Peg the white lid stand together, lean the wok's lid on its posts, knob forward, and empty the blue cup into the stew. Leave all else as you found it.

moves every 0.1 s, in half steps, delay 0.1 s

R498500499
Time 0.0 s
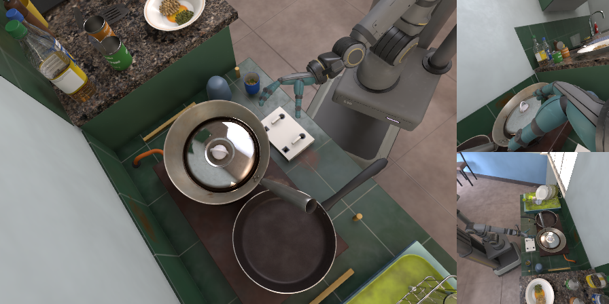C568 R502669343458533415410496543080t513490603i518589604m503590605e604627415

R498498499
R498490499e500490500
R498480499e500478500
R500468500e500466500
R500458500e500456500
R498446499e503450499
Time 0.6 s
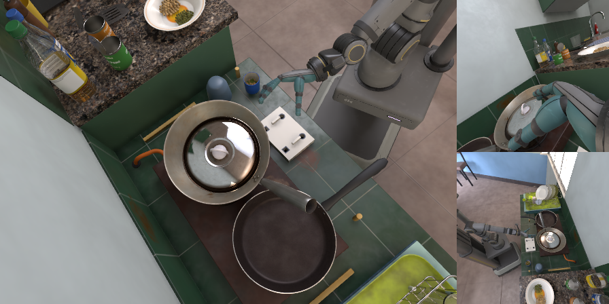C568 R502664343458533415410496543080t513490603i518589604m503590605e604622415

R498436499e507450499
R498440499e504450500
R498442499e504450500
R498446499e502450501
R498450499e500450500
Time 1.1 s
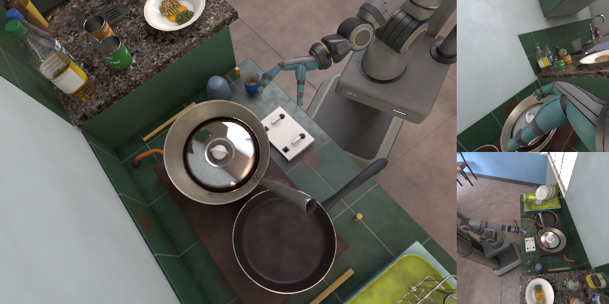C568 R502651343458533415410496543080t513490603i518589604m503590605e605611414

R498450499e500450500
R498452499e500450500
R498454499e500450500
R500452500e500450500
R498452499e499448502
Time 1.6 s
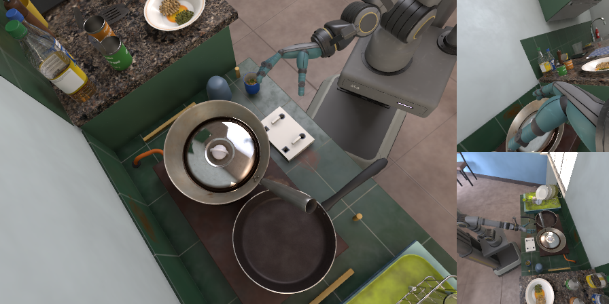C568 R502640343458533415410496543080t513490603i518589604m503590605e605600414

R498448499e500448500
R498448499e500448500
R498446499e502448501
R498450499e499448502
R498452499e497448501
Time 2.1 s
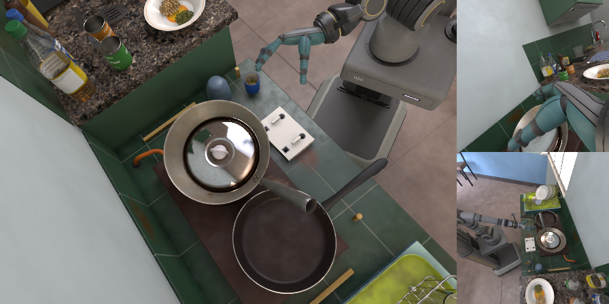C568 R502628343458533415410496543080t513490603i518589604m503590605e605589414

R498450499e500448500
R498448499e500448500
R498446499e503448499
R498448499e500448500
R498450499e500448500
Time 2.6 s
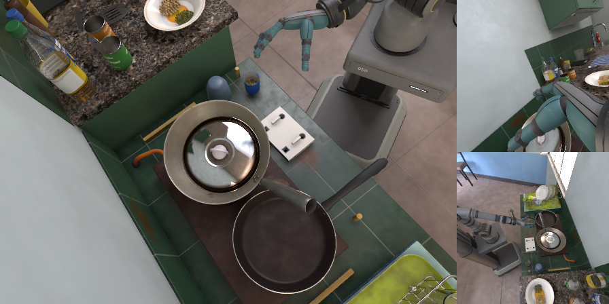C568 R502617343458533415410496543080t513490603i518589604m503590605e605577414

R498454499e497448501
R498462499e493448501
R498472499e493458501
R498484499e496476500
Re500492500
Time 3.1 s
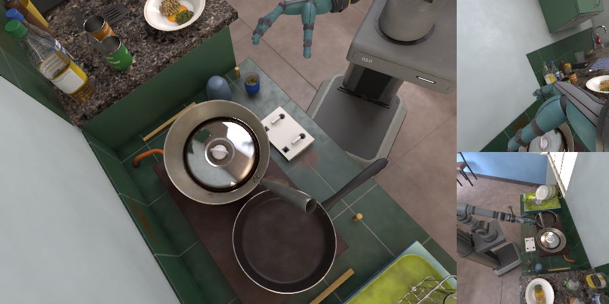C568 R502609343458533415410496543080t513490603i518589604m503590605e604567414

hold
hold
B500501499
B502508493
B505519483
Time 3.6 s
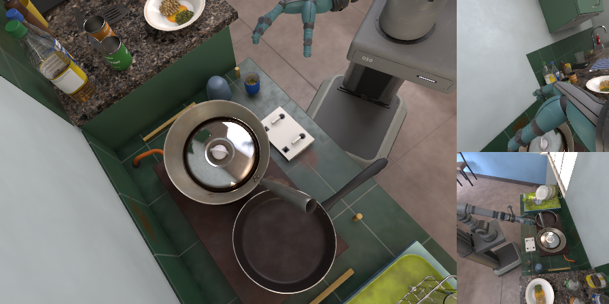C568 R502609344457533416410496544080t513490603i518589604m503590605e605567414

B508532472
B511543462
B514552453
B517558447
R500500496 B518562444
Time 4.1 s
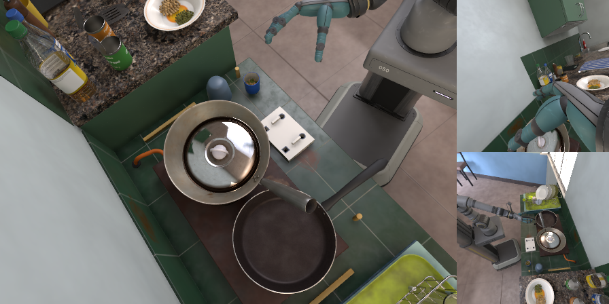C568 R509609340446533423417496556080t513490603i518589604m503590605e621567395

B518564442
B518563443
B517560446
B516554451
B513546458
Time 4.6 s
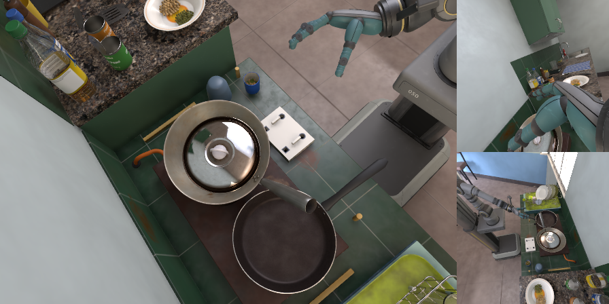C568 R518609333431533435430496572080t513490603i518589604m503590605e638567365

B510536467
B506525478
B503512489
hold
hold
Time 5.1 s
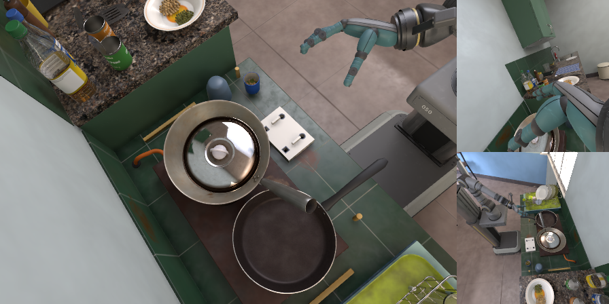C568 R520609331427533440436496576080t513490603i518589604m503590605e643567354

hold
hold
hold
hold
R499498490502502496500
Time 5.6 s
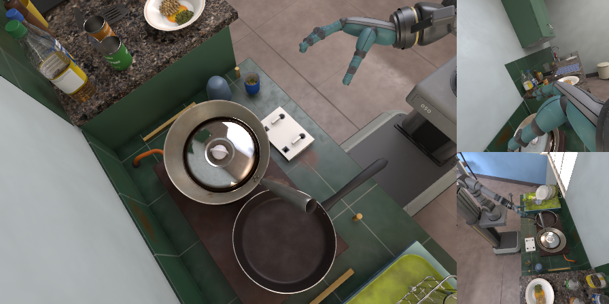C568 R520609331427533440436496576080t513490603i518589604m503590605e643567354

R498500476503504492500t500502501i500498501m500497500
R498516448505510486500t500508501i500492501m500492500
R498538422508514479500t500511501i500489501m500488500
R500562402510518473500t500512500i500488500m500488500
R507574394508518471500t500511500i500489500m500488500
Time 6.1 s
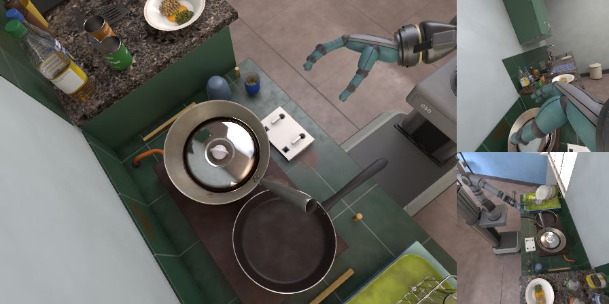C568 R520614320426543448442499581064t513501605i518577606m503578605e640567343

R519584395508516471500t500512500i500489500m500488500
R528588402508514475500t500514500i500489500m500488500
R540590409506512480500t500502500i500499500m500498500
R547592416505510486500t501512498i500494499m500497499
R554592424503508490500t500501500i500497500m500497500
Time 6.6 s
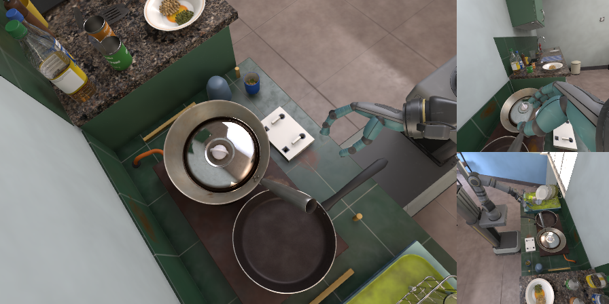C568 R527634299430559459451504587039t513514604i518566605m503566605e619565343

R558592430502508494500t500503500i500495500m500495500
R563594435502506496500t500501500i500498500m500499500
R567596439502504498500t501519495i500488497m500495498
R569598445t500501500i500499500m500498500
R566602451502502498500t500508499i500494499m500496500
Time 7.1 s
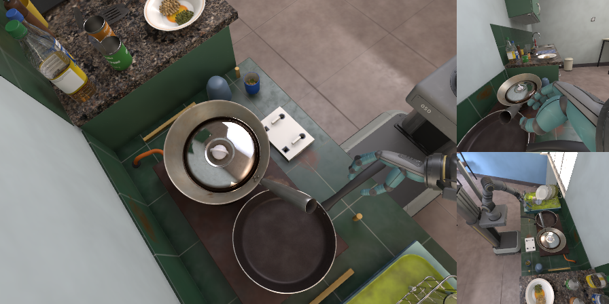C568 R541655285430561463455503589019t513526602i518556604m504560604e594573334

R564606459t499492502i500505501m500501501
R561610467504500498500
R556616478504494496500
R549620492504492494500
R537622509505488492500
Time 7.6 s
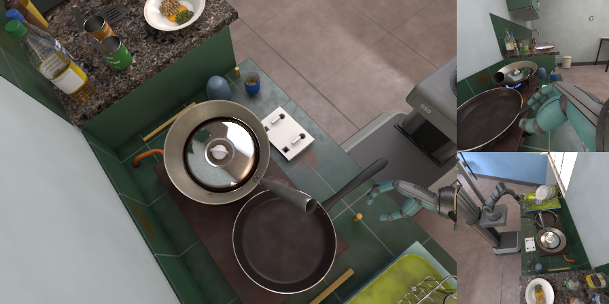C568 R554680278432563464454502589029t512519604i518560605m503561605e583590317

R528622522507486493500
R521622532507482491500e473580466
R517618536507482491500
R511604533507484491500
R504586522505488492500
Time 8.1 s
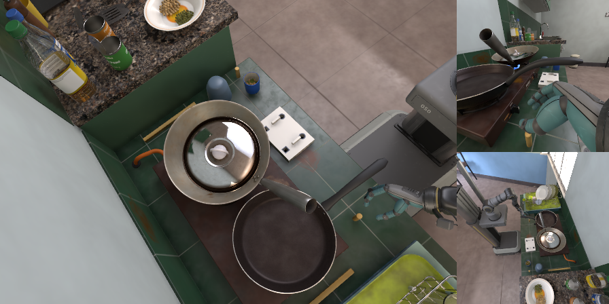C568 R560706283440569459444500583029t512519604i518561605m503561605e578608308

R495566510
R490552499
R490532495
hold
hold
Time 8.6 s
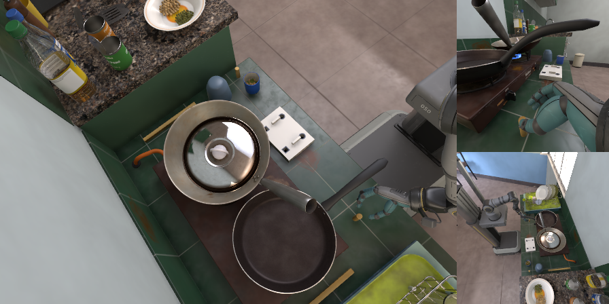C568 R559717284443571458441500581029t512519604i518561605m503561605e577616306

hold
hold
hold
hold
R498498502
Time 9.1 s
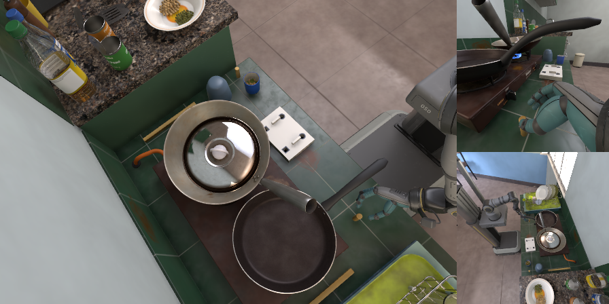C568 R559717284443571458441500581029t512519604i518561605m503561605e577616306

hold
hold
hold
R496516496
R493534491
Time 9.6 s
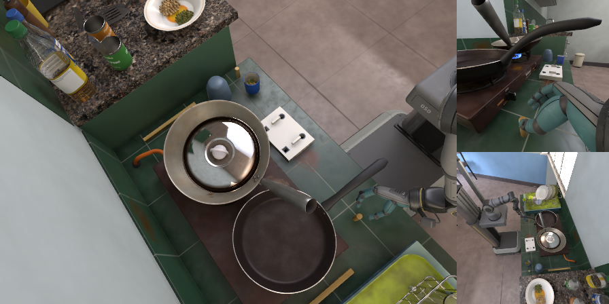C568 R558718284443571458441500581029t512519604i518561605m503561605e577616306

R489544489
R487540491
R490526495
hold
hold
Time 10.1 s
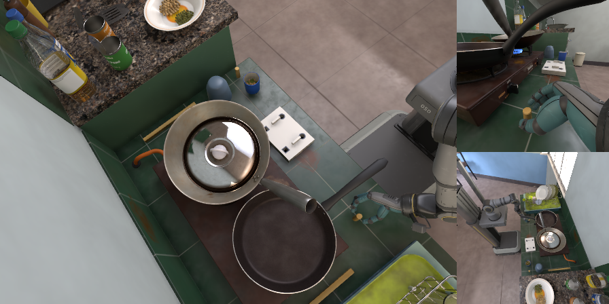C568 R556725282443571458441500581029t512519604i518561605m503561605e577623304

Rt500503500i500498500m500498500
Rt500505500i500496500m500495500
Rt500505500
R498500500t500504500i500496500m500495500
Rt500504500i500496500m500495500
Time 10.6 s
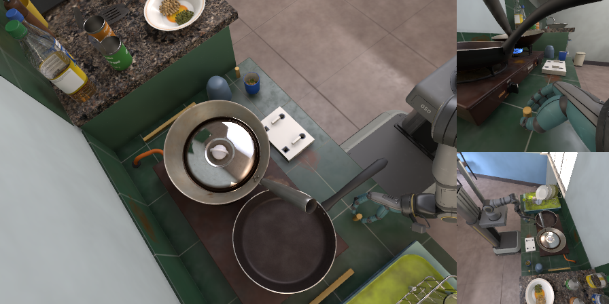C568 R556725282443571458441500581020t513524604i518557605m504556605e577623304

Ri500496500m500495500
Rt500504500i500496500m500495500
Rt500504500i500496500m500495500
Rt500499500i500496500m500499500
Rt500502499i500500499m500499499
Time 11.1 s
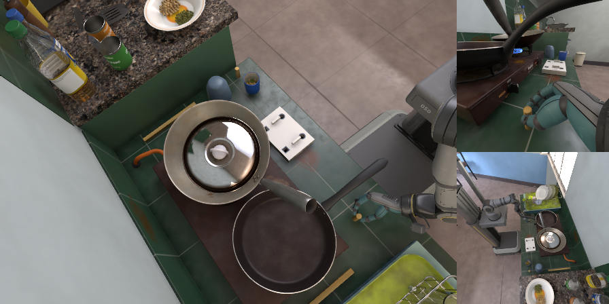C568 R556725282443571458441500581012t513526605i518551605m503550606e577623304

Rt501507498i500498499m500498499
Rt501509498
Ri500497499
Rt500506498i500496499
Rm500497499
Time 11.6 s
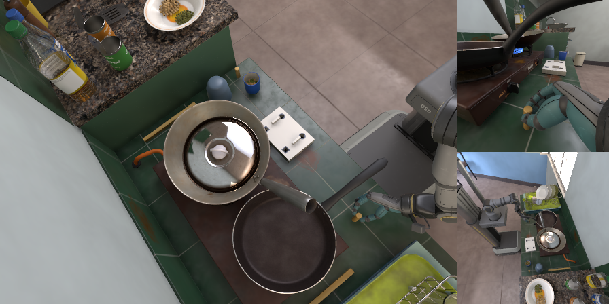C568 R556725282443571458441500581011t513528604i518552605m503551605e577623304

hold
hold
R500474502
R500452504
R501442514502504500500
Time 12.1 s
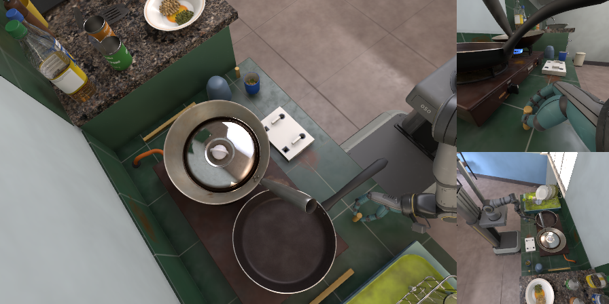C568 R556722282443571458441500581011t513528604i518552605m503550605e577619305

R504450530502510498500e490454525
R507458561504518494500
R509464591507526493500
R511468613509532491500
R510470623509536491500
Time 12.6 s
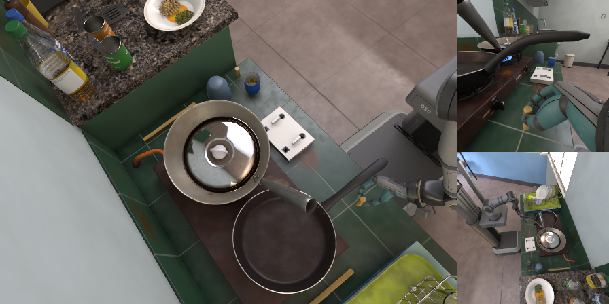C568 R558712297441574469453499588011t513528604i518552605m503550605e574610312

R506466625509536491500
R498460624511534491500e485448567
R480452617511526491500
R461446609511518493500
R436456601508508497500
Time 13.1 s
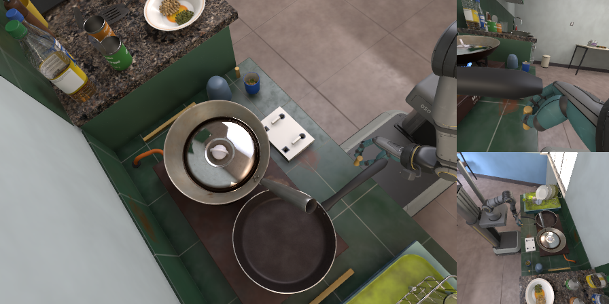C568 R556703323441580488474495596011t513528604i518552605m503550605e572597327

R416472594504496500500
R401498584500486504500
R393516578497480508500e481506559
R392532571495476510500e469528556
R398540566493476509500e466540553
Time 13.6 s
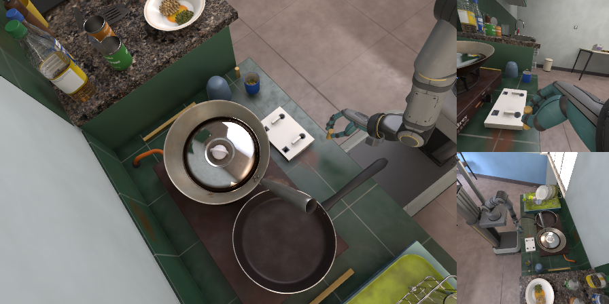C568 R535703342440578483465494594011t513528604i518552605m503550605e571593340

R420542552495480508500e469544542
R443542537496486506500
R466546519498492504500
R485548507
R496534500
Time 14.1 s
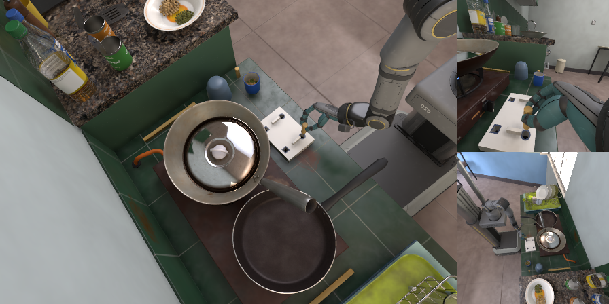C568 R523712350439575474456495590011t513528604i518552605m503550605e564602347

R500518498
R500504500
hold
hold
R500508500500498500500
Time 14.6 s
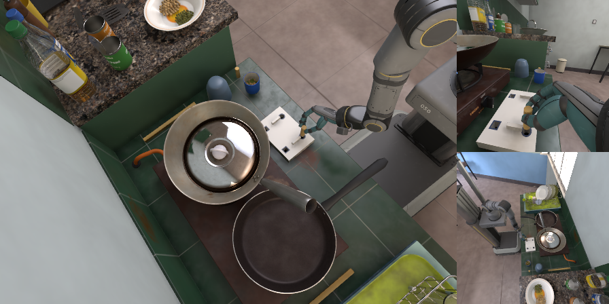C568 R523715349439575474456495590011t513528604i518552605m503550605e563605346

R500516500
R498522498502498500500
R498520498
R500520498
R500516500
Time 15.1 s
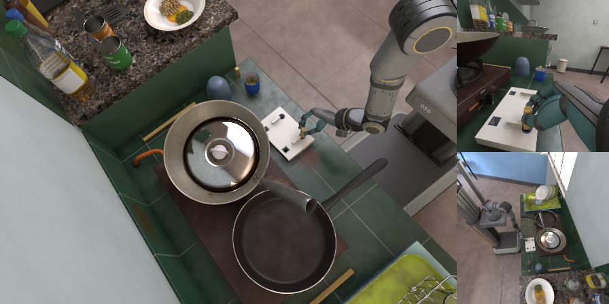C568 R523719349439575474455494589011t513528604i518552605m503550605e562609346

hold
R500504500
hold
hold
R500508500
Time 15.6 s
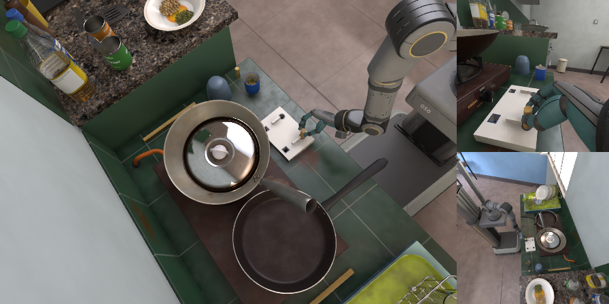C568 R523720349439575474455494589011t513528604i518552605m503550605e561610346

R500518500
R500524500
R500524500t500504499
Rt500501500i500499500m500499500
Rt500499500i500501500m500501500
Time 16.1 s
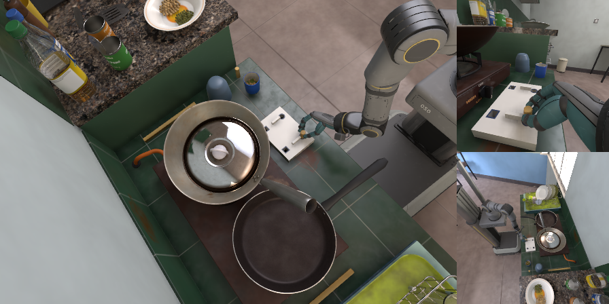C568 R523724349439575474455494589011t513527604i518552605m503550605e560615346

Rt500499500i500502500m500502500
Rt500498500i500502500m500502500
Rt500498500i500503500m500503500
Rt500494500i500506500m500507500
R498500500t500494500m500508500
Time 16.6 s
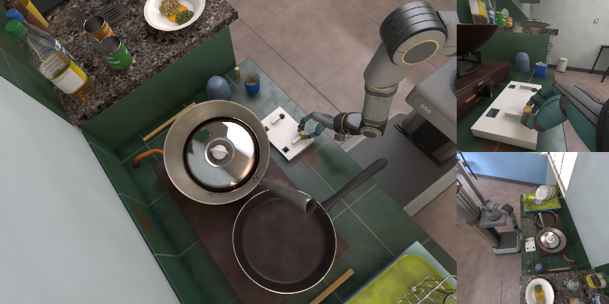C568 R523724349439575474455494589019t513524604i518556605m503554605e560615346

hold
hold
hold
Rt500499500
hold
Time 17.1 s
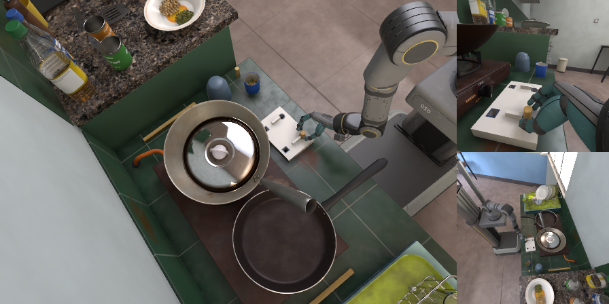C568 R523724349439575474455494589028t513519604i518560605m503560606e560615346

hold
R508480503
R514460503t500497500i499503500m500502500
R517442491502494498500t500491500i499509500m500508500
R514438473506488495500t500486500i500514500m500513500
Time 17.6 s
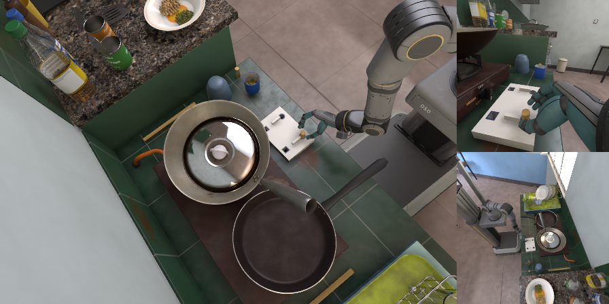C568 R525719349440576474455494589034t512516604i518563605m503563606e562609346

R512426449511480493500t500483500i500517500m500517500
R511414433515474491500t500482500i500517500m500518500
R514406421517468489500t500483499i500515499m500517500
R515402417517466487500m500511499
R515402413517466485500i500504499
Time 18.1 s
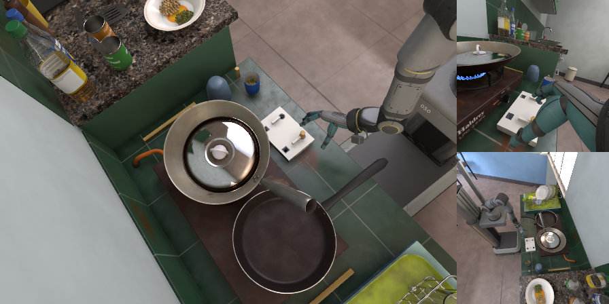C568 R528701335451582472438489577080t512491604i518588605m503588606e574589340

R513402413517466487500
R513404411519466488500
R513406411519466488500
R516408407519464488500
R516412403517464489500
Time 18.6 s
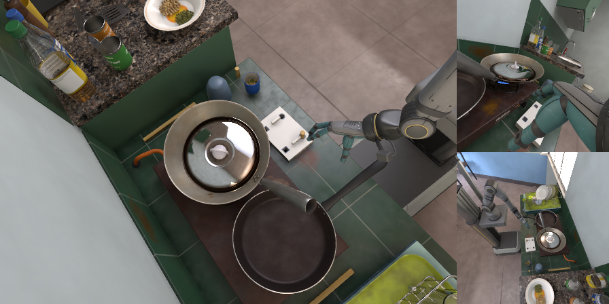C568 R532680316466590474419487557080t512489603i518589604m503590605e596572337

R518418397517462489500
R521426393517462491500
R525436390517460493500
R527446386516458495500
R532460382516458499500
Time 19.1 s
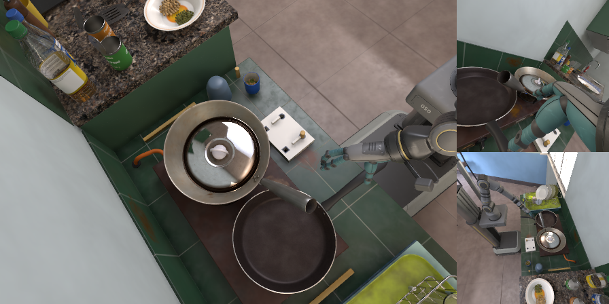C568 R537664292479595477405486530080t512489603i518589604m503590605e608567338

R532474380514458503500
R532494380512456505500
R530510382509456507500
R525532390507456509500
R518552397503456510500e442536449
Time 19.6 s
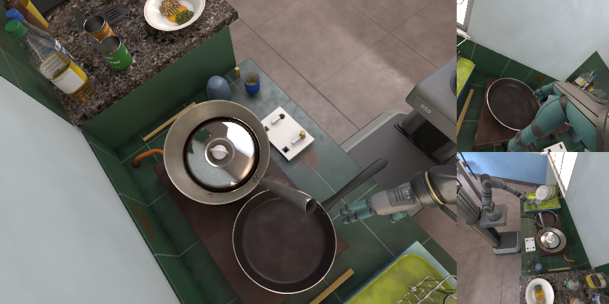C568 R544663266482596481402481496080t512489603i518589604m503590605e604570331

R507574410501456510500
R498590422499456510500
R489604433499458510500
R484614445497458510500
R480620452495460510500
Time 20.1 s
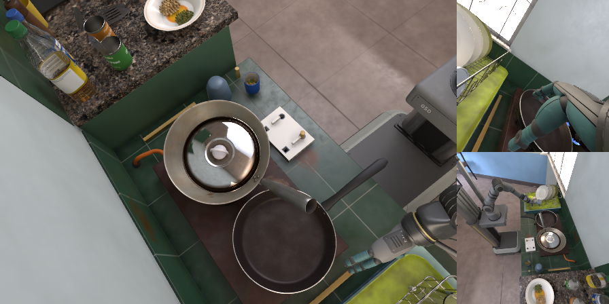C568 R544683248482595476410474465080t512489603i518589604m503590605e589584318

R477622460495462510500
R475620462495466510500
R475616464495468508500e437618483
R471604466496476506500
R466588471498484504500
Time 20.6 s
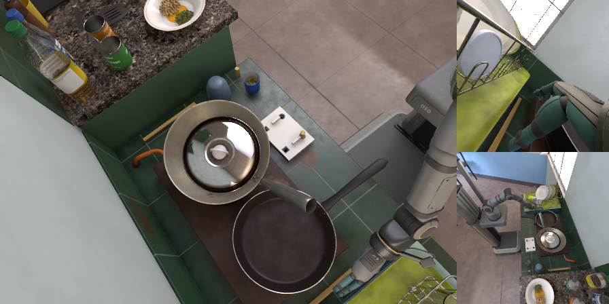C568 R539708239483594469424467444080t512489603i518589604m503590605e575608312

R466570475
R469554481
R479534490
hold
hold
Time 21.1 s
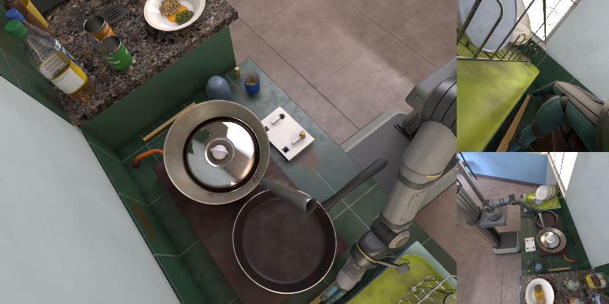C568 R534719235483593468426466442080t512489603i518589604m503590605e572620310

hold
R498514500
R498530500
R500538502
R500534502
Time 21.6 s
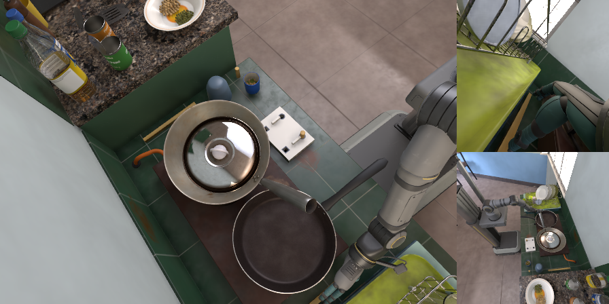C568 R534723235483593468426466442080t512489603i518589604m503590605e572624309

R500526502
R502520502
R511510511
R522504522
R532504531t501499500
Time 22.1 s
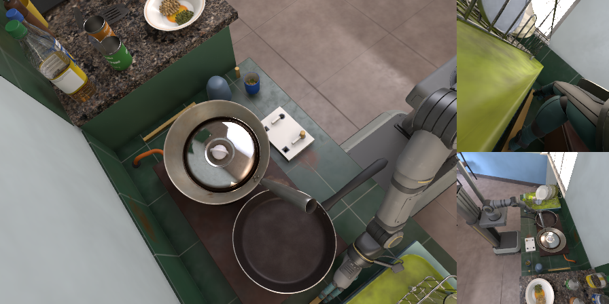C568 R535727236483593468426466442080t512492604i518589604m503590605e572626309

R535504533498498500500
R537504537t500496499
R537504539500496500500
R539500543500496500500
R540498547500494500500t499500500e486484523
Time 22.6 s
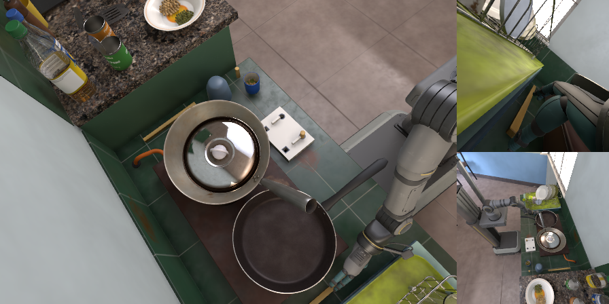C568 R543727244483593468427466441080t513489603i518589604m503590605e571623311

R540498551500494500500t500501500
R540498551500494500500
R538500551500494500500
R540500551500494500500
R540500551500494500500
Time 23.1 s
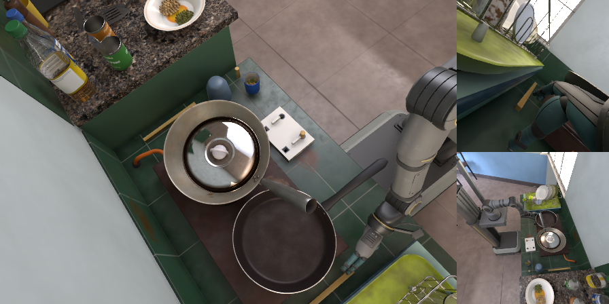C568 R552727255485593467430466437080t513490603i518589604m503590605e568620316

R540500551500494498500
R540500551500494498500
R538500551500494500500
R538500549500494500500
R538500547500494500500
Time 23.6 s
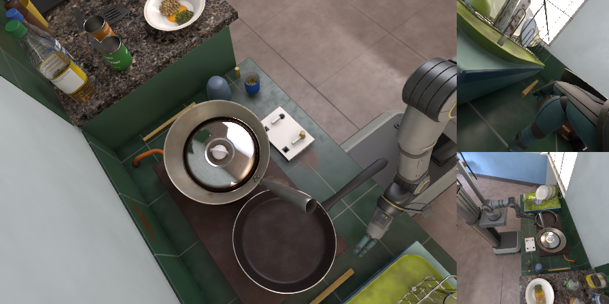C568 R561727266486593466433466434080t513490603i518589604m503590605e567618319

R533500543
R527500536500496500500
R516500521
hold
hold
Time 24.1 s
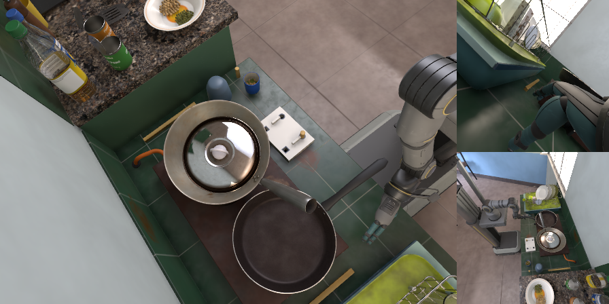C568 R566727273487593466435466432080t513490603i518589604m503590605e566619320

hold
hold
hold
hold
hold
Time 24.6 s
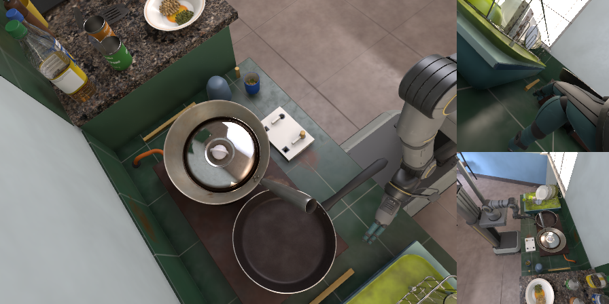C568 R566727273487593466435466432080t513490603i518589604m503590605e566619320

hold
hold
hold
hold
hold
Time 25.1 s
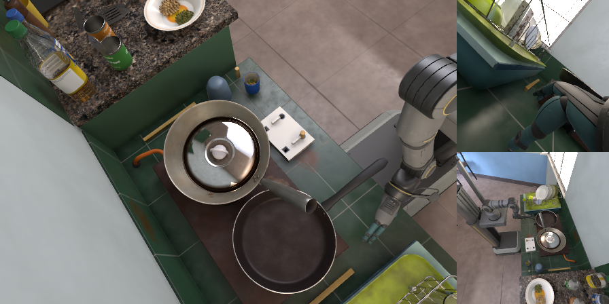C568 R566727273487593466435466432080t513490603i518589604m503590605e566619320

hold
hold
hold
hold
hold
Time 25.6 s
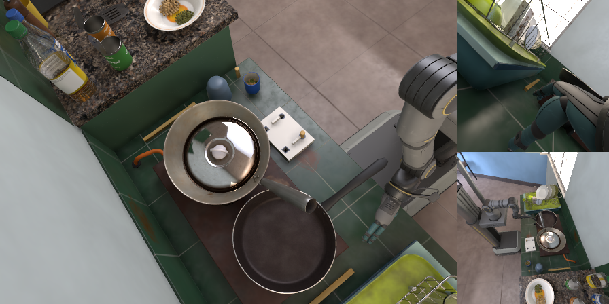C568 R566727273487593466435466432080t513490603i518589604m503590605e566619320

hold
hold
hold
hold
hold
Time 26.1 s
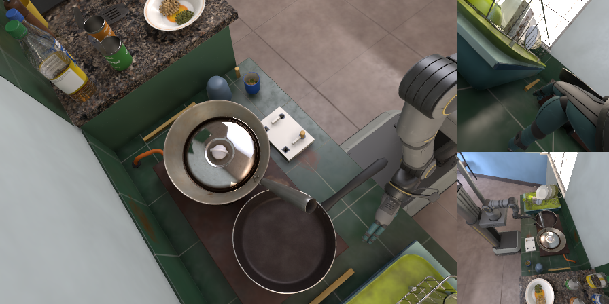C568 R566727273487593466435466432080t513490603i518589604m503590605e566619320

hold
hold
hold
hold
hold
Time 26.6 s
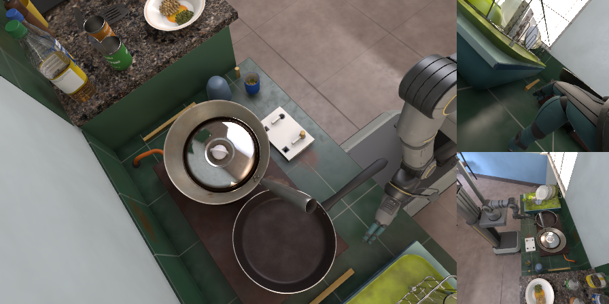C568 R566727273487593466435466432080t513490603i518589604m503590605e566619320

hold
hold
hold
hold
hold
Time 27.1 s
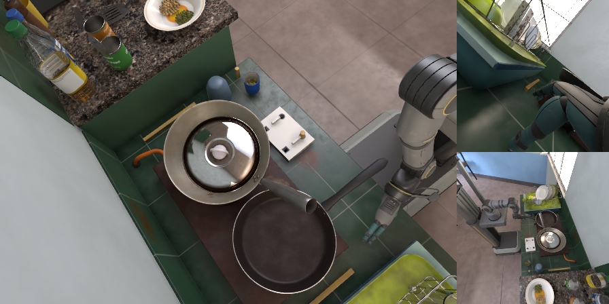C568 R566727273487593466435466432080t513490603i518589604m503590605e566619320

hold
hold
hold
hold
hold
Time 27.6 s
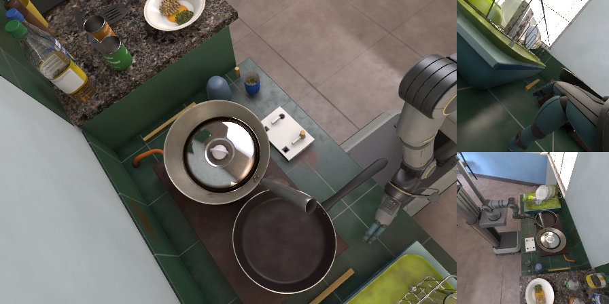C568 R566727273487593466435466432080t513490603i518589604m503590605e566619320

hold
hold
hold
hold
hold
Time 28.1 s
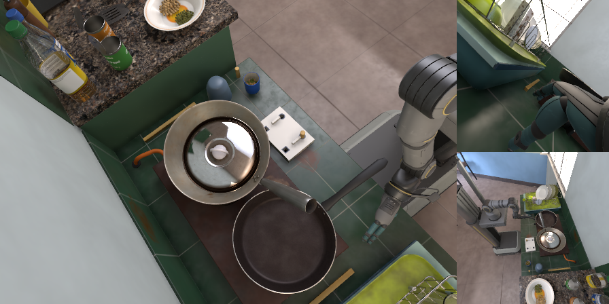C568 R566727273487593466435466432080t513490603i518589604m503590605e566619320

hold
hold
hold
hold
hold
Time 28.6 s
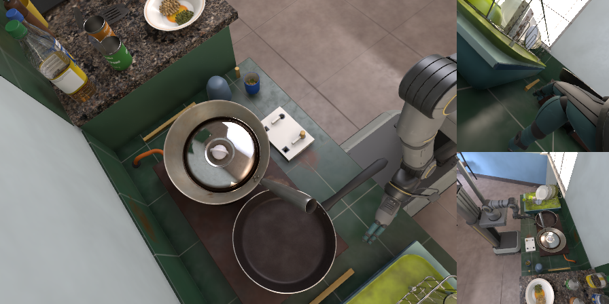C568 R566727273487593466435466432080t513490603i518589604m503590605e566619320

hold
hold
hold
hold
hold
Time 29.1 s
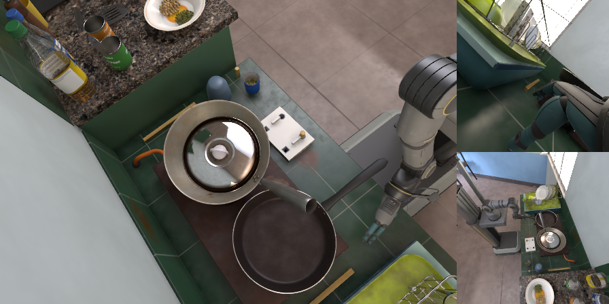C568 R566727273487593466435466432080t513490603i518589604m503590605e566619320

hold
hold
hold
hold
hold
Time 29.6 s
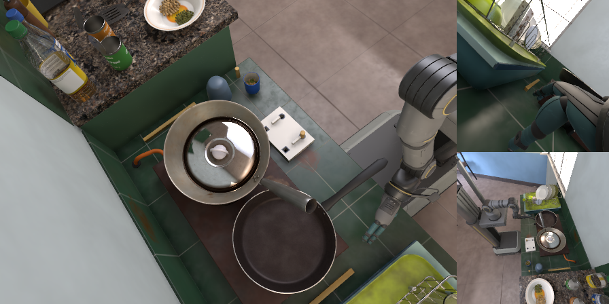C568 R566727273487593466435466432080t513490603i518589604m503590605e566619320

R487496485508502497500
R475494466516506495500
R460490445527510492500
R453488432533512491500
R448486426537512489500
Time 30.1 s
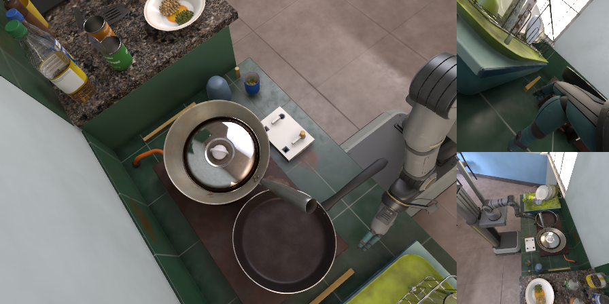C568 R561727265489597479430478432080t513490603i518589604m503590605e570612316

R448486424535512489500
R454490430529512490500
R459498438521510494500
R464508449
R467516459504504498500
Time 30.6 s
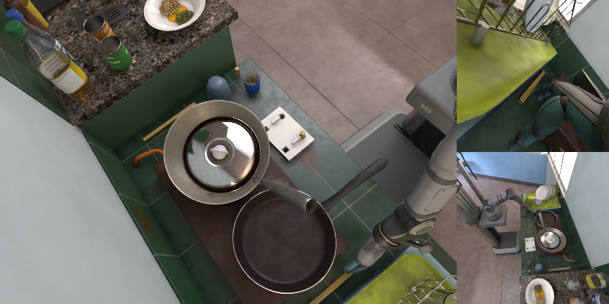C568 R551726251495600500424496435080t513490603i518589604m503590605e581610304

R474520474
R485524487
R492524495
R498522502
R507514511
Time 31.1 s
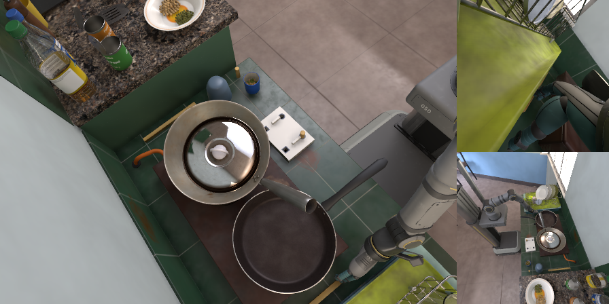C568 R547731248495600501424497436080t513490603i518589604m503590605e581616301

R515506517
R522502522e489492513
R526500524
R526500524
R522500522
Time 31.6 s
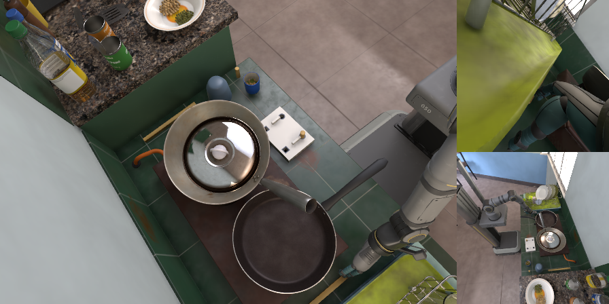C568 R552732252495600500424496436080t513490603i518590604m503590605e579615303

R515500513
hold
Ri500498501
hold
R500500502500498500500
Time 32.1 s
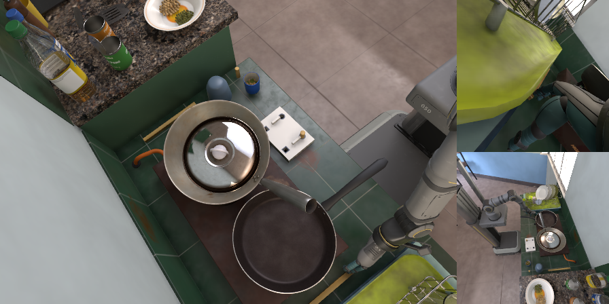C568 R554732253495600500424496436080t513490603i518590604m503590605e579614304

hold
Ri500498501
hold
hold
hold
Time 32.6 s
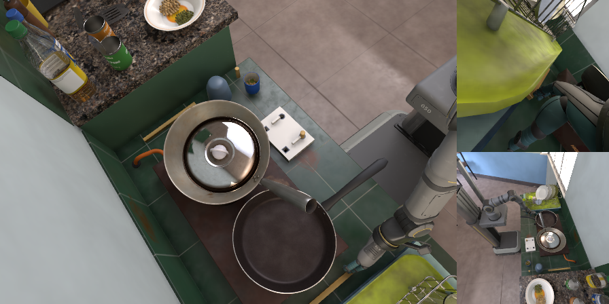C568 R554732253495600500424496435080t513490603i518589604m503590605e579614304

hold
hold
hold
hold
hold
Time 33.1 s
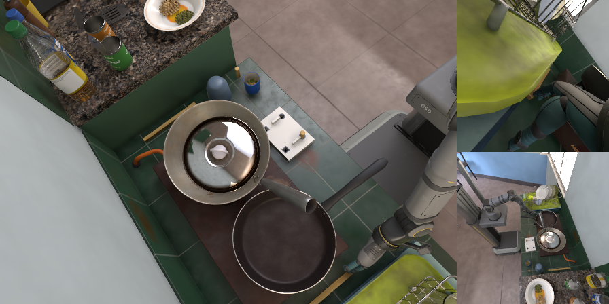C568 R554732253495600500424496435080t513490603i518589604m503590605e579614304

hold
hold
Ri501498501
hold
hold
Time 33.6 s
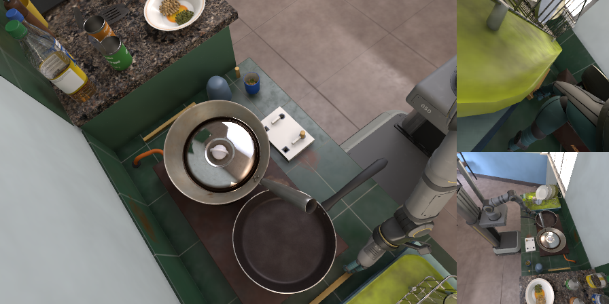C568 R554732253495600500424496435080t513490603i518589604m503590605e579614304

Ri500498501
hold
hold
hold
hold
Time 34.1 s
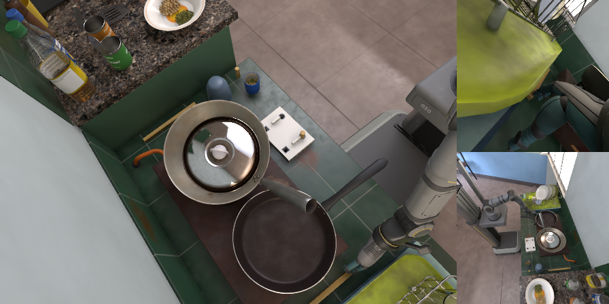C568 R554732253495600500424496435080t513490603i518589604m503590605e579614304

hold
hold
hold
hold
hold
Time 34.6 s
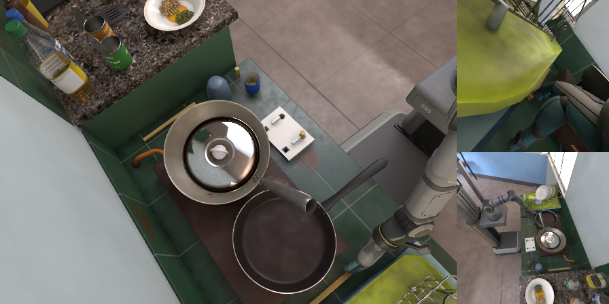C568 R554732253495600500424496435080t513490603i518589604m503590605e579614304

hold
hold
hold
hold
hold
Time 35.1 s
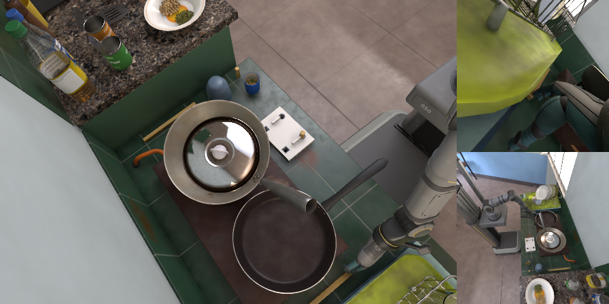C568 R554732253495600500424496435080t513490603i518589604m503590605e579614304

R492494495
R485488487i499498500
R474488476500502498500
R466492469i500501499
R470502471500502500500i500503499
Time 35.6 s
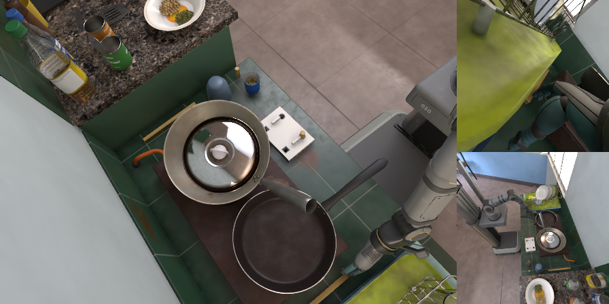C568 R550730250496600500424497436080t513490603i517587604m503590605e580614303

R477508482
R489514493i500501500
R496512498
R507508507
R517506513
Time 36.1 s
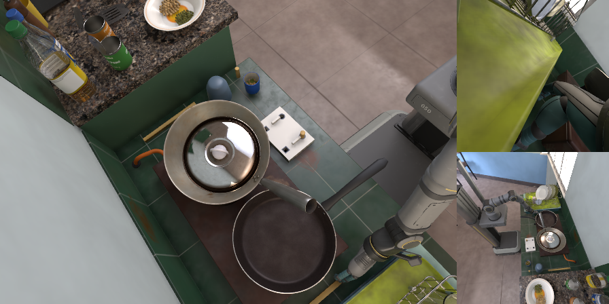C568 R548732248495600500423496436080t513490603i517590604m503590605e580617302

R522504520i501499501
R526504522
R526502524502498498500i501495502
R524502520i500494502
R517502515i500493502
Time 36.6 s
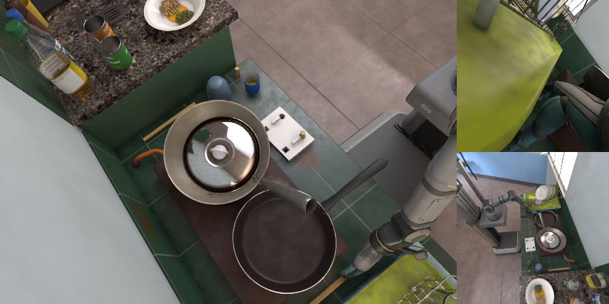C568 R553732252495600500424496435080t513490603i518592603m503590605e580615303

Ri500493502
R504502504500500498500i500493502
hold
Ri500493502
hold
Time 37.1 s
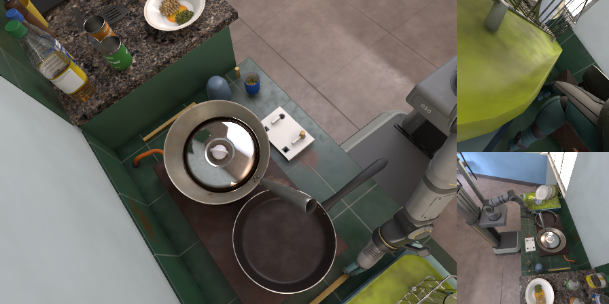C568 R553732252495600500424496435080t513490603i518590603m503590605e579615303

Ri500492502
Ri500491502
Ri500490503
Ri500489503
R502506504i500488503
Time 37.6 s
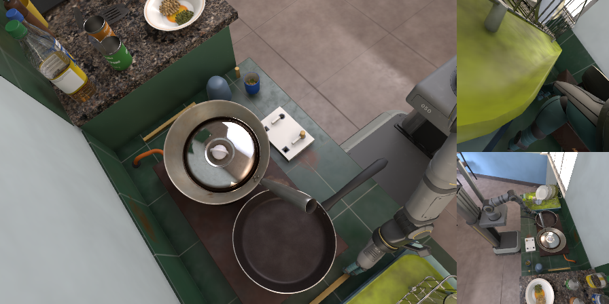C568 R553732252494600499424495435080t513490603i518587605m503590605e579614303

Ri500488502
Ri500488502
hold
hold
hold
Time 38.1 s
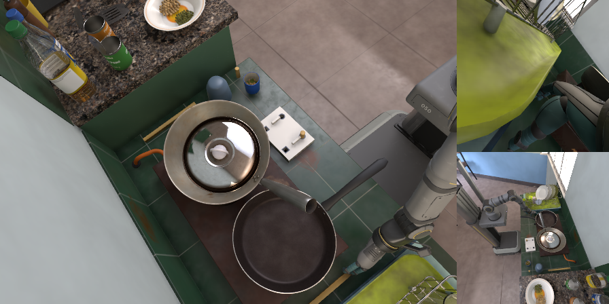C568 R553731252494600499424495435080t513490603i518583605m503590605e579614303

hold
hold
hold
hold
hold
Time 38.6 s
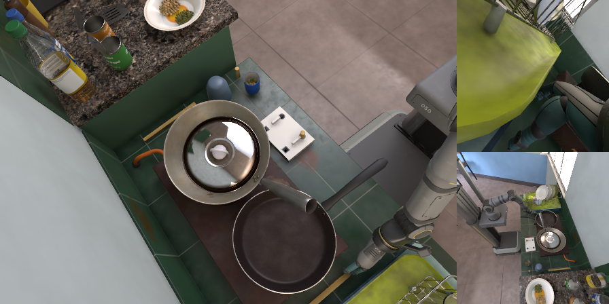C568 R553731252494600499424495435080t513490603i518583605m503590605e579614303

hold
Ri499491502
hold
hold
hold
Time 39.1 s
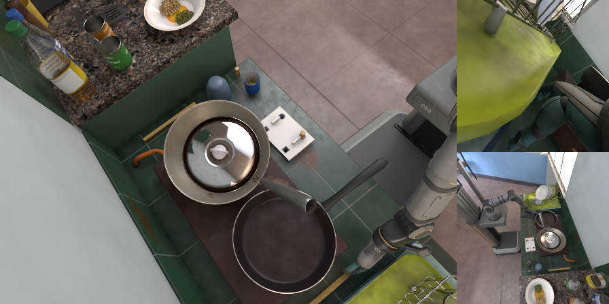C568 R553731252494600499424494435080t513490603i517582606m503590605e579614303

Ri500492501
hold
hold
hold
hold
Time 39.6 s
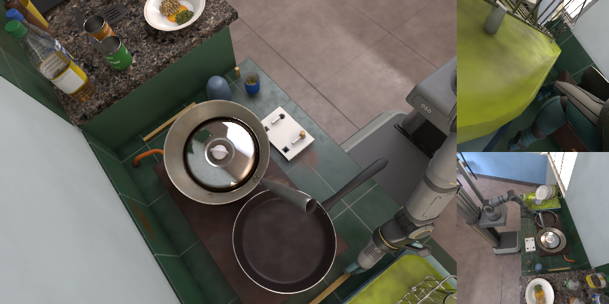C568 R553731252494600499424494435080t513490603i517582606m503590605e579614303

hold
hold
hold
hold
hold
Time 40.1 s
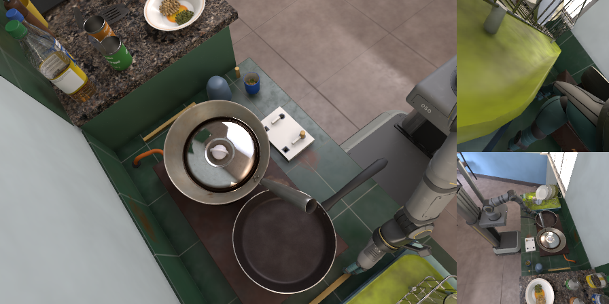C568 R553731252494600499424494435080t513490603i517582606m503590605e579614303

hold
hold
hold
hold
hold
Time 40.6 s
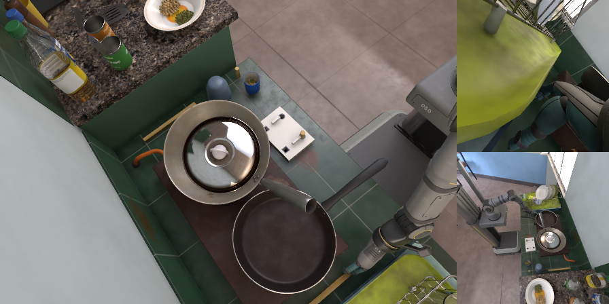C568 R553731252494600499424494435080t513490603i517582606m503590605e579614303

hold
hold
hold
hold
hold
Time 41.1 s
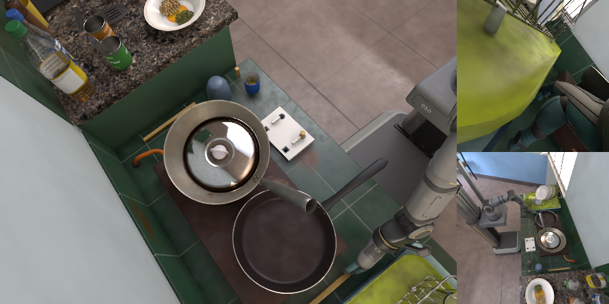C568 R553731252494600499424494435080t513490603i517582606m503590605e579614303

Ri500492501
hold
hold
hold
hold
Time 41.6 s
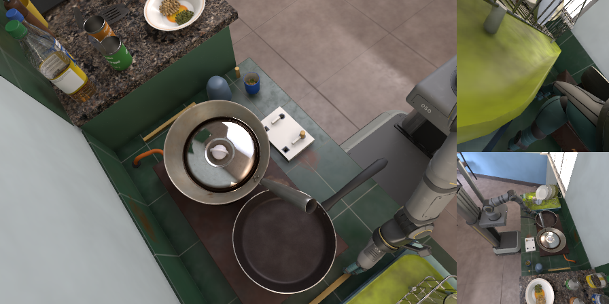C568 R553731252494600499424495435080t513490603i517582606m503590605e579614303

hold
hold
hold
hold
hold
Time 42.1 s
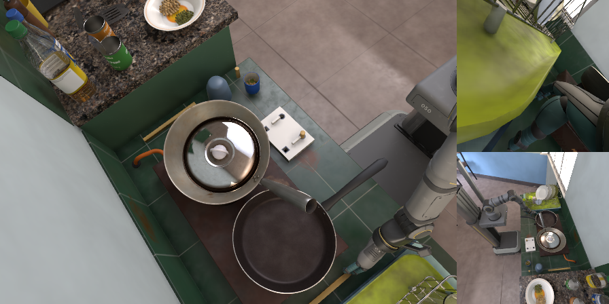C568 R553731252494600499424495435080t513490603i517582606m503590605e579614303

hold
hold
hold
hold
hold
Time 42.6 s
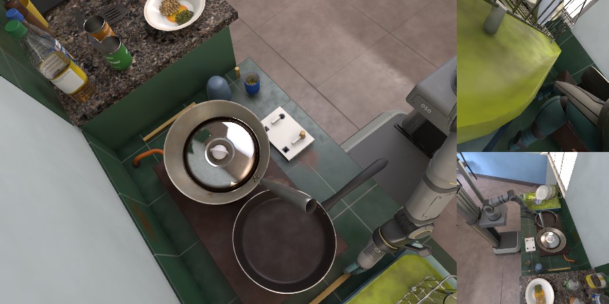C568 R553731252494600499424495435080t513490603i517582606m503590605e579614303

hold
hold
hold
hold
hold
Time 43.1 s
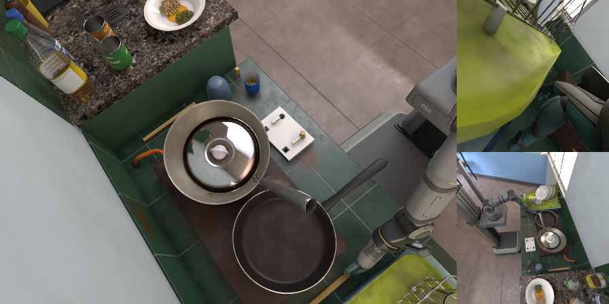C568 R553731252494600499424495435080t513490603i517582606m503590605e579614303

hold
hold
hold
hold
Ri501492501
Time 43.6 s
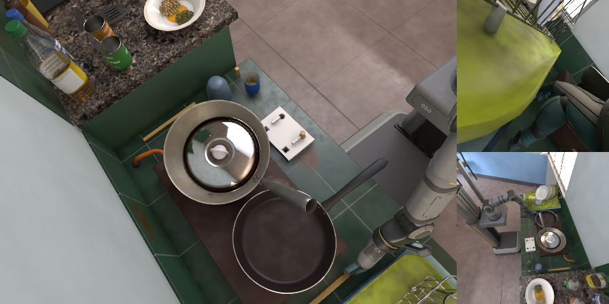C568 R553731252494600499424495435080t513490603i517582606m503590605e579614303

R502506506502498498500t500509501i500491501m500495500
R493492509498492498500t500515501i500490500m500490500
R487480511494486500500t500516501i500488500m500487500
R481468511490484499500t500514500i500490499m500487500
R481464507486484501500t500514500i500490499m500488500
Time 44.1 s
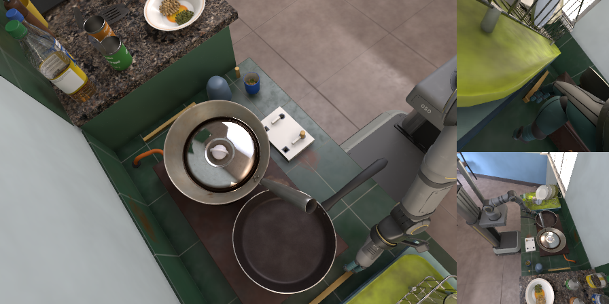C568 R552729253494600495428492431054t513507604i518571605m503577605e576612308

R482468505482488499500t500512500i500489500m500488500
R486474501480492498500t500505500i500495500m500488500
R488482499478498496500t500503500i500496500m500495500
R494490498478502494500t500502500i500498500m500495500
R496496494478508494500t500501500m501500500
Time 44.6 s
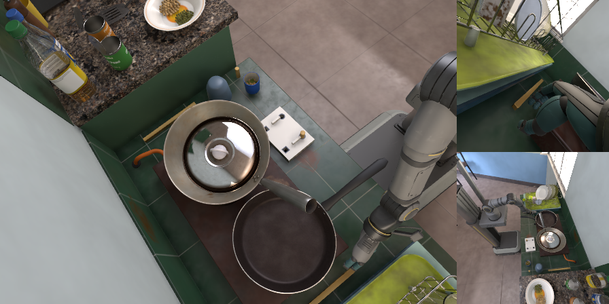C568 R549723253496598481432483429032t513517604i518561605m503563605e569612318

R499502492477512492500t500499500i500500501
R501508488477518492500t500501500i500499500m500499500e478540524
R503512488477522490500t500505499i500497499m500497499
R503514486477528488500t500502500i500499500m500497500
R501514486477532488500t500502500i500498500m499500500
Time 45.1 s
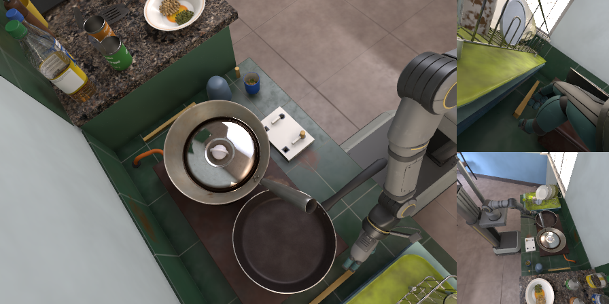C568 R549725250498593464421477443027t513520604i518559605m504560605e565620322

R499514484477536488500t500499500i500501500m500500501
R495512482477538490500i500501500
R491510481479542490500
R489508481479546490500
R485504483481546490500
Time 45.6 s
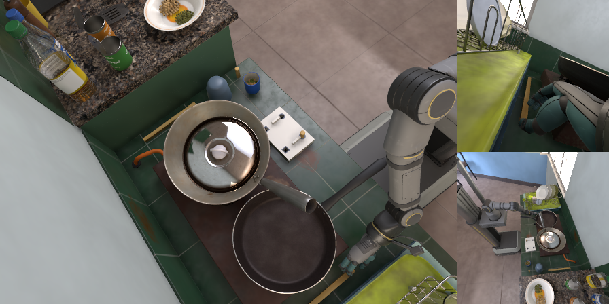C568 R548727245493586450407477473028t513519604i518560605m504561606e565629321

R483500483483548493500
R479496484487548493500
R483496487489542493500
R487498491492528495500
R494498496
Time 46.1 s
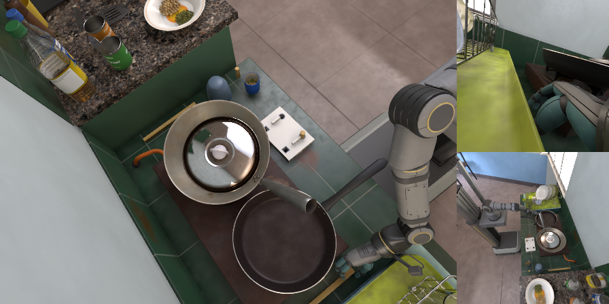C568 R544727242480582446402481507028t513519604i518560605m504560606e567635317

hold
hold
R496506498
R490514495
R487520493
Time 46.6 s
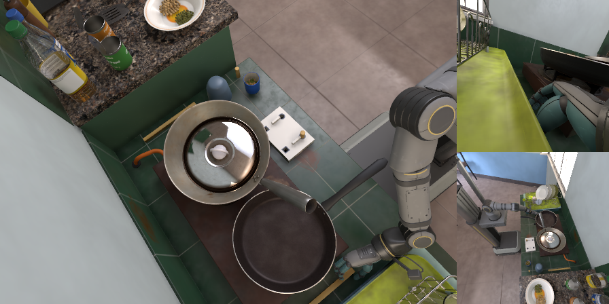C568 R543728241480581446402481509028t513519604i518560605m504560606e567637316

R487520491
R487520491
R489518493
R492512495
hold
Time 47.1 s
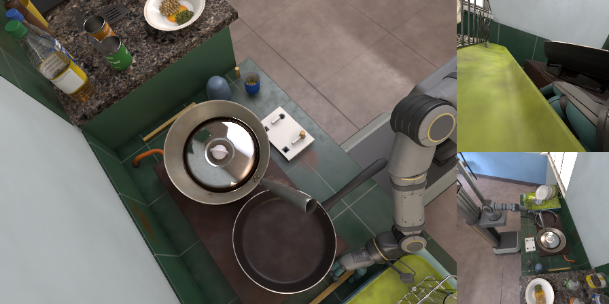C568 R540732239480581446402481508028t513519604i518560605m504560606e569640315

R498500500
Rt500502501m500497500
Rt500504501m500494500
R500498500t500504500
Rt500506500m500494500
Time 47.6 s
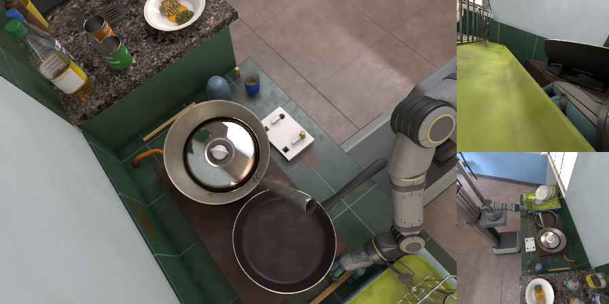C568 R540732239480581446402481508023t513522605i518560605m504556606e569641315

Rt500505500m500494500
Rt500504500m500494500
Rt500502499i500498500m500499499
Rt500506498i500496499m500498498
Ri500496499
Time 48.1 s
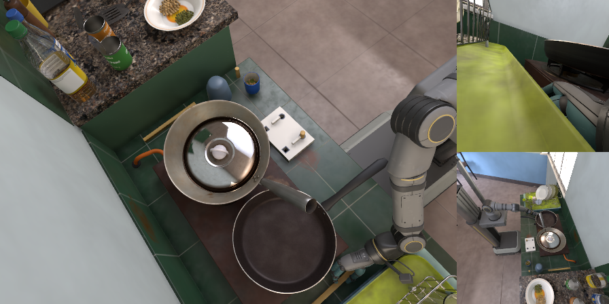C568 R540732239480581446402481508016t514526604i518558605m504552606e569641315

Rt499506498i500496499m500497498
Rt499504499m500497499
hold
hold
R513500511e495502508
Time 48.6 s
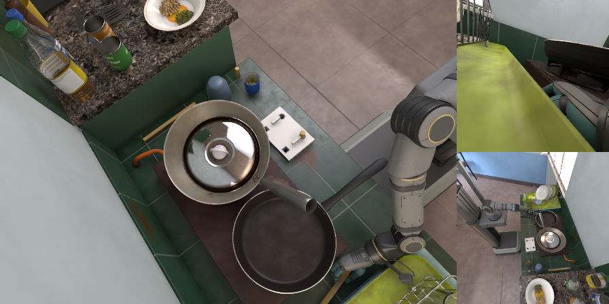C568 R540732239480581446402481508012t513528604i518556604m503551605e569641315

R526500520m500497499e493498511
R538500529e491496515
R544500532
R545500534i500498500
R543500534
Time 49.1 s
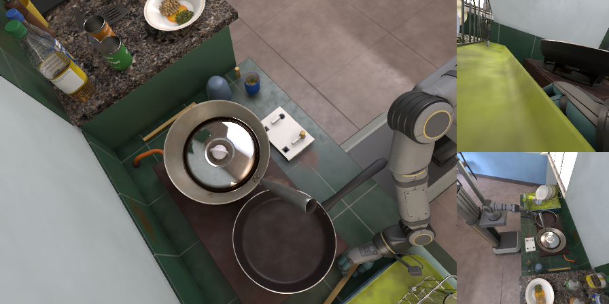C568 R548732245480581446402481508012t514528604i518555604m503551605e567640317

R543500536
R541500537500502500500
R540500545500504500500
R536500555500508500500
R533500565500512500500t499504499
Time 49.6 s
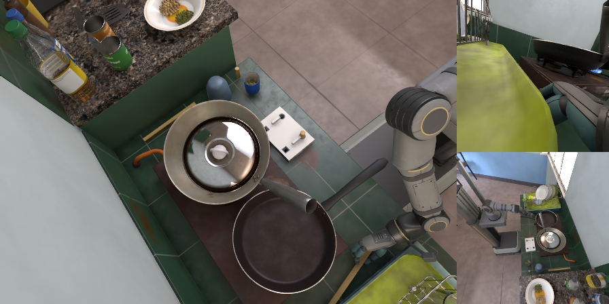C568 R557732254478581446402481511011t513528604i518554605m503551605e566639319

R532500573500514500500
R532500575500516500500
R530500577500516500500m500497499e490512525
R528500577502516500500
R528500573502516500500
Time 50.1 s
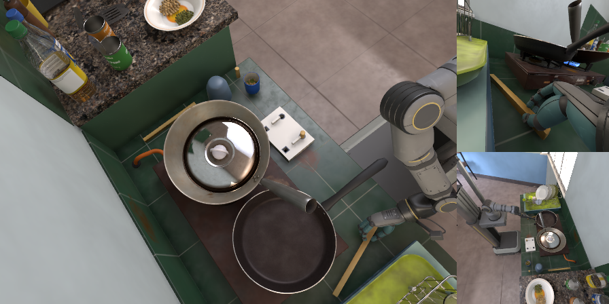C568 R564732270472581449404481522010t513529604i518554604m503551605e564641323

R525500560500514500500m501496499
R518500546500510500500i500499500
R510500529500506500500
hold
hold
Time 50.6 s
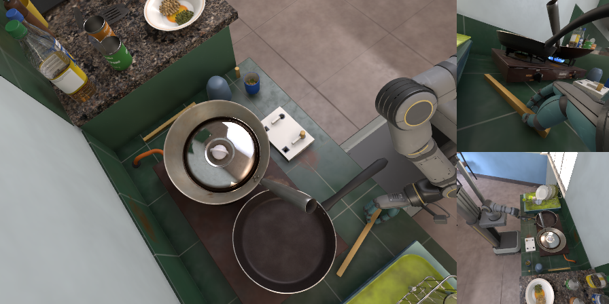C568 R568732280469581451406481528010t513529604i518553604m504551605e564642326

R500500500
hold
Rt500502500m500497499
Rt500501500m500499500
Rt500499500i500501500m500501500
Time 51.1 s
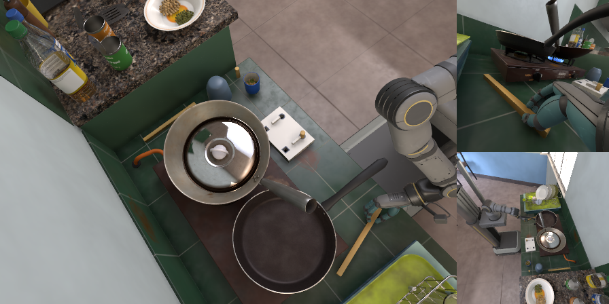C568 R568732280468581451406481528010t513529604i518553604m504551606e564643326

Ri500502500
Rt500498500i500503500m500502500
Rt500498500i500503500m500503500
Rt500494500i500506500m500507500
Rt500493500m500507499
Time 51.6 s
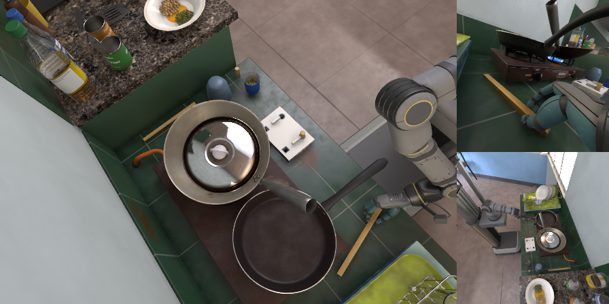C568 R568732280468581451406481528018t513525604i518557604m504555606e564643326

Ri500503501m500505500
Rt500496501
Rt500498500
R500498500
R500494500t500499500
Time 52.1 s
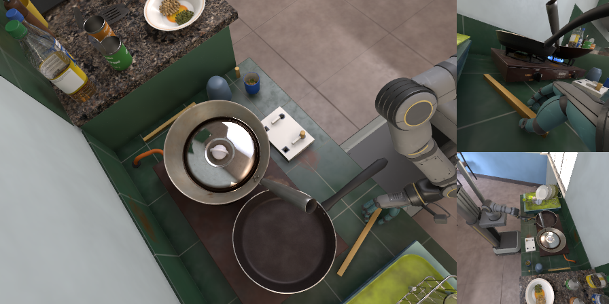C568 R568732280468581451406481528028t512519604i518560605m504560606e564643326

R498480500500502498500
R494464498500504496500
R481454484505512488500
R468454473508518481500t500501500
R466460469510524475500
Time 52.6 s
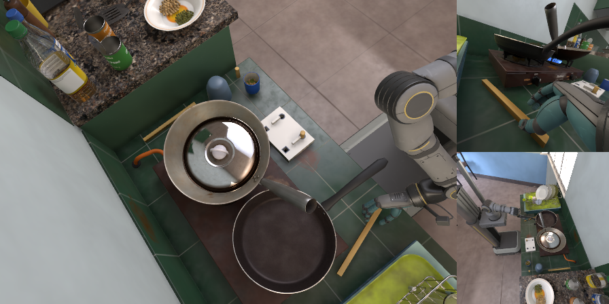C568 R565726278471584455407485534029t512518604i518560605m504560606e562636328

R472466476508526475500
R493474493506526476500
R513482513504524478500
R537494535501522484500e494514524
R551500544499520488500e497520518
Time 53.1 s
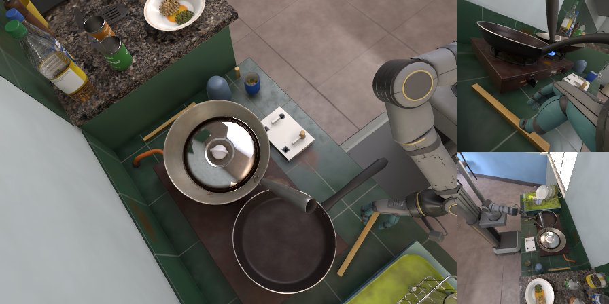C568 R565720278478590463414499550028t512519604i518560605m504560606e560633333

R538502531498518494500
R512498503498516496500
R477496466500512500500
R447492437
R430490420502504502500e508502471
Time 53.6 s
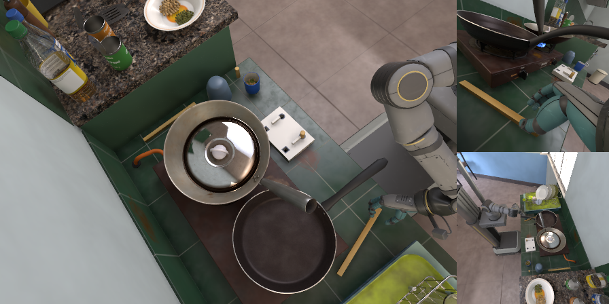C568 R566720276477591465420502559028t512519604i518560605m504560606e561635331

R423488415
R434494426500502502500
R448504444500502502500
R471522468
R487534487
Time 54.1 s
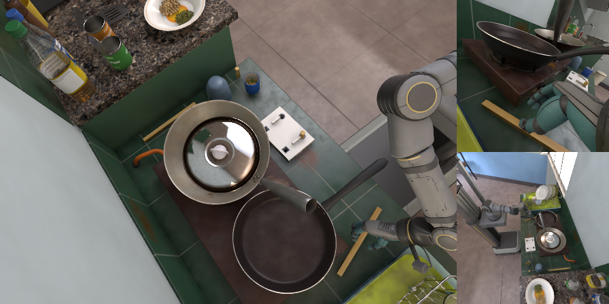C568 R553721262475591467421501561028t512519604i518560605m504560606e563637325

R496528498
hold
hold
hold
R500518500
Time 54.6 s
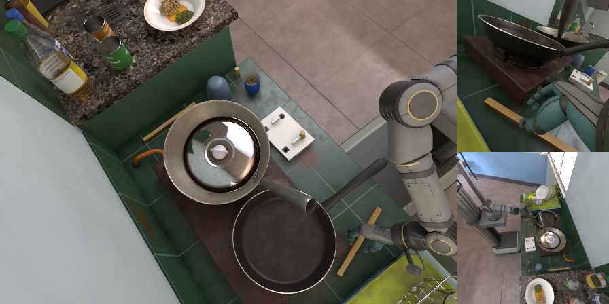C568 R552724261475591467421500561028t512519604i518560605m504560606e564639324

R500538500
R502548500e511534491
R502544500
R500528500
hold
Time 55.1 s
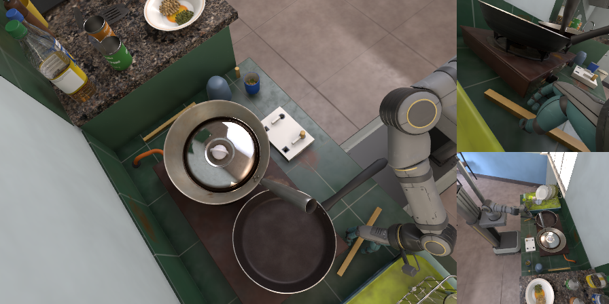C568 R553732261475591467421500561028t512519604i518560605m504560606e566644322

hold
Rt500503500i500497500m500497500
Rt500505500i500495500m499495500
Ri500495500m499495500
Rt500504500i500495500m500494500
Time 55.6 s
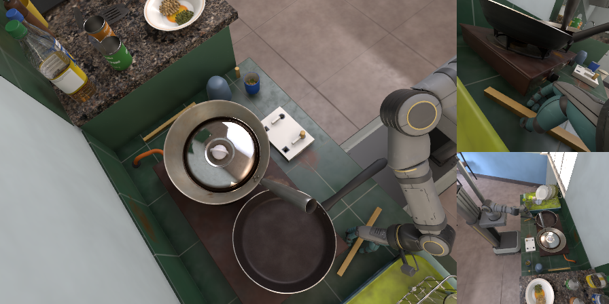C568 R553733261475591467421500561020t513523604i518556605m503556605e566644322

Rt500504500i500495500m500494500
Rt500504500i500494500m500494500
Rt500504500i500494500m500494500
Rt500501500i500494500m500494500
Rt500503499i500498499m500499499
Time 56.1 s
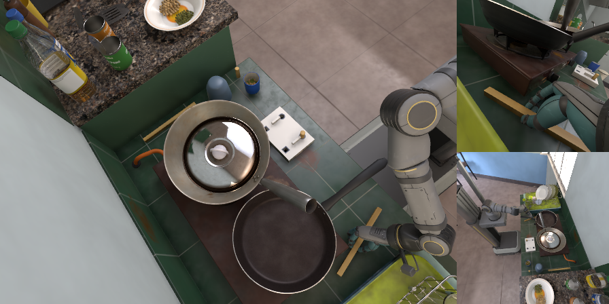C568 R553733261475591467421500561011t513526605i518549606m503550606e566644322

R500502500t501508498i500496498m500499499
Rt501509497
Rt501508498m500498499
Ri499495499m500497499
hold
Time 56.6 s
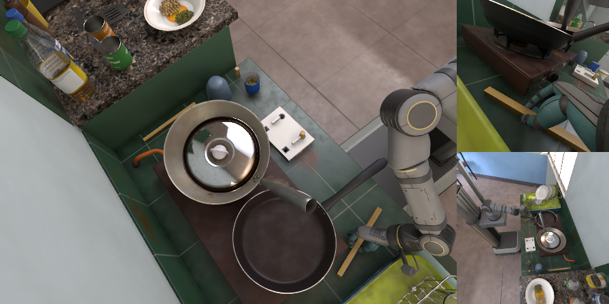C568 R553733261475591467421500561010t513527604i518549606m504550605e566644322

Rt500508498
Ri500495498
hold
hold
R504476504
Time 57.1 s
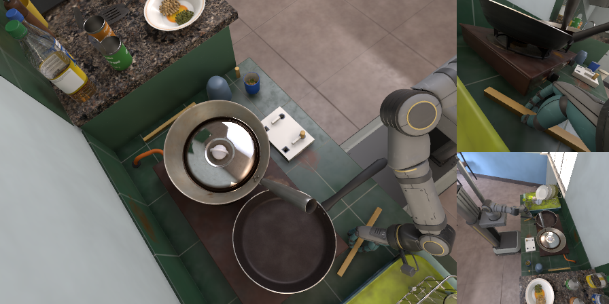C568 R553733261475591467421500561010t513527604i518549605m503550605e566644322

R509454509500498502500
R511446515500492506500t501507498i500496499m500498499
R511458519501482508500t501506499
R510476525503470514500
R510488529505460518500e488472521
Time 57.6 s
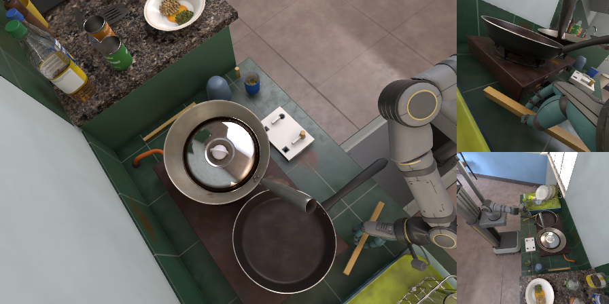C568 R555724264474590465415496553010t513526605i518549606m503550605e563637325

R510498531504452522500
R507502533504450522500t501507498
R503504534506452523500
R499502538508452523500
R493500542510454523500t501508498i499495498m500497499
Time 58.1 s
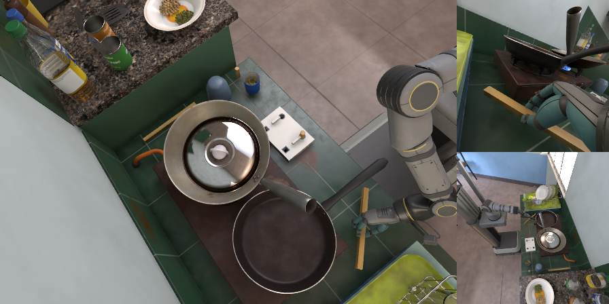C568 R556724271473587458404479519010t513527605i518549606m503550605e562631328

R484496543514454525500
R478494544518456526500
R474492546520456526500
R468488550522458526500
R464486551524460528500e501466510
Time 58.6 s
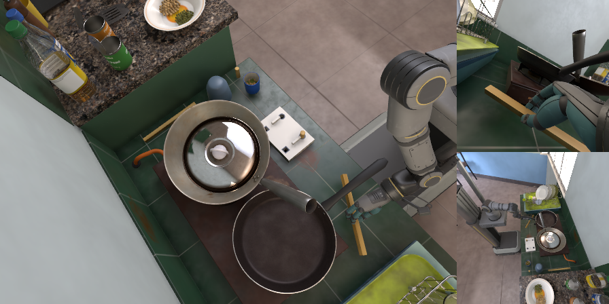C568 R551723281470587460410461482010t513527605i517549605m503550605e562623329

R462484553526462528500
R458484553528464528500
R457482555528464528500
R458480553528464530500
R457478555525464532500
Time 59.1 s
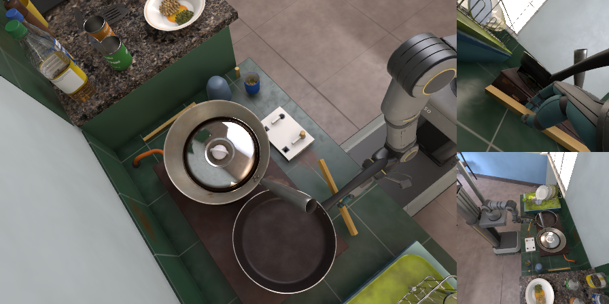C568 R542719293461586468430450449010t513527605i517549605m503550605e563616330

R458478553525464532500
R460478553523466534500
R462476553523466534500
R464476553523466536500
R462474553523466536500t500507498i500496499m500498499
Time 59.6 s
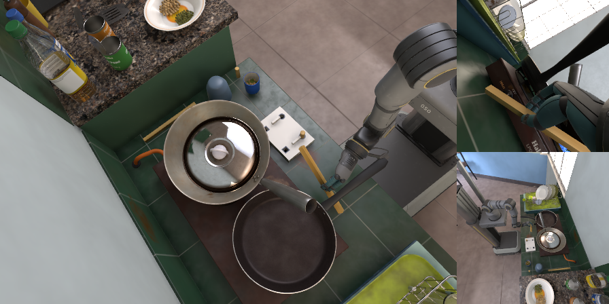C568 R533714305448580471460447425010t513527605i517549605m503550605e563612331

R462474551523466536500t499506498
R464474551521466536500
R466472551521466536500
R466472553521466536500
R466472553521466536500
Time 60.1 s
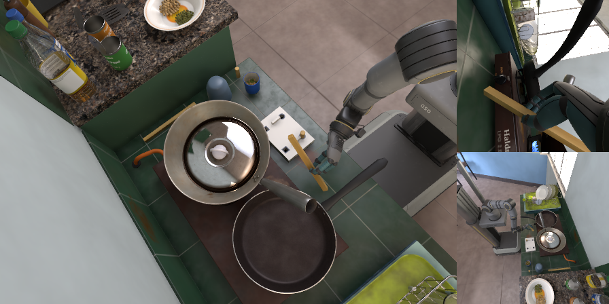C568 R525708316435569468496455411010t512527604i518549606m503550605e563611333

R466472551519464536500
R466472551519464538500
R466472551519464538500
R468474552519466536500
R466472553519466536500
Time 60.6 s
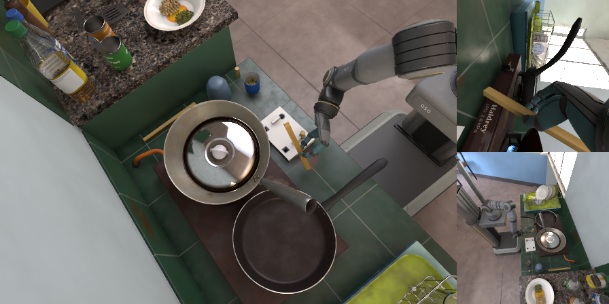C568 R517701327427555458532473409010t512527604i518549606m503550605e562614336

R466474553519466536500
R466478551519466536500
R470486544518470532500e492516529
R477498536514476525500e493512534
R484518521509486515500e491522531
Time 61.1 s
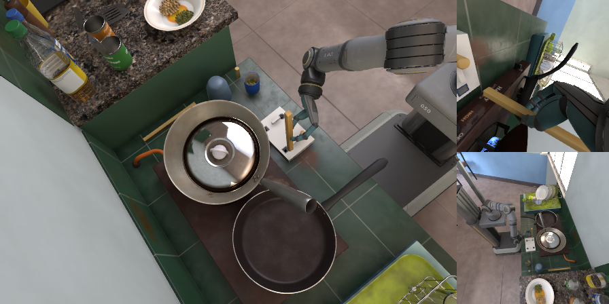C568 R511697338427543447557496418010t512527604i518549606m503550605e560617342

R493534509
R498532502
hold
hold
R500500500500500500500
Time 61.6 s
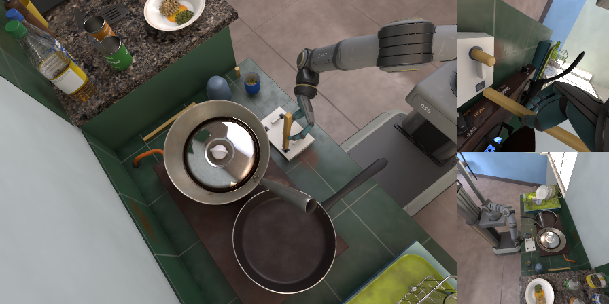C568 R510702339427542446559499419010t512527604i518549606m503550605e559621344

hold
Rt501506499
R502506500498496500500
R502514500498494500500
R502520500496494500500
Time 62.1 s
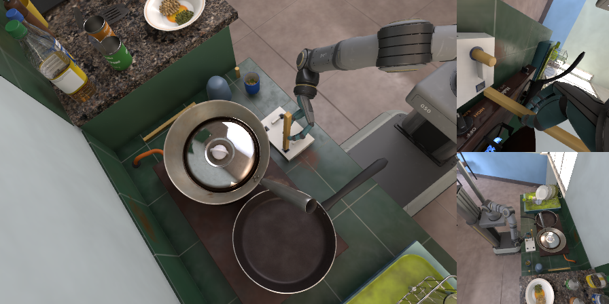C568 R510703339428541444561499421010t512526605i518549606m503550605e559622345

R502520500498494500500
R502520500
R500516500
R500510500
R500506500500500500500
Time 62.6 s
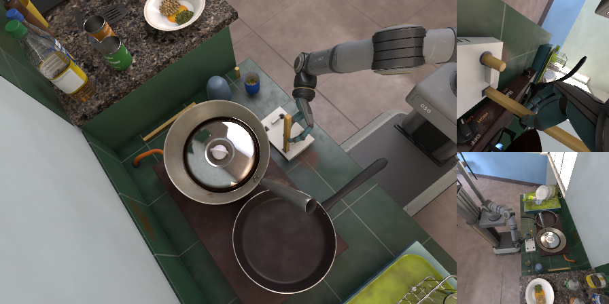C568 R510707339429541442563498422010t511526605i518549606m503550605e558626347

Rt502508498
Ri500495498
Rt503509497
hold
R500494498502502502500t503508498
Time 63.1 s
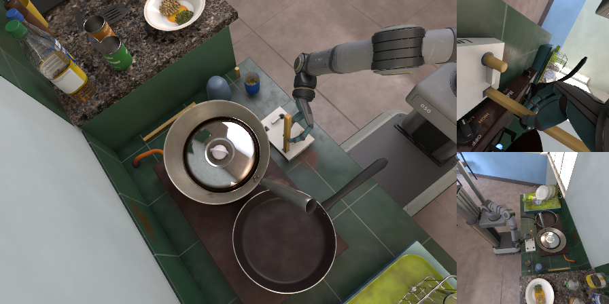C568 R510707339429540442563498422010t511527604i518549605m503550605e558627347

R500488498504502502500
R500488498504502502500
Rt501506499i500496499
hold
hold
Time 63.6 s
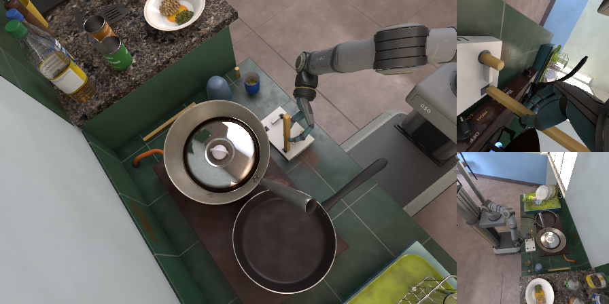C568 R510706339428541443562500422010t513527605i518550606m503550605e559624345

Rm500499500
R500500500
R500502500504500504500
R500506502505500506500
R500510502505498506500
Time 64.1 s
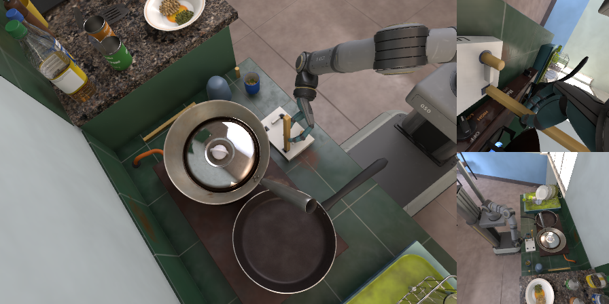C568 R510706339428540444562503422010t513527605i518550606m503550606e559624345

R500514500
hold
R500508500
Rt502507498i499495499m501497499
Rt502508498
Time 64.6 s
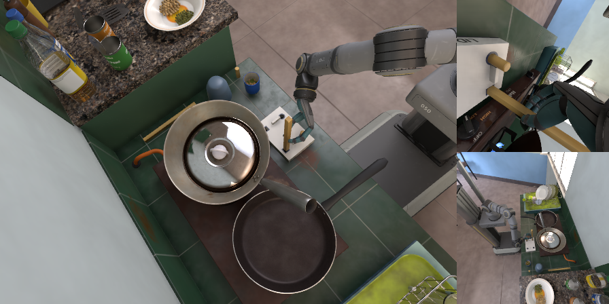C568 R510708339427540444563505422010t512527605i518550606m503550606e558626345

Ri499494498
hold
R498496500496502500500t503508498
R498490500492502501500
R498490500492502501500
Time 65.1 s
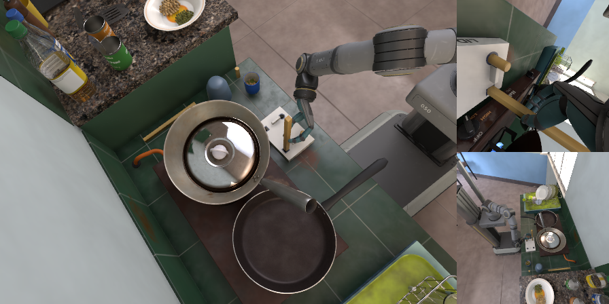C568 R510707339427538444562503422010t513527605i517550606m504550606e558626346

Rt501506498i500496499m500499499
hold
hold
hold
hold
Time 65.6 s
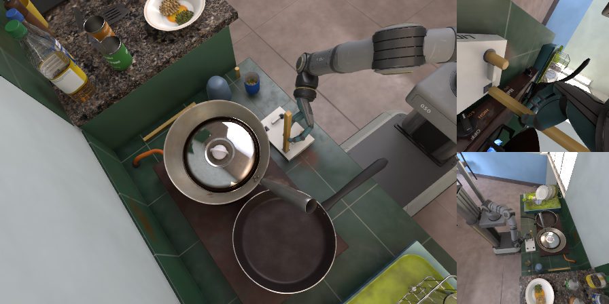C568 R510706339427537443562502421010t513527604i518550606m504550605e558626346

hold
hold
R500500498
hold
hold
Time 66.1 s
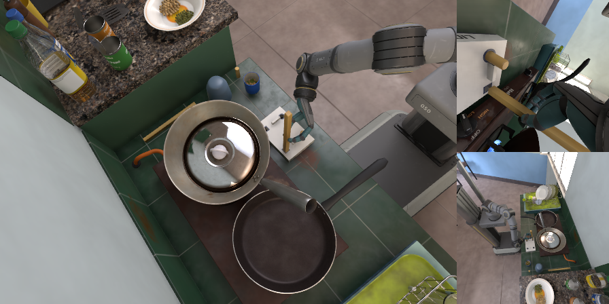C568 R510706339427537443562502421010t513527604i518550606m504550605e558626346

R500500500506496500500
R500500500510490501500
R500502500510490501500
R500506500
R500510500
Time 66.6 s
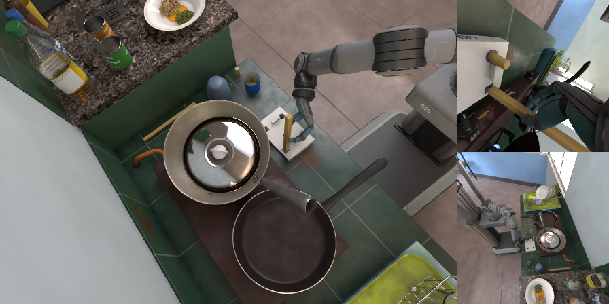C568 R510707339429539441566506425010t513527604i518550606m504550605e558626345

R500512500
R500510500
hold
hold
hold
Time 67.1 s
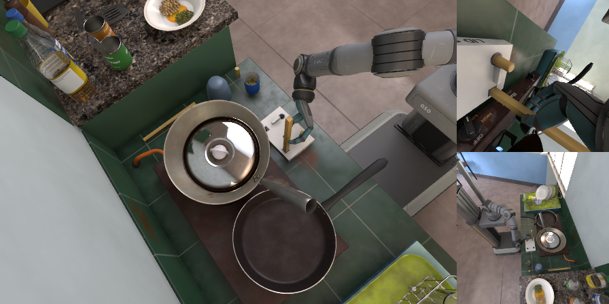C568 R510709339429540441566506425010t513527604i518550606m504550605e558627346

R500508500
R500516500
R500522500
R500522500t500504499i500496499m500499500
Rt500501500i500499500
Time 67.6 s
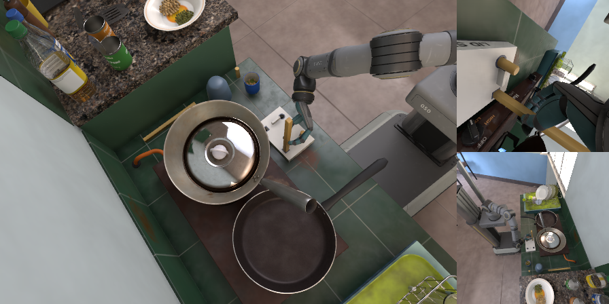C568 R510712339429539441566506425010t513527604i518550606m504550605e558630347

Rt500499500i500501500m500501500
Rt500499500i500501500
Rt500498500i500502500m500502500
Rt500498500i500503500m500503500
Rt500495500i500507500m500506500
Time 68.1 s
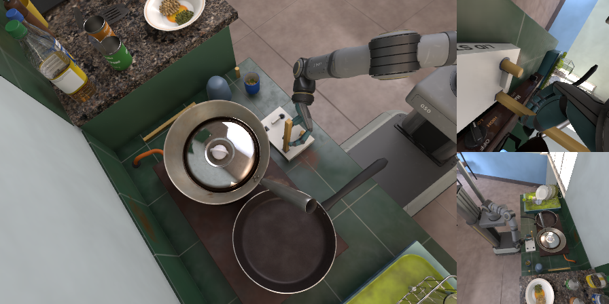C568 R510713339429539441566506425015t513524605i518553606m504552606e558630347

Rt500495500i500507500m500507500
Ri500505499
hold
hold
hold
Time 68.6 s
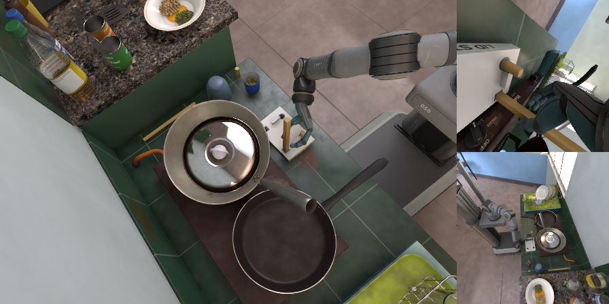C568 R510713339429539441566506425027t513520605i518559605m504559606e558630347

hold
hold
hold
hold
hold
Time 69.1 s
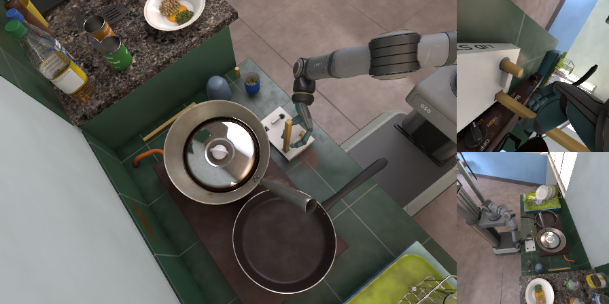C568 R510713339429540441566506425027t513520605i518560605m504559606e558630347

hold
R517490513
R532482525502498500500
R544482526512494505500
R543490514523490512500
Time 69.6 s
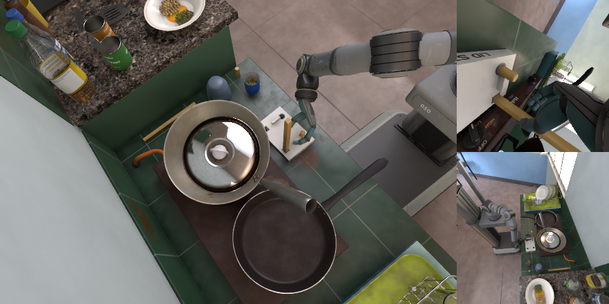C568 R514711342429540442566508426027t513520605i518560605m504559606e558627346

R542498499535486519500
R539502491540486521500
R527504490531490517500e510448479
Re507440537
R504500500e505440583
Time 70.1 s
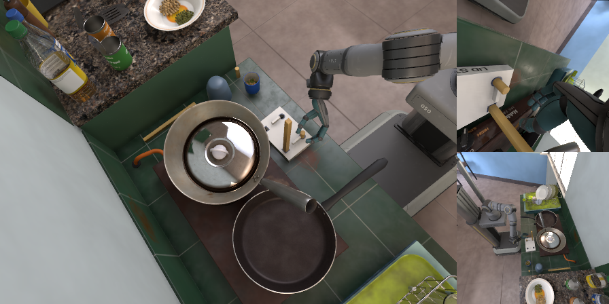C568 R522711341429544446569532435027t513520605i518560605m504559606e560617341

Re510448599
R500498500e516456602
Re522466602
Re526476602
Re530486599
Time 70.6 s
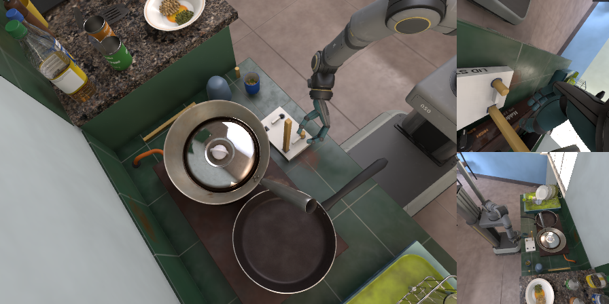C568 R522711341429544446569533436027t513520605i518560605m504559606e563608363

R498498500e534494597
Re539504593
Re543512592
R500498498504498500500t500498500i500501500m500502500e544514582
R512500495517494507500e534494549
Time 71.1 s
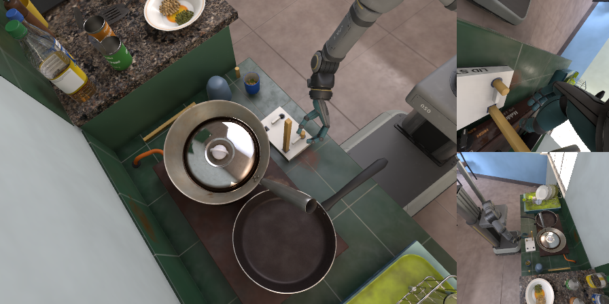C568 R522711341429545446569533436027t513519605i518560605m504560606e572609383

R525504488533488517500e523472516
R532508482542484522500
R532508482546480524500
R527508484548478524500
R525506486546476522500
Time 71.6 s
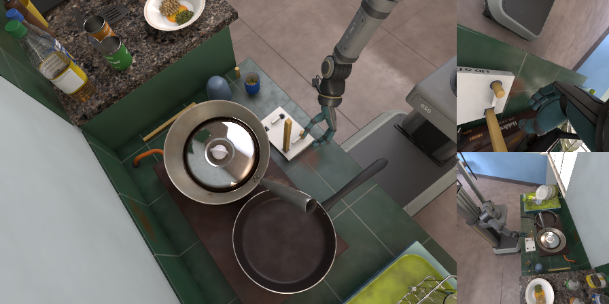C568 R528713339428549451568560458030t513518605i518561605m504561606e575602383

R519504486544476522500
R513504487543476520500
R507502489539476517500
R505500490533478513500
R501500492529480510500
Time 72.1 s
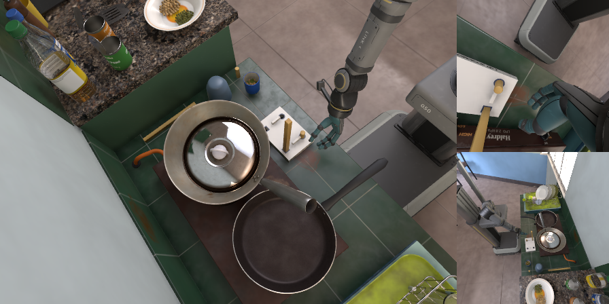C568 R531714336429553454563577492030t513518605i518561605m504561606e575597378

R501500492525480510500
R498500494523482510500
R498498494523482508500
R496498494525480508500
R495498494527478508500
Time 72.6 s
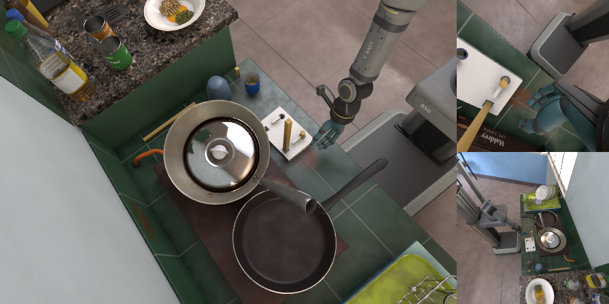C568 R531714335432557454557581516030t513518605i518561605m504561606e573593369

R493498493529474510500
R493496493531472511500
R493496493531472511500
R495496494529474508500
R494496496525478508500
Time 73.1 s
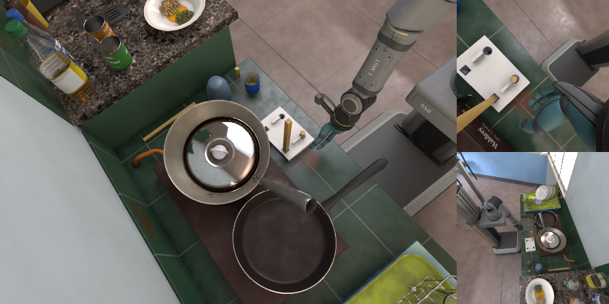C568 R529713334437562454544578544030t513518605i518561605m504561606e572590353

R496496496523478508500
R496494498523480510500
R498494496523480510500
R498494496525478510500
R500494496525476510500
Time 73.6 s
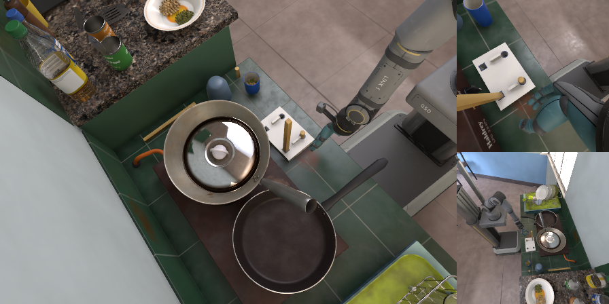C568 R529712333440566456530571564030t513518605i518561605m504561606e573589342

R502492498529472512500e512498449
R504488498533470517500
R506486498535466519500
R508484499537466519500
R510482499536464521500
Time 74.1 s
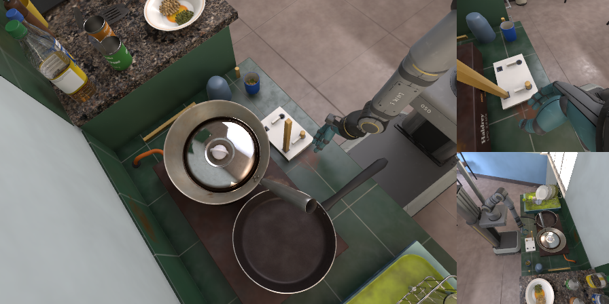C568 R530710332442570458505555584030t513518605i518561605m504561606e576588332

R514480499538464521500
R516480501536464523500
R518478501536462523500
R518478501536462523500
R520478502536462523500
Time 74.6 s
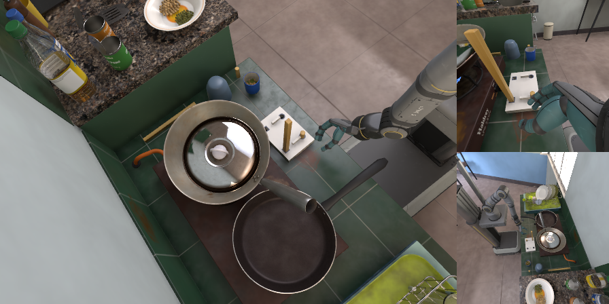C568 R533705333441571461472527592030t513518605i518561605m504561606e579589324

R518480501534464523500e510520455
R516484499532466523500
R504494494525474518500
R495506492517484511500
R493510493
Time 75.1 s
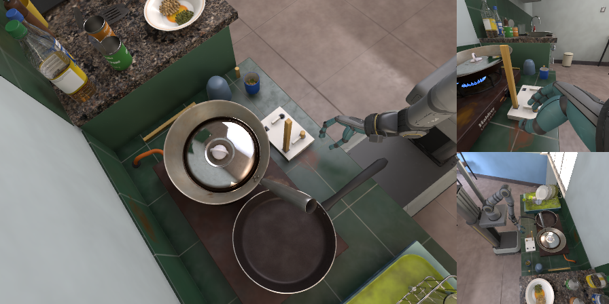C568 R536703332440571463450502586030t513518605i518561605m504561606e580594316

hold
hold
hold
hold
hold
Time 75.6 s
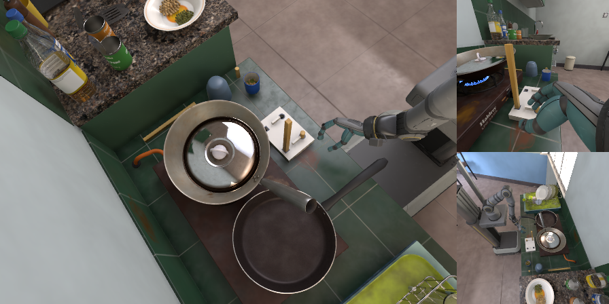C568 R535704332439571464449500586030t513518605i518561605m504561606e580596315

R498500502
R496498502
hold
hold
R500500500
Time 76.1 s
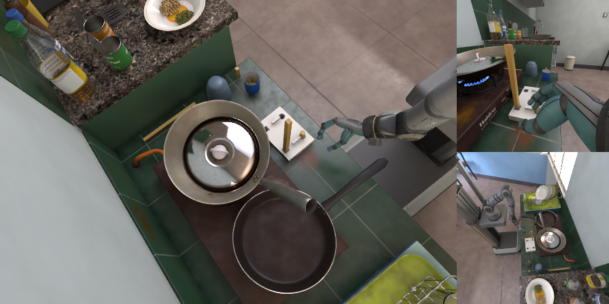C568 R535704332439571464449500586030t513518605i518561605m504561606e579595315

hold
hold
B500497500
B501490500
B503480500
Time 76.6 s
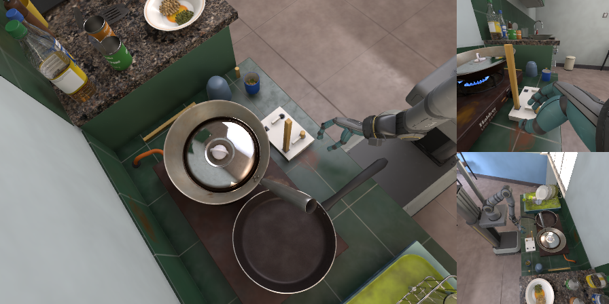C568 R534704333439571464449500586030t513518605i518561605m504561606e578595316

B504469500
B505459500
B506451500
B507443500
B508438500
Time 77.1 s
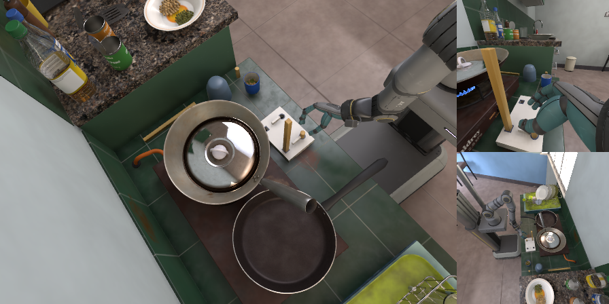C568 R519704349439571464449500586030t513518605i518561605m504561606e563595333

B508434500
B509432500
B509431500
B508433500
B507436500
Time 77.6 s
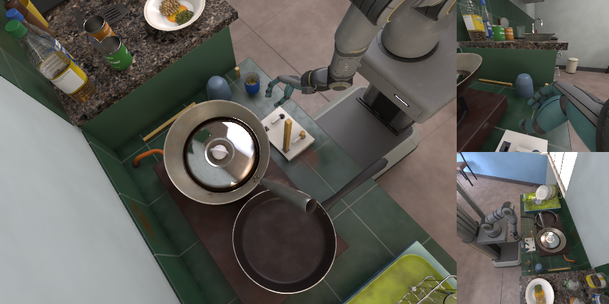C568 R495704376439571464449500586030t513518605i518561605m504561606e539595359

B507441500
B507448500
B506456500
B504465500
B503475500
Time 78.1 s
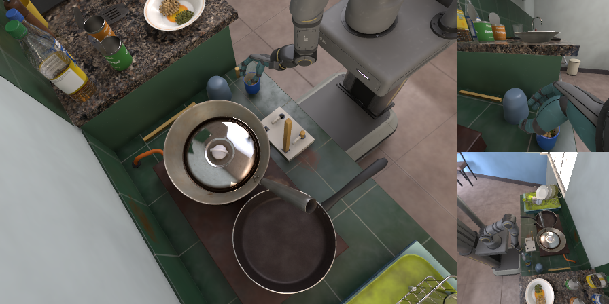C568 R477704396440571464449500586030t513518605i518561605m504561606e521595379

B502486500
hold
hold
hold
hold
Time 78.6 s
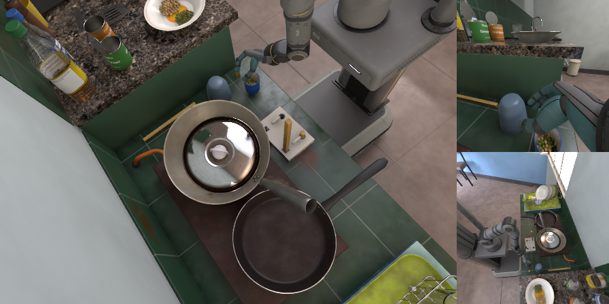C568 R475704398439571464449500586030t513518605i518561605m504561606e519595381

hold
R491510509502512498500
R484522521502522498500
R483536537502534498500
R490544551500540498500
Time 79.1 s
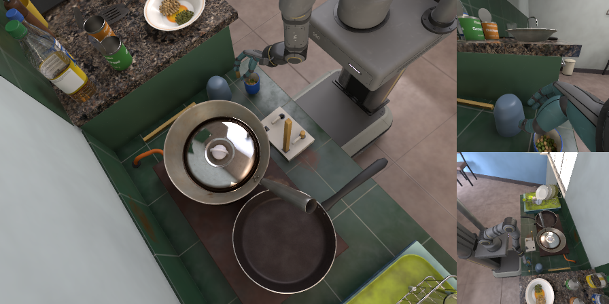C568 R473707401436572471459500591030t513518605i518561605m504561606e517598380

R504536571500544500500
R515524582498542502500
R518514576500536502500
R513512559500526502500
R499522534500516502500
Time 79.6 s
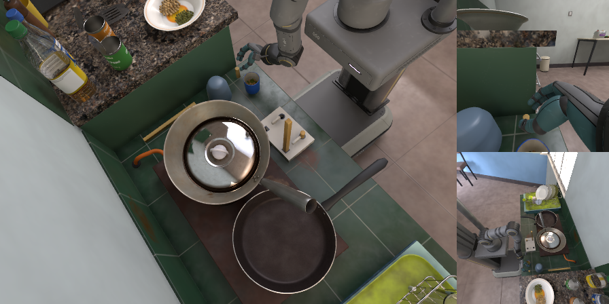C568 R475713417430571490486500599030t513518605i518561605m504561606e513605382

R491530515
R490526503
R494514500
hold
hold
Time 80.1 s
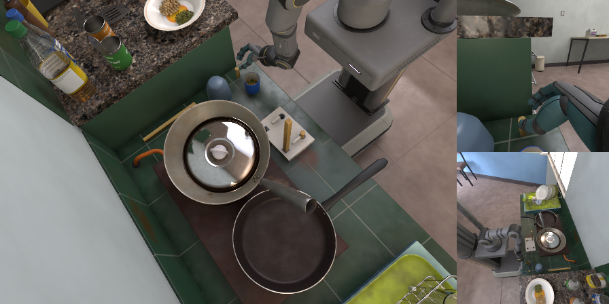C568 R473717419429570492489500599030t513518605i518561605m504561606e510609382

hold
hold
hold
R500500498
hold
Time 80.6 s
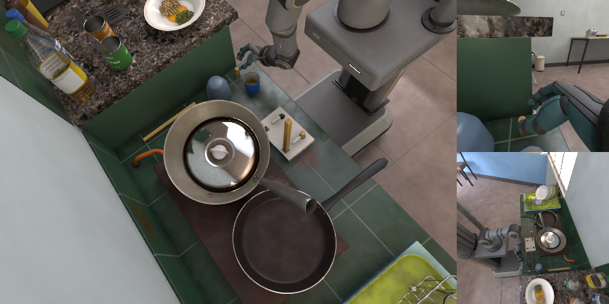C568 R473717419430571492489500599030t513518605i518561605m504561606e510609382

hold
hold
R492516499
R486534499e486532505
R482544499
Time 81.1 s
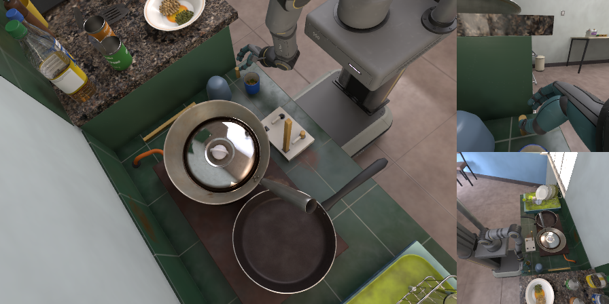C568 R472720418429570492489500599030t513518605i518561605m504561606e510612382

R482542499
R488526499
R494512500
hold
Rt500504500i500498500m500496500
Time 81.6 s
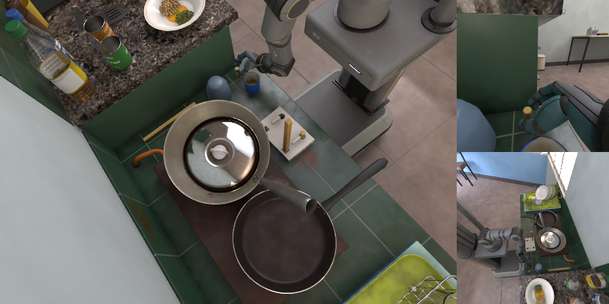C568 R470725418429570492489500599030t513518605i518561605m504561606e508617382

Rt500506500i500495500m500494500
Rt500506500m500494500
Rt500505500i500495500m500494500
Rt500504500i500495500m500494500
Rt500505500i500495500m500494500
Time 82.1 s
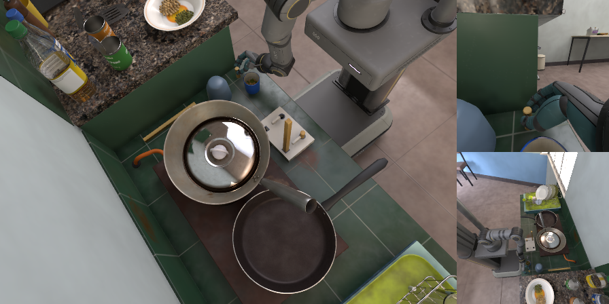C568 R470725418430571492489500599015t513525605i518554605m504552606e508617382

Rt500505500i500495500m500494499
Rt500500499i500495500m500499499
Rt500504498i500498499m500498499
Rt501509497i500497498m500497499
Rm500498499
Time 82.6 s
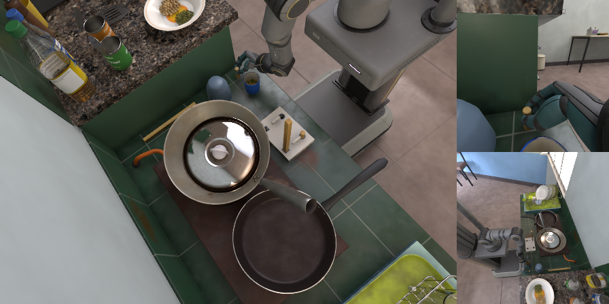C568 R470725418430571492489500599011t513526604i518551605m504549605e508617382

Ri499496499m500498499
hold
hold
R500476500
R500454498
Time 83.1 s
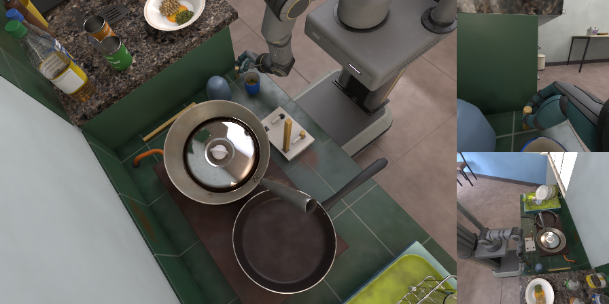C568 R470724418430571492489500599010t513527604i517552606m504550605e508616382

R499442490502502498500
R498444478504504498500
R496448448508508499500
R499450418512512499500e536456479
R504452396514512497500
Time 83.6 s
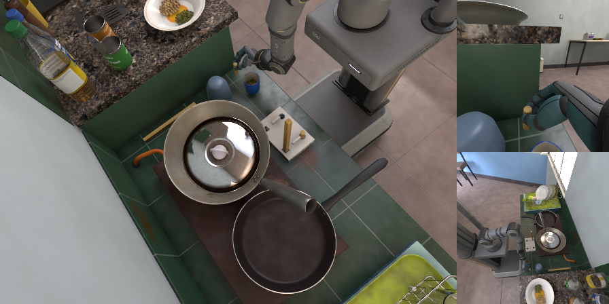C568 R470712410430571498493496600010t513527604i517552606m504550605e514604380

R515456389515512493500
R538468397509504489500
R561480411503498488500
R581492422499490490500t500506498i500495498
R592500429496486494500
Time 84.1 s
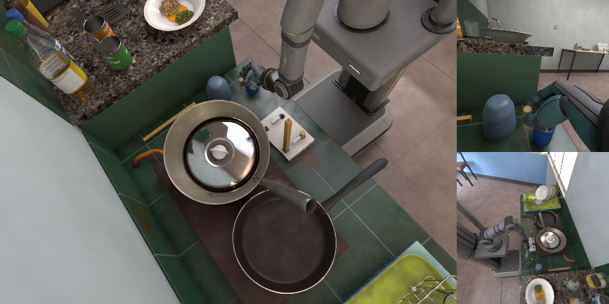C568 R479706389435576504495491599010t513527604i517552605m504550605e522598375

R600504430496486496500
R602504430496486498500
R600506432496486500500
R591510437496486500500
R572516452496488500500e525520470
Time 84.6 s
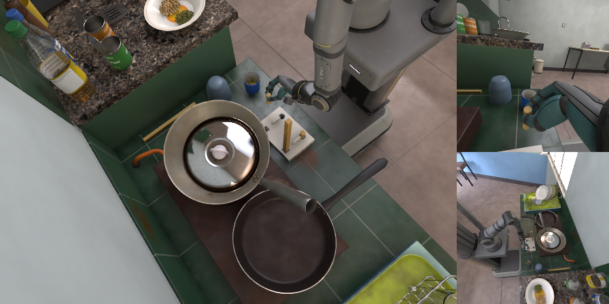C568 R501707373436577494483494598010t513527604i518551605m504549605e531599367

R549524466
R526534482498496500500
R511542493
R502532498
R498516502
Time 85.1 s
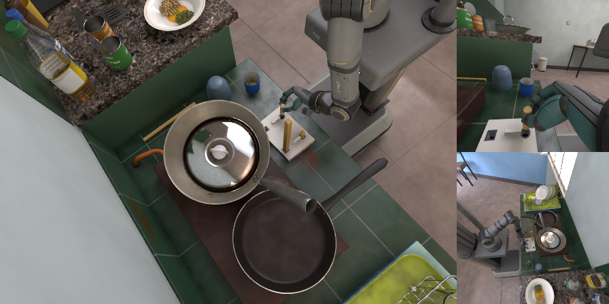C568 R508714369436576491480495598010t513527604i518551605m504549605e533606362

hold
hold
hold
R500502500495502508500
R500504502493506517500
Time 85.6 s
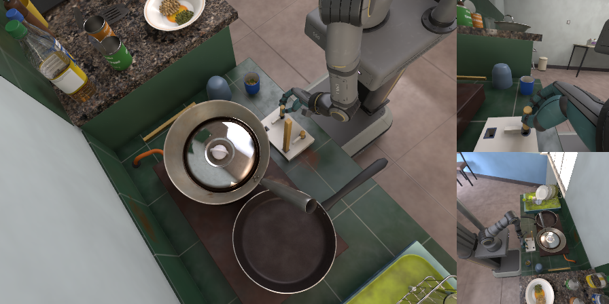C568 R508715369436576491480495598010t513527604i518551605m504549605e533606362

R500506502490508523500
R500506502490508523500
R498512500493506517500
R498518500
R498516502
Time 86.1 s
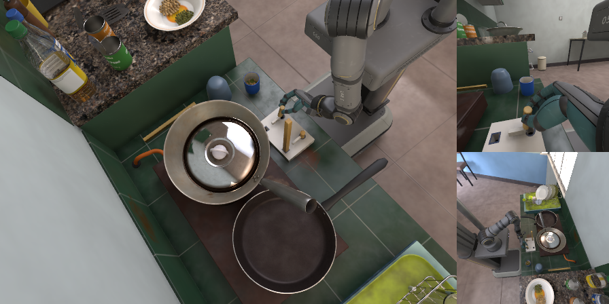C568 R508717369425565490486499599010t513527604i518551605m504549605e536612358

hold
hold
R498502500
hold
R498500500
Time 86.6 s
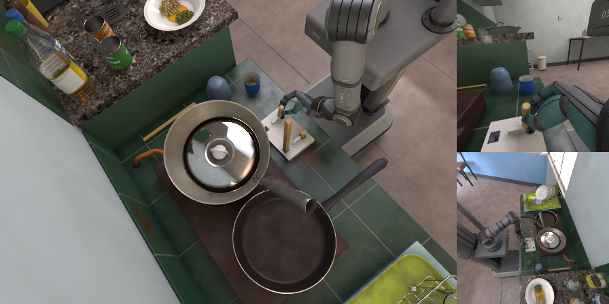C568 R508718369425565490486499599009t513528604i518552605m504548605e536613358

R500494500502496494500
R500490500505494490500
R502490500509492483500
R504492500514492481500
R502496500511494485500
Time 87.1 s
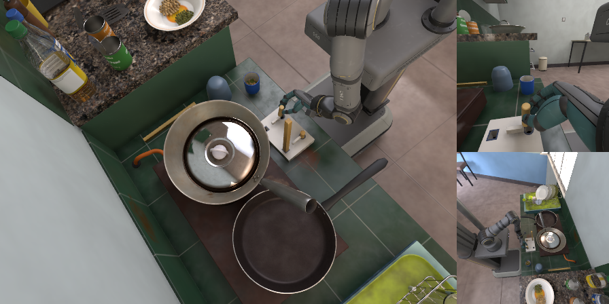C568 R508716369431571490481495598009t512528604i518552605m504548605e535610359

Rt501505499i500494498m500498499
hold
hold
R500500502494506496500
R500500504491512491500
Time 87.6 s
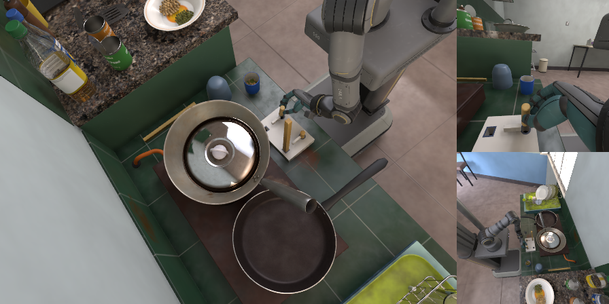C568 R509717369434574491481494598009t512528604i518551605m504548604e534609360

R500506504489512491500
R500512502493510493500
R500518500
R498520500
R498520502
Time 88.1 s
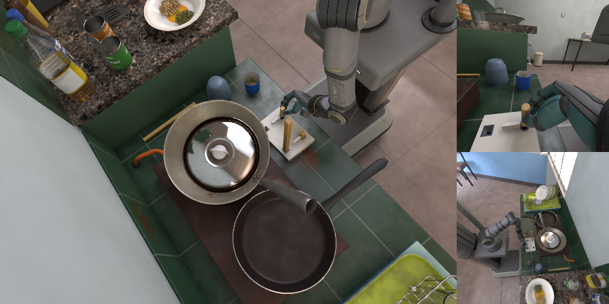C568 R509719369436577492487500599009t512528604i518551605m504548604e532610361

R498518500
hold
hold
Rt502506499
hold
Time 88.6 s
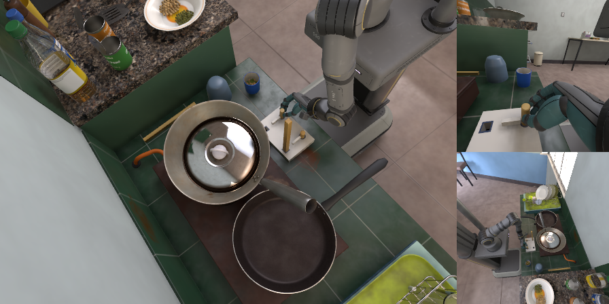C568 R509722369436577492487500599009t512528604i518551605m504547604e532612360

hold
R500508502
R500516502
R498522502
R498520500t501504499i499496499
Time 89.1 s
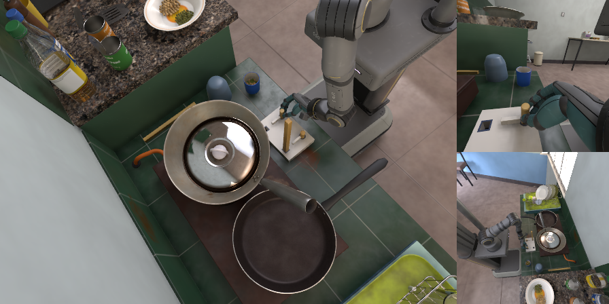C568 R509724369436577492487500599008t513528604i518551605m504547604e532614360

R500514500t500501500i500499500
Rt500499500i500501500m500501500
Rt500499500i500501500m500502500
Rt500498500i500502500m500503500
Rt500497500i500502500m500503500
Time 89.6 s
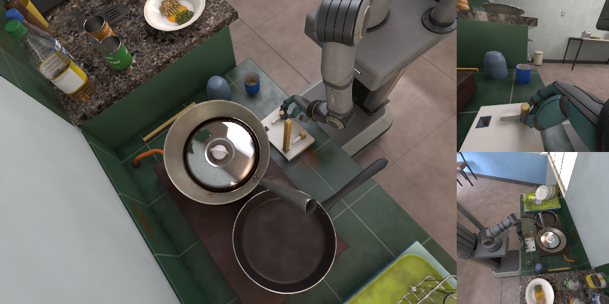C568 R509726369436577492487500599012t513526605i518553605m504548604e532616359

Rt500494500i500506500m500508501
Rt500493500i500507500m500510501
Rt500495500i500505500
Rm500505500
Rm500502500
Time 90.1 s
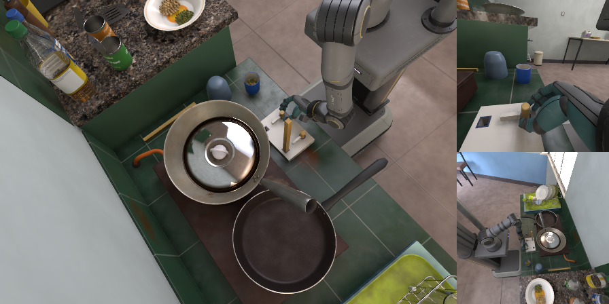C568 R509726369436577492487500599028t513519605i518560605m504559605e532616359

hold
hold
R498498502
hold
hold
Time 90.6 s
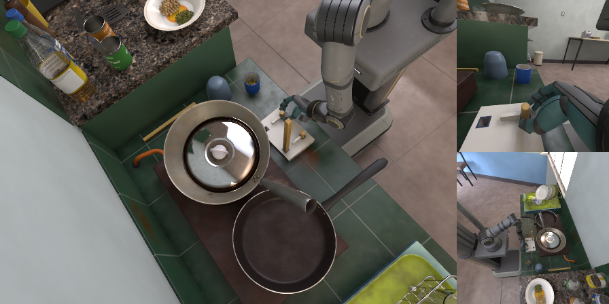C568 R509726369436577492487500599028t512519605i518560605m504560605e532615359

hold
R514482501
R526462504
R530438506496506504500
R517424509491510507500
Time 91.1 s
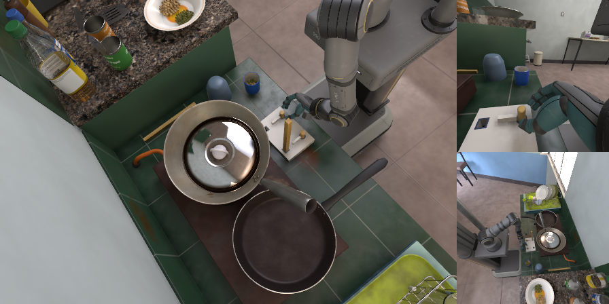C568 R512720369436576492488500599028t512519605i518560605m504560605e533610360

R497414508483512511500e501418538
R475412508475508512500
R451422506467500515500
R437436507463492515500
R429450506461486515500
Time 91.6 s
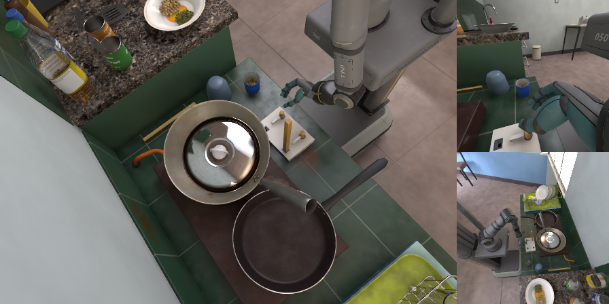C568 R506702370429567479490519598028t512519605i518560605m504560605e534592370

R425458504461484515500
R424464502461482515500
R424470502463480515500
R415474503463476513500
R405480504467474511500
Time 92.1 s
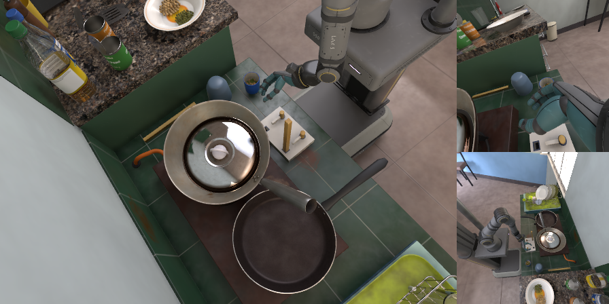C568 R489694370427549452473544586028t512519605i518560605m504560605e533584379

R389488509475472508500
R378498514486470505500
R372512520502470502500
R374524524516470497500
R382532524529472494500
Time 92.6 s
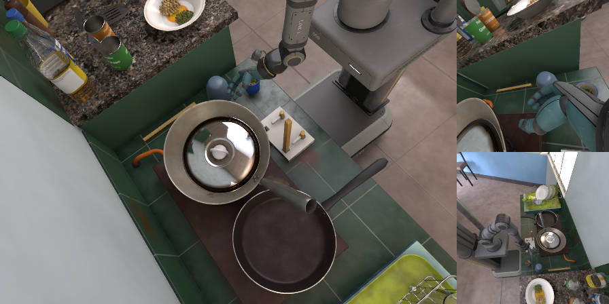C568 R464694372438543434455550574028t512519605i518560605m504560605e522587387

R394538523537476493500
R406540522541480491500e469542491
R416540519541482491500e471544490
R422540520543484491500e473546488
R426542520543486491500e478556474
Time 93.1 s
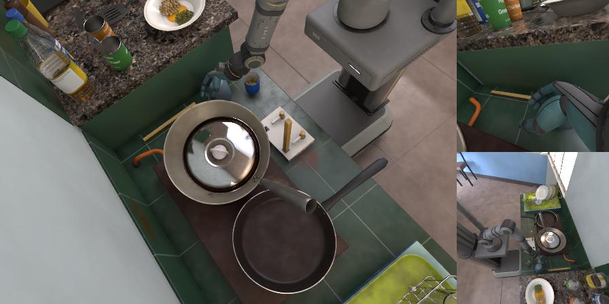C568 R444704377452565441445531578028t512519605i518560605m504560605e515596386

R428544520543486489500e488568455
R428544518543486489500
R428544516543484489500
R429544512543484491500
R435544509539486493500
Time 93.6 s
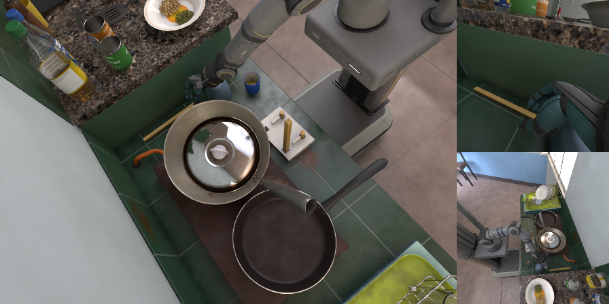C568 R428715382464585461438510578028t512519605i518560605m504560605e514615375

R444542503533488495500
R460542497520492498500
R474542494
R489530493
hold
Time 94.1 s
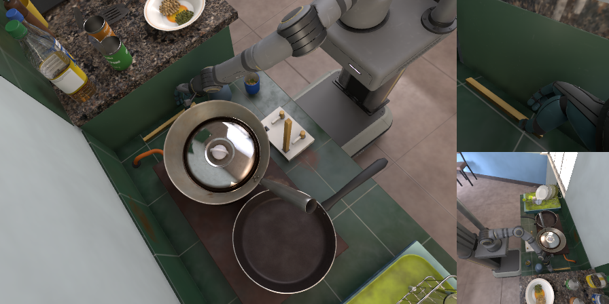C568 R420724382469591472433500575028t512519605i518560605m504560605e516635370

R498504500
hold
hold
R494510500
R488522499
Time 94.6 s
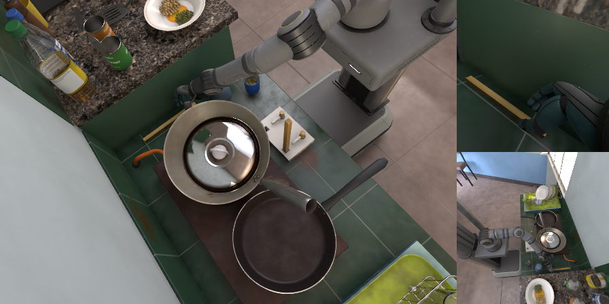C568 R419725382468591472434500575028t512519605i518560605m504560605e516636371

R484532499
R484534497
R486532495
R489528493
R494518496
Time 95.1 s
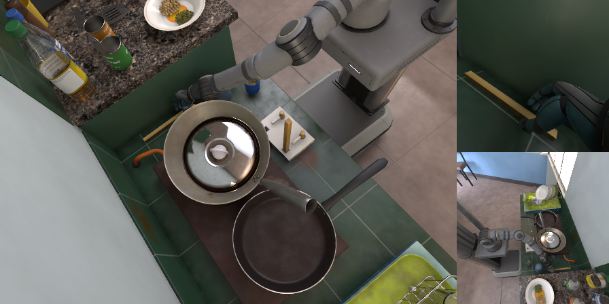C568 R416732381468591472434500575028t512519605i518560605m504560605e515646374

hold
R498502500
Rt500504500i500498500m500498500
Rt500506500i500496500m500496500
R500500502i500496500
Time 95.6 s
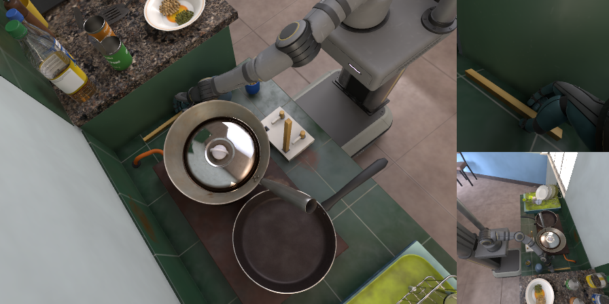C568 R416733381468591472434500575024t513521605i518558605m504558605e515648375

R500500502t500505500i500496500m500496500
Rt500504500i500496500m500496500
Rt500505500i500496500m500496500
Rt500505500i500496500m500496500
Rt500505500i500495500m500496500
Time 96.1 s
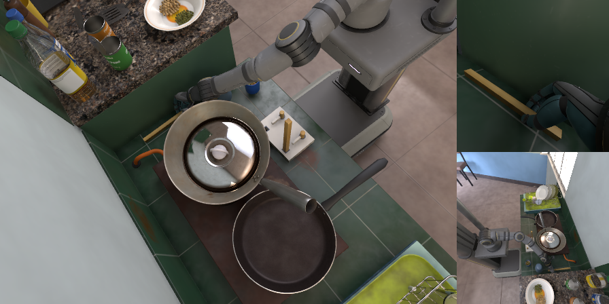C568 R416733381468591472434500575012t513528605i518553605m504553605e515648375

Rt500500499i499500500m500496501
Rt500503499i500498499m499500500
Rt501508497i500496498m500500499
Rt501512497i500493498m500499499
Rm500498499
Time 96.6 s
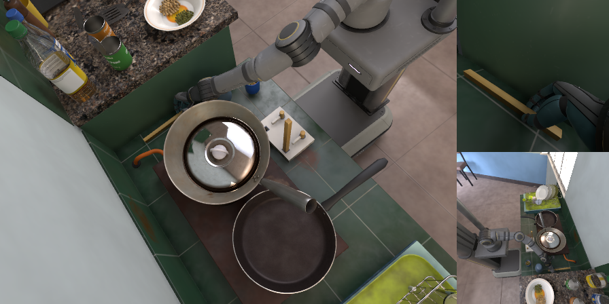C568 R416733381468591472434500575010t513529604i518552605m504552605e515648375

Rm500497499
hold
hold
hold
hold
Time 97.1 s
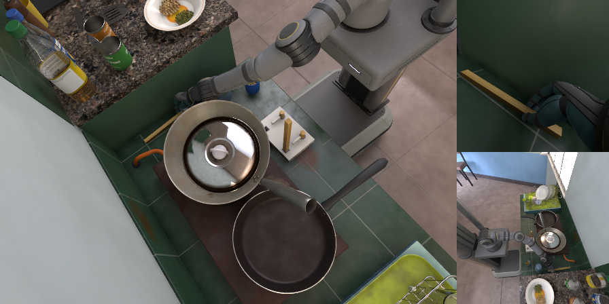C568 R416733381468591472434500575010t513530605i518552605m504552605e515648375

R505476506
R513454511
R521442508494504496500
R526450504491508491500
R520468500491508493500
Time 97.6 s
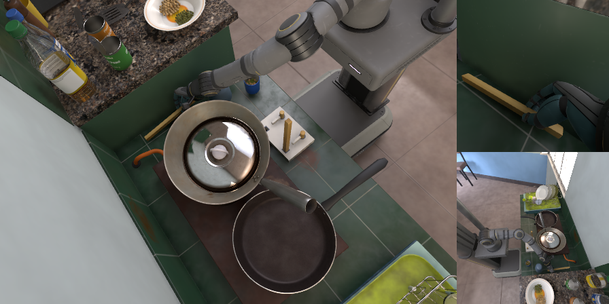C568 R419725382469590470435503576010t513530605i518552605m504552605e515636372

R510484499494504496500
hold
hold
hold
R514488497489508493500
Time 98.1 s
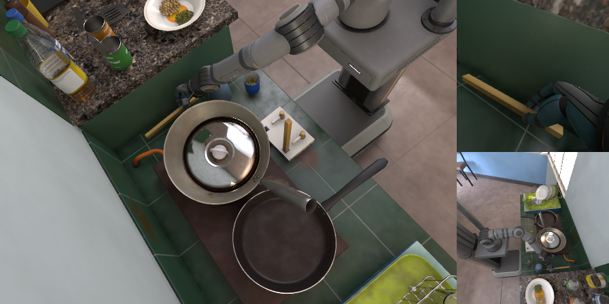C568 R420723382471590469437506577010t513530605i518552605m504552605e514632371

R529476490477516486500
R539468485468522479500
R539468483466522477500
R537468485466522477500
R537466487466522477500
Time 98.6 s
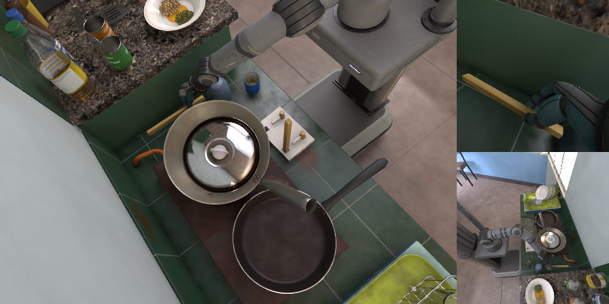C568 R428717378477585454451531581009t513530605i518552605m504552605e513618375

R537464489466522477500
R537462489466522477500
R537458491466522477500
R537456491466522477500
R539452493468522477500
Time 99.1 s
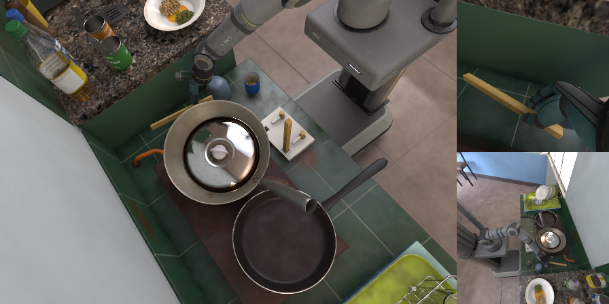C568 R436708376481575436472558576009t513530605i518552605m504552605e512605382

R539450493468522477500
R539448493468522477500
R541448493468522477500
R543448493468524475500
R545446494470524473500
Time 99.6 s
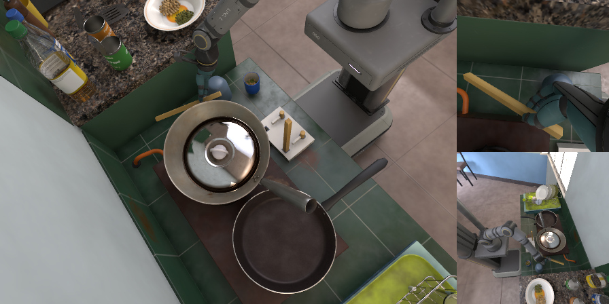C568 R445697373480561423496578562009t513530605i518552605m504552605e515594389

R545446494470526473500
R545446496472526472500
R546448498474526472500
R546450498476526470500
R548452500481526468500
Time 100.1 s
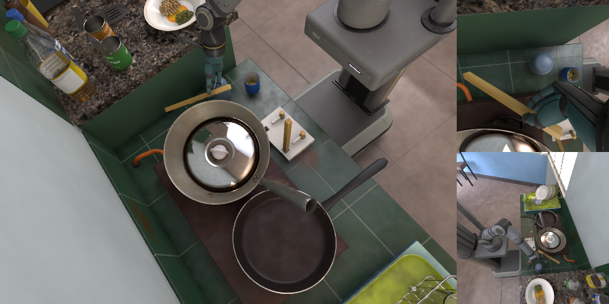C568 R455685372474548416524587543009t513530605i518552605m504552605e520585393

R546456502482526468500
R546458506487526467500
R545460510489526465500
R543460512493526463500
R543462514495526461500
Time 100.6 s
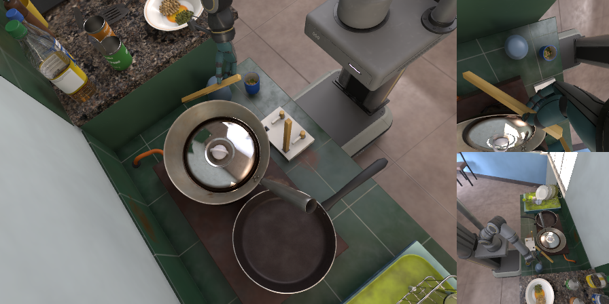C568 R465675374469547417553581526009t513530605i518552605m504552605e526579397

R541464511495528463500
R542468507493528463500
R542470501489528465500
R540474497489530467500
R539478495486532471500
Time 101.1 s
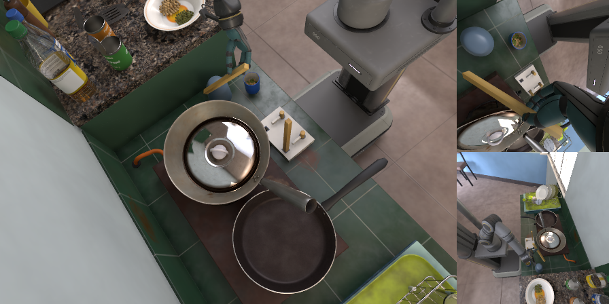C568 R474668375465551422577564507009t513530605i518552605m504552605e531575399

R537482491484532473500
R535490489482532474500
R533494485482534474500
R530500482482536476500
R530504480482536478500
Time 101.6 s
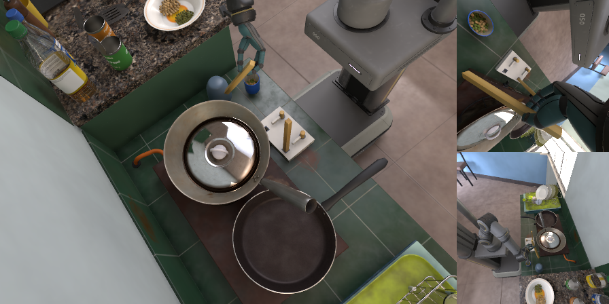C568 R482666372455549426586546478009t513530605i518552605m504552605e535572402

R528510476480536480500
R528510474479536482500
R526512472479536482500
R527514470479536484500
R527516470479536484500
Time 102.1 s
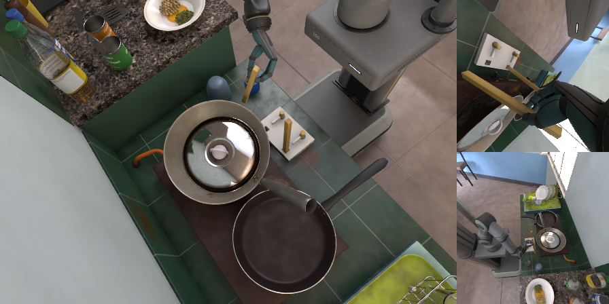C568 R487668367441546433581529449009t513530605i518552605m504552605e536572403

R527520470479538484500
R527522468477538482500
R527528468477536482500
R522534472481532484500
R516542477485526489500
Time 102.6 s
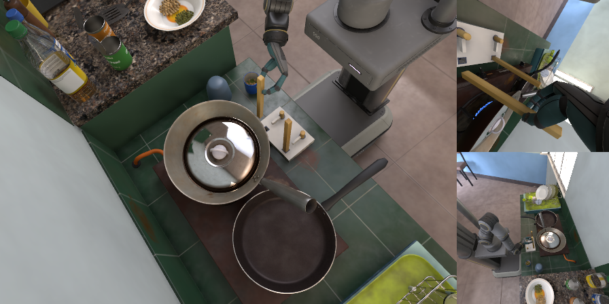C568 R493674360430544444566509425009t513530605i518552605m504552605e532574399

R509552487491516493500
R504558494
R500544498t500509497i499492497m500496498
hold
hold
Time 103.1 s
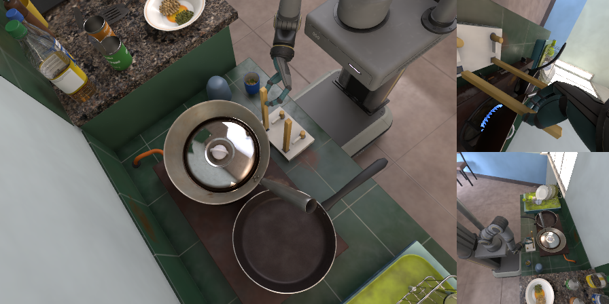C568 R494684358427543447560504420009t512529605i518551605m503552605e523583394

hold
Rt501510497i500494498
R500500502500502500500
R500508502
R500516502
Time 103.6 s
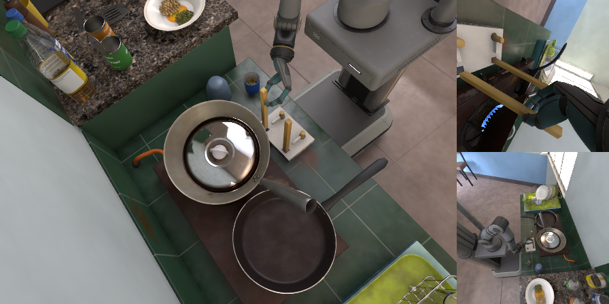C568 R494684359427543447560504420009t512529605i518551605m503551604e522583394

R498520500498502500500
R498520500
R500518500
R500516502
hold
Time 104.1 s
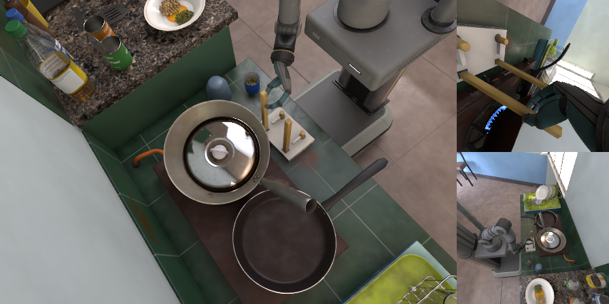C568 R494688359426543448559503419009t512529605i518551605m503551604e519587392

hold
hold
hold
R498508500
R498516500
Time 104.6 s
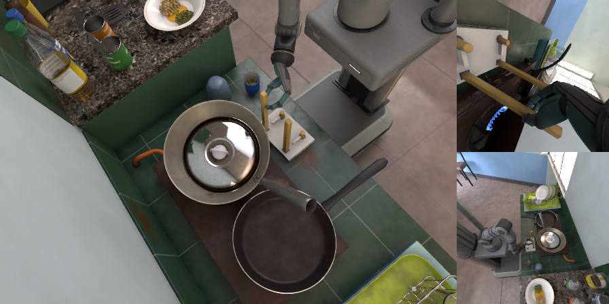C568 R494689359426543448559503419009t512529605i518551605m503551604e518588392

R500524500
R500522500t502508498i499496499m500498499
R500514500t501503500i500499500m500499500
Rt500499500i500501500m500501500
Rt500499500m500501500
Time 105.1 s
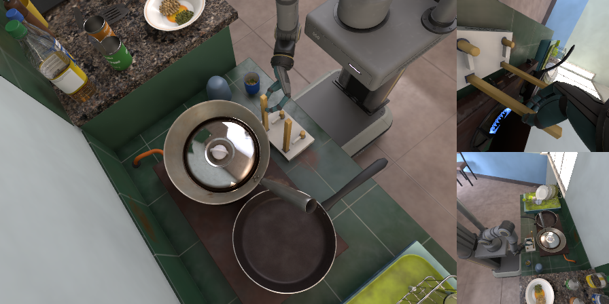C568 R494693359426543448559503419011t512528605i518552605m503552605e515592391

Rt500498500i500502500m500502500
Rt500498500i500502500m500503500
Rt500493499i500506500m500506500
Rt500493499
hold
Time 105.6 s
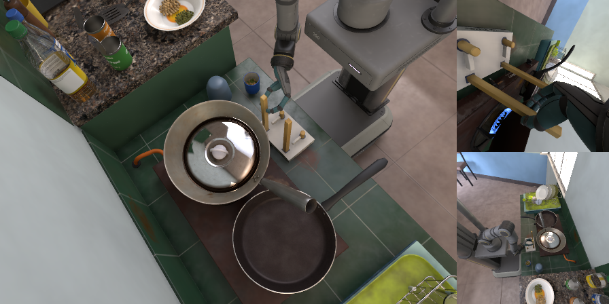C568 R494693359426543448559503419023t512522604i518557605m503558605e515592391

hold
Rt501499500
hold
hold
hold
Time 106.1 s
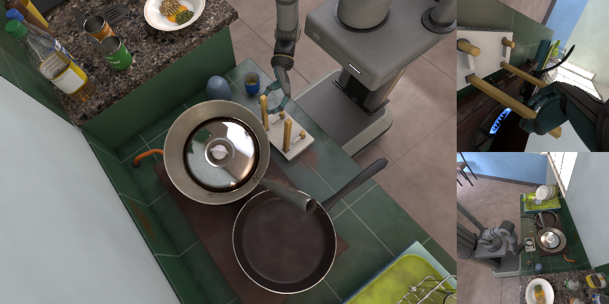C568 R494693359426543448559503419027t513519604i518559605m503559605e515592391

hold
hold
R515496511500500498500
R530488521502498496500
R539474519505494486500
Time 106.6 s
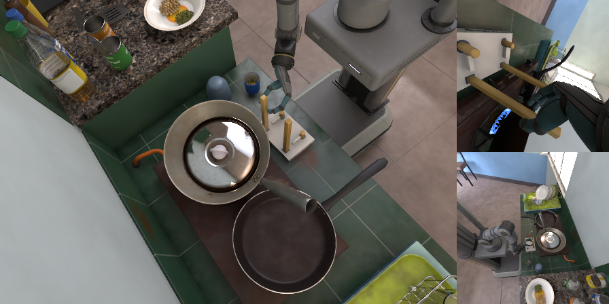C568 R496693360427544448559503420027t513519604i518559605m503559605e516591391

R535462509510488477500
R528454498515484467500
R523448494517482463500
R513438489519490461500
R503430486519498463500
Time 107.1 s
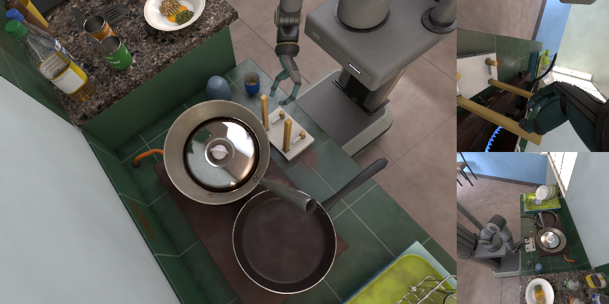C568 R503683360445564447567496426027t513519604i518559605m503559605e530576397

R487426483516516471500
R473428482512530479500
R460440475509540487500
R450454468509544489500
R441472457511544489500
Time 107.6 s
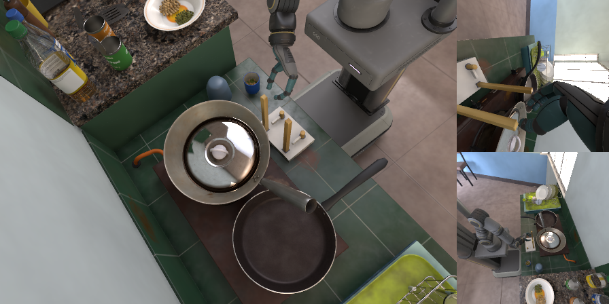C568 R498669356447577465550495413027t513519604i518559605m503559605e547567406

R434484450511542487500
R428494442511540485500
R425500438511540483500
R423508436511542483500
R421512431514540481500
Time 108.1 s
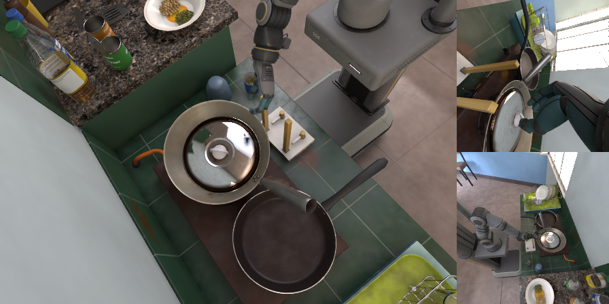C568 R482668345450586489520499402027t513519604i518559605m503559605e545569399

R419516431514540481500
R417518429514538479500e462548423
R415520429512540481500e471560407
R417520429512538481500
R427522438511534483500
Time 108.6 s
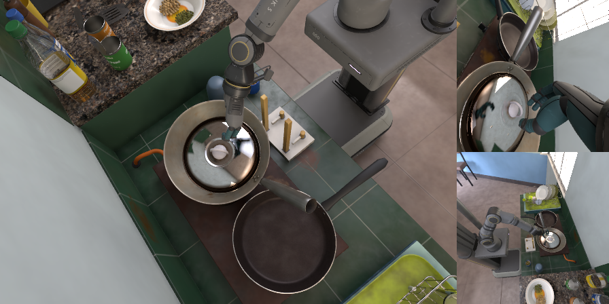C568 R465672330464593511491508401027t513519604i518559605m503559605e537580382

R442526451511526487500
R464536473507516493500
R483542489
R496532500
R500516502500500500500
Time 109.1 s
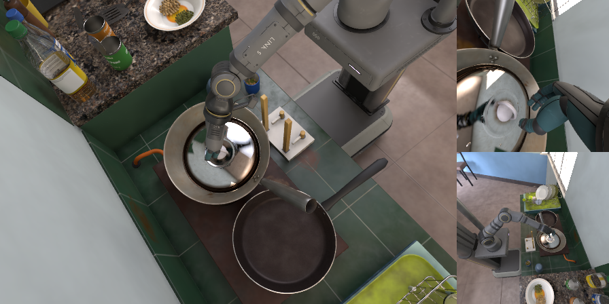C568 R457680323471594519479514403027t513519604i518559605m503559605e534592371

hold
hold
hold
Rt504502501i500504500m500501501
Rt524513498i501520500m500510502
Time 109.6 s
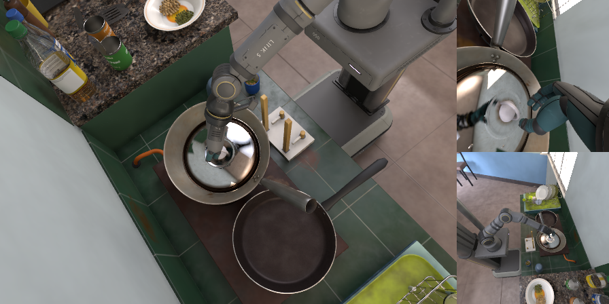C568 R458680324471594519479514403027t514520604i518560605m503559605e534592371

Rt540530488i503540492m500536502
Rt539545473i503547483m500552492
Rt517551464i503538481m501552482
Rt495542468i502524483m501531483
Rt487525480
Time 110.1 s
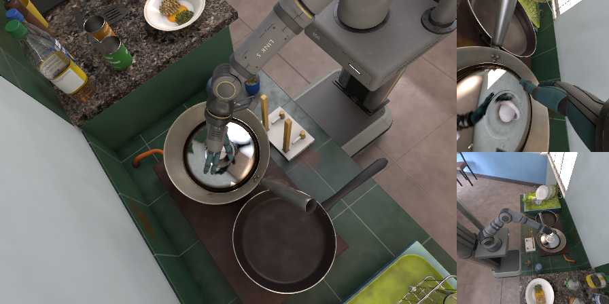C568 R458680324471594519479514403029t558576570i522616587m504620594e534592371

Rt492510493i500501498m500503497
Ri499486509m500493505
Rt502498502i498465511m500474510
Rt502496503i498458504m500457506
Rt502496503i498466496m500459497
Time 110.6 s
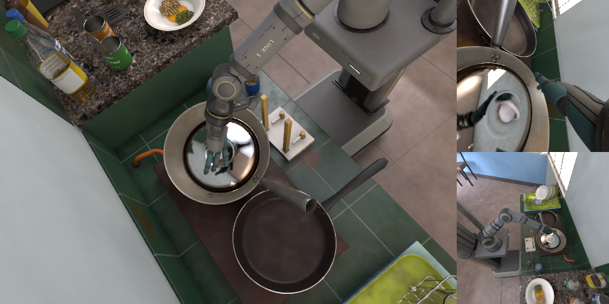C568 R458680324471594519479514403000t551584565i520586595m504597601e534592371

Rt503496502i499483495m500476494
Ri500493496m500490496
Rm500496498
hold
R500508502500504500500i500495496m500493495
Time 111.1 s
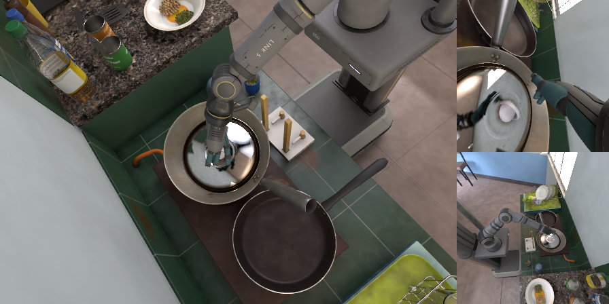C568 R458680324471594519479514403000t553580567i520568588m504571594e534592371

R500526506498508502500i500494496m500493495
R499542508498512502500t499501500i500493496m500492495
R499550510498510502500t497502500i499493496m500493496
R499552508498508502500t496502499i499492495m500492495
R501550508t501499500i500499501m500499501
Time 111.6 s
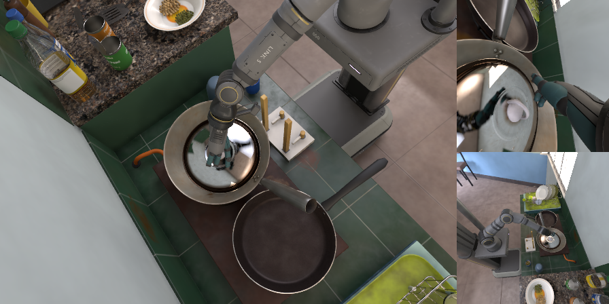C568 R458689325472594520473512405000t551582567i519557581m504559586e532594370

R501542510
R505528516
R504514520
R506502525
R506498525
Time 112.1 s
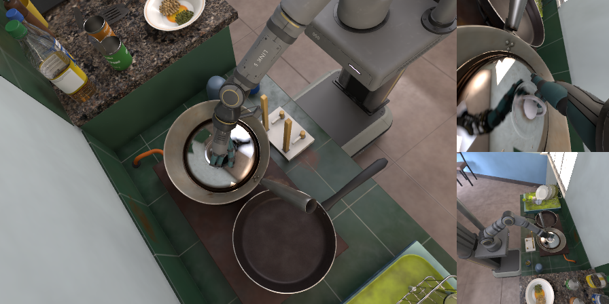C568 R458694328471594520472511405000t553580567i519559584m504560589e528595372

R506498527
R504500520e490486521
R503500512
Rt500501500i500497498m500496497
R498502500t499501500i500495497m500495496
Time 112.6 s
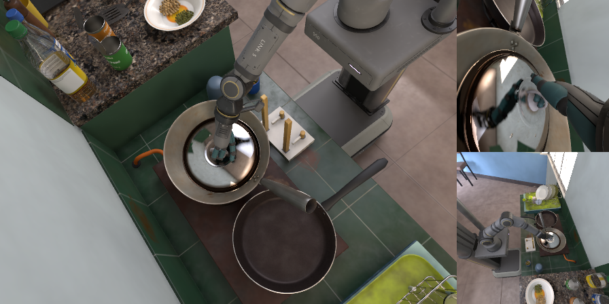C568 R459694332471594520472511405000t554580567i519558583m504560588e527592376

R496502496t497502500i500494495m500493495
R496502494t496502499i499493494m500493494
R498502494t496502499i499493493m500493493
R498500496t496502499i500494493m500494493
Rt497501499i500496495m500495494
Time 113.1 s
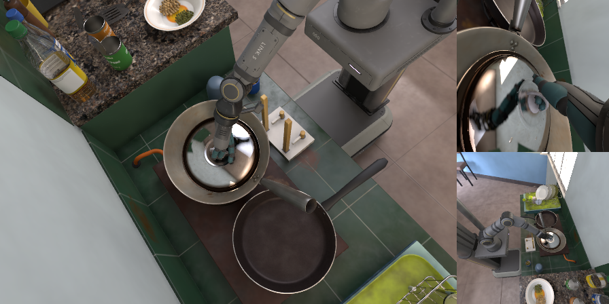C568 R459695330471594520472512405000t549583566i519548574m504549578e527593375

Rt496501499i500497496m500497495
Rt496501499i500498497m500498496
hold
hold
hold
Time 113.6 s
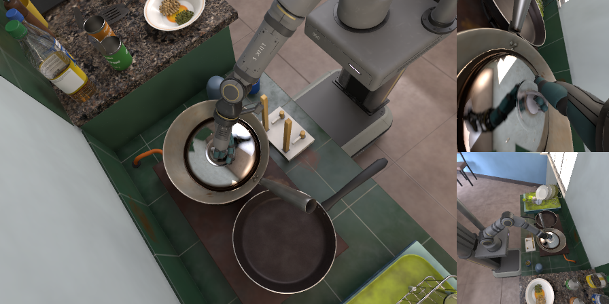C568 R459695330471594520472512405000t544584565i519545570m504546573e527593375

R500496502t502500501
Rt503499501
Rt504499501
Rt503499501
hold
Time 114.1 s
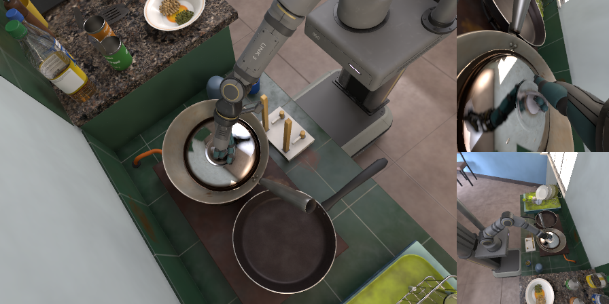C568 R459694330471594520472512405000t548583566i519545570m504546573e527593375

Rt502499500
Rt502499500
R500492500i500500499
R500476500m500499499
R500460498t499500500
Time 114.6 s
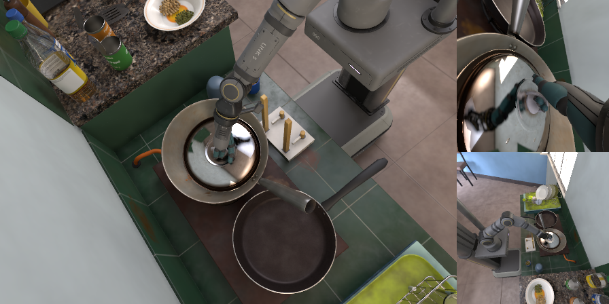C568 R459693330472594520472512405000t550582566i519545569m504546573e528592375

R498448498t498501500i500499498m500499498
R498444498t497501500m500499498
R498442500i500499497m500499497
R500444500i500499497m500499496
R498444498i500499496m500498495
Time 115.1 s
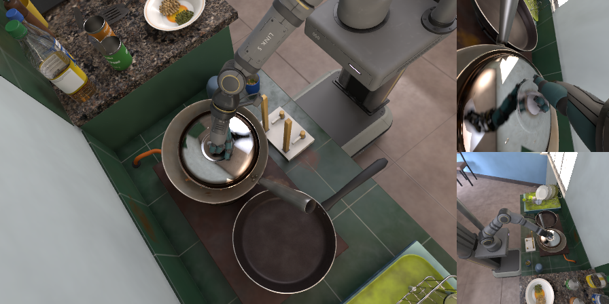C568 R459682330471594520472512405000t547583566i519544566m504544569e534588374

R498444498t499500499i500499495m500498495
R498442498i500499495m500499494
R498444500t499501499i500499495m500499494
R498448498i500499495m500499494
R498458500i500500495m500500494
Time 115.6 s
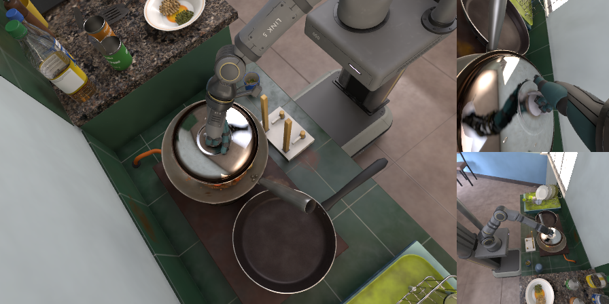C568 R459670329471594520472512405000t546584565i519543559m504542561e539584375

Rt499500500i501500495m500500494
R500488500i501500495m500500495
Ri500501496m500501495
Ri500501496m500501495
Ri500501496m500501495
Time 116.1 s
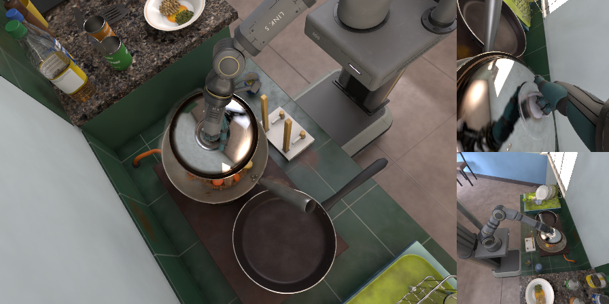C568 R459667329471594520472512405000t545584565i519543553m504542554e540584375

Ri500501496m500501495
Ri500501496m500501495
R500500502i500501496m500502495
Ri501501496m500502495
Ri501502496m500502495
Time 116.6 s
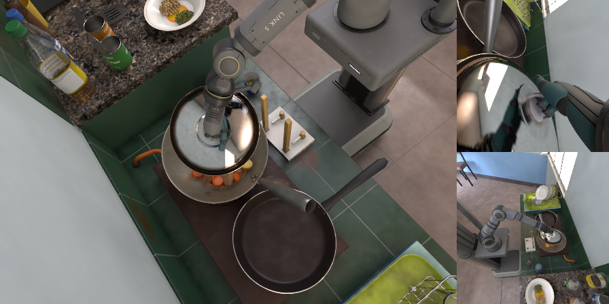C568 R459667329471594520472512405000t545584565i519540549m504540549e540584375

Rm500502495
Rm500502495
hold
hold
hold
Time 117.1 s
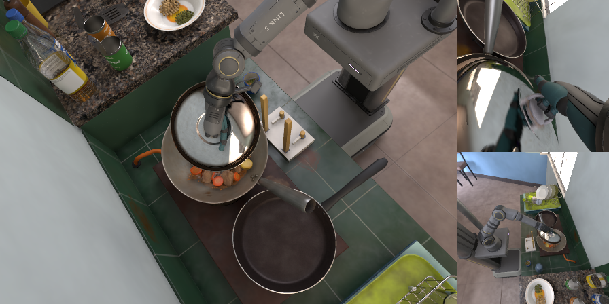C568 R459667329471594520472512405000t545584565i520540548m504538545e540584375

hold
hold
hold
hold
hold
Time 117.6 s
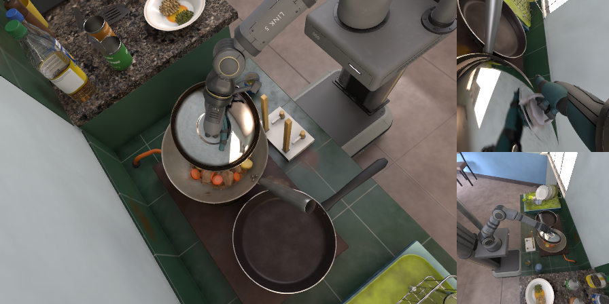C568 R459667329471594520472512405000t545584565i520540548m504538545e540584375

hold
hold
hold
hold
hold
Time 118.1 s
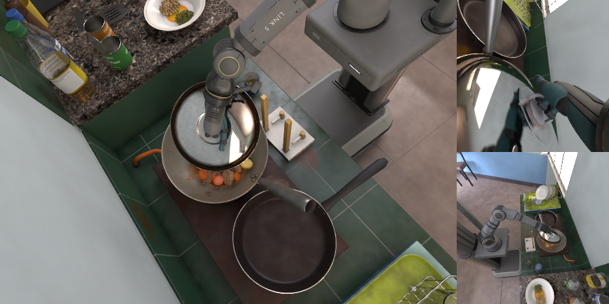C568 R459667329471594520472512405000t545584565i520540548m504538545e540584375

hold
hold
hold
hold
hold
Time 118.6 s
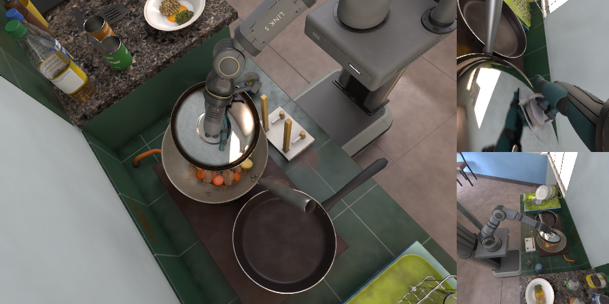C568 R459667329471594520472512405000t545584565i520540548m504538545e540584375

hold
hold
hold
hold
hold
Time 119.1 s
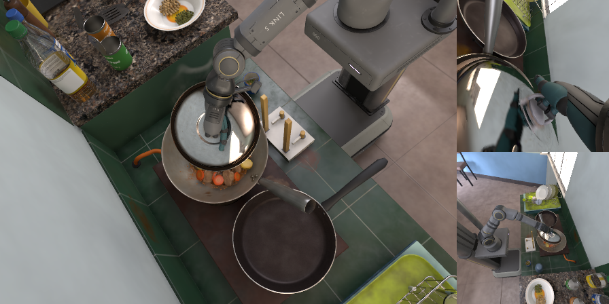C568 R459667329471594520472512405000t545584565i520540548m504538545e540584375

hold
hold
hold
hold
hold
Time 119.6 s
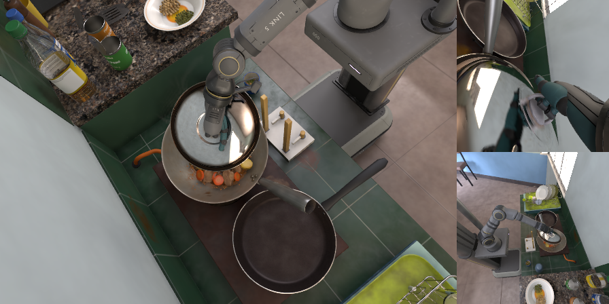C568 R459667329471594520472512405000t545584565i520540548m504538545e540584375

hold
hold
hold
hold
hold
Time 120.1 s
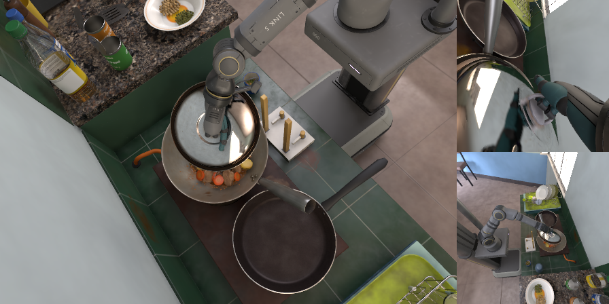C568 R459667329471594520472512405000t545584565i520540548m504538545e540584375

hold
hold
hold
hold
hold
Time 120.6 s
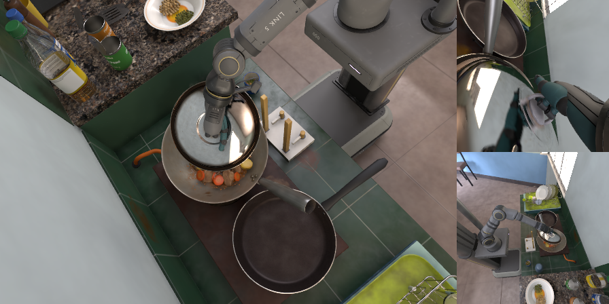C568 R459667329471594520472512405000t545584565i520540548m504538545e540584375

hold
hold
hold
hold
hold
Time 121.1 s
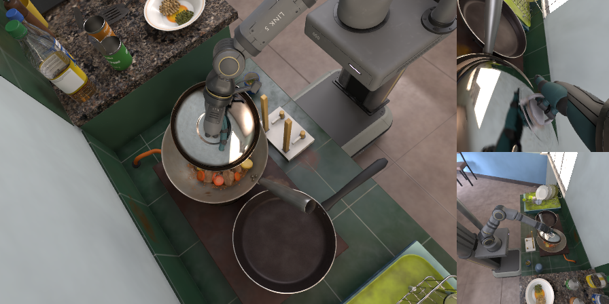C568 R459667329471594520472512405000t545584565i520540548m504538545e540584375

hold
hold
hold
hold
hold
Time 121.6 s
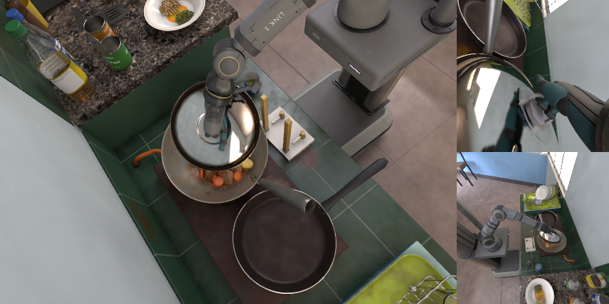C568 R459667329471594520472512405000t545584565i520540548m504538545e540584375

hold
hold
hold
hold
hold
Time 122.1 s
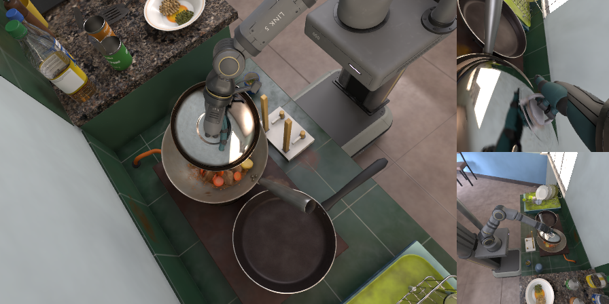C568 R459667329471594520472512405000t545584565i520540548m504538545e540584375

hold
hold
hold
hold
hold
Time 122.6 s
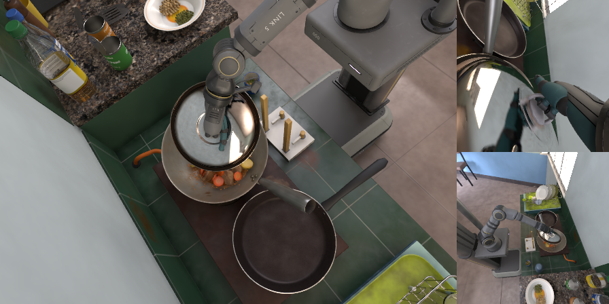C568 R459667329471594520472512405000t545584565i520540548m504538545e540584375

hold
hold
hold
hold
hold
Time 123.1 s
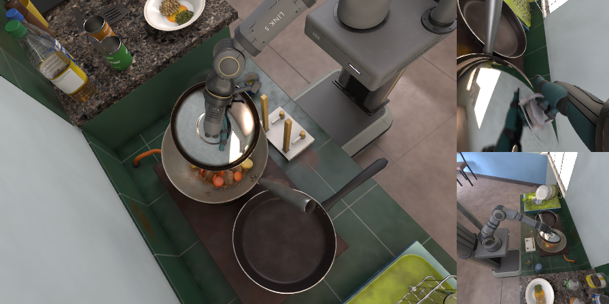C568 R459667329471594520472512405000t545584565i520540548m504538545e540584375

hold
hold
hold
hold
hold
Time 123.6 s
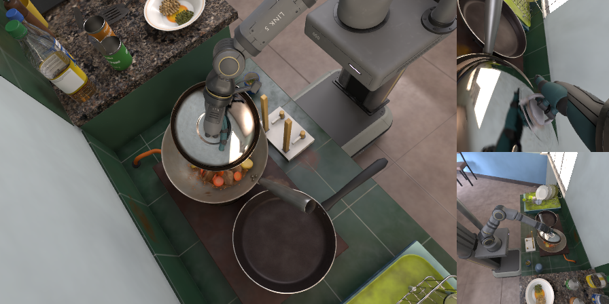C568 R459667329471594520472512405000t545584565i520540548m504538545e540584375

R502482502500498500500
R506464504498496502500
R517454511493484507500
R529458518489474515500
R538464523484466519500
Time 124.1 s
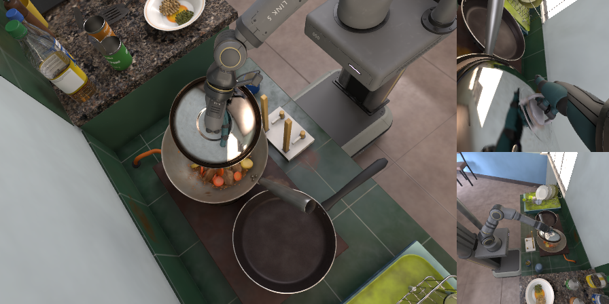C568 R461661330466593514479508402000t545584565i520540548m504538545e542578380

R542468523484464521500
R542472523484462519500
R542476525484462519500
R540478525485460517500
R540480525483460517500
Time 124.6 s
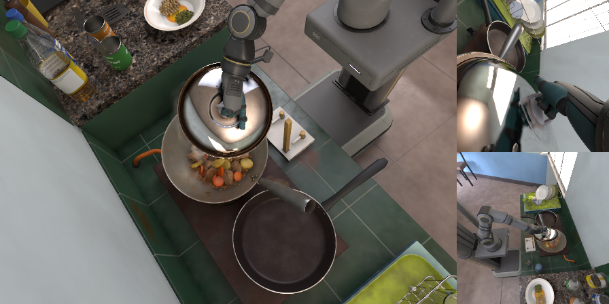C568 R470655335452587491507494400000t545584565i520540548m504538545e545570396

R540482525483460517500
R538484523483460517500
R538484523483460515500
R538486523483460515500
R538488525481460512500
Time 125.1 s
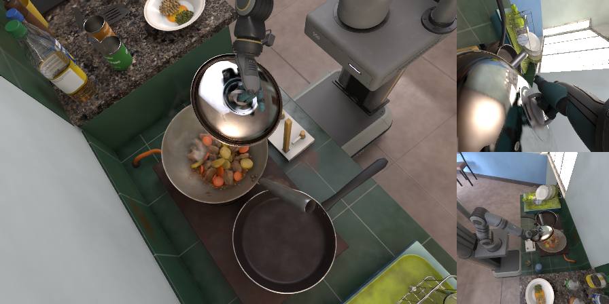C568 R479651339448578465538484409000t545584565i520540548m504538545e547568402

R538492525483460515500
R540498525483462517500
R542506525484462519500
R542514525484464521500
R542524523486466525500
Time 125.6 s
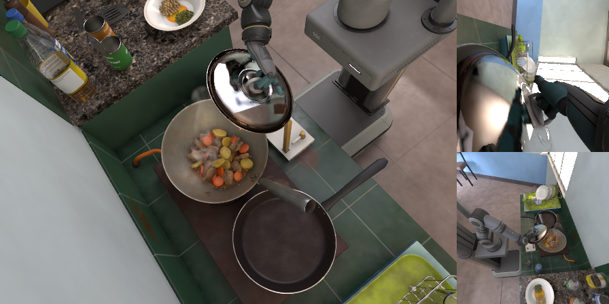C568 R488651344452565441565480426000t545584565i520540548m504538545e545568404

R544536524486468529500
R546544524485472531500
R548554524487474533500
R546560524487478537500
R546570522489482539500
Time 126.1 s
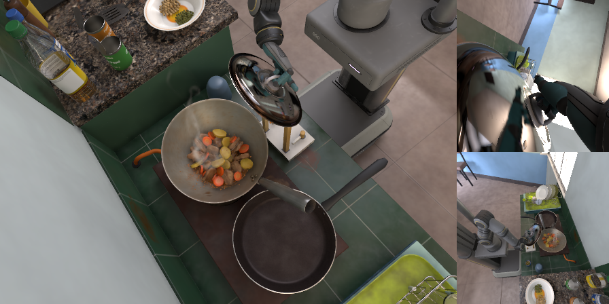C568 R498660348453546425582491444000t545584565i520540547m504538545e538571401

R544576522489484541500
R544582522489486541500
R544584522489486541500
R545586520491488541500
R541586517491488541500
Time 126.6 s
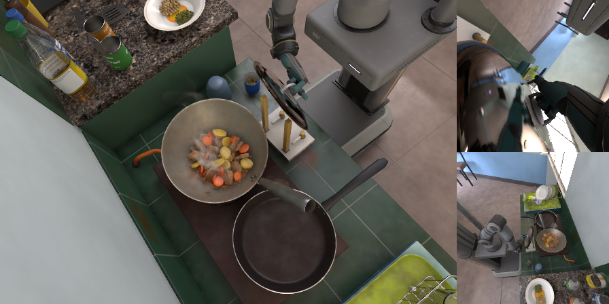C568 R508677353451524416587513453000t545584565i520540547m504538545e522584393

R531578513491490537500
R517566507494490530500
R500552496497494518500
R485540487
R483524487
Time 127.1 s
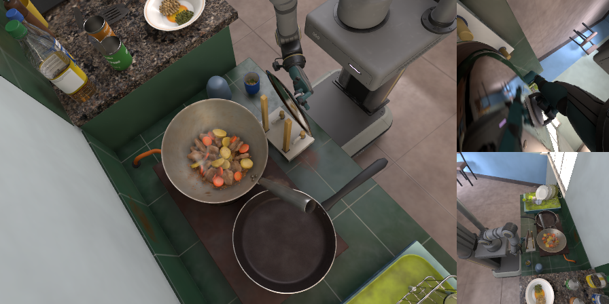C568 R511691353452510413586528457000t545584565i520540547m504538545e511600388

hold
hold
hold
hold
hold
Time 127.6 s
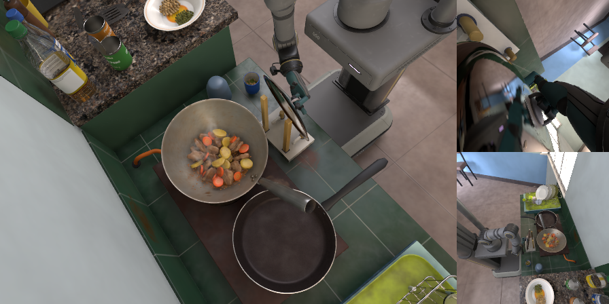C568 R510693352452510413586528457000t545584565i520540547m504538545e511601388

hold
hold
hold
R500500500
hold
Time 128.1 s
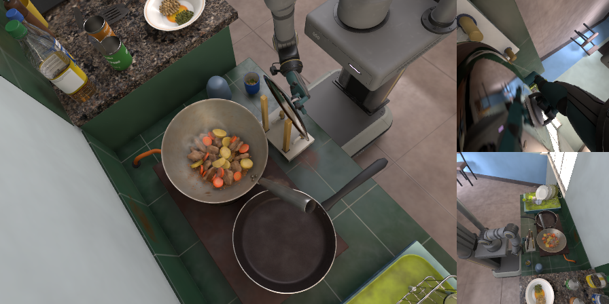C568 R510693352452510413586528457000t545584565i520540547m504538545e511601388

R500502500500496500500
R498508494500484504500
R497518490500474506500
R493524487502474504500
R493528487504480500500
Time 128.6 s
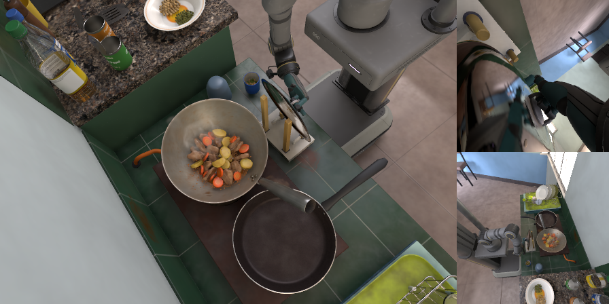C568 R510695350463509408590530467000t545584565i520540547m504538545e510604386

R491526489506488496500
R491524491506494495500
R493518493506498495500
R494514496504500494500
hold
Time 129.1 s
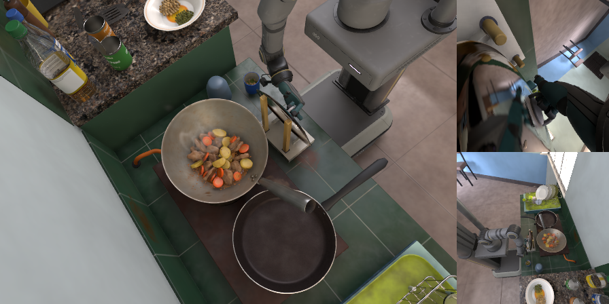C568 R509701348469514406592528473000t545584565i520540547m504538545e510607385

hold
hold
hold
hold
hold
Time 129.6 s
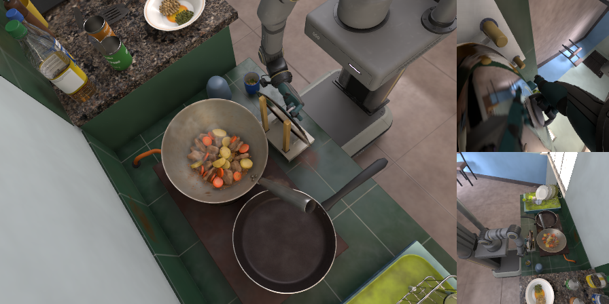C568 R509701348468515406592527473000t545584565i520540547m504538545e510608385

hold
R498500502i500502496m500503495
R498502504t501500501i500501498m500502499
R495500510t505498501i499501508m500501511
R493498513t508497502i499503512m500503517
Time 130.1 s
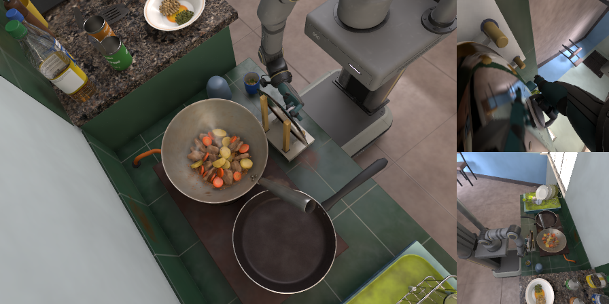C568 R508701349468515406592528473000t547584566i519539548m504538546e509608385

R491494517t507497501i500509524m500511530
R490494519i500503512m500505513
R491494517i501511516m500509514
R491496509i501516515m500512514
R500500498i500518515m500515516
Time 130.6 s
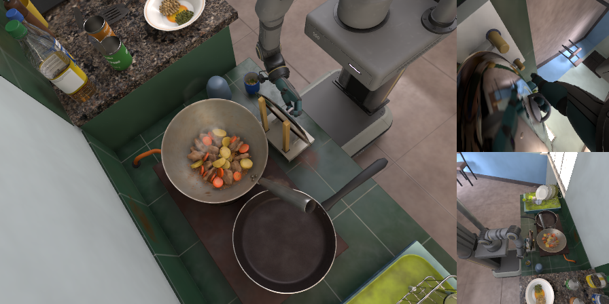C568 R506700352468515406592528473000t554581567i519550575m504548575e509607387

R511504487i500513509m500508508
R520506480i499506504m500501501
R524506480i500501500
R529500494t499500500i500497498m500497497
R533496509t498501500i500494497m500496496
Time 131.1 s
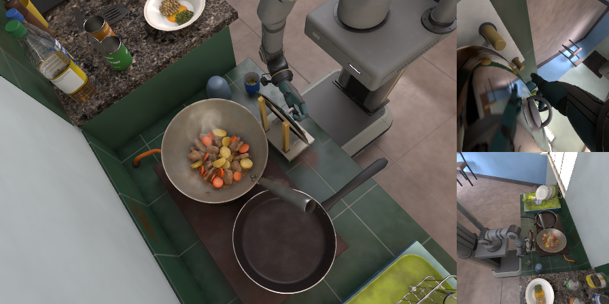C568 R510701349468515406592528473000t554581567i519561582m504554582e509608385

R525494512t496502500i500493496m500495495
Rt496502499i500493495m500495494
Rt502499500i500495497m500502503
Ri500497499
R500500500
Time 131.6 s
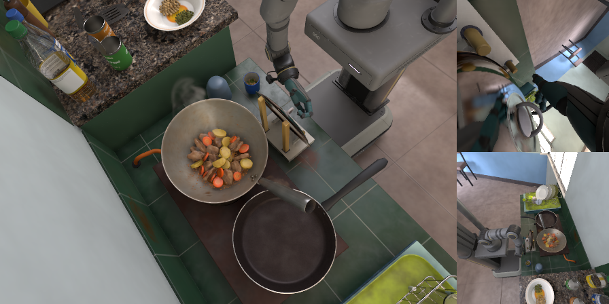C568 R514701351468515406592528473000t552581567i519552577m504552581e510607385

hold
hold
hold
hold
hold
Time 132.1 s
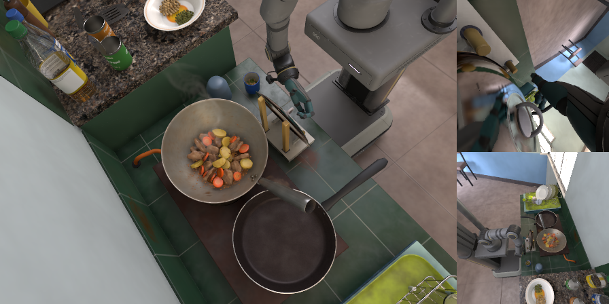C568 R514701351468515406592528473000t554581567i519552577m504553582e510607385

hold
hold
hold
hold
hold
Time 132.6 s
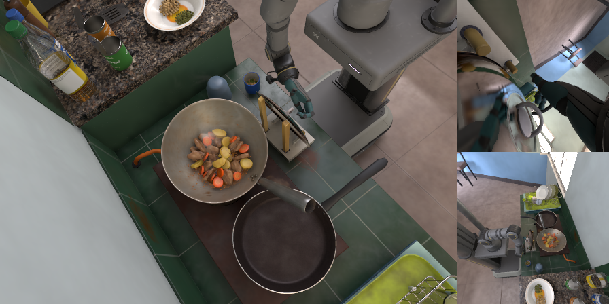C568 R514701351468515406592528473000t554581567i519552577m504553582e510607385

hold
hold
hold
hold
hold
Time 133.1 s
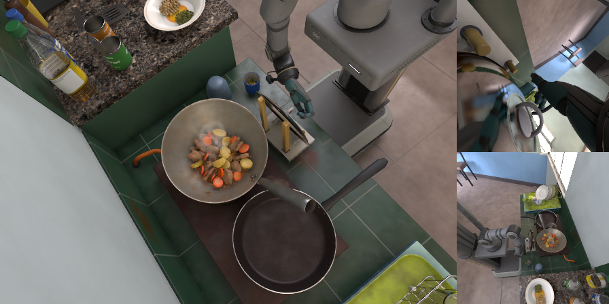C568 R514701351468515406592528473000t554581567i519552577m504553582e510607385

hold
hold
hold
hold
hold
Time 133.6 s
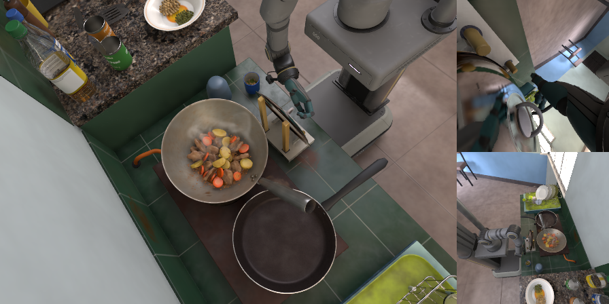C568 R514701351468515406592528473000t554581567i519552577m504553582e510607385

hold
hold
hold
hold
hold
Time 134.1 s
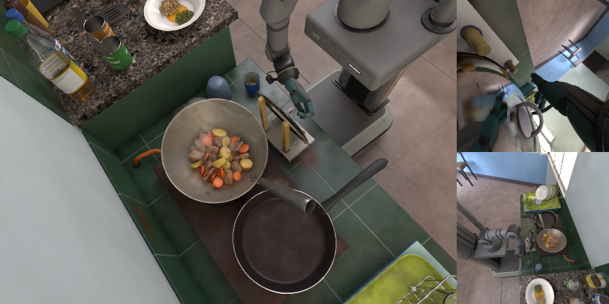C568 R514701351468515406592528473000t554581567i519552577m504553582e510607385

hold
hold
hold
hold
hold
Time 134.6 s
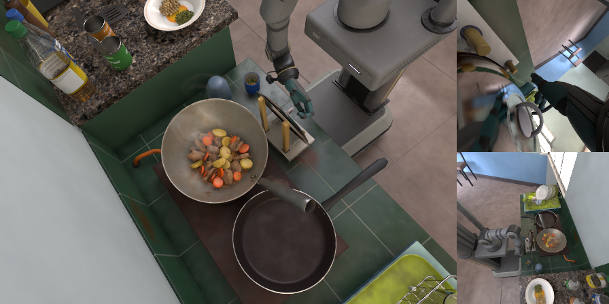C568 R514701351468515406592528473000t554581567i519552577m504553582e510607385

hold
hold
hold
hold
hold
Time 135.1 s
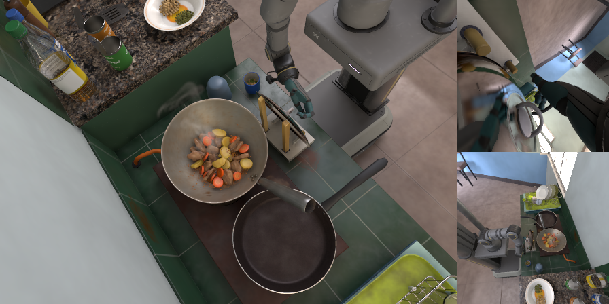C568 R514701351468515406592528473000t554581567i519552577m504553582e510607385

hold
hold
hold
hold
hold
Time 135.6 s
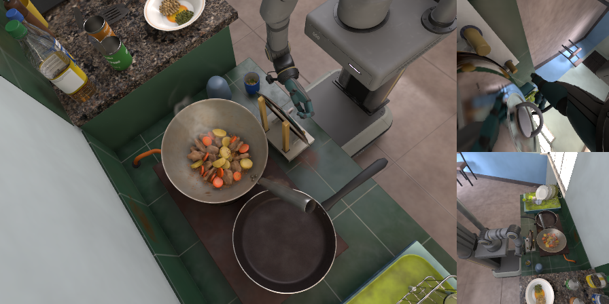C568 R514701351468515406592528473000t554581567i519552577m504553582e510607385

hold
hold
hold
hold
hold
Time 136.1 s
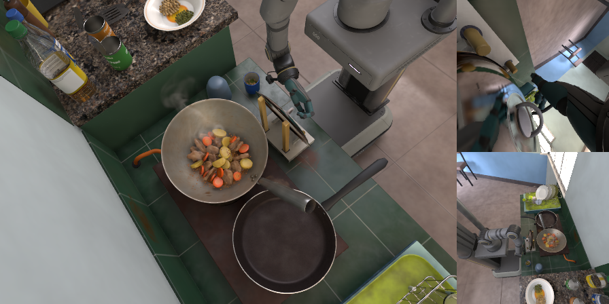C568 R514701351468515406592528473000t554581567i519552577m504553582e510607385

hold
hold
hold
hold
hold
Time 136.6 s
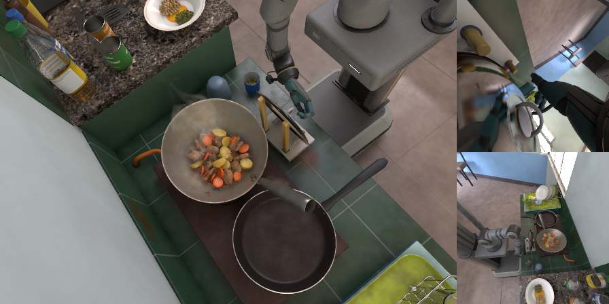C568 R514701351468515406592528473000t554581567i519552577m504553582e510607385

hold
hold
hold
hold
hold
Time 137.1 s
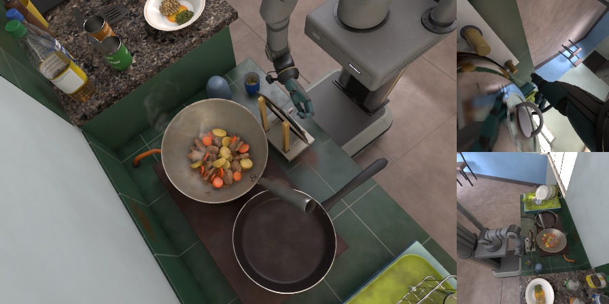C568 R514701351468515406592528473000t554581567i519552577m504553582e510607385

hold
hold
hold
hold
hold
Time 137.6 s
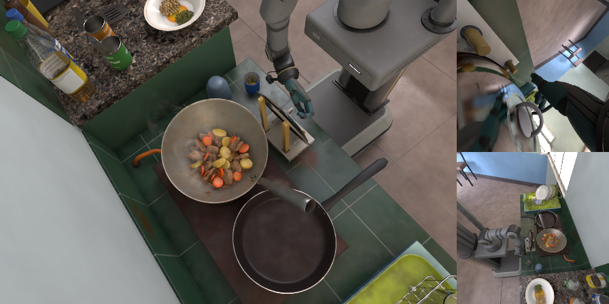C568 R514701351468515406592528473000t554581567i519552577m504553582e510607385

hold
hold
hold
hold
hold
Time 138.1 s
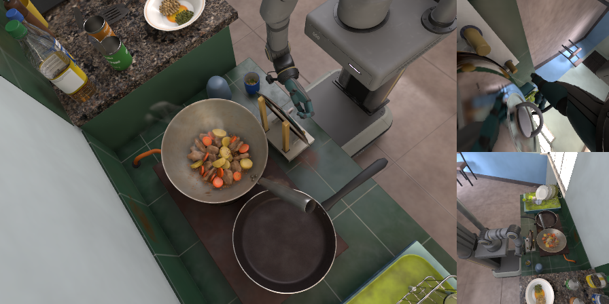C568 R514701351468515406592528473000t554581567i519552577m504553582e510607385

hold
hold
hold
hold
hold
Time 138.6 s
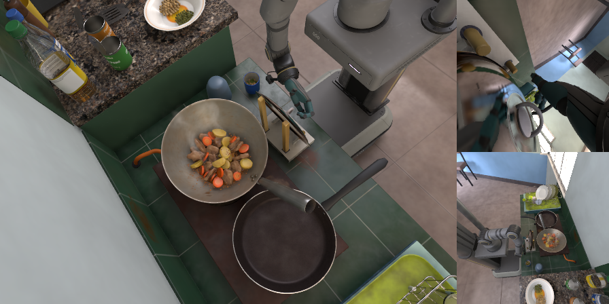C568 R514701351468515406592528473000t554581567i519552577m504553582e510607385

hold
hold
hold
hold
hold
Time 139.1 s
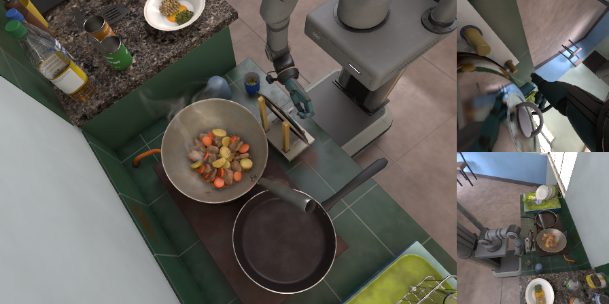C568 R514701351468515406592528473000t554581567i519552577m504553582e510607385

hold
hold
hold
hold
hold
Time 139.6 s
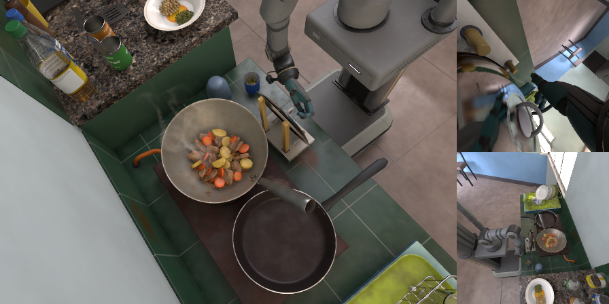C568 R514701351468515406592528473000t554581567i519552577m504553582e510607385

hold
hold
hold
hold
hold
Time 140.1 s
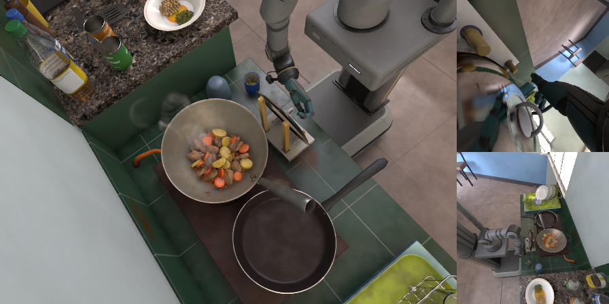C568 R514701351468515406592528473000t554581567i519552577m504553582e510607385

hold
hold
hold
hold
hold
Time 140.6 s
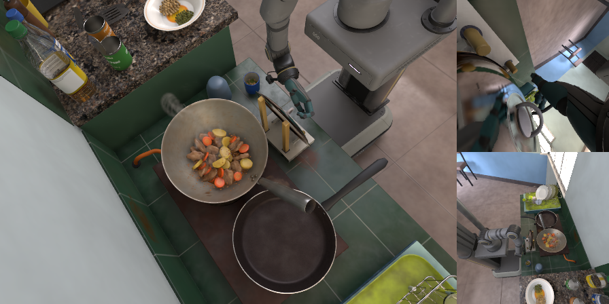C568 R514701351468515406592528473000t554581567i519552577m504553582e510607385

hold
hold
hold
hold
B491500500
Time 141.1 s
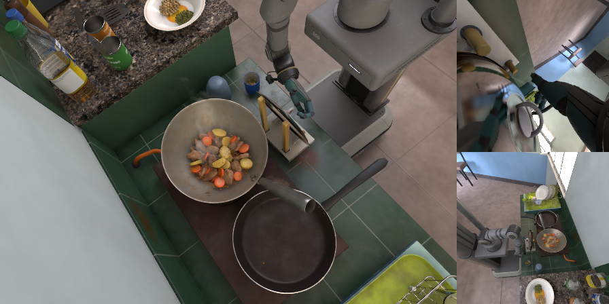C568 R514701351468515406592528473000t554581567i519552577m504553582e510607385

B476500500
B463500500
B459499500
B466499500
B481500500
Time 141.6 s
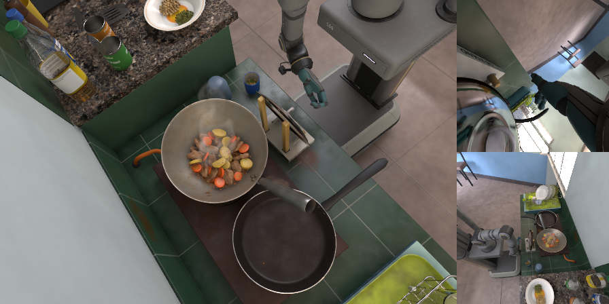C568 R527700361468514406592528473000t554581567i519552577m504553582e523607395

hold
hold
hold
hold
hold
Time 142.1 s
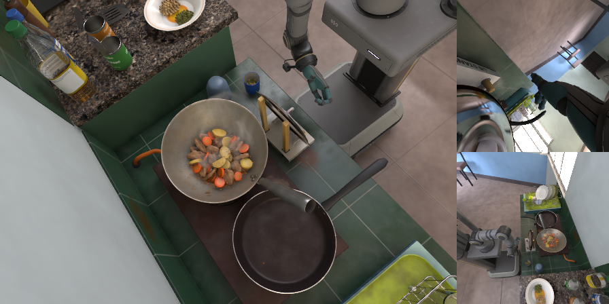C568 R528701361468515406592528473000t554581567i519552577m504553582e524607395

hold
hold
hold
hold
hold
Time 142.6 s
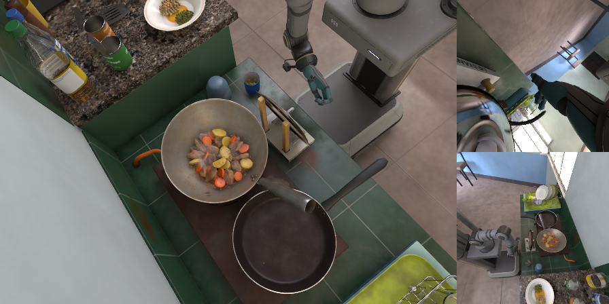C568 R528701361468515406592528473000t554581567i519552577m504553582e524607395

hold
hold
hold
hold
hold
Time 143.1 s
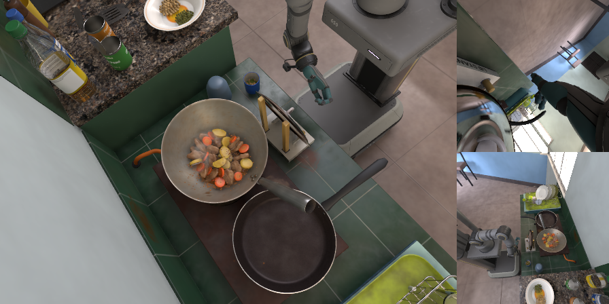C568 R528701361468515406592528473000t554581567i519552577m504553582e524607395

hold
hold
hold
hold
hold
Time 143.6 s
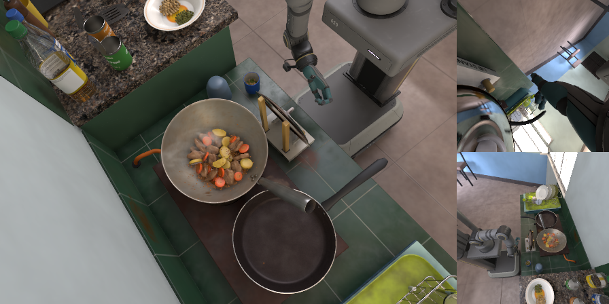C568 R528701361468515406592528473000t554581567i519552577m504553582e524607395

hold
hold
hold
hold
hold
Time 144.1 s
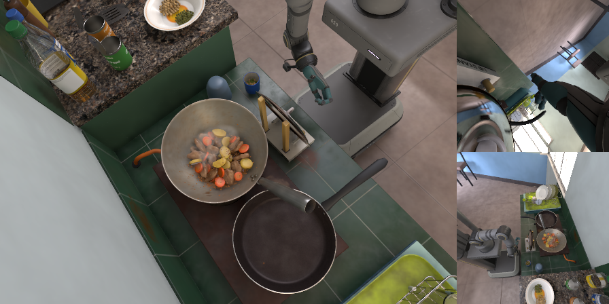C568 R528701361468515406592528473000t554581567i519552577m504553582e524607395

hold
hold
hold
hold
hold
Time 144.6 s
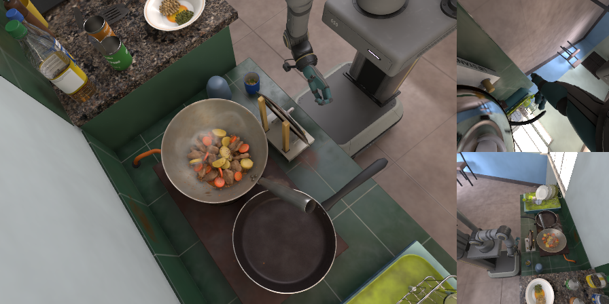C568 R528701361468515406592528473000t554581567i519552577m504553582e524607395

hold
hold
hold
hold
hold
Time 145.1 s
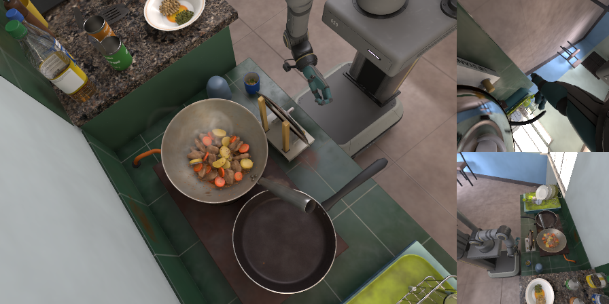C568 R528701361468515406592528473000t554581567i519552577m504553582e524607395

hold
hold
hold
hold
hold
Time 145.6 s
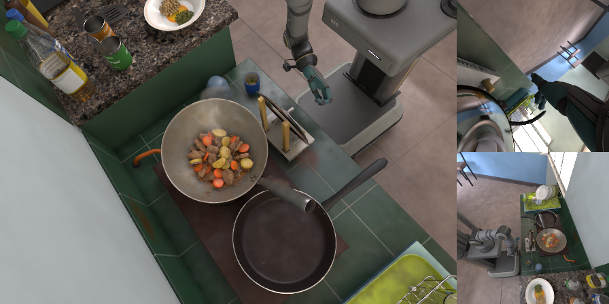C568 R528701361468515406592528473000t554581567i519552577m504553582e524607395

hold
hold
hold
hold
hold
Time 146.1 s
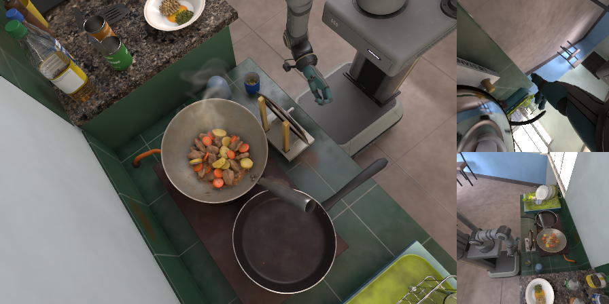C568 R528701361468515406592528473000t554581567i519552577m504553582e524607395

hold
hold
hold
hold
hold
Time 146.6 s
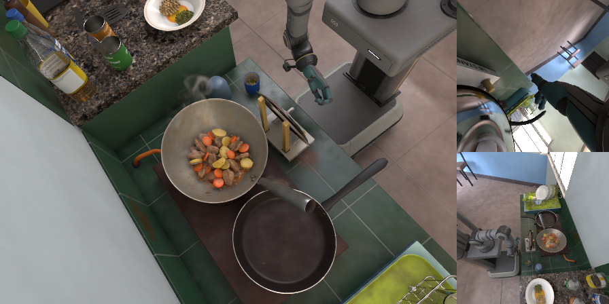C568 R528701361468515406592528473000t554581567i519552577m504553582e524607395

hold
hold
hold
hold
R498498502
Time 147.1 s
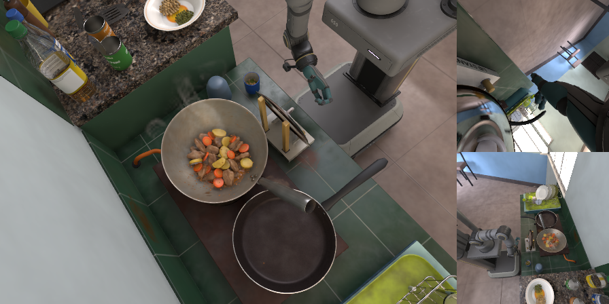C568 R528701361468515406592528473000t554581567i519552577m504553582e524607395

R491496509506498504500
R484492519511496509500
R482492523523494516500
R482494521530490523500
R485498517534490527500
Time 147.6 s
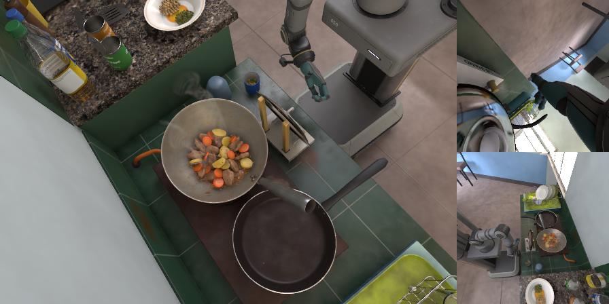C568 R525700364470523407590538480000t554581567i519552577m504553582e527601395

R485500517536488527500
R485502517536488527500
R485502517536488527500
R485502517536490527500
R485500517536490529500
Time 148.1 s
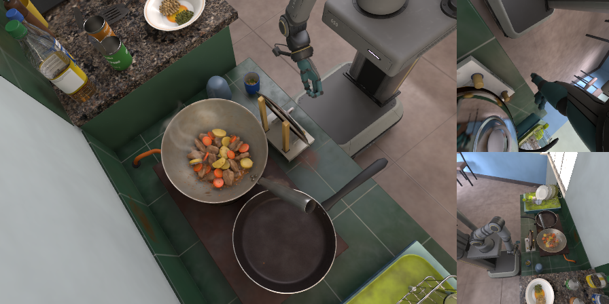C568 R522701368472541413581559501000t554581567i519552577m504553582e537590392

R483500517536488529500
R482502519536488527500
R482502521536488527500
R482502523536488527500
R480502524536486527500
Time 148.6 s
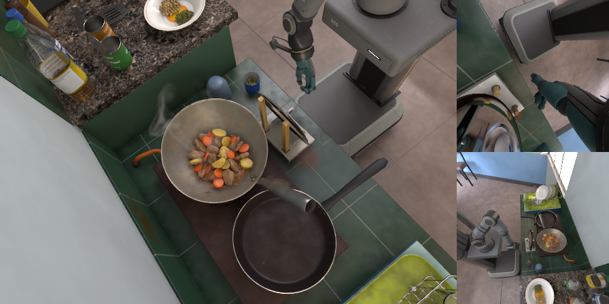C568 R519702373469557424566571526000t554581567i519552577m504553582e548583390

R480504526536486527500e541488483
R478504526536488529500
R478506528536486529500
R478506528536486527500
R475506530536486527500
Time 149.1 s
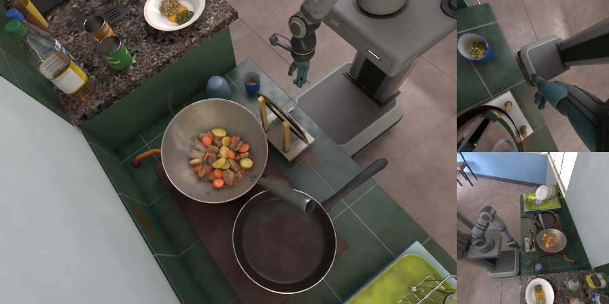C568 R514703379463569438546572552000t554581567i519552577m504553582e555582387

R475504532536486527500
R475506532536486527500
R477506532536486527500
R475506532536486529500
R475506532536484529500
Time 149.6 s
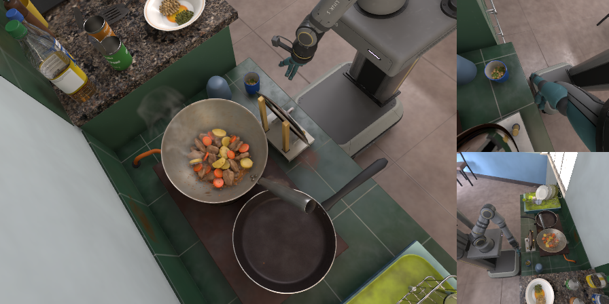C568 R508705387454575453525562574000t554581567i519552577m504553582e561584381

R475506534536484527500
R477508534534486527500
R477508534534486527500
R477508534536486527500
R477508534536486527500
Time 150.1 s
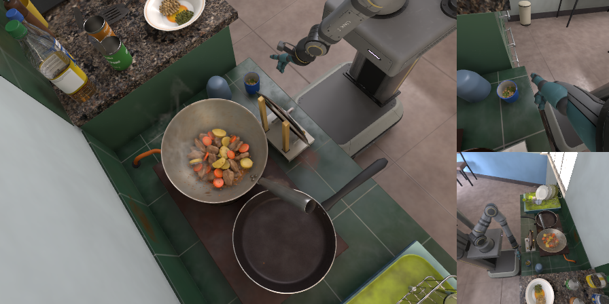C568 R503707395443575467504543590000t554581567i519552577m504553582e568594371

R475508534536486527500e569596443
R475508534536486527500e545586460
R475510534536484527500e531582468
R475512536536486527500e516574475
R473516534534486525500
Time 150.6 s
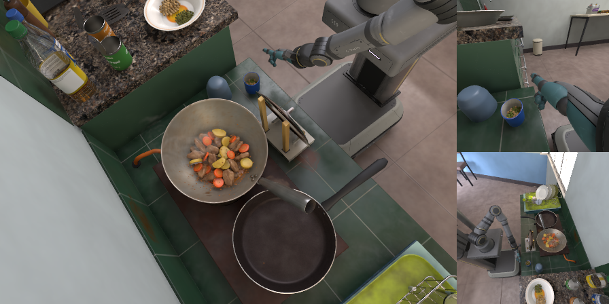C568 R497708402431569480487516598000t554581567i519552577m504553582e577613362

R472520528530488523500
R472528518519492516500
R473534506509496507500
R482526501
hold
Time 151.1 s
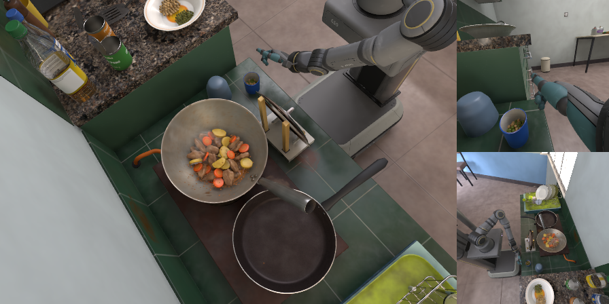C568 R492714406425564485481500598000t554581567i519552577m504553582e575626360

hold
hold
hold
hold
R498500500
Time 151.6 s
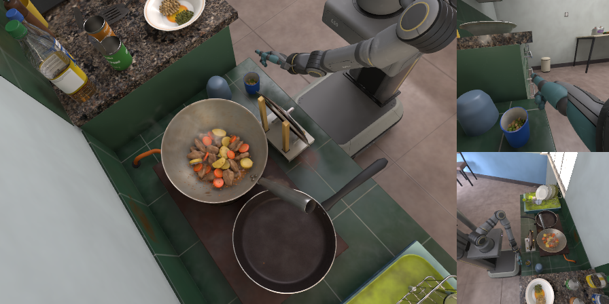C568 R491714406425565485481500598000t554581567i519552577m504553582e575626360

hold
hold
hold
hold
Rt504495503i500501506m500501501
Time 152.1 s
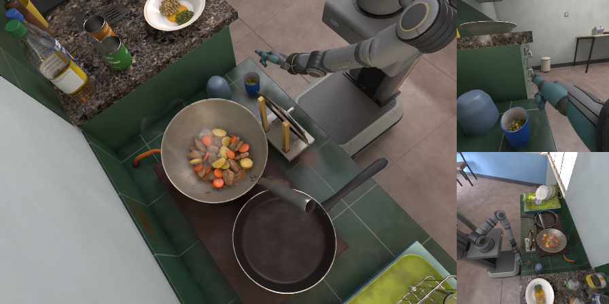C568 R491714406425565485481500598000t554581567i519552577m504553582e575626360

Rt511475517i499508520m500505509
Rt501448531i499524526m500517518
Rt473428534i499532519m499530520
Rt452433521i500527506m499530513
Rt462459508
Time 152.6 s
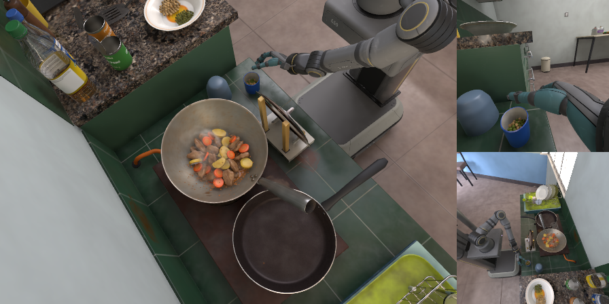C568 R491714406425565485481500598058t539512605i518585606m504581605e575626360

Rt479477498i500504499m500509501
Rt493490497m500503500
Rt493495498i500503499
hold
hold
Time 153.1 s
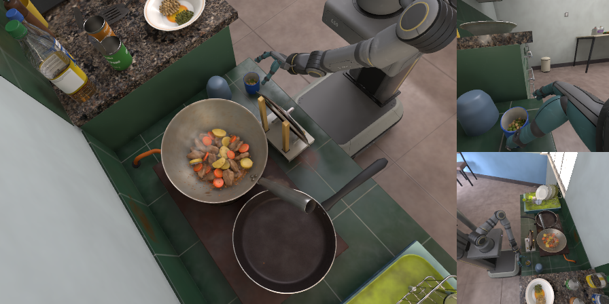C568 R491714406425565485481500598080t514490603i518589604m504590605e575626360

hold
hold
hold
hold
R490518499t500501501i500498501m500498500
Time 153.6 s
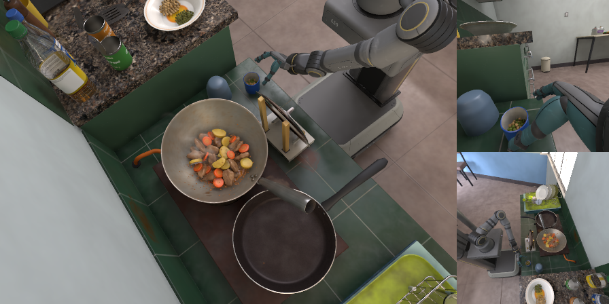C568 R491714406425565485481500598080t513490603i518589604m504590605e575626360

R480536496
R468552493
R464556493500500500500
R464550493
R466540493
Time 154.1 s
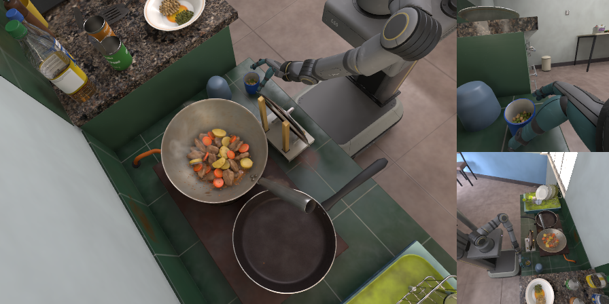C568 R485724404425564486481500598080t513491604i518587605m504588605e567634361

R478524496
hold
hold
R498500500t500503501i500497501m500497500
Rt500505501i500495501m500495500
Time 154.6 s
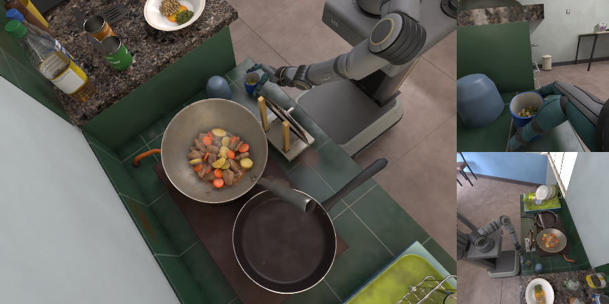C568 R483727404425564485481500598080t513491604i518587605m504587605e564636362

Ri500496500m500495500
Rt500505500i500497500m500495500
Rt500504500i500497500m500495500
Rt500504500i500496500m500495500
Rt500504500m500495500
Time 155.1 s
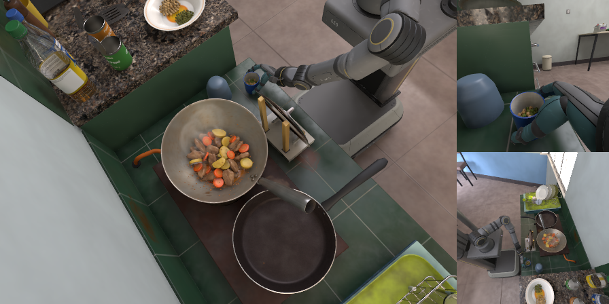C568 R482727404425564485481500598067t513499605i518580606m504579605e564636362

Rt500504500i500497500m500495500
Rt500503500i500497500m500495500
Rt500503500i500497500m500495500
Rt500503500i500497500m500495500
Rt500503500i500497500m500495500
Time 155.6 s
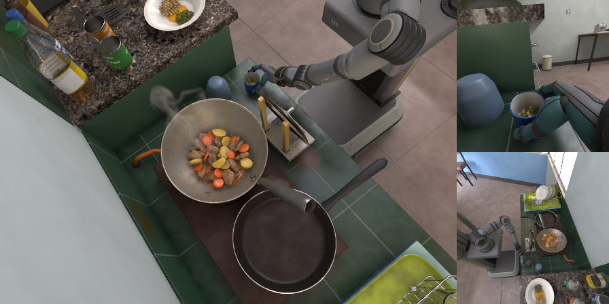C568 R482727404425564485481500598056t513504605i518575606m504572605e564636362

Rt500503500i500497500m500495500
Rt500499500i500497500m499500500
Ri500497500m500501500
Ri500496500
Rt500499500i500496500
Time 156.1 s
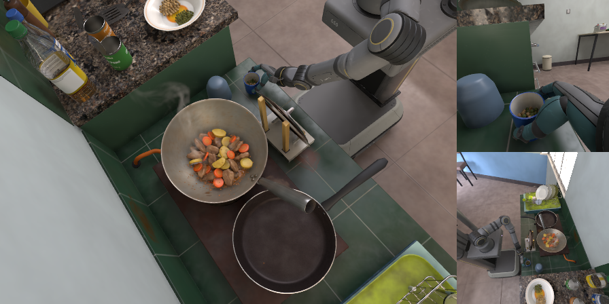C568 R482727404425564485481500598054t513503605i518570606m503571605e564636362

Ri500496500
Rt500501500i500500499m500499500
Rt500507500i500497499m500498499
Rt500512500i500495499m500496499
Rt500512500i500493500
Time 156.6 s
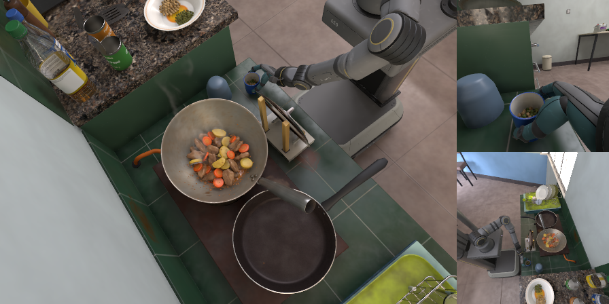C568 R482727404425564485481500598051t513505605i518568605m504570605e564636362

Rt500512500i500491500m500495500
Rm500494499
Ri500491499
Rt501512499m500495499
hold
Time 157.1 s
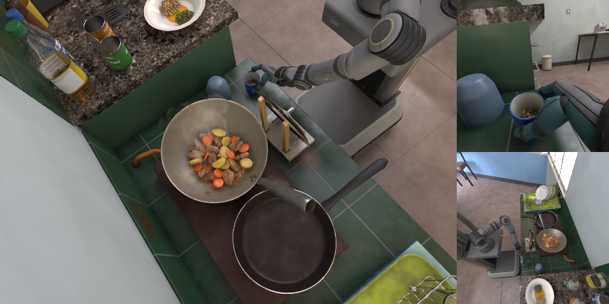C568 R482727404425564485481500598050t513505605i518567605m504569605e564636362

hold
hold
hold
hold
hold
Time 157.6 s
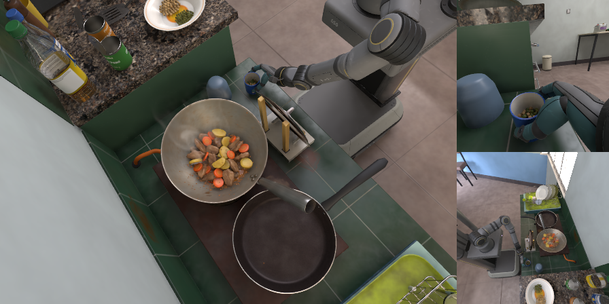C568 R482727404425564485481500598050t513505604i518567605m504569605e564636362

hold
hold
hold
hold
hold
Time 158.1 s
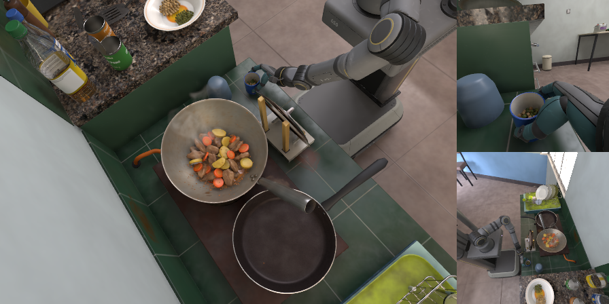C568 R482727404425564485481500598050t513505604i518567605m504569605e564636362

hold
hold
hold
hold
hold
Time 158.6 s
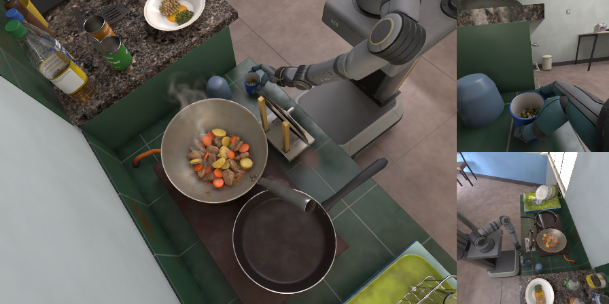C568 R482727404425564485481500598050t513505604i518567605m504569605e564636362

hold
hold
hold
hold
hold
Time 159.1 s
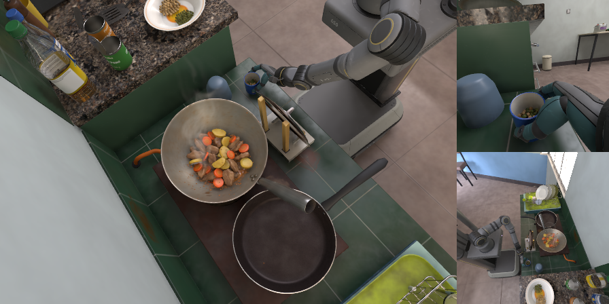C568 R482727404425564485481500598050t513505604i518567605m504569605e564636362

hold
hold
hold
hold
hold
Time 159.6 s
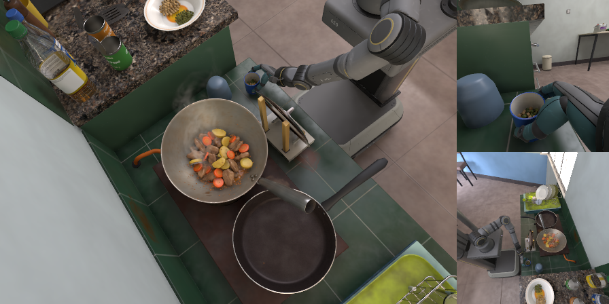C568 R482727404425564485481500598050t513505604i518567605m504569605e564636362

hold
hold
Rt502513500i499492499
hold
hold
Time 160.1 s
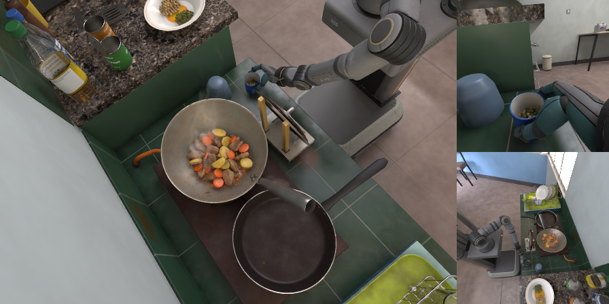C568 R482727404425564485481500598050t513505605i517567605m504569605e564636362

hold
hold
hold
hold
hold
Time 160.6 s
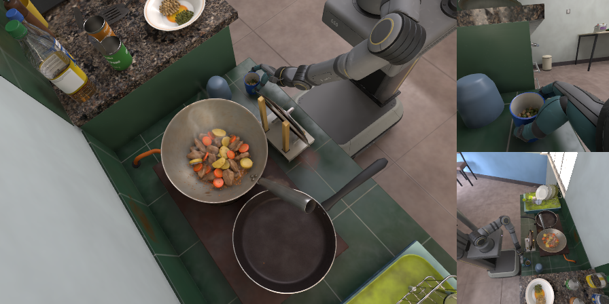C568 R482727404425564485481500598050t514505605i517567605m503569605e564636362

hold
hold
hold
hold
hold
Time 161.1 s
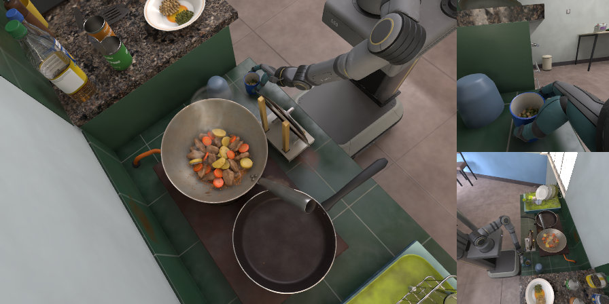C568 R482727404425564485481500598050t514505605i517567605m503569605e564636362

Rt500513499
hold
hold
hold
hold
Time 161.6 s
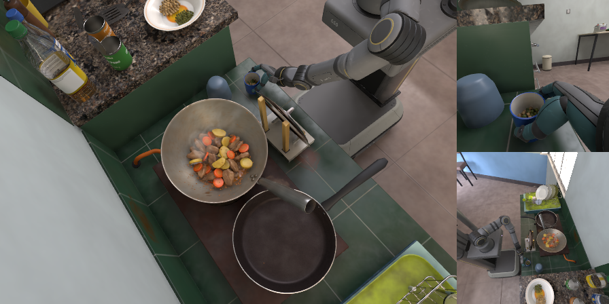C568 R482727404425564485481500598050t513505604i517567605m503569605e564636362

hold
hold
hold
hold
hold
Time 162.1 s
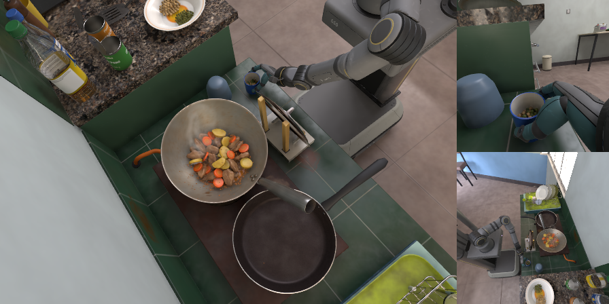C568 R482727404425564485481500598050t513505604i517567605m503569605e564636362

hold
hold
hold
hold
hold
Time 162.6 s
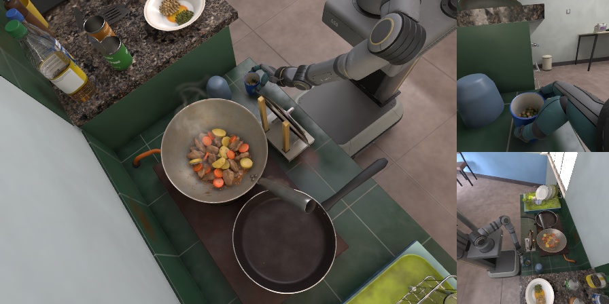C568 R482727404425564485481500598050t513505604i517567605m503569605e564636362

hold
Rt499512500
hold
hold
hold
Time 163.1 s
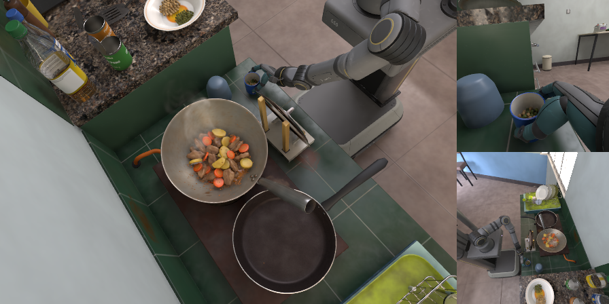C568 R482727404425564485481500598050t512505604i517567605m503569605e564636362

hold
hold
hold
hold
hold
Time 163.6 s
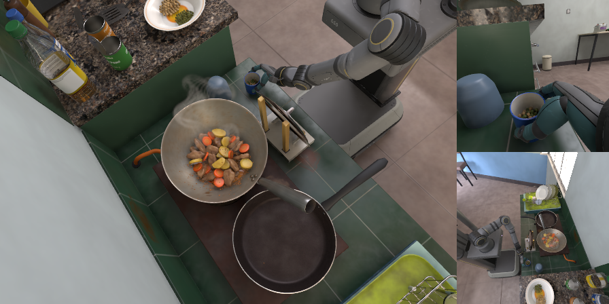C568 R482727404425564485481500598050t512505604i517567605m503569605e564636362

hold
Rt501513500
hold
hold
hold
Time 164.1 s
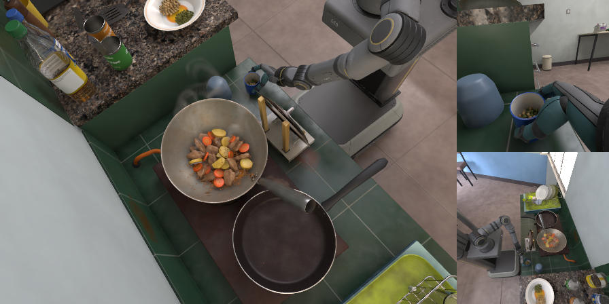C568 R482727404425564485481500598050t512505605i517567605m503569605e564636362

hold
hold
hold
hold
hold
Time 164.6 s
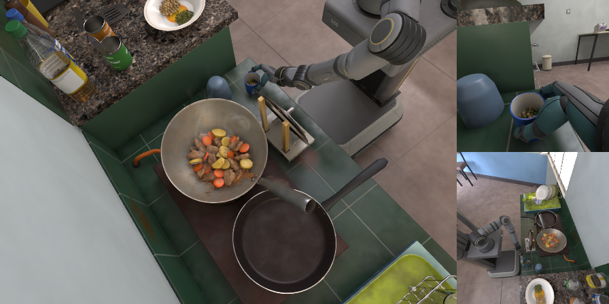C568 R482727404425564485481500598050t512505605i517567605m503569605e564636362

hold
hold
hold
hold
hold
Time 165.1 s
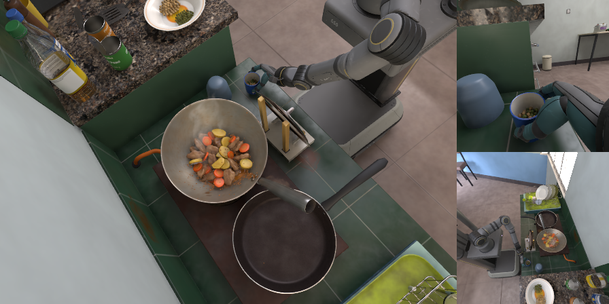C568 R482727404425564485481500598050t512505605i517567605m503569605e564636362

hold
hold
hold
hold
hold
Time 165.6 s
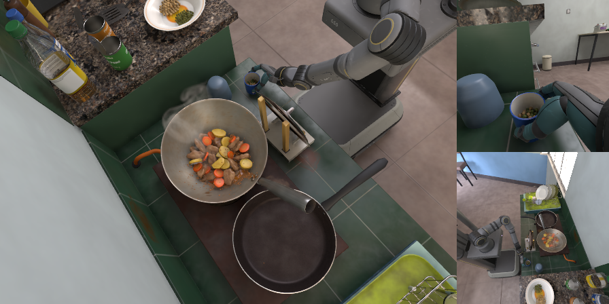C568 R482727404425564485481500598050t512505605i517567605m503569605e564636362

hold
hold
hold
Rt502513499
hold
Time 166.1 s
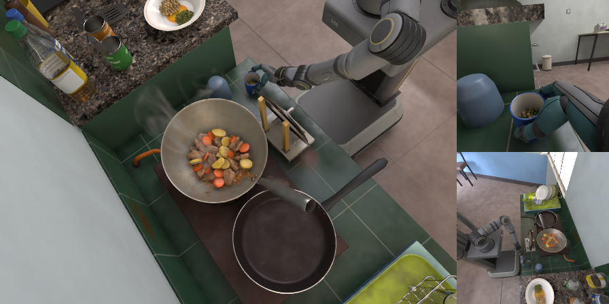C568 R482727404425564485481500598050t513505605i517567605m503569605e564636362

hold
hold
hold
R500474502500498498500
R500446500502494498500
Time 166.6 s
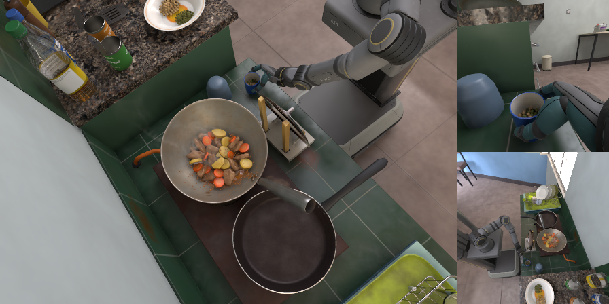C568 R482727404425565485480500598050t513505604i517567605m503569605e565636361

R497424492502490496500
R491414481505486492500
R486404469505480490500e542432497
R483394461507476489500e536418505
R482388452507474489500e525400514
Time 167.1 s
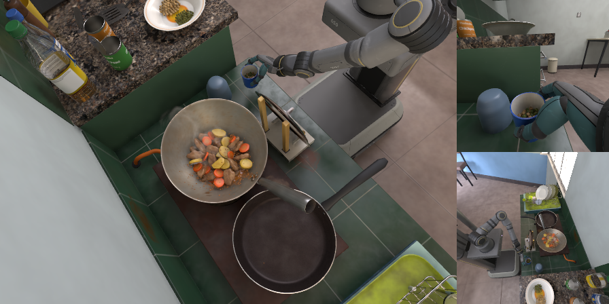C568 R481707399431569479469498595050t513505604i517567605m503569605e573622360

R480388448507472487500e514386525
R478390444505470488500e509386535
R481394440503468488500t500512500e513396541
R481398434501468492500e519408544
R482404426498468494500e525428540
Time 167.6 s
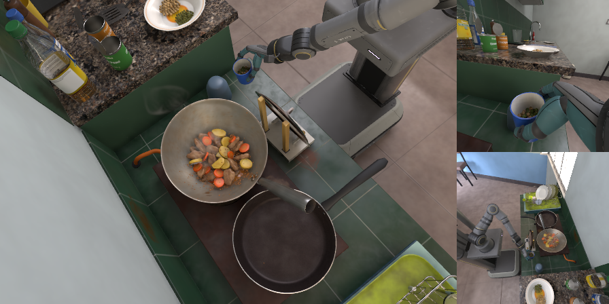C568 R477684386444576467448499585050t513505604i517567605m503569605e576599368

R483412416496470496500
R486422407494472500500
R484440396494476502500
R485460390492480503500
R483482384486486501500
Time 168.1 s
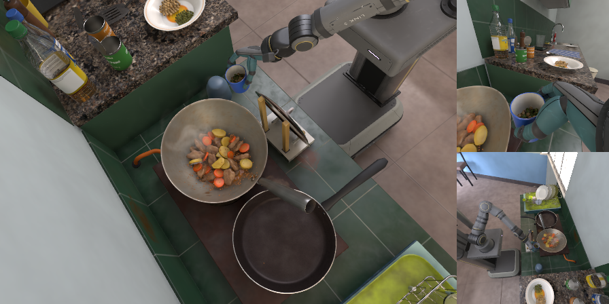C568 R474668364453575454432502573050t513505604i517567605m503569605e583594371

R481498384480490496500
R481516386473496490500
R479528388467500483500
R479538390464502477500
R477542392462502475500
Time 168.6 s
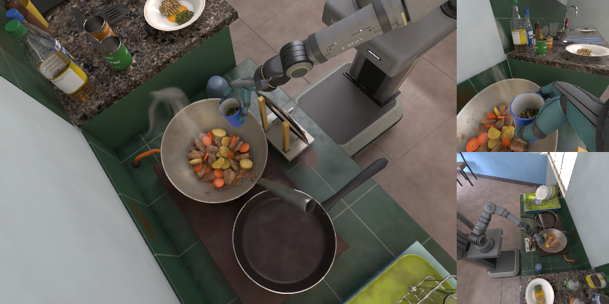C568 R470671338460568438431522569050t513505604i517567605m503569605e577601366

R478542400464502473500
R479540410466502475500
R482540428474500480500
R482536444481500486500
R489524467489500491500
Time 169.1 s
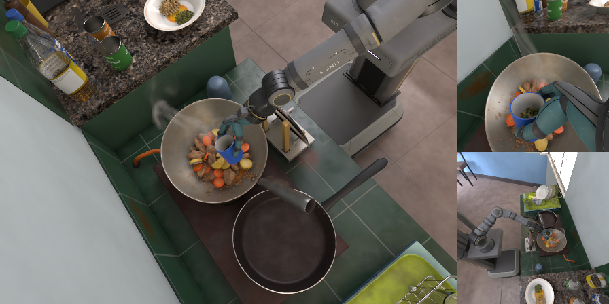C568 R466680319470558425437547562050t512505604i517567605m503569605e564608365

hold
hold
hold
hold
hold
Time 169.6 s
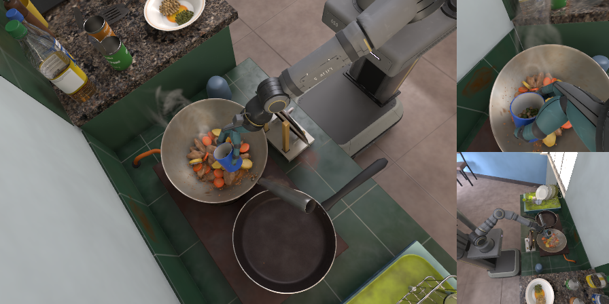C568 R466682317471557423438550561050t513505604i517567605m503569605e563609365

hold
R498498502
hold
hold
hold
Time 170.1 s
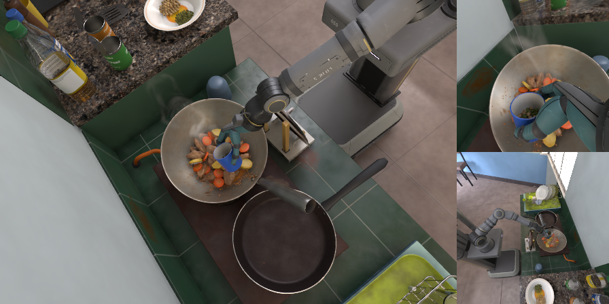C568 R466682317471557423438550561050t513505604i517567605m503569605e562609365

R500498502
hold
R500498502494500496500
R498500502485500485500
R498500504478500476500
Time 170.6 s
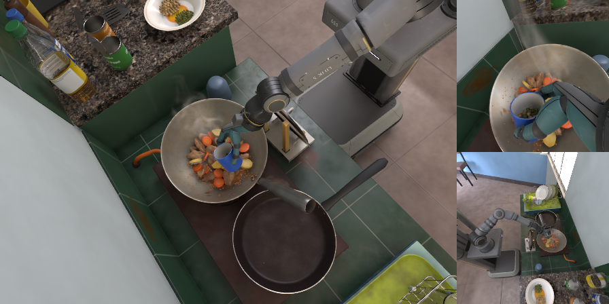C568 R466682317473556422440554559050t512505604i517567605m503569605e561608366

R498500504474500472500
R498498504474500470500
R498498504474500470500
R496500504474500470500
R498502504472498472500
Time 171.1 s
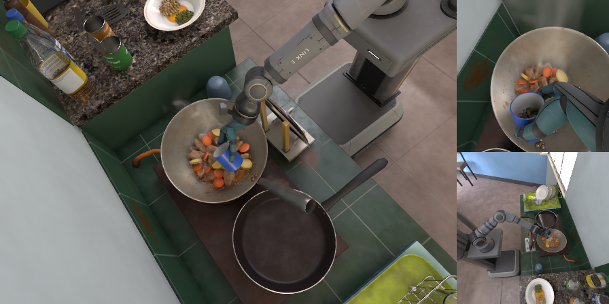C568 R466682317484544412454576547050t512505604i517567605m503569605e550602373

R496500504472498472500
R496500504472500472500
R496500506474500470500
R496502506474500470500
R493500507474500470500
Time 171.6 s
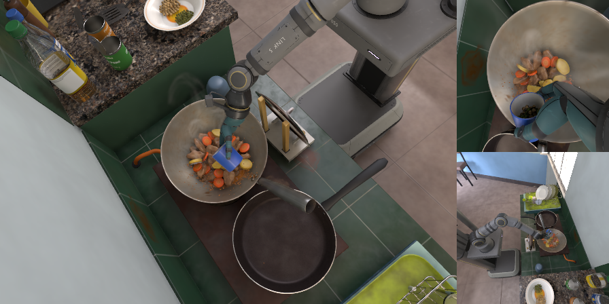C568 R465682317492528404473592529050t512505604i517567605m503569605e541603378

R493500507474500472500
R493498507472500472500
R493498507472500472500
R493496507472500470500
R493498507474498470500
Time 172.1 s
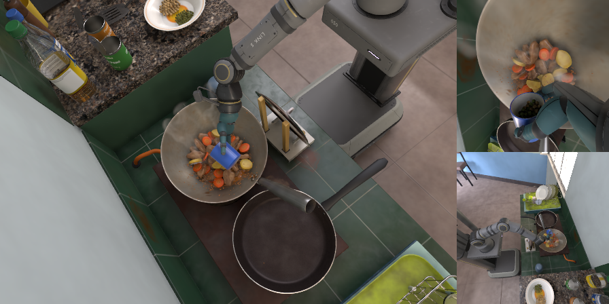C568 R464681319496509401494599510050t513505604i517567605m503569605e533608383

R491496507474500470500
R491496507474500472500
R491494509474500472500t501514499m500495499
R491492509472500472500
R491490509472500472500
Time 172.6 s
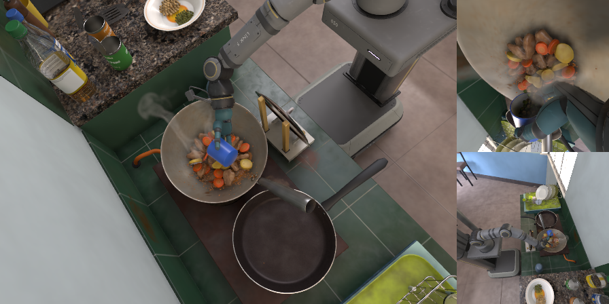C568 R462680320496491401516598490050t513505604i517567605m503569605e525615389

R493490509474500470500
R493484507474500470500
R491480507474500472500
R491474507472500472500
R491468509472500472500
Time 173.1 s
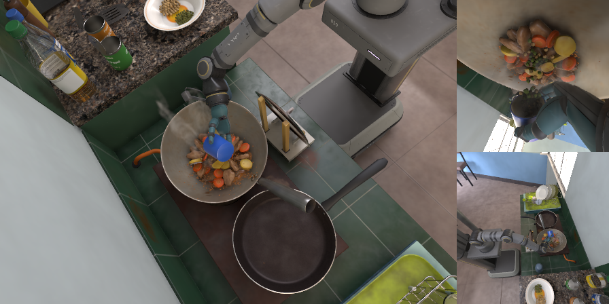C568 R460676322492472404537588471050t513506604i517567605m503569605e520622394

R491464509472500472500
R493460509474498472500
R493468507480500478500
R498480504487500487500
R498492502
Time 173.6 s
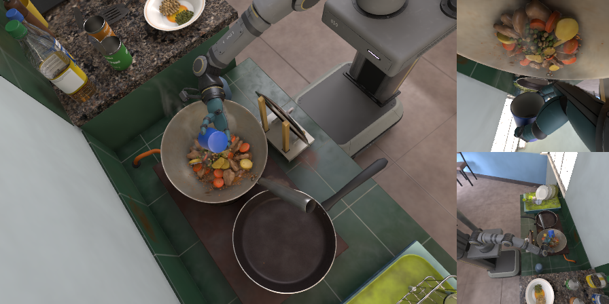C568 R459668323485459410552574457050t513506604i517567605m503569605e518626398

hold
hold
hold
hold
hold
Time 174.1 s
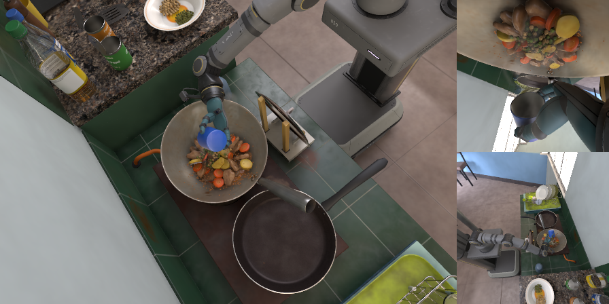C568 R458668323485458411553573457050t513506604i517567605m503569605e518627398

R502500498
hold
hold
hold
hold
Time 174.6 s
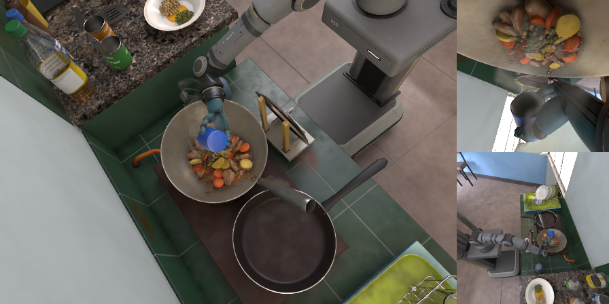C568 R459668323485458411553573457050t513506604i517567605m503569605e518627398

hold
hold
hold
hold
hold
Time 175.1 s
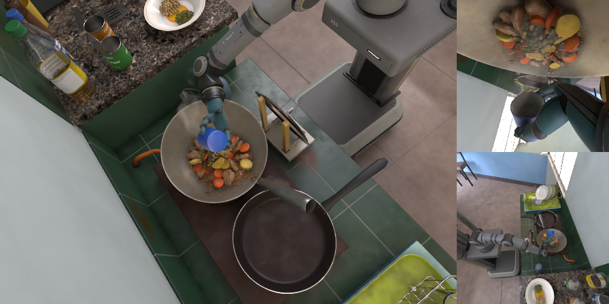C568 R459668323485458411553573457050t513506604i517567605m503569605e518627398

hold
hold
hold
hold
hold
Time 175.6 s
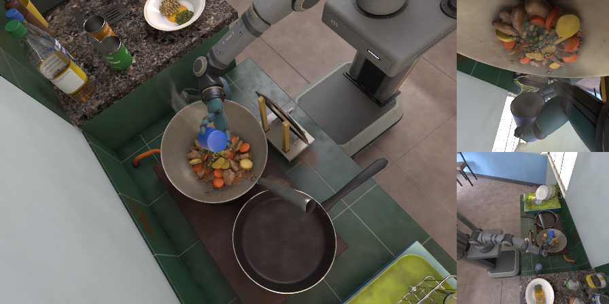C568 R459668323485458411553573457050t513506604i517567605m503569605e518627398

hold
hold
hold
hold
hold
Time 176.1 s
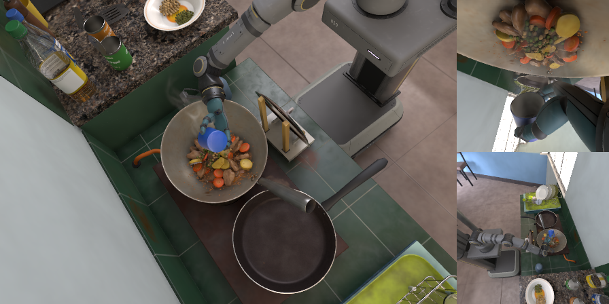C568 R459668323485458411553573457050t513506604i517567605m503569605e518627398

hold
hold
hold
hold
hold
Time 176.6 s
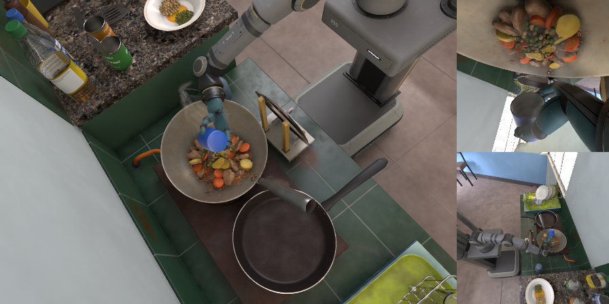C568 R459668323485458411553573457050t513506604i517567605m503569605e518627398

hold
hold
hold
hold
hold
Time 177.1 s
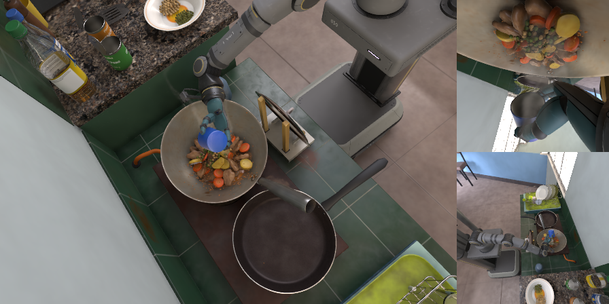C568 R459668323485458411553573457050t513506604i517567605m503569605e518627398

hold
hold
hold
hold
hold
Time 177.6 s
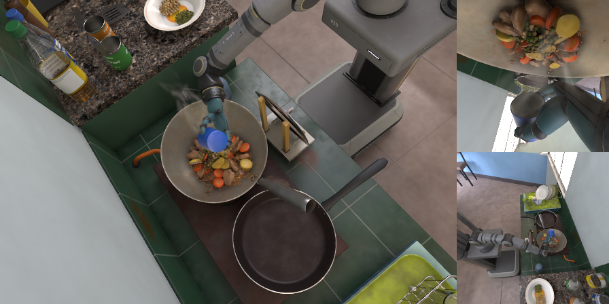C568 R459668323485458411553573457050t513506604i517567605m503569605e518627398

hold
hold
hold
hold
hold
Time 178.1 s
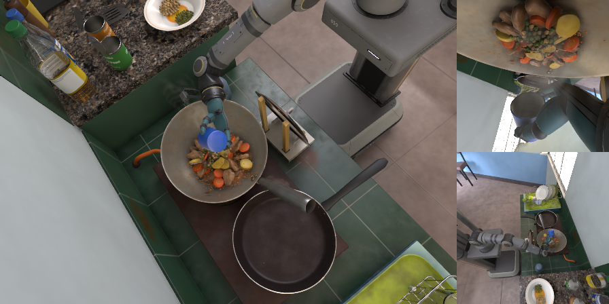C568 R459668323485458411553573457050t513506604i517567605m503569605e518627398

hold
hold
hold
hold
R502502500504500502500
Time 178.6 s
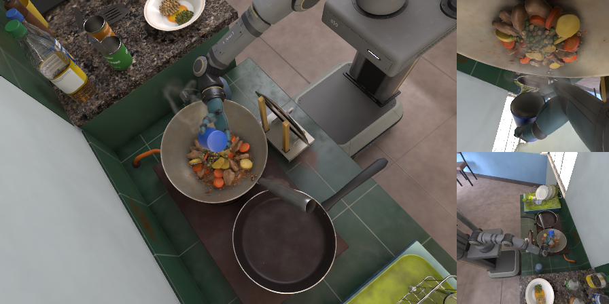C568 R459668323485458411553573457050t513506604i517567605m503569605e518627398

R506516496518500520500
R511530491535500539500
R515528487548500552500
R517518485552500556500
R515502487553500559500
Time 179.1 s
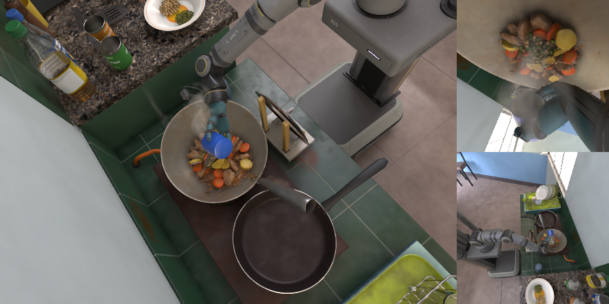C568 R461674321494478403530593478050t513506604i517567605m503569605e523617392

R515488489550500556500
R510470497537500541500
R507458511522504524500
R507460541519510518500
R514468571520516522500
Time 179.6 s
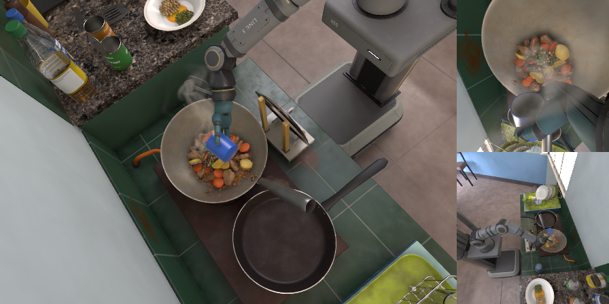C568 R464669322494503400501600503050t513506604i517567605m503569605e533601387

R520474604530522529500
R526478625535526535500e581404521
R527484635543526536500
R529494639550522532500
R529504639556516525500
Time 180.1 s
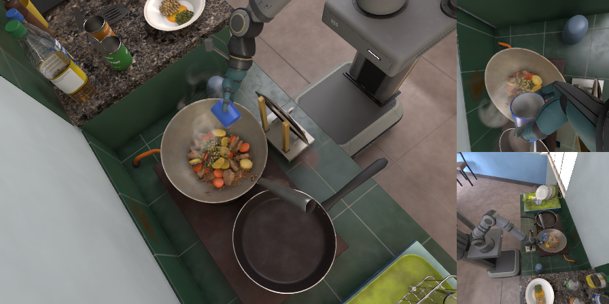C568 R468666348473526407480593532050t513506604i517567605m503569605e550581391

R527514637559512521500
R528524631563508515500
R526536623565508513500
R527554615565508515500
R526570604563512519500
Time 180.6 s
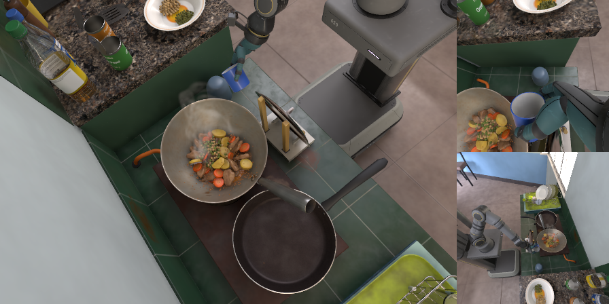C568 R474673377461560430473565571050t513506604i517567605m503569605e560576392

R526590594558514523500
R525604582554516528500
R524618570550518532500
R525626560545518534500
R524630550541518533500
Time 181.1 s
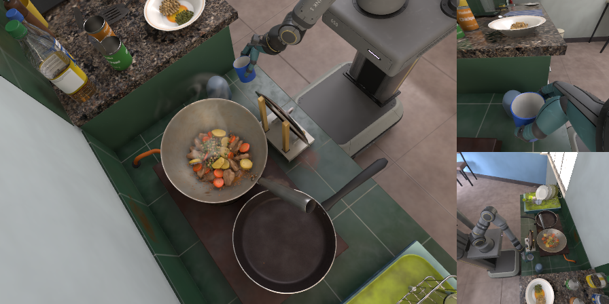C568 R479696395441572464474525593050t513506604i517567605m503569605e552588382

R522626546538516531500
R519610538530514527500
R516590529520510520500
R509574519511506511500
R503562508
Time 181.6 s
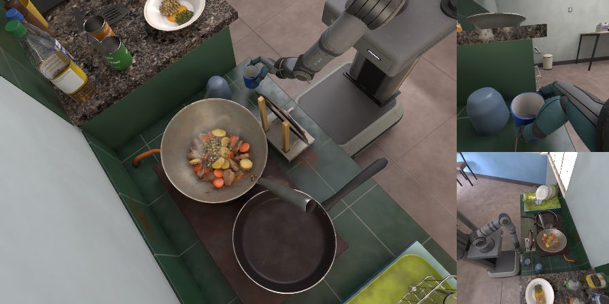C568 R483719403425565484480501598050t513506604i517567605m503569605e548619368

R502548504
R500534500500500500500
R500522500
R500514500
hold
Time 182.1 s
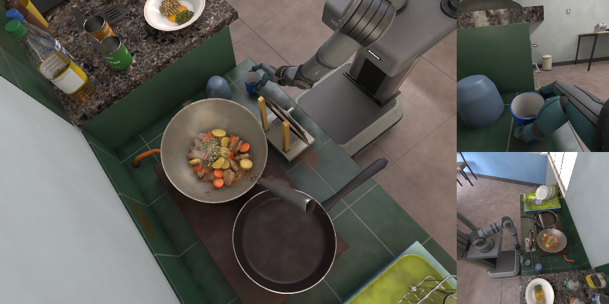C568 R483727404425564485481500598050t513506604i517567605m503569605e547626368

hold
hold
R498500502
hold
hold
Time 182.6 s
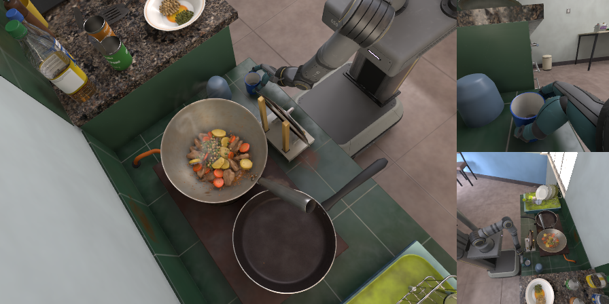C568 R483727404425564485481500598050t513506604i517567605m503569605e547627368

hold
R500500500
Rt500506500i500496500m500497500
Rt500499500i500501500m500501500
hold
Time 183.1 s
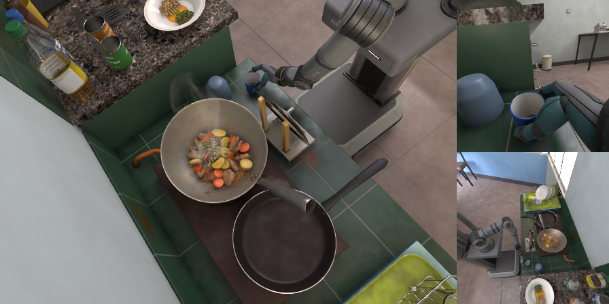C568 R483727404425564485481500598051t513504604i517568605m503569605e547627368

Rt500499500i500502500m500502500
Rt500498500i500502500m500502500
Rt500497500i500503500m500503500
Rt500492500i500511500m500509500
Rt500488499i500516500m500514500
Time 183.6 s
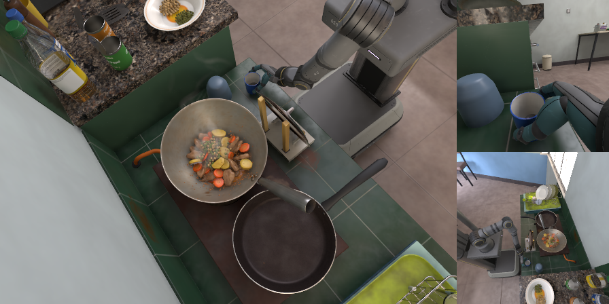C568 R483727404425564485481500598061t513500604i517574606m503574605e547627368

Rt500489499i500515499m500515500
Ri500509498
hold
hold
hold
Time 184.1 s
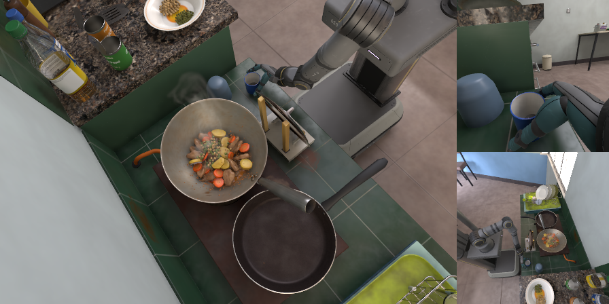C568 R483727404425564485481500598080t512489603i517587605m503589605e547627368

hold
hold
hold
hold
hold
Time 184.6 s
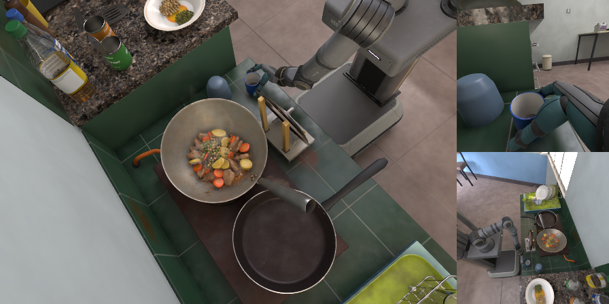C568 R483727404425564485481500598080t512489603i517587605m503589605e547627368

R506490502
R516474505
R526456506
R534442507
R534430507
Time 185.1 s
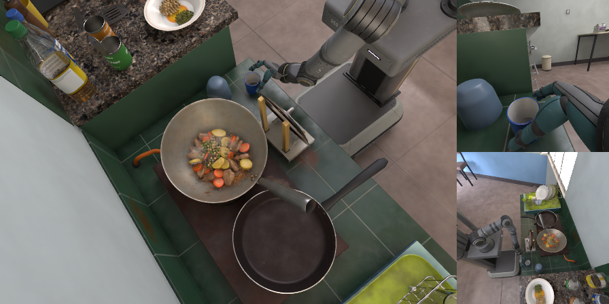C568 R487721405425564485481500598080t512489603i517587605m503589605e550620367

R528420506
R522414506
R516412505
R514420503
R510434503
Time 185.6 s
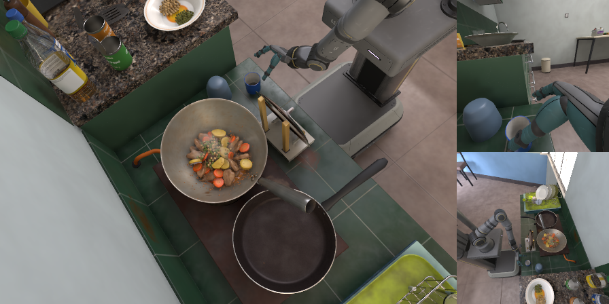C568 R492703406425564485481500598080t512489603i517587605m503589605e556602370

R506458502m500501500
hold
hold
R498498500
hold
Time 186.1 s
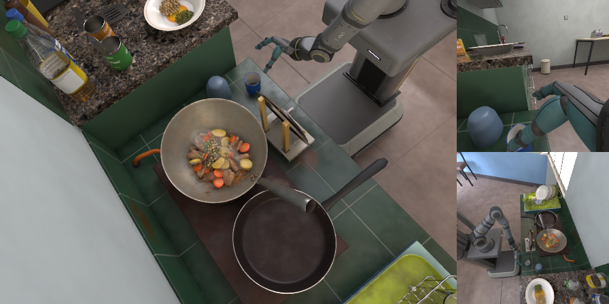C568 R493698406425564485481500598080t512489603i517587605m503590605e558596373

hold
hold
hold
hold
hold
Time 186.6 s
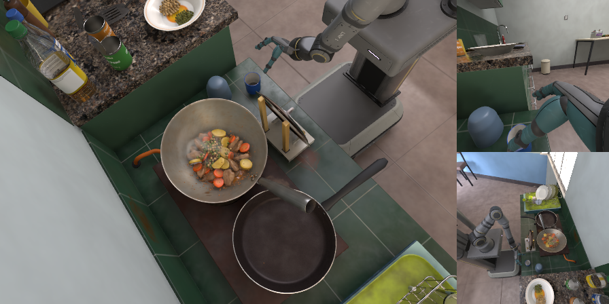C568 R493697406425564485481500598080t512489603i517587605m503590605e558596373

hold
hold
hold
hold
hold
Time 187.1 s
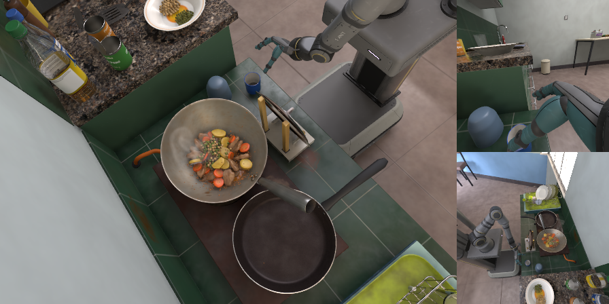C568 R493697406425564485481500598080t512489603i517587605m503590605e558596373

hold
hold
hold
hold
hold
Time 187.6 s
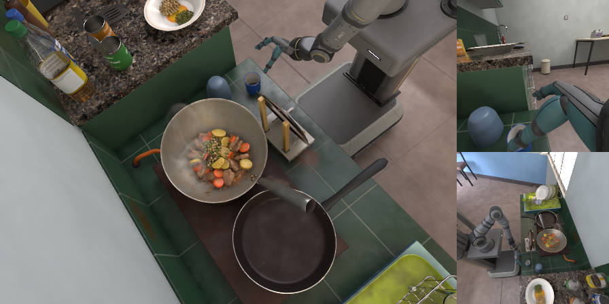C568 R493697406425564485481500598080t512489603i517587605m503590605e558596373

hold
hold
hold
hold
hold
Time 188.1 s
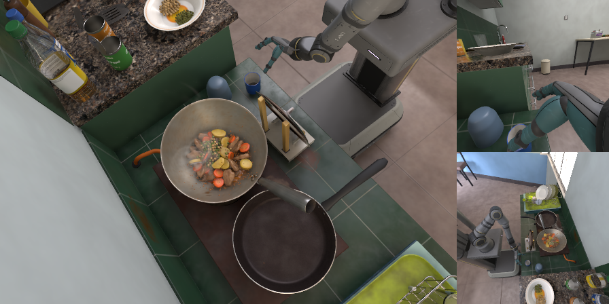C568 R493697406425564485481500598080t512489603i517587605m503590605e558596373

hold
hold
hold
hold
hold
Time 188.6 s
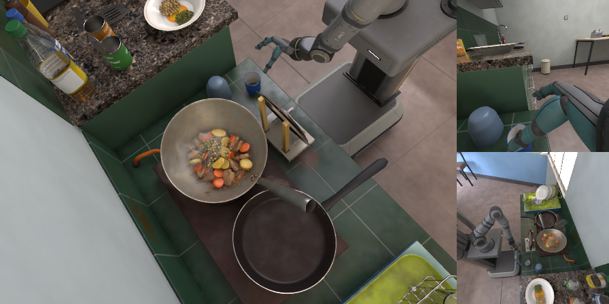C568 R493697406425564485481500598080t512489603i517587605m503590605e558596373

hold
hold
hold
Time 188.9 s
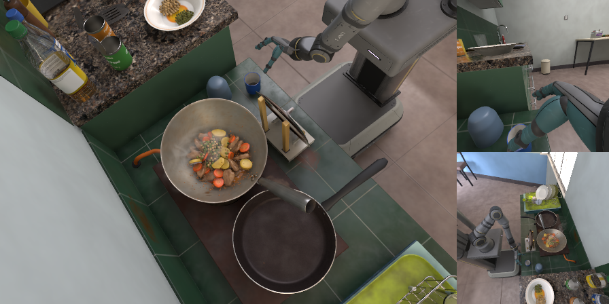C568 R493697406425564485481500598080t512489603i517587605m503590605e558596373

hold
hold
hold
hold
hold
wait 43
done
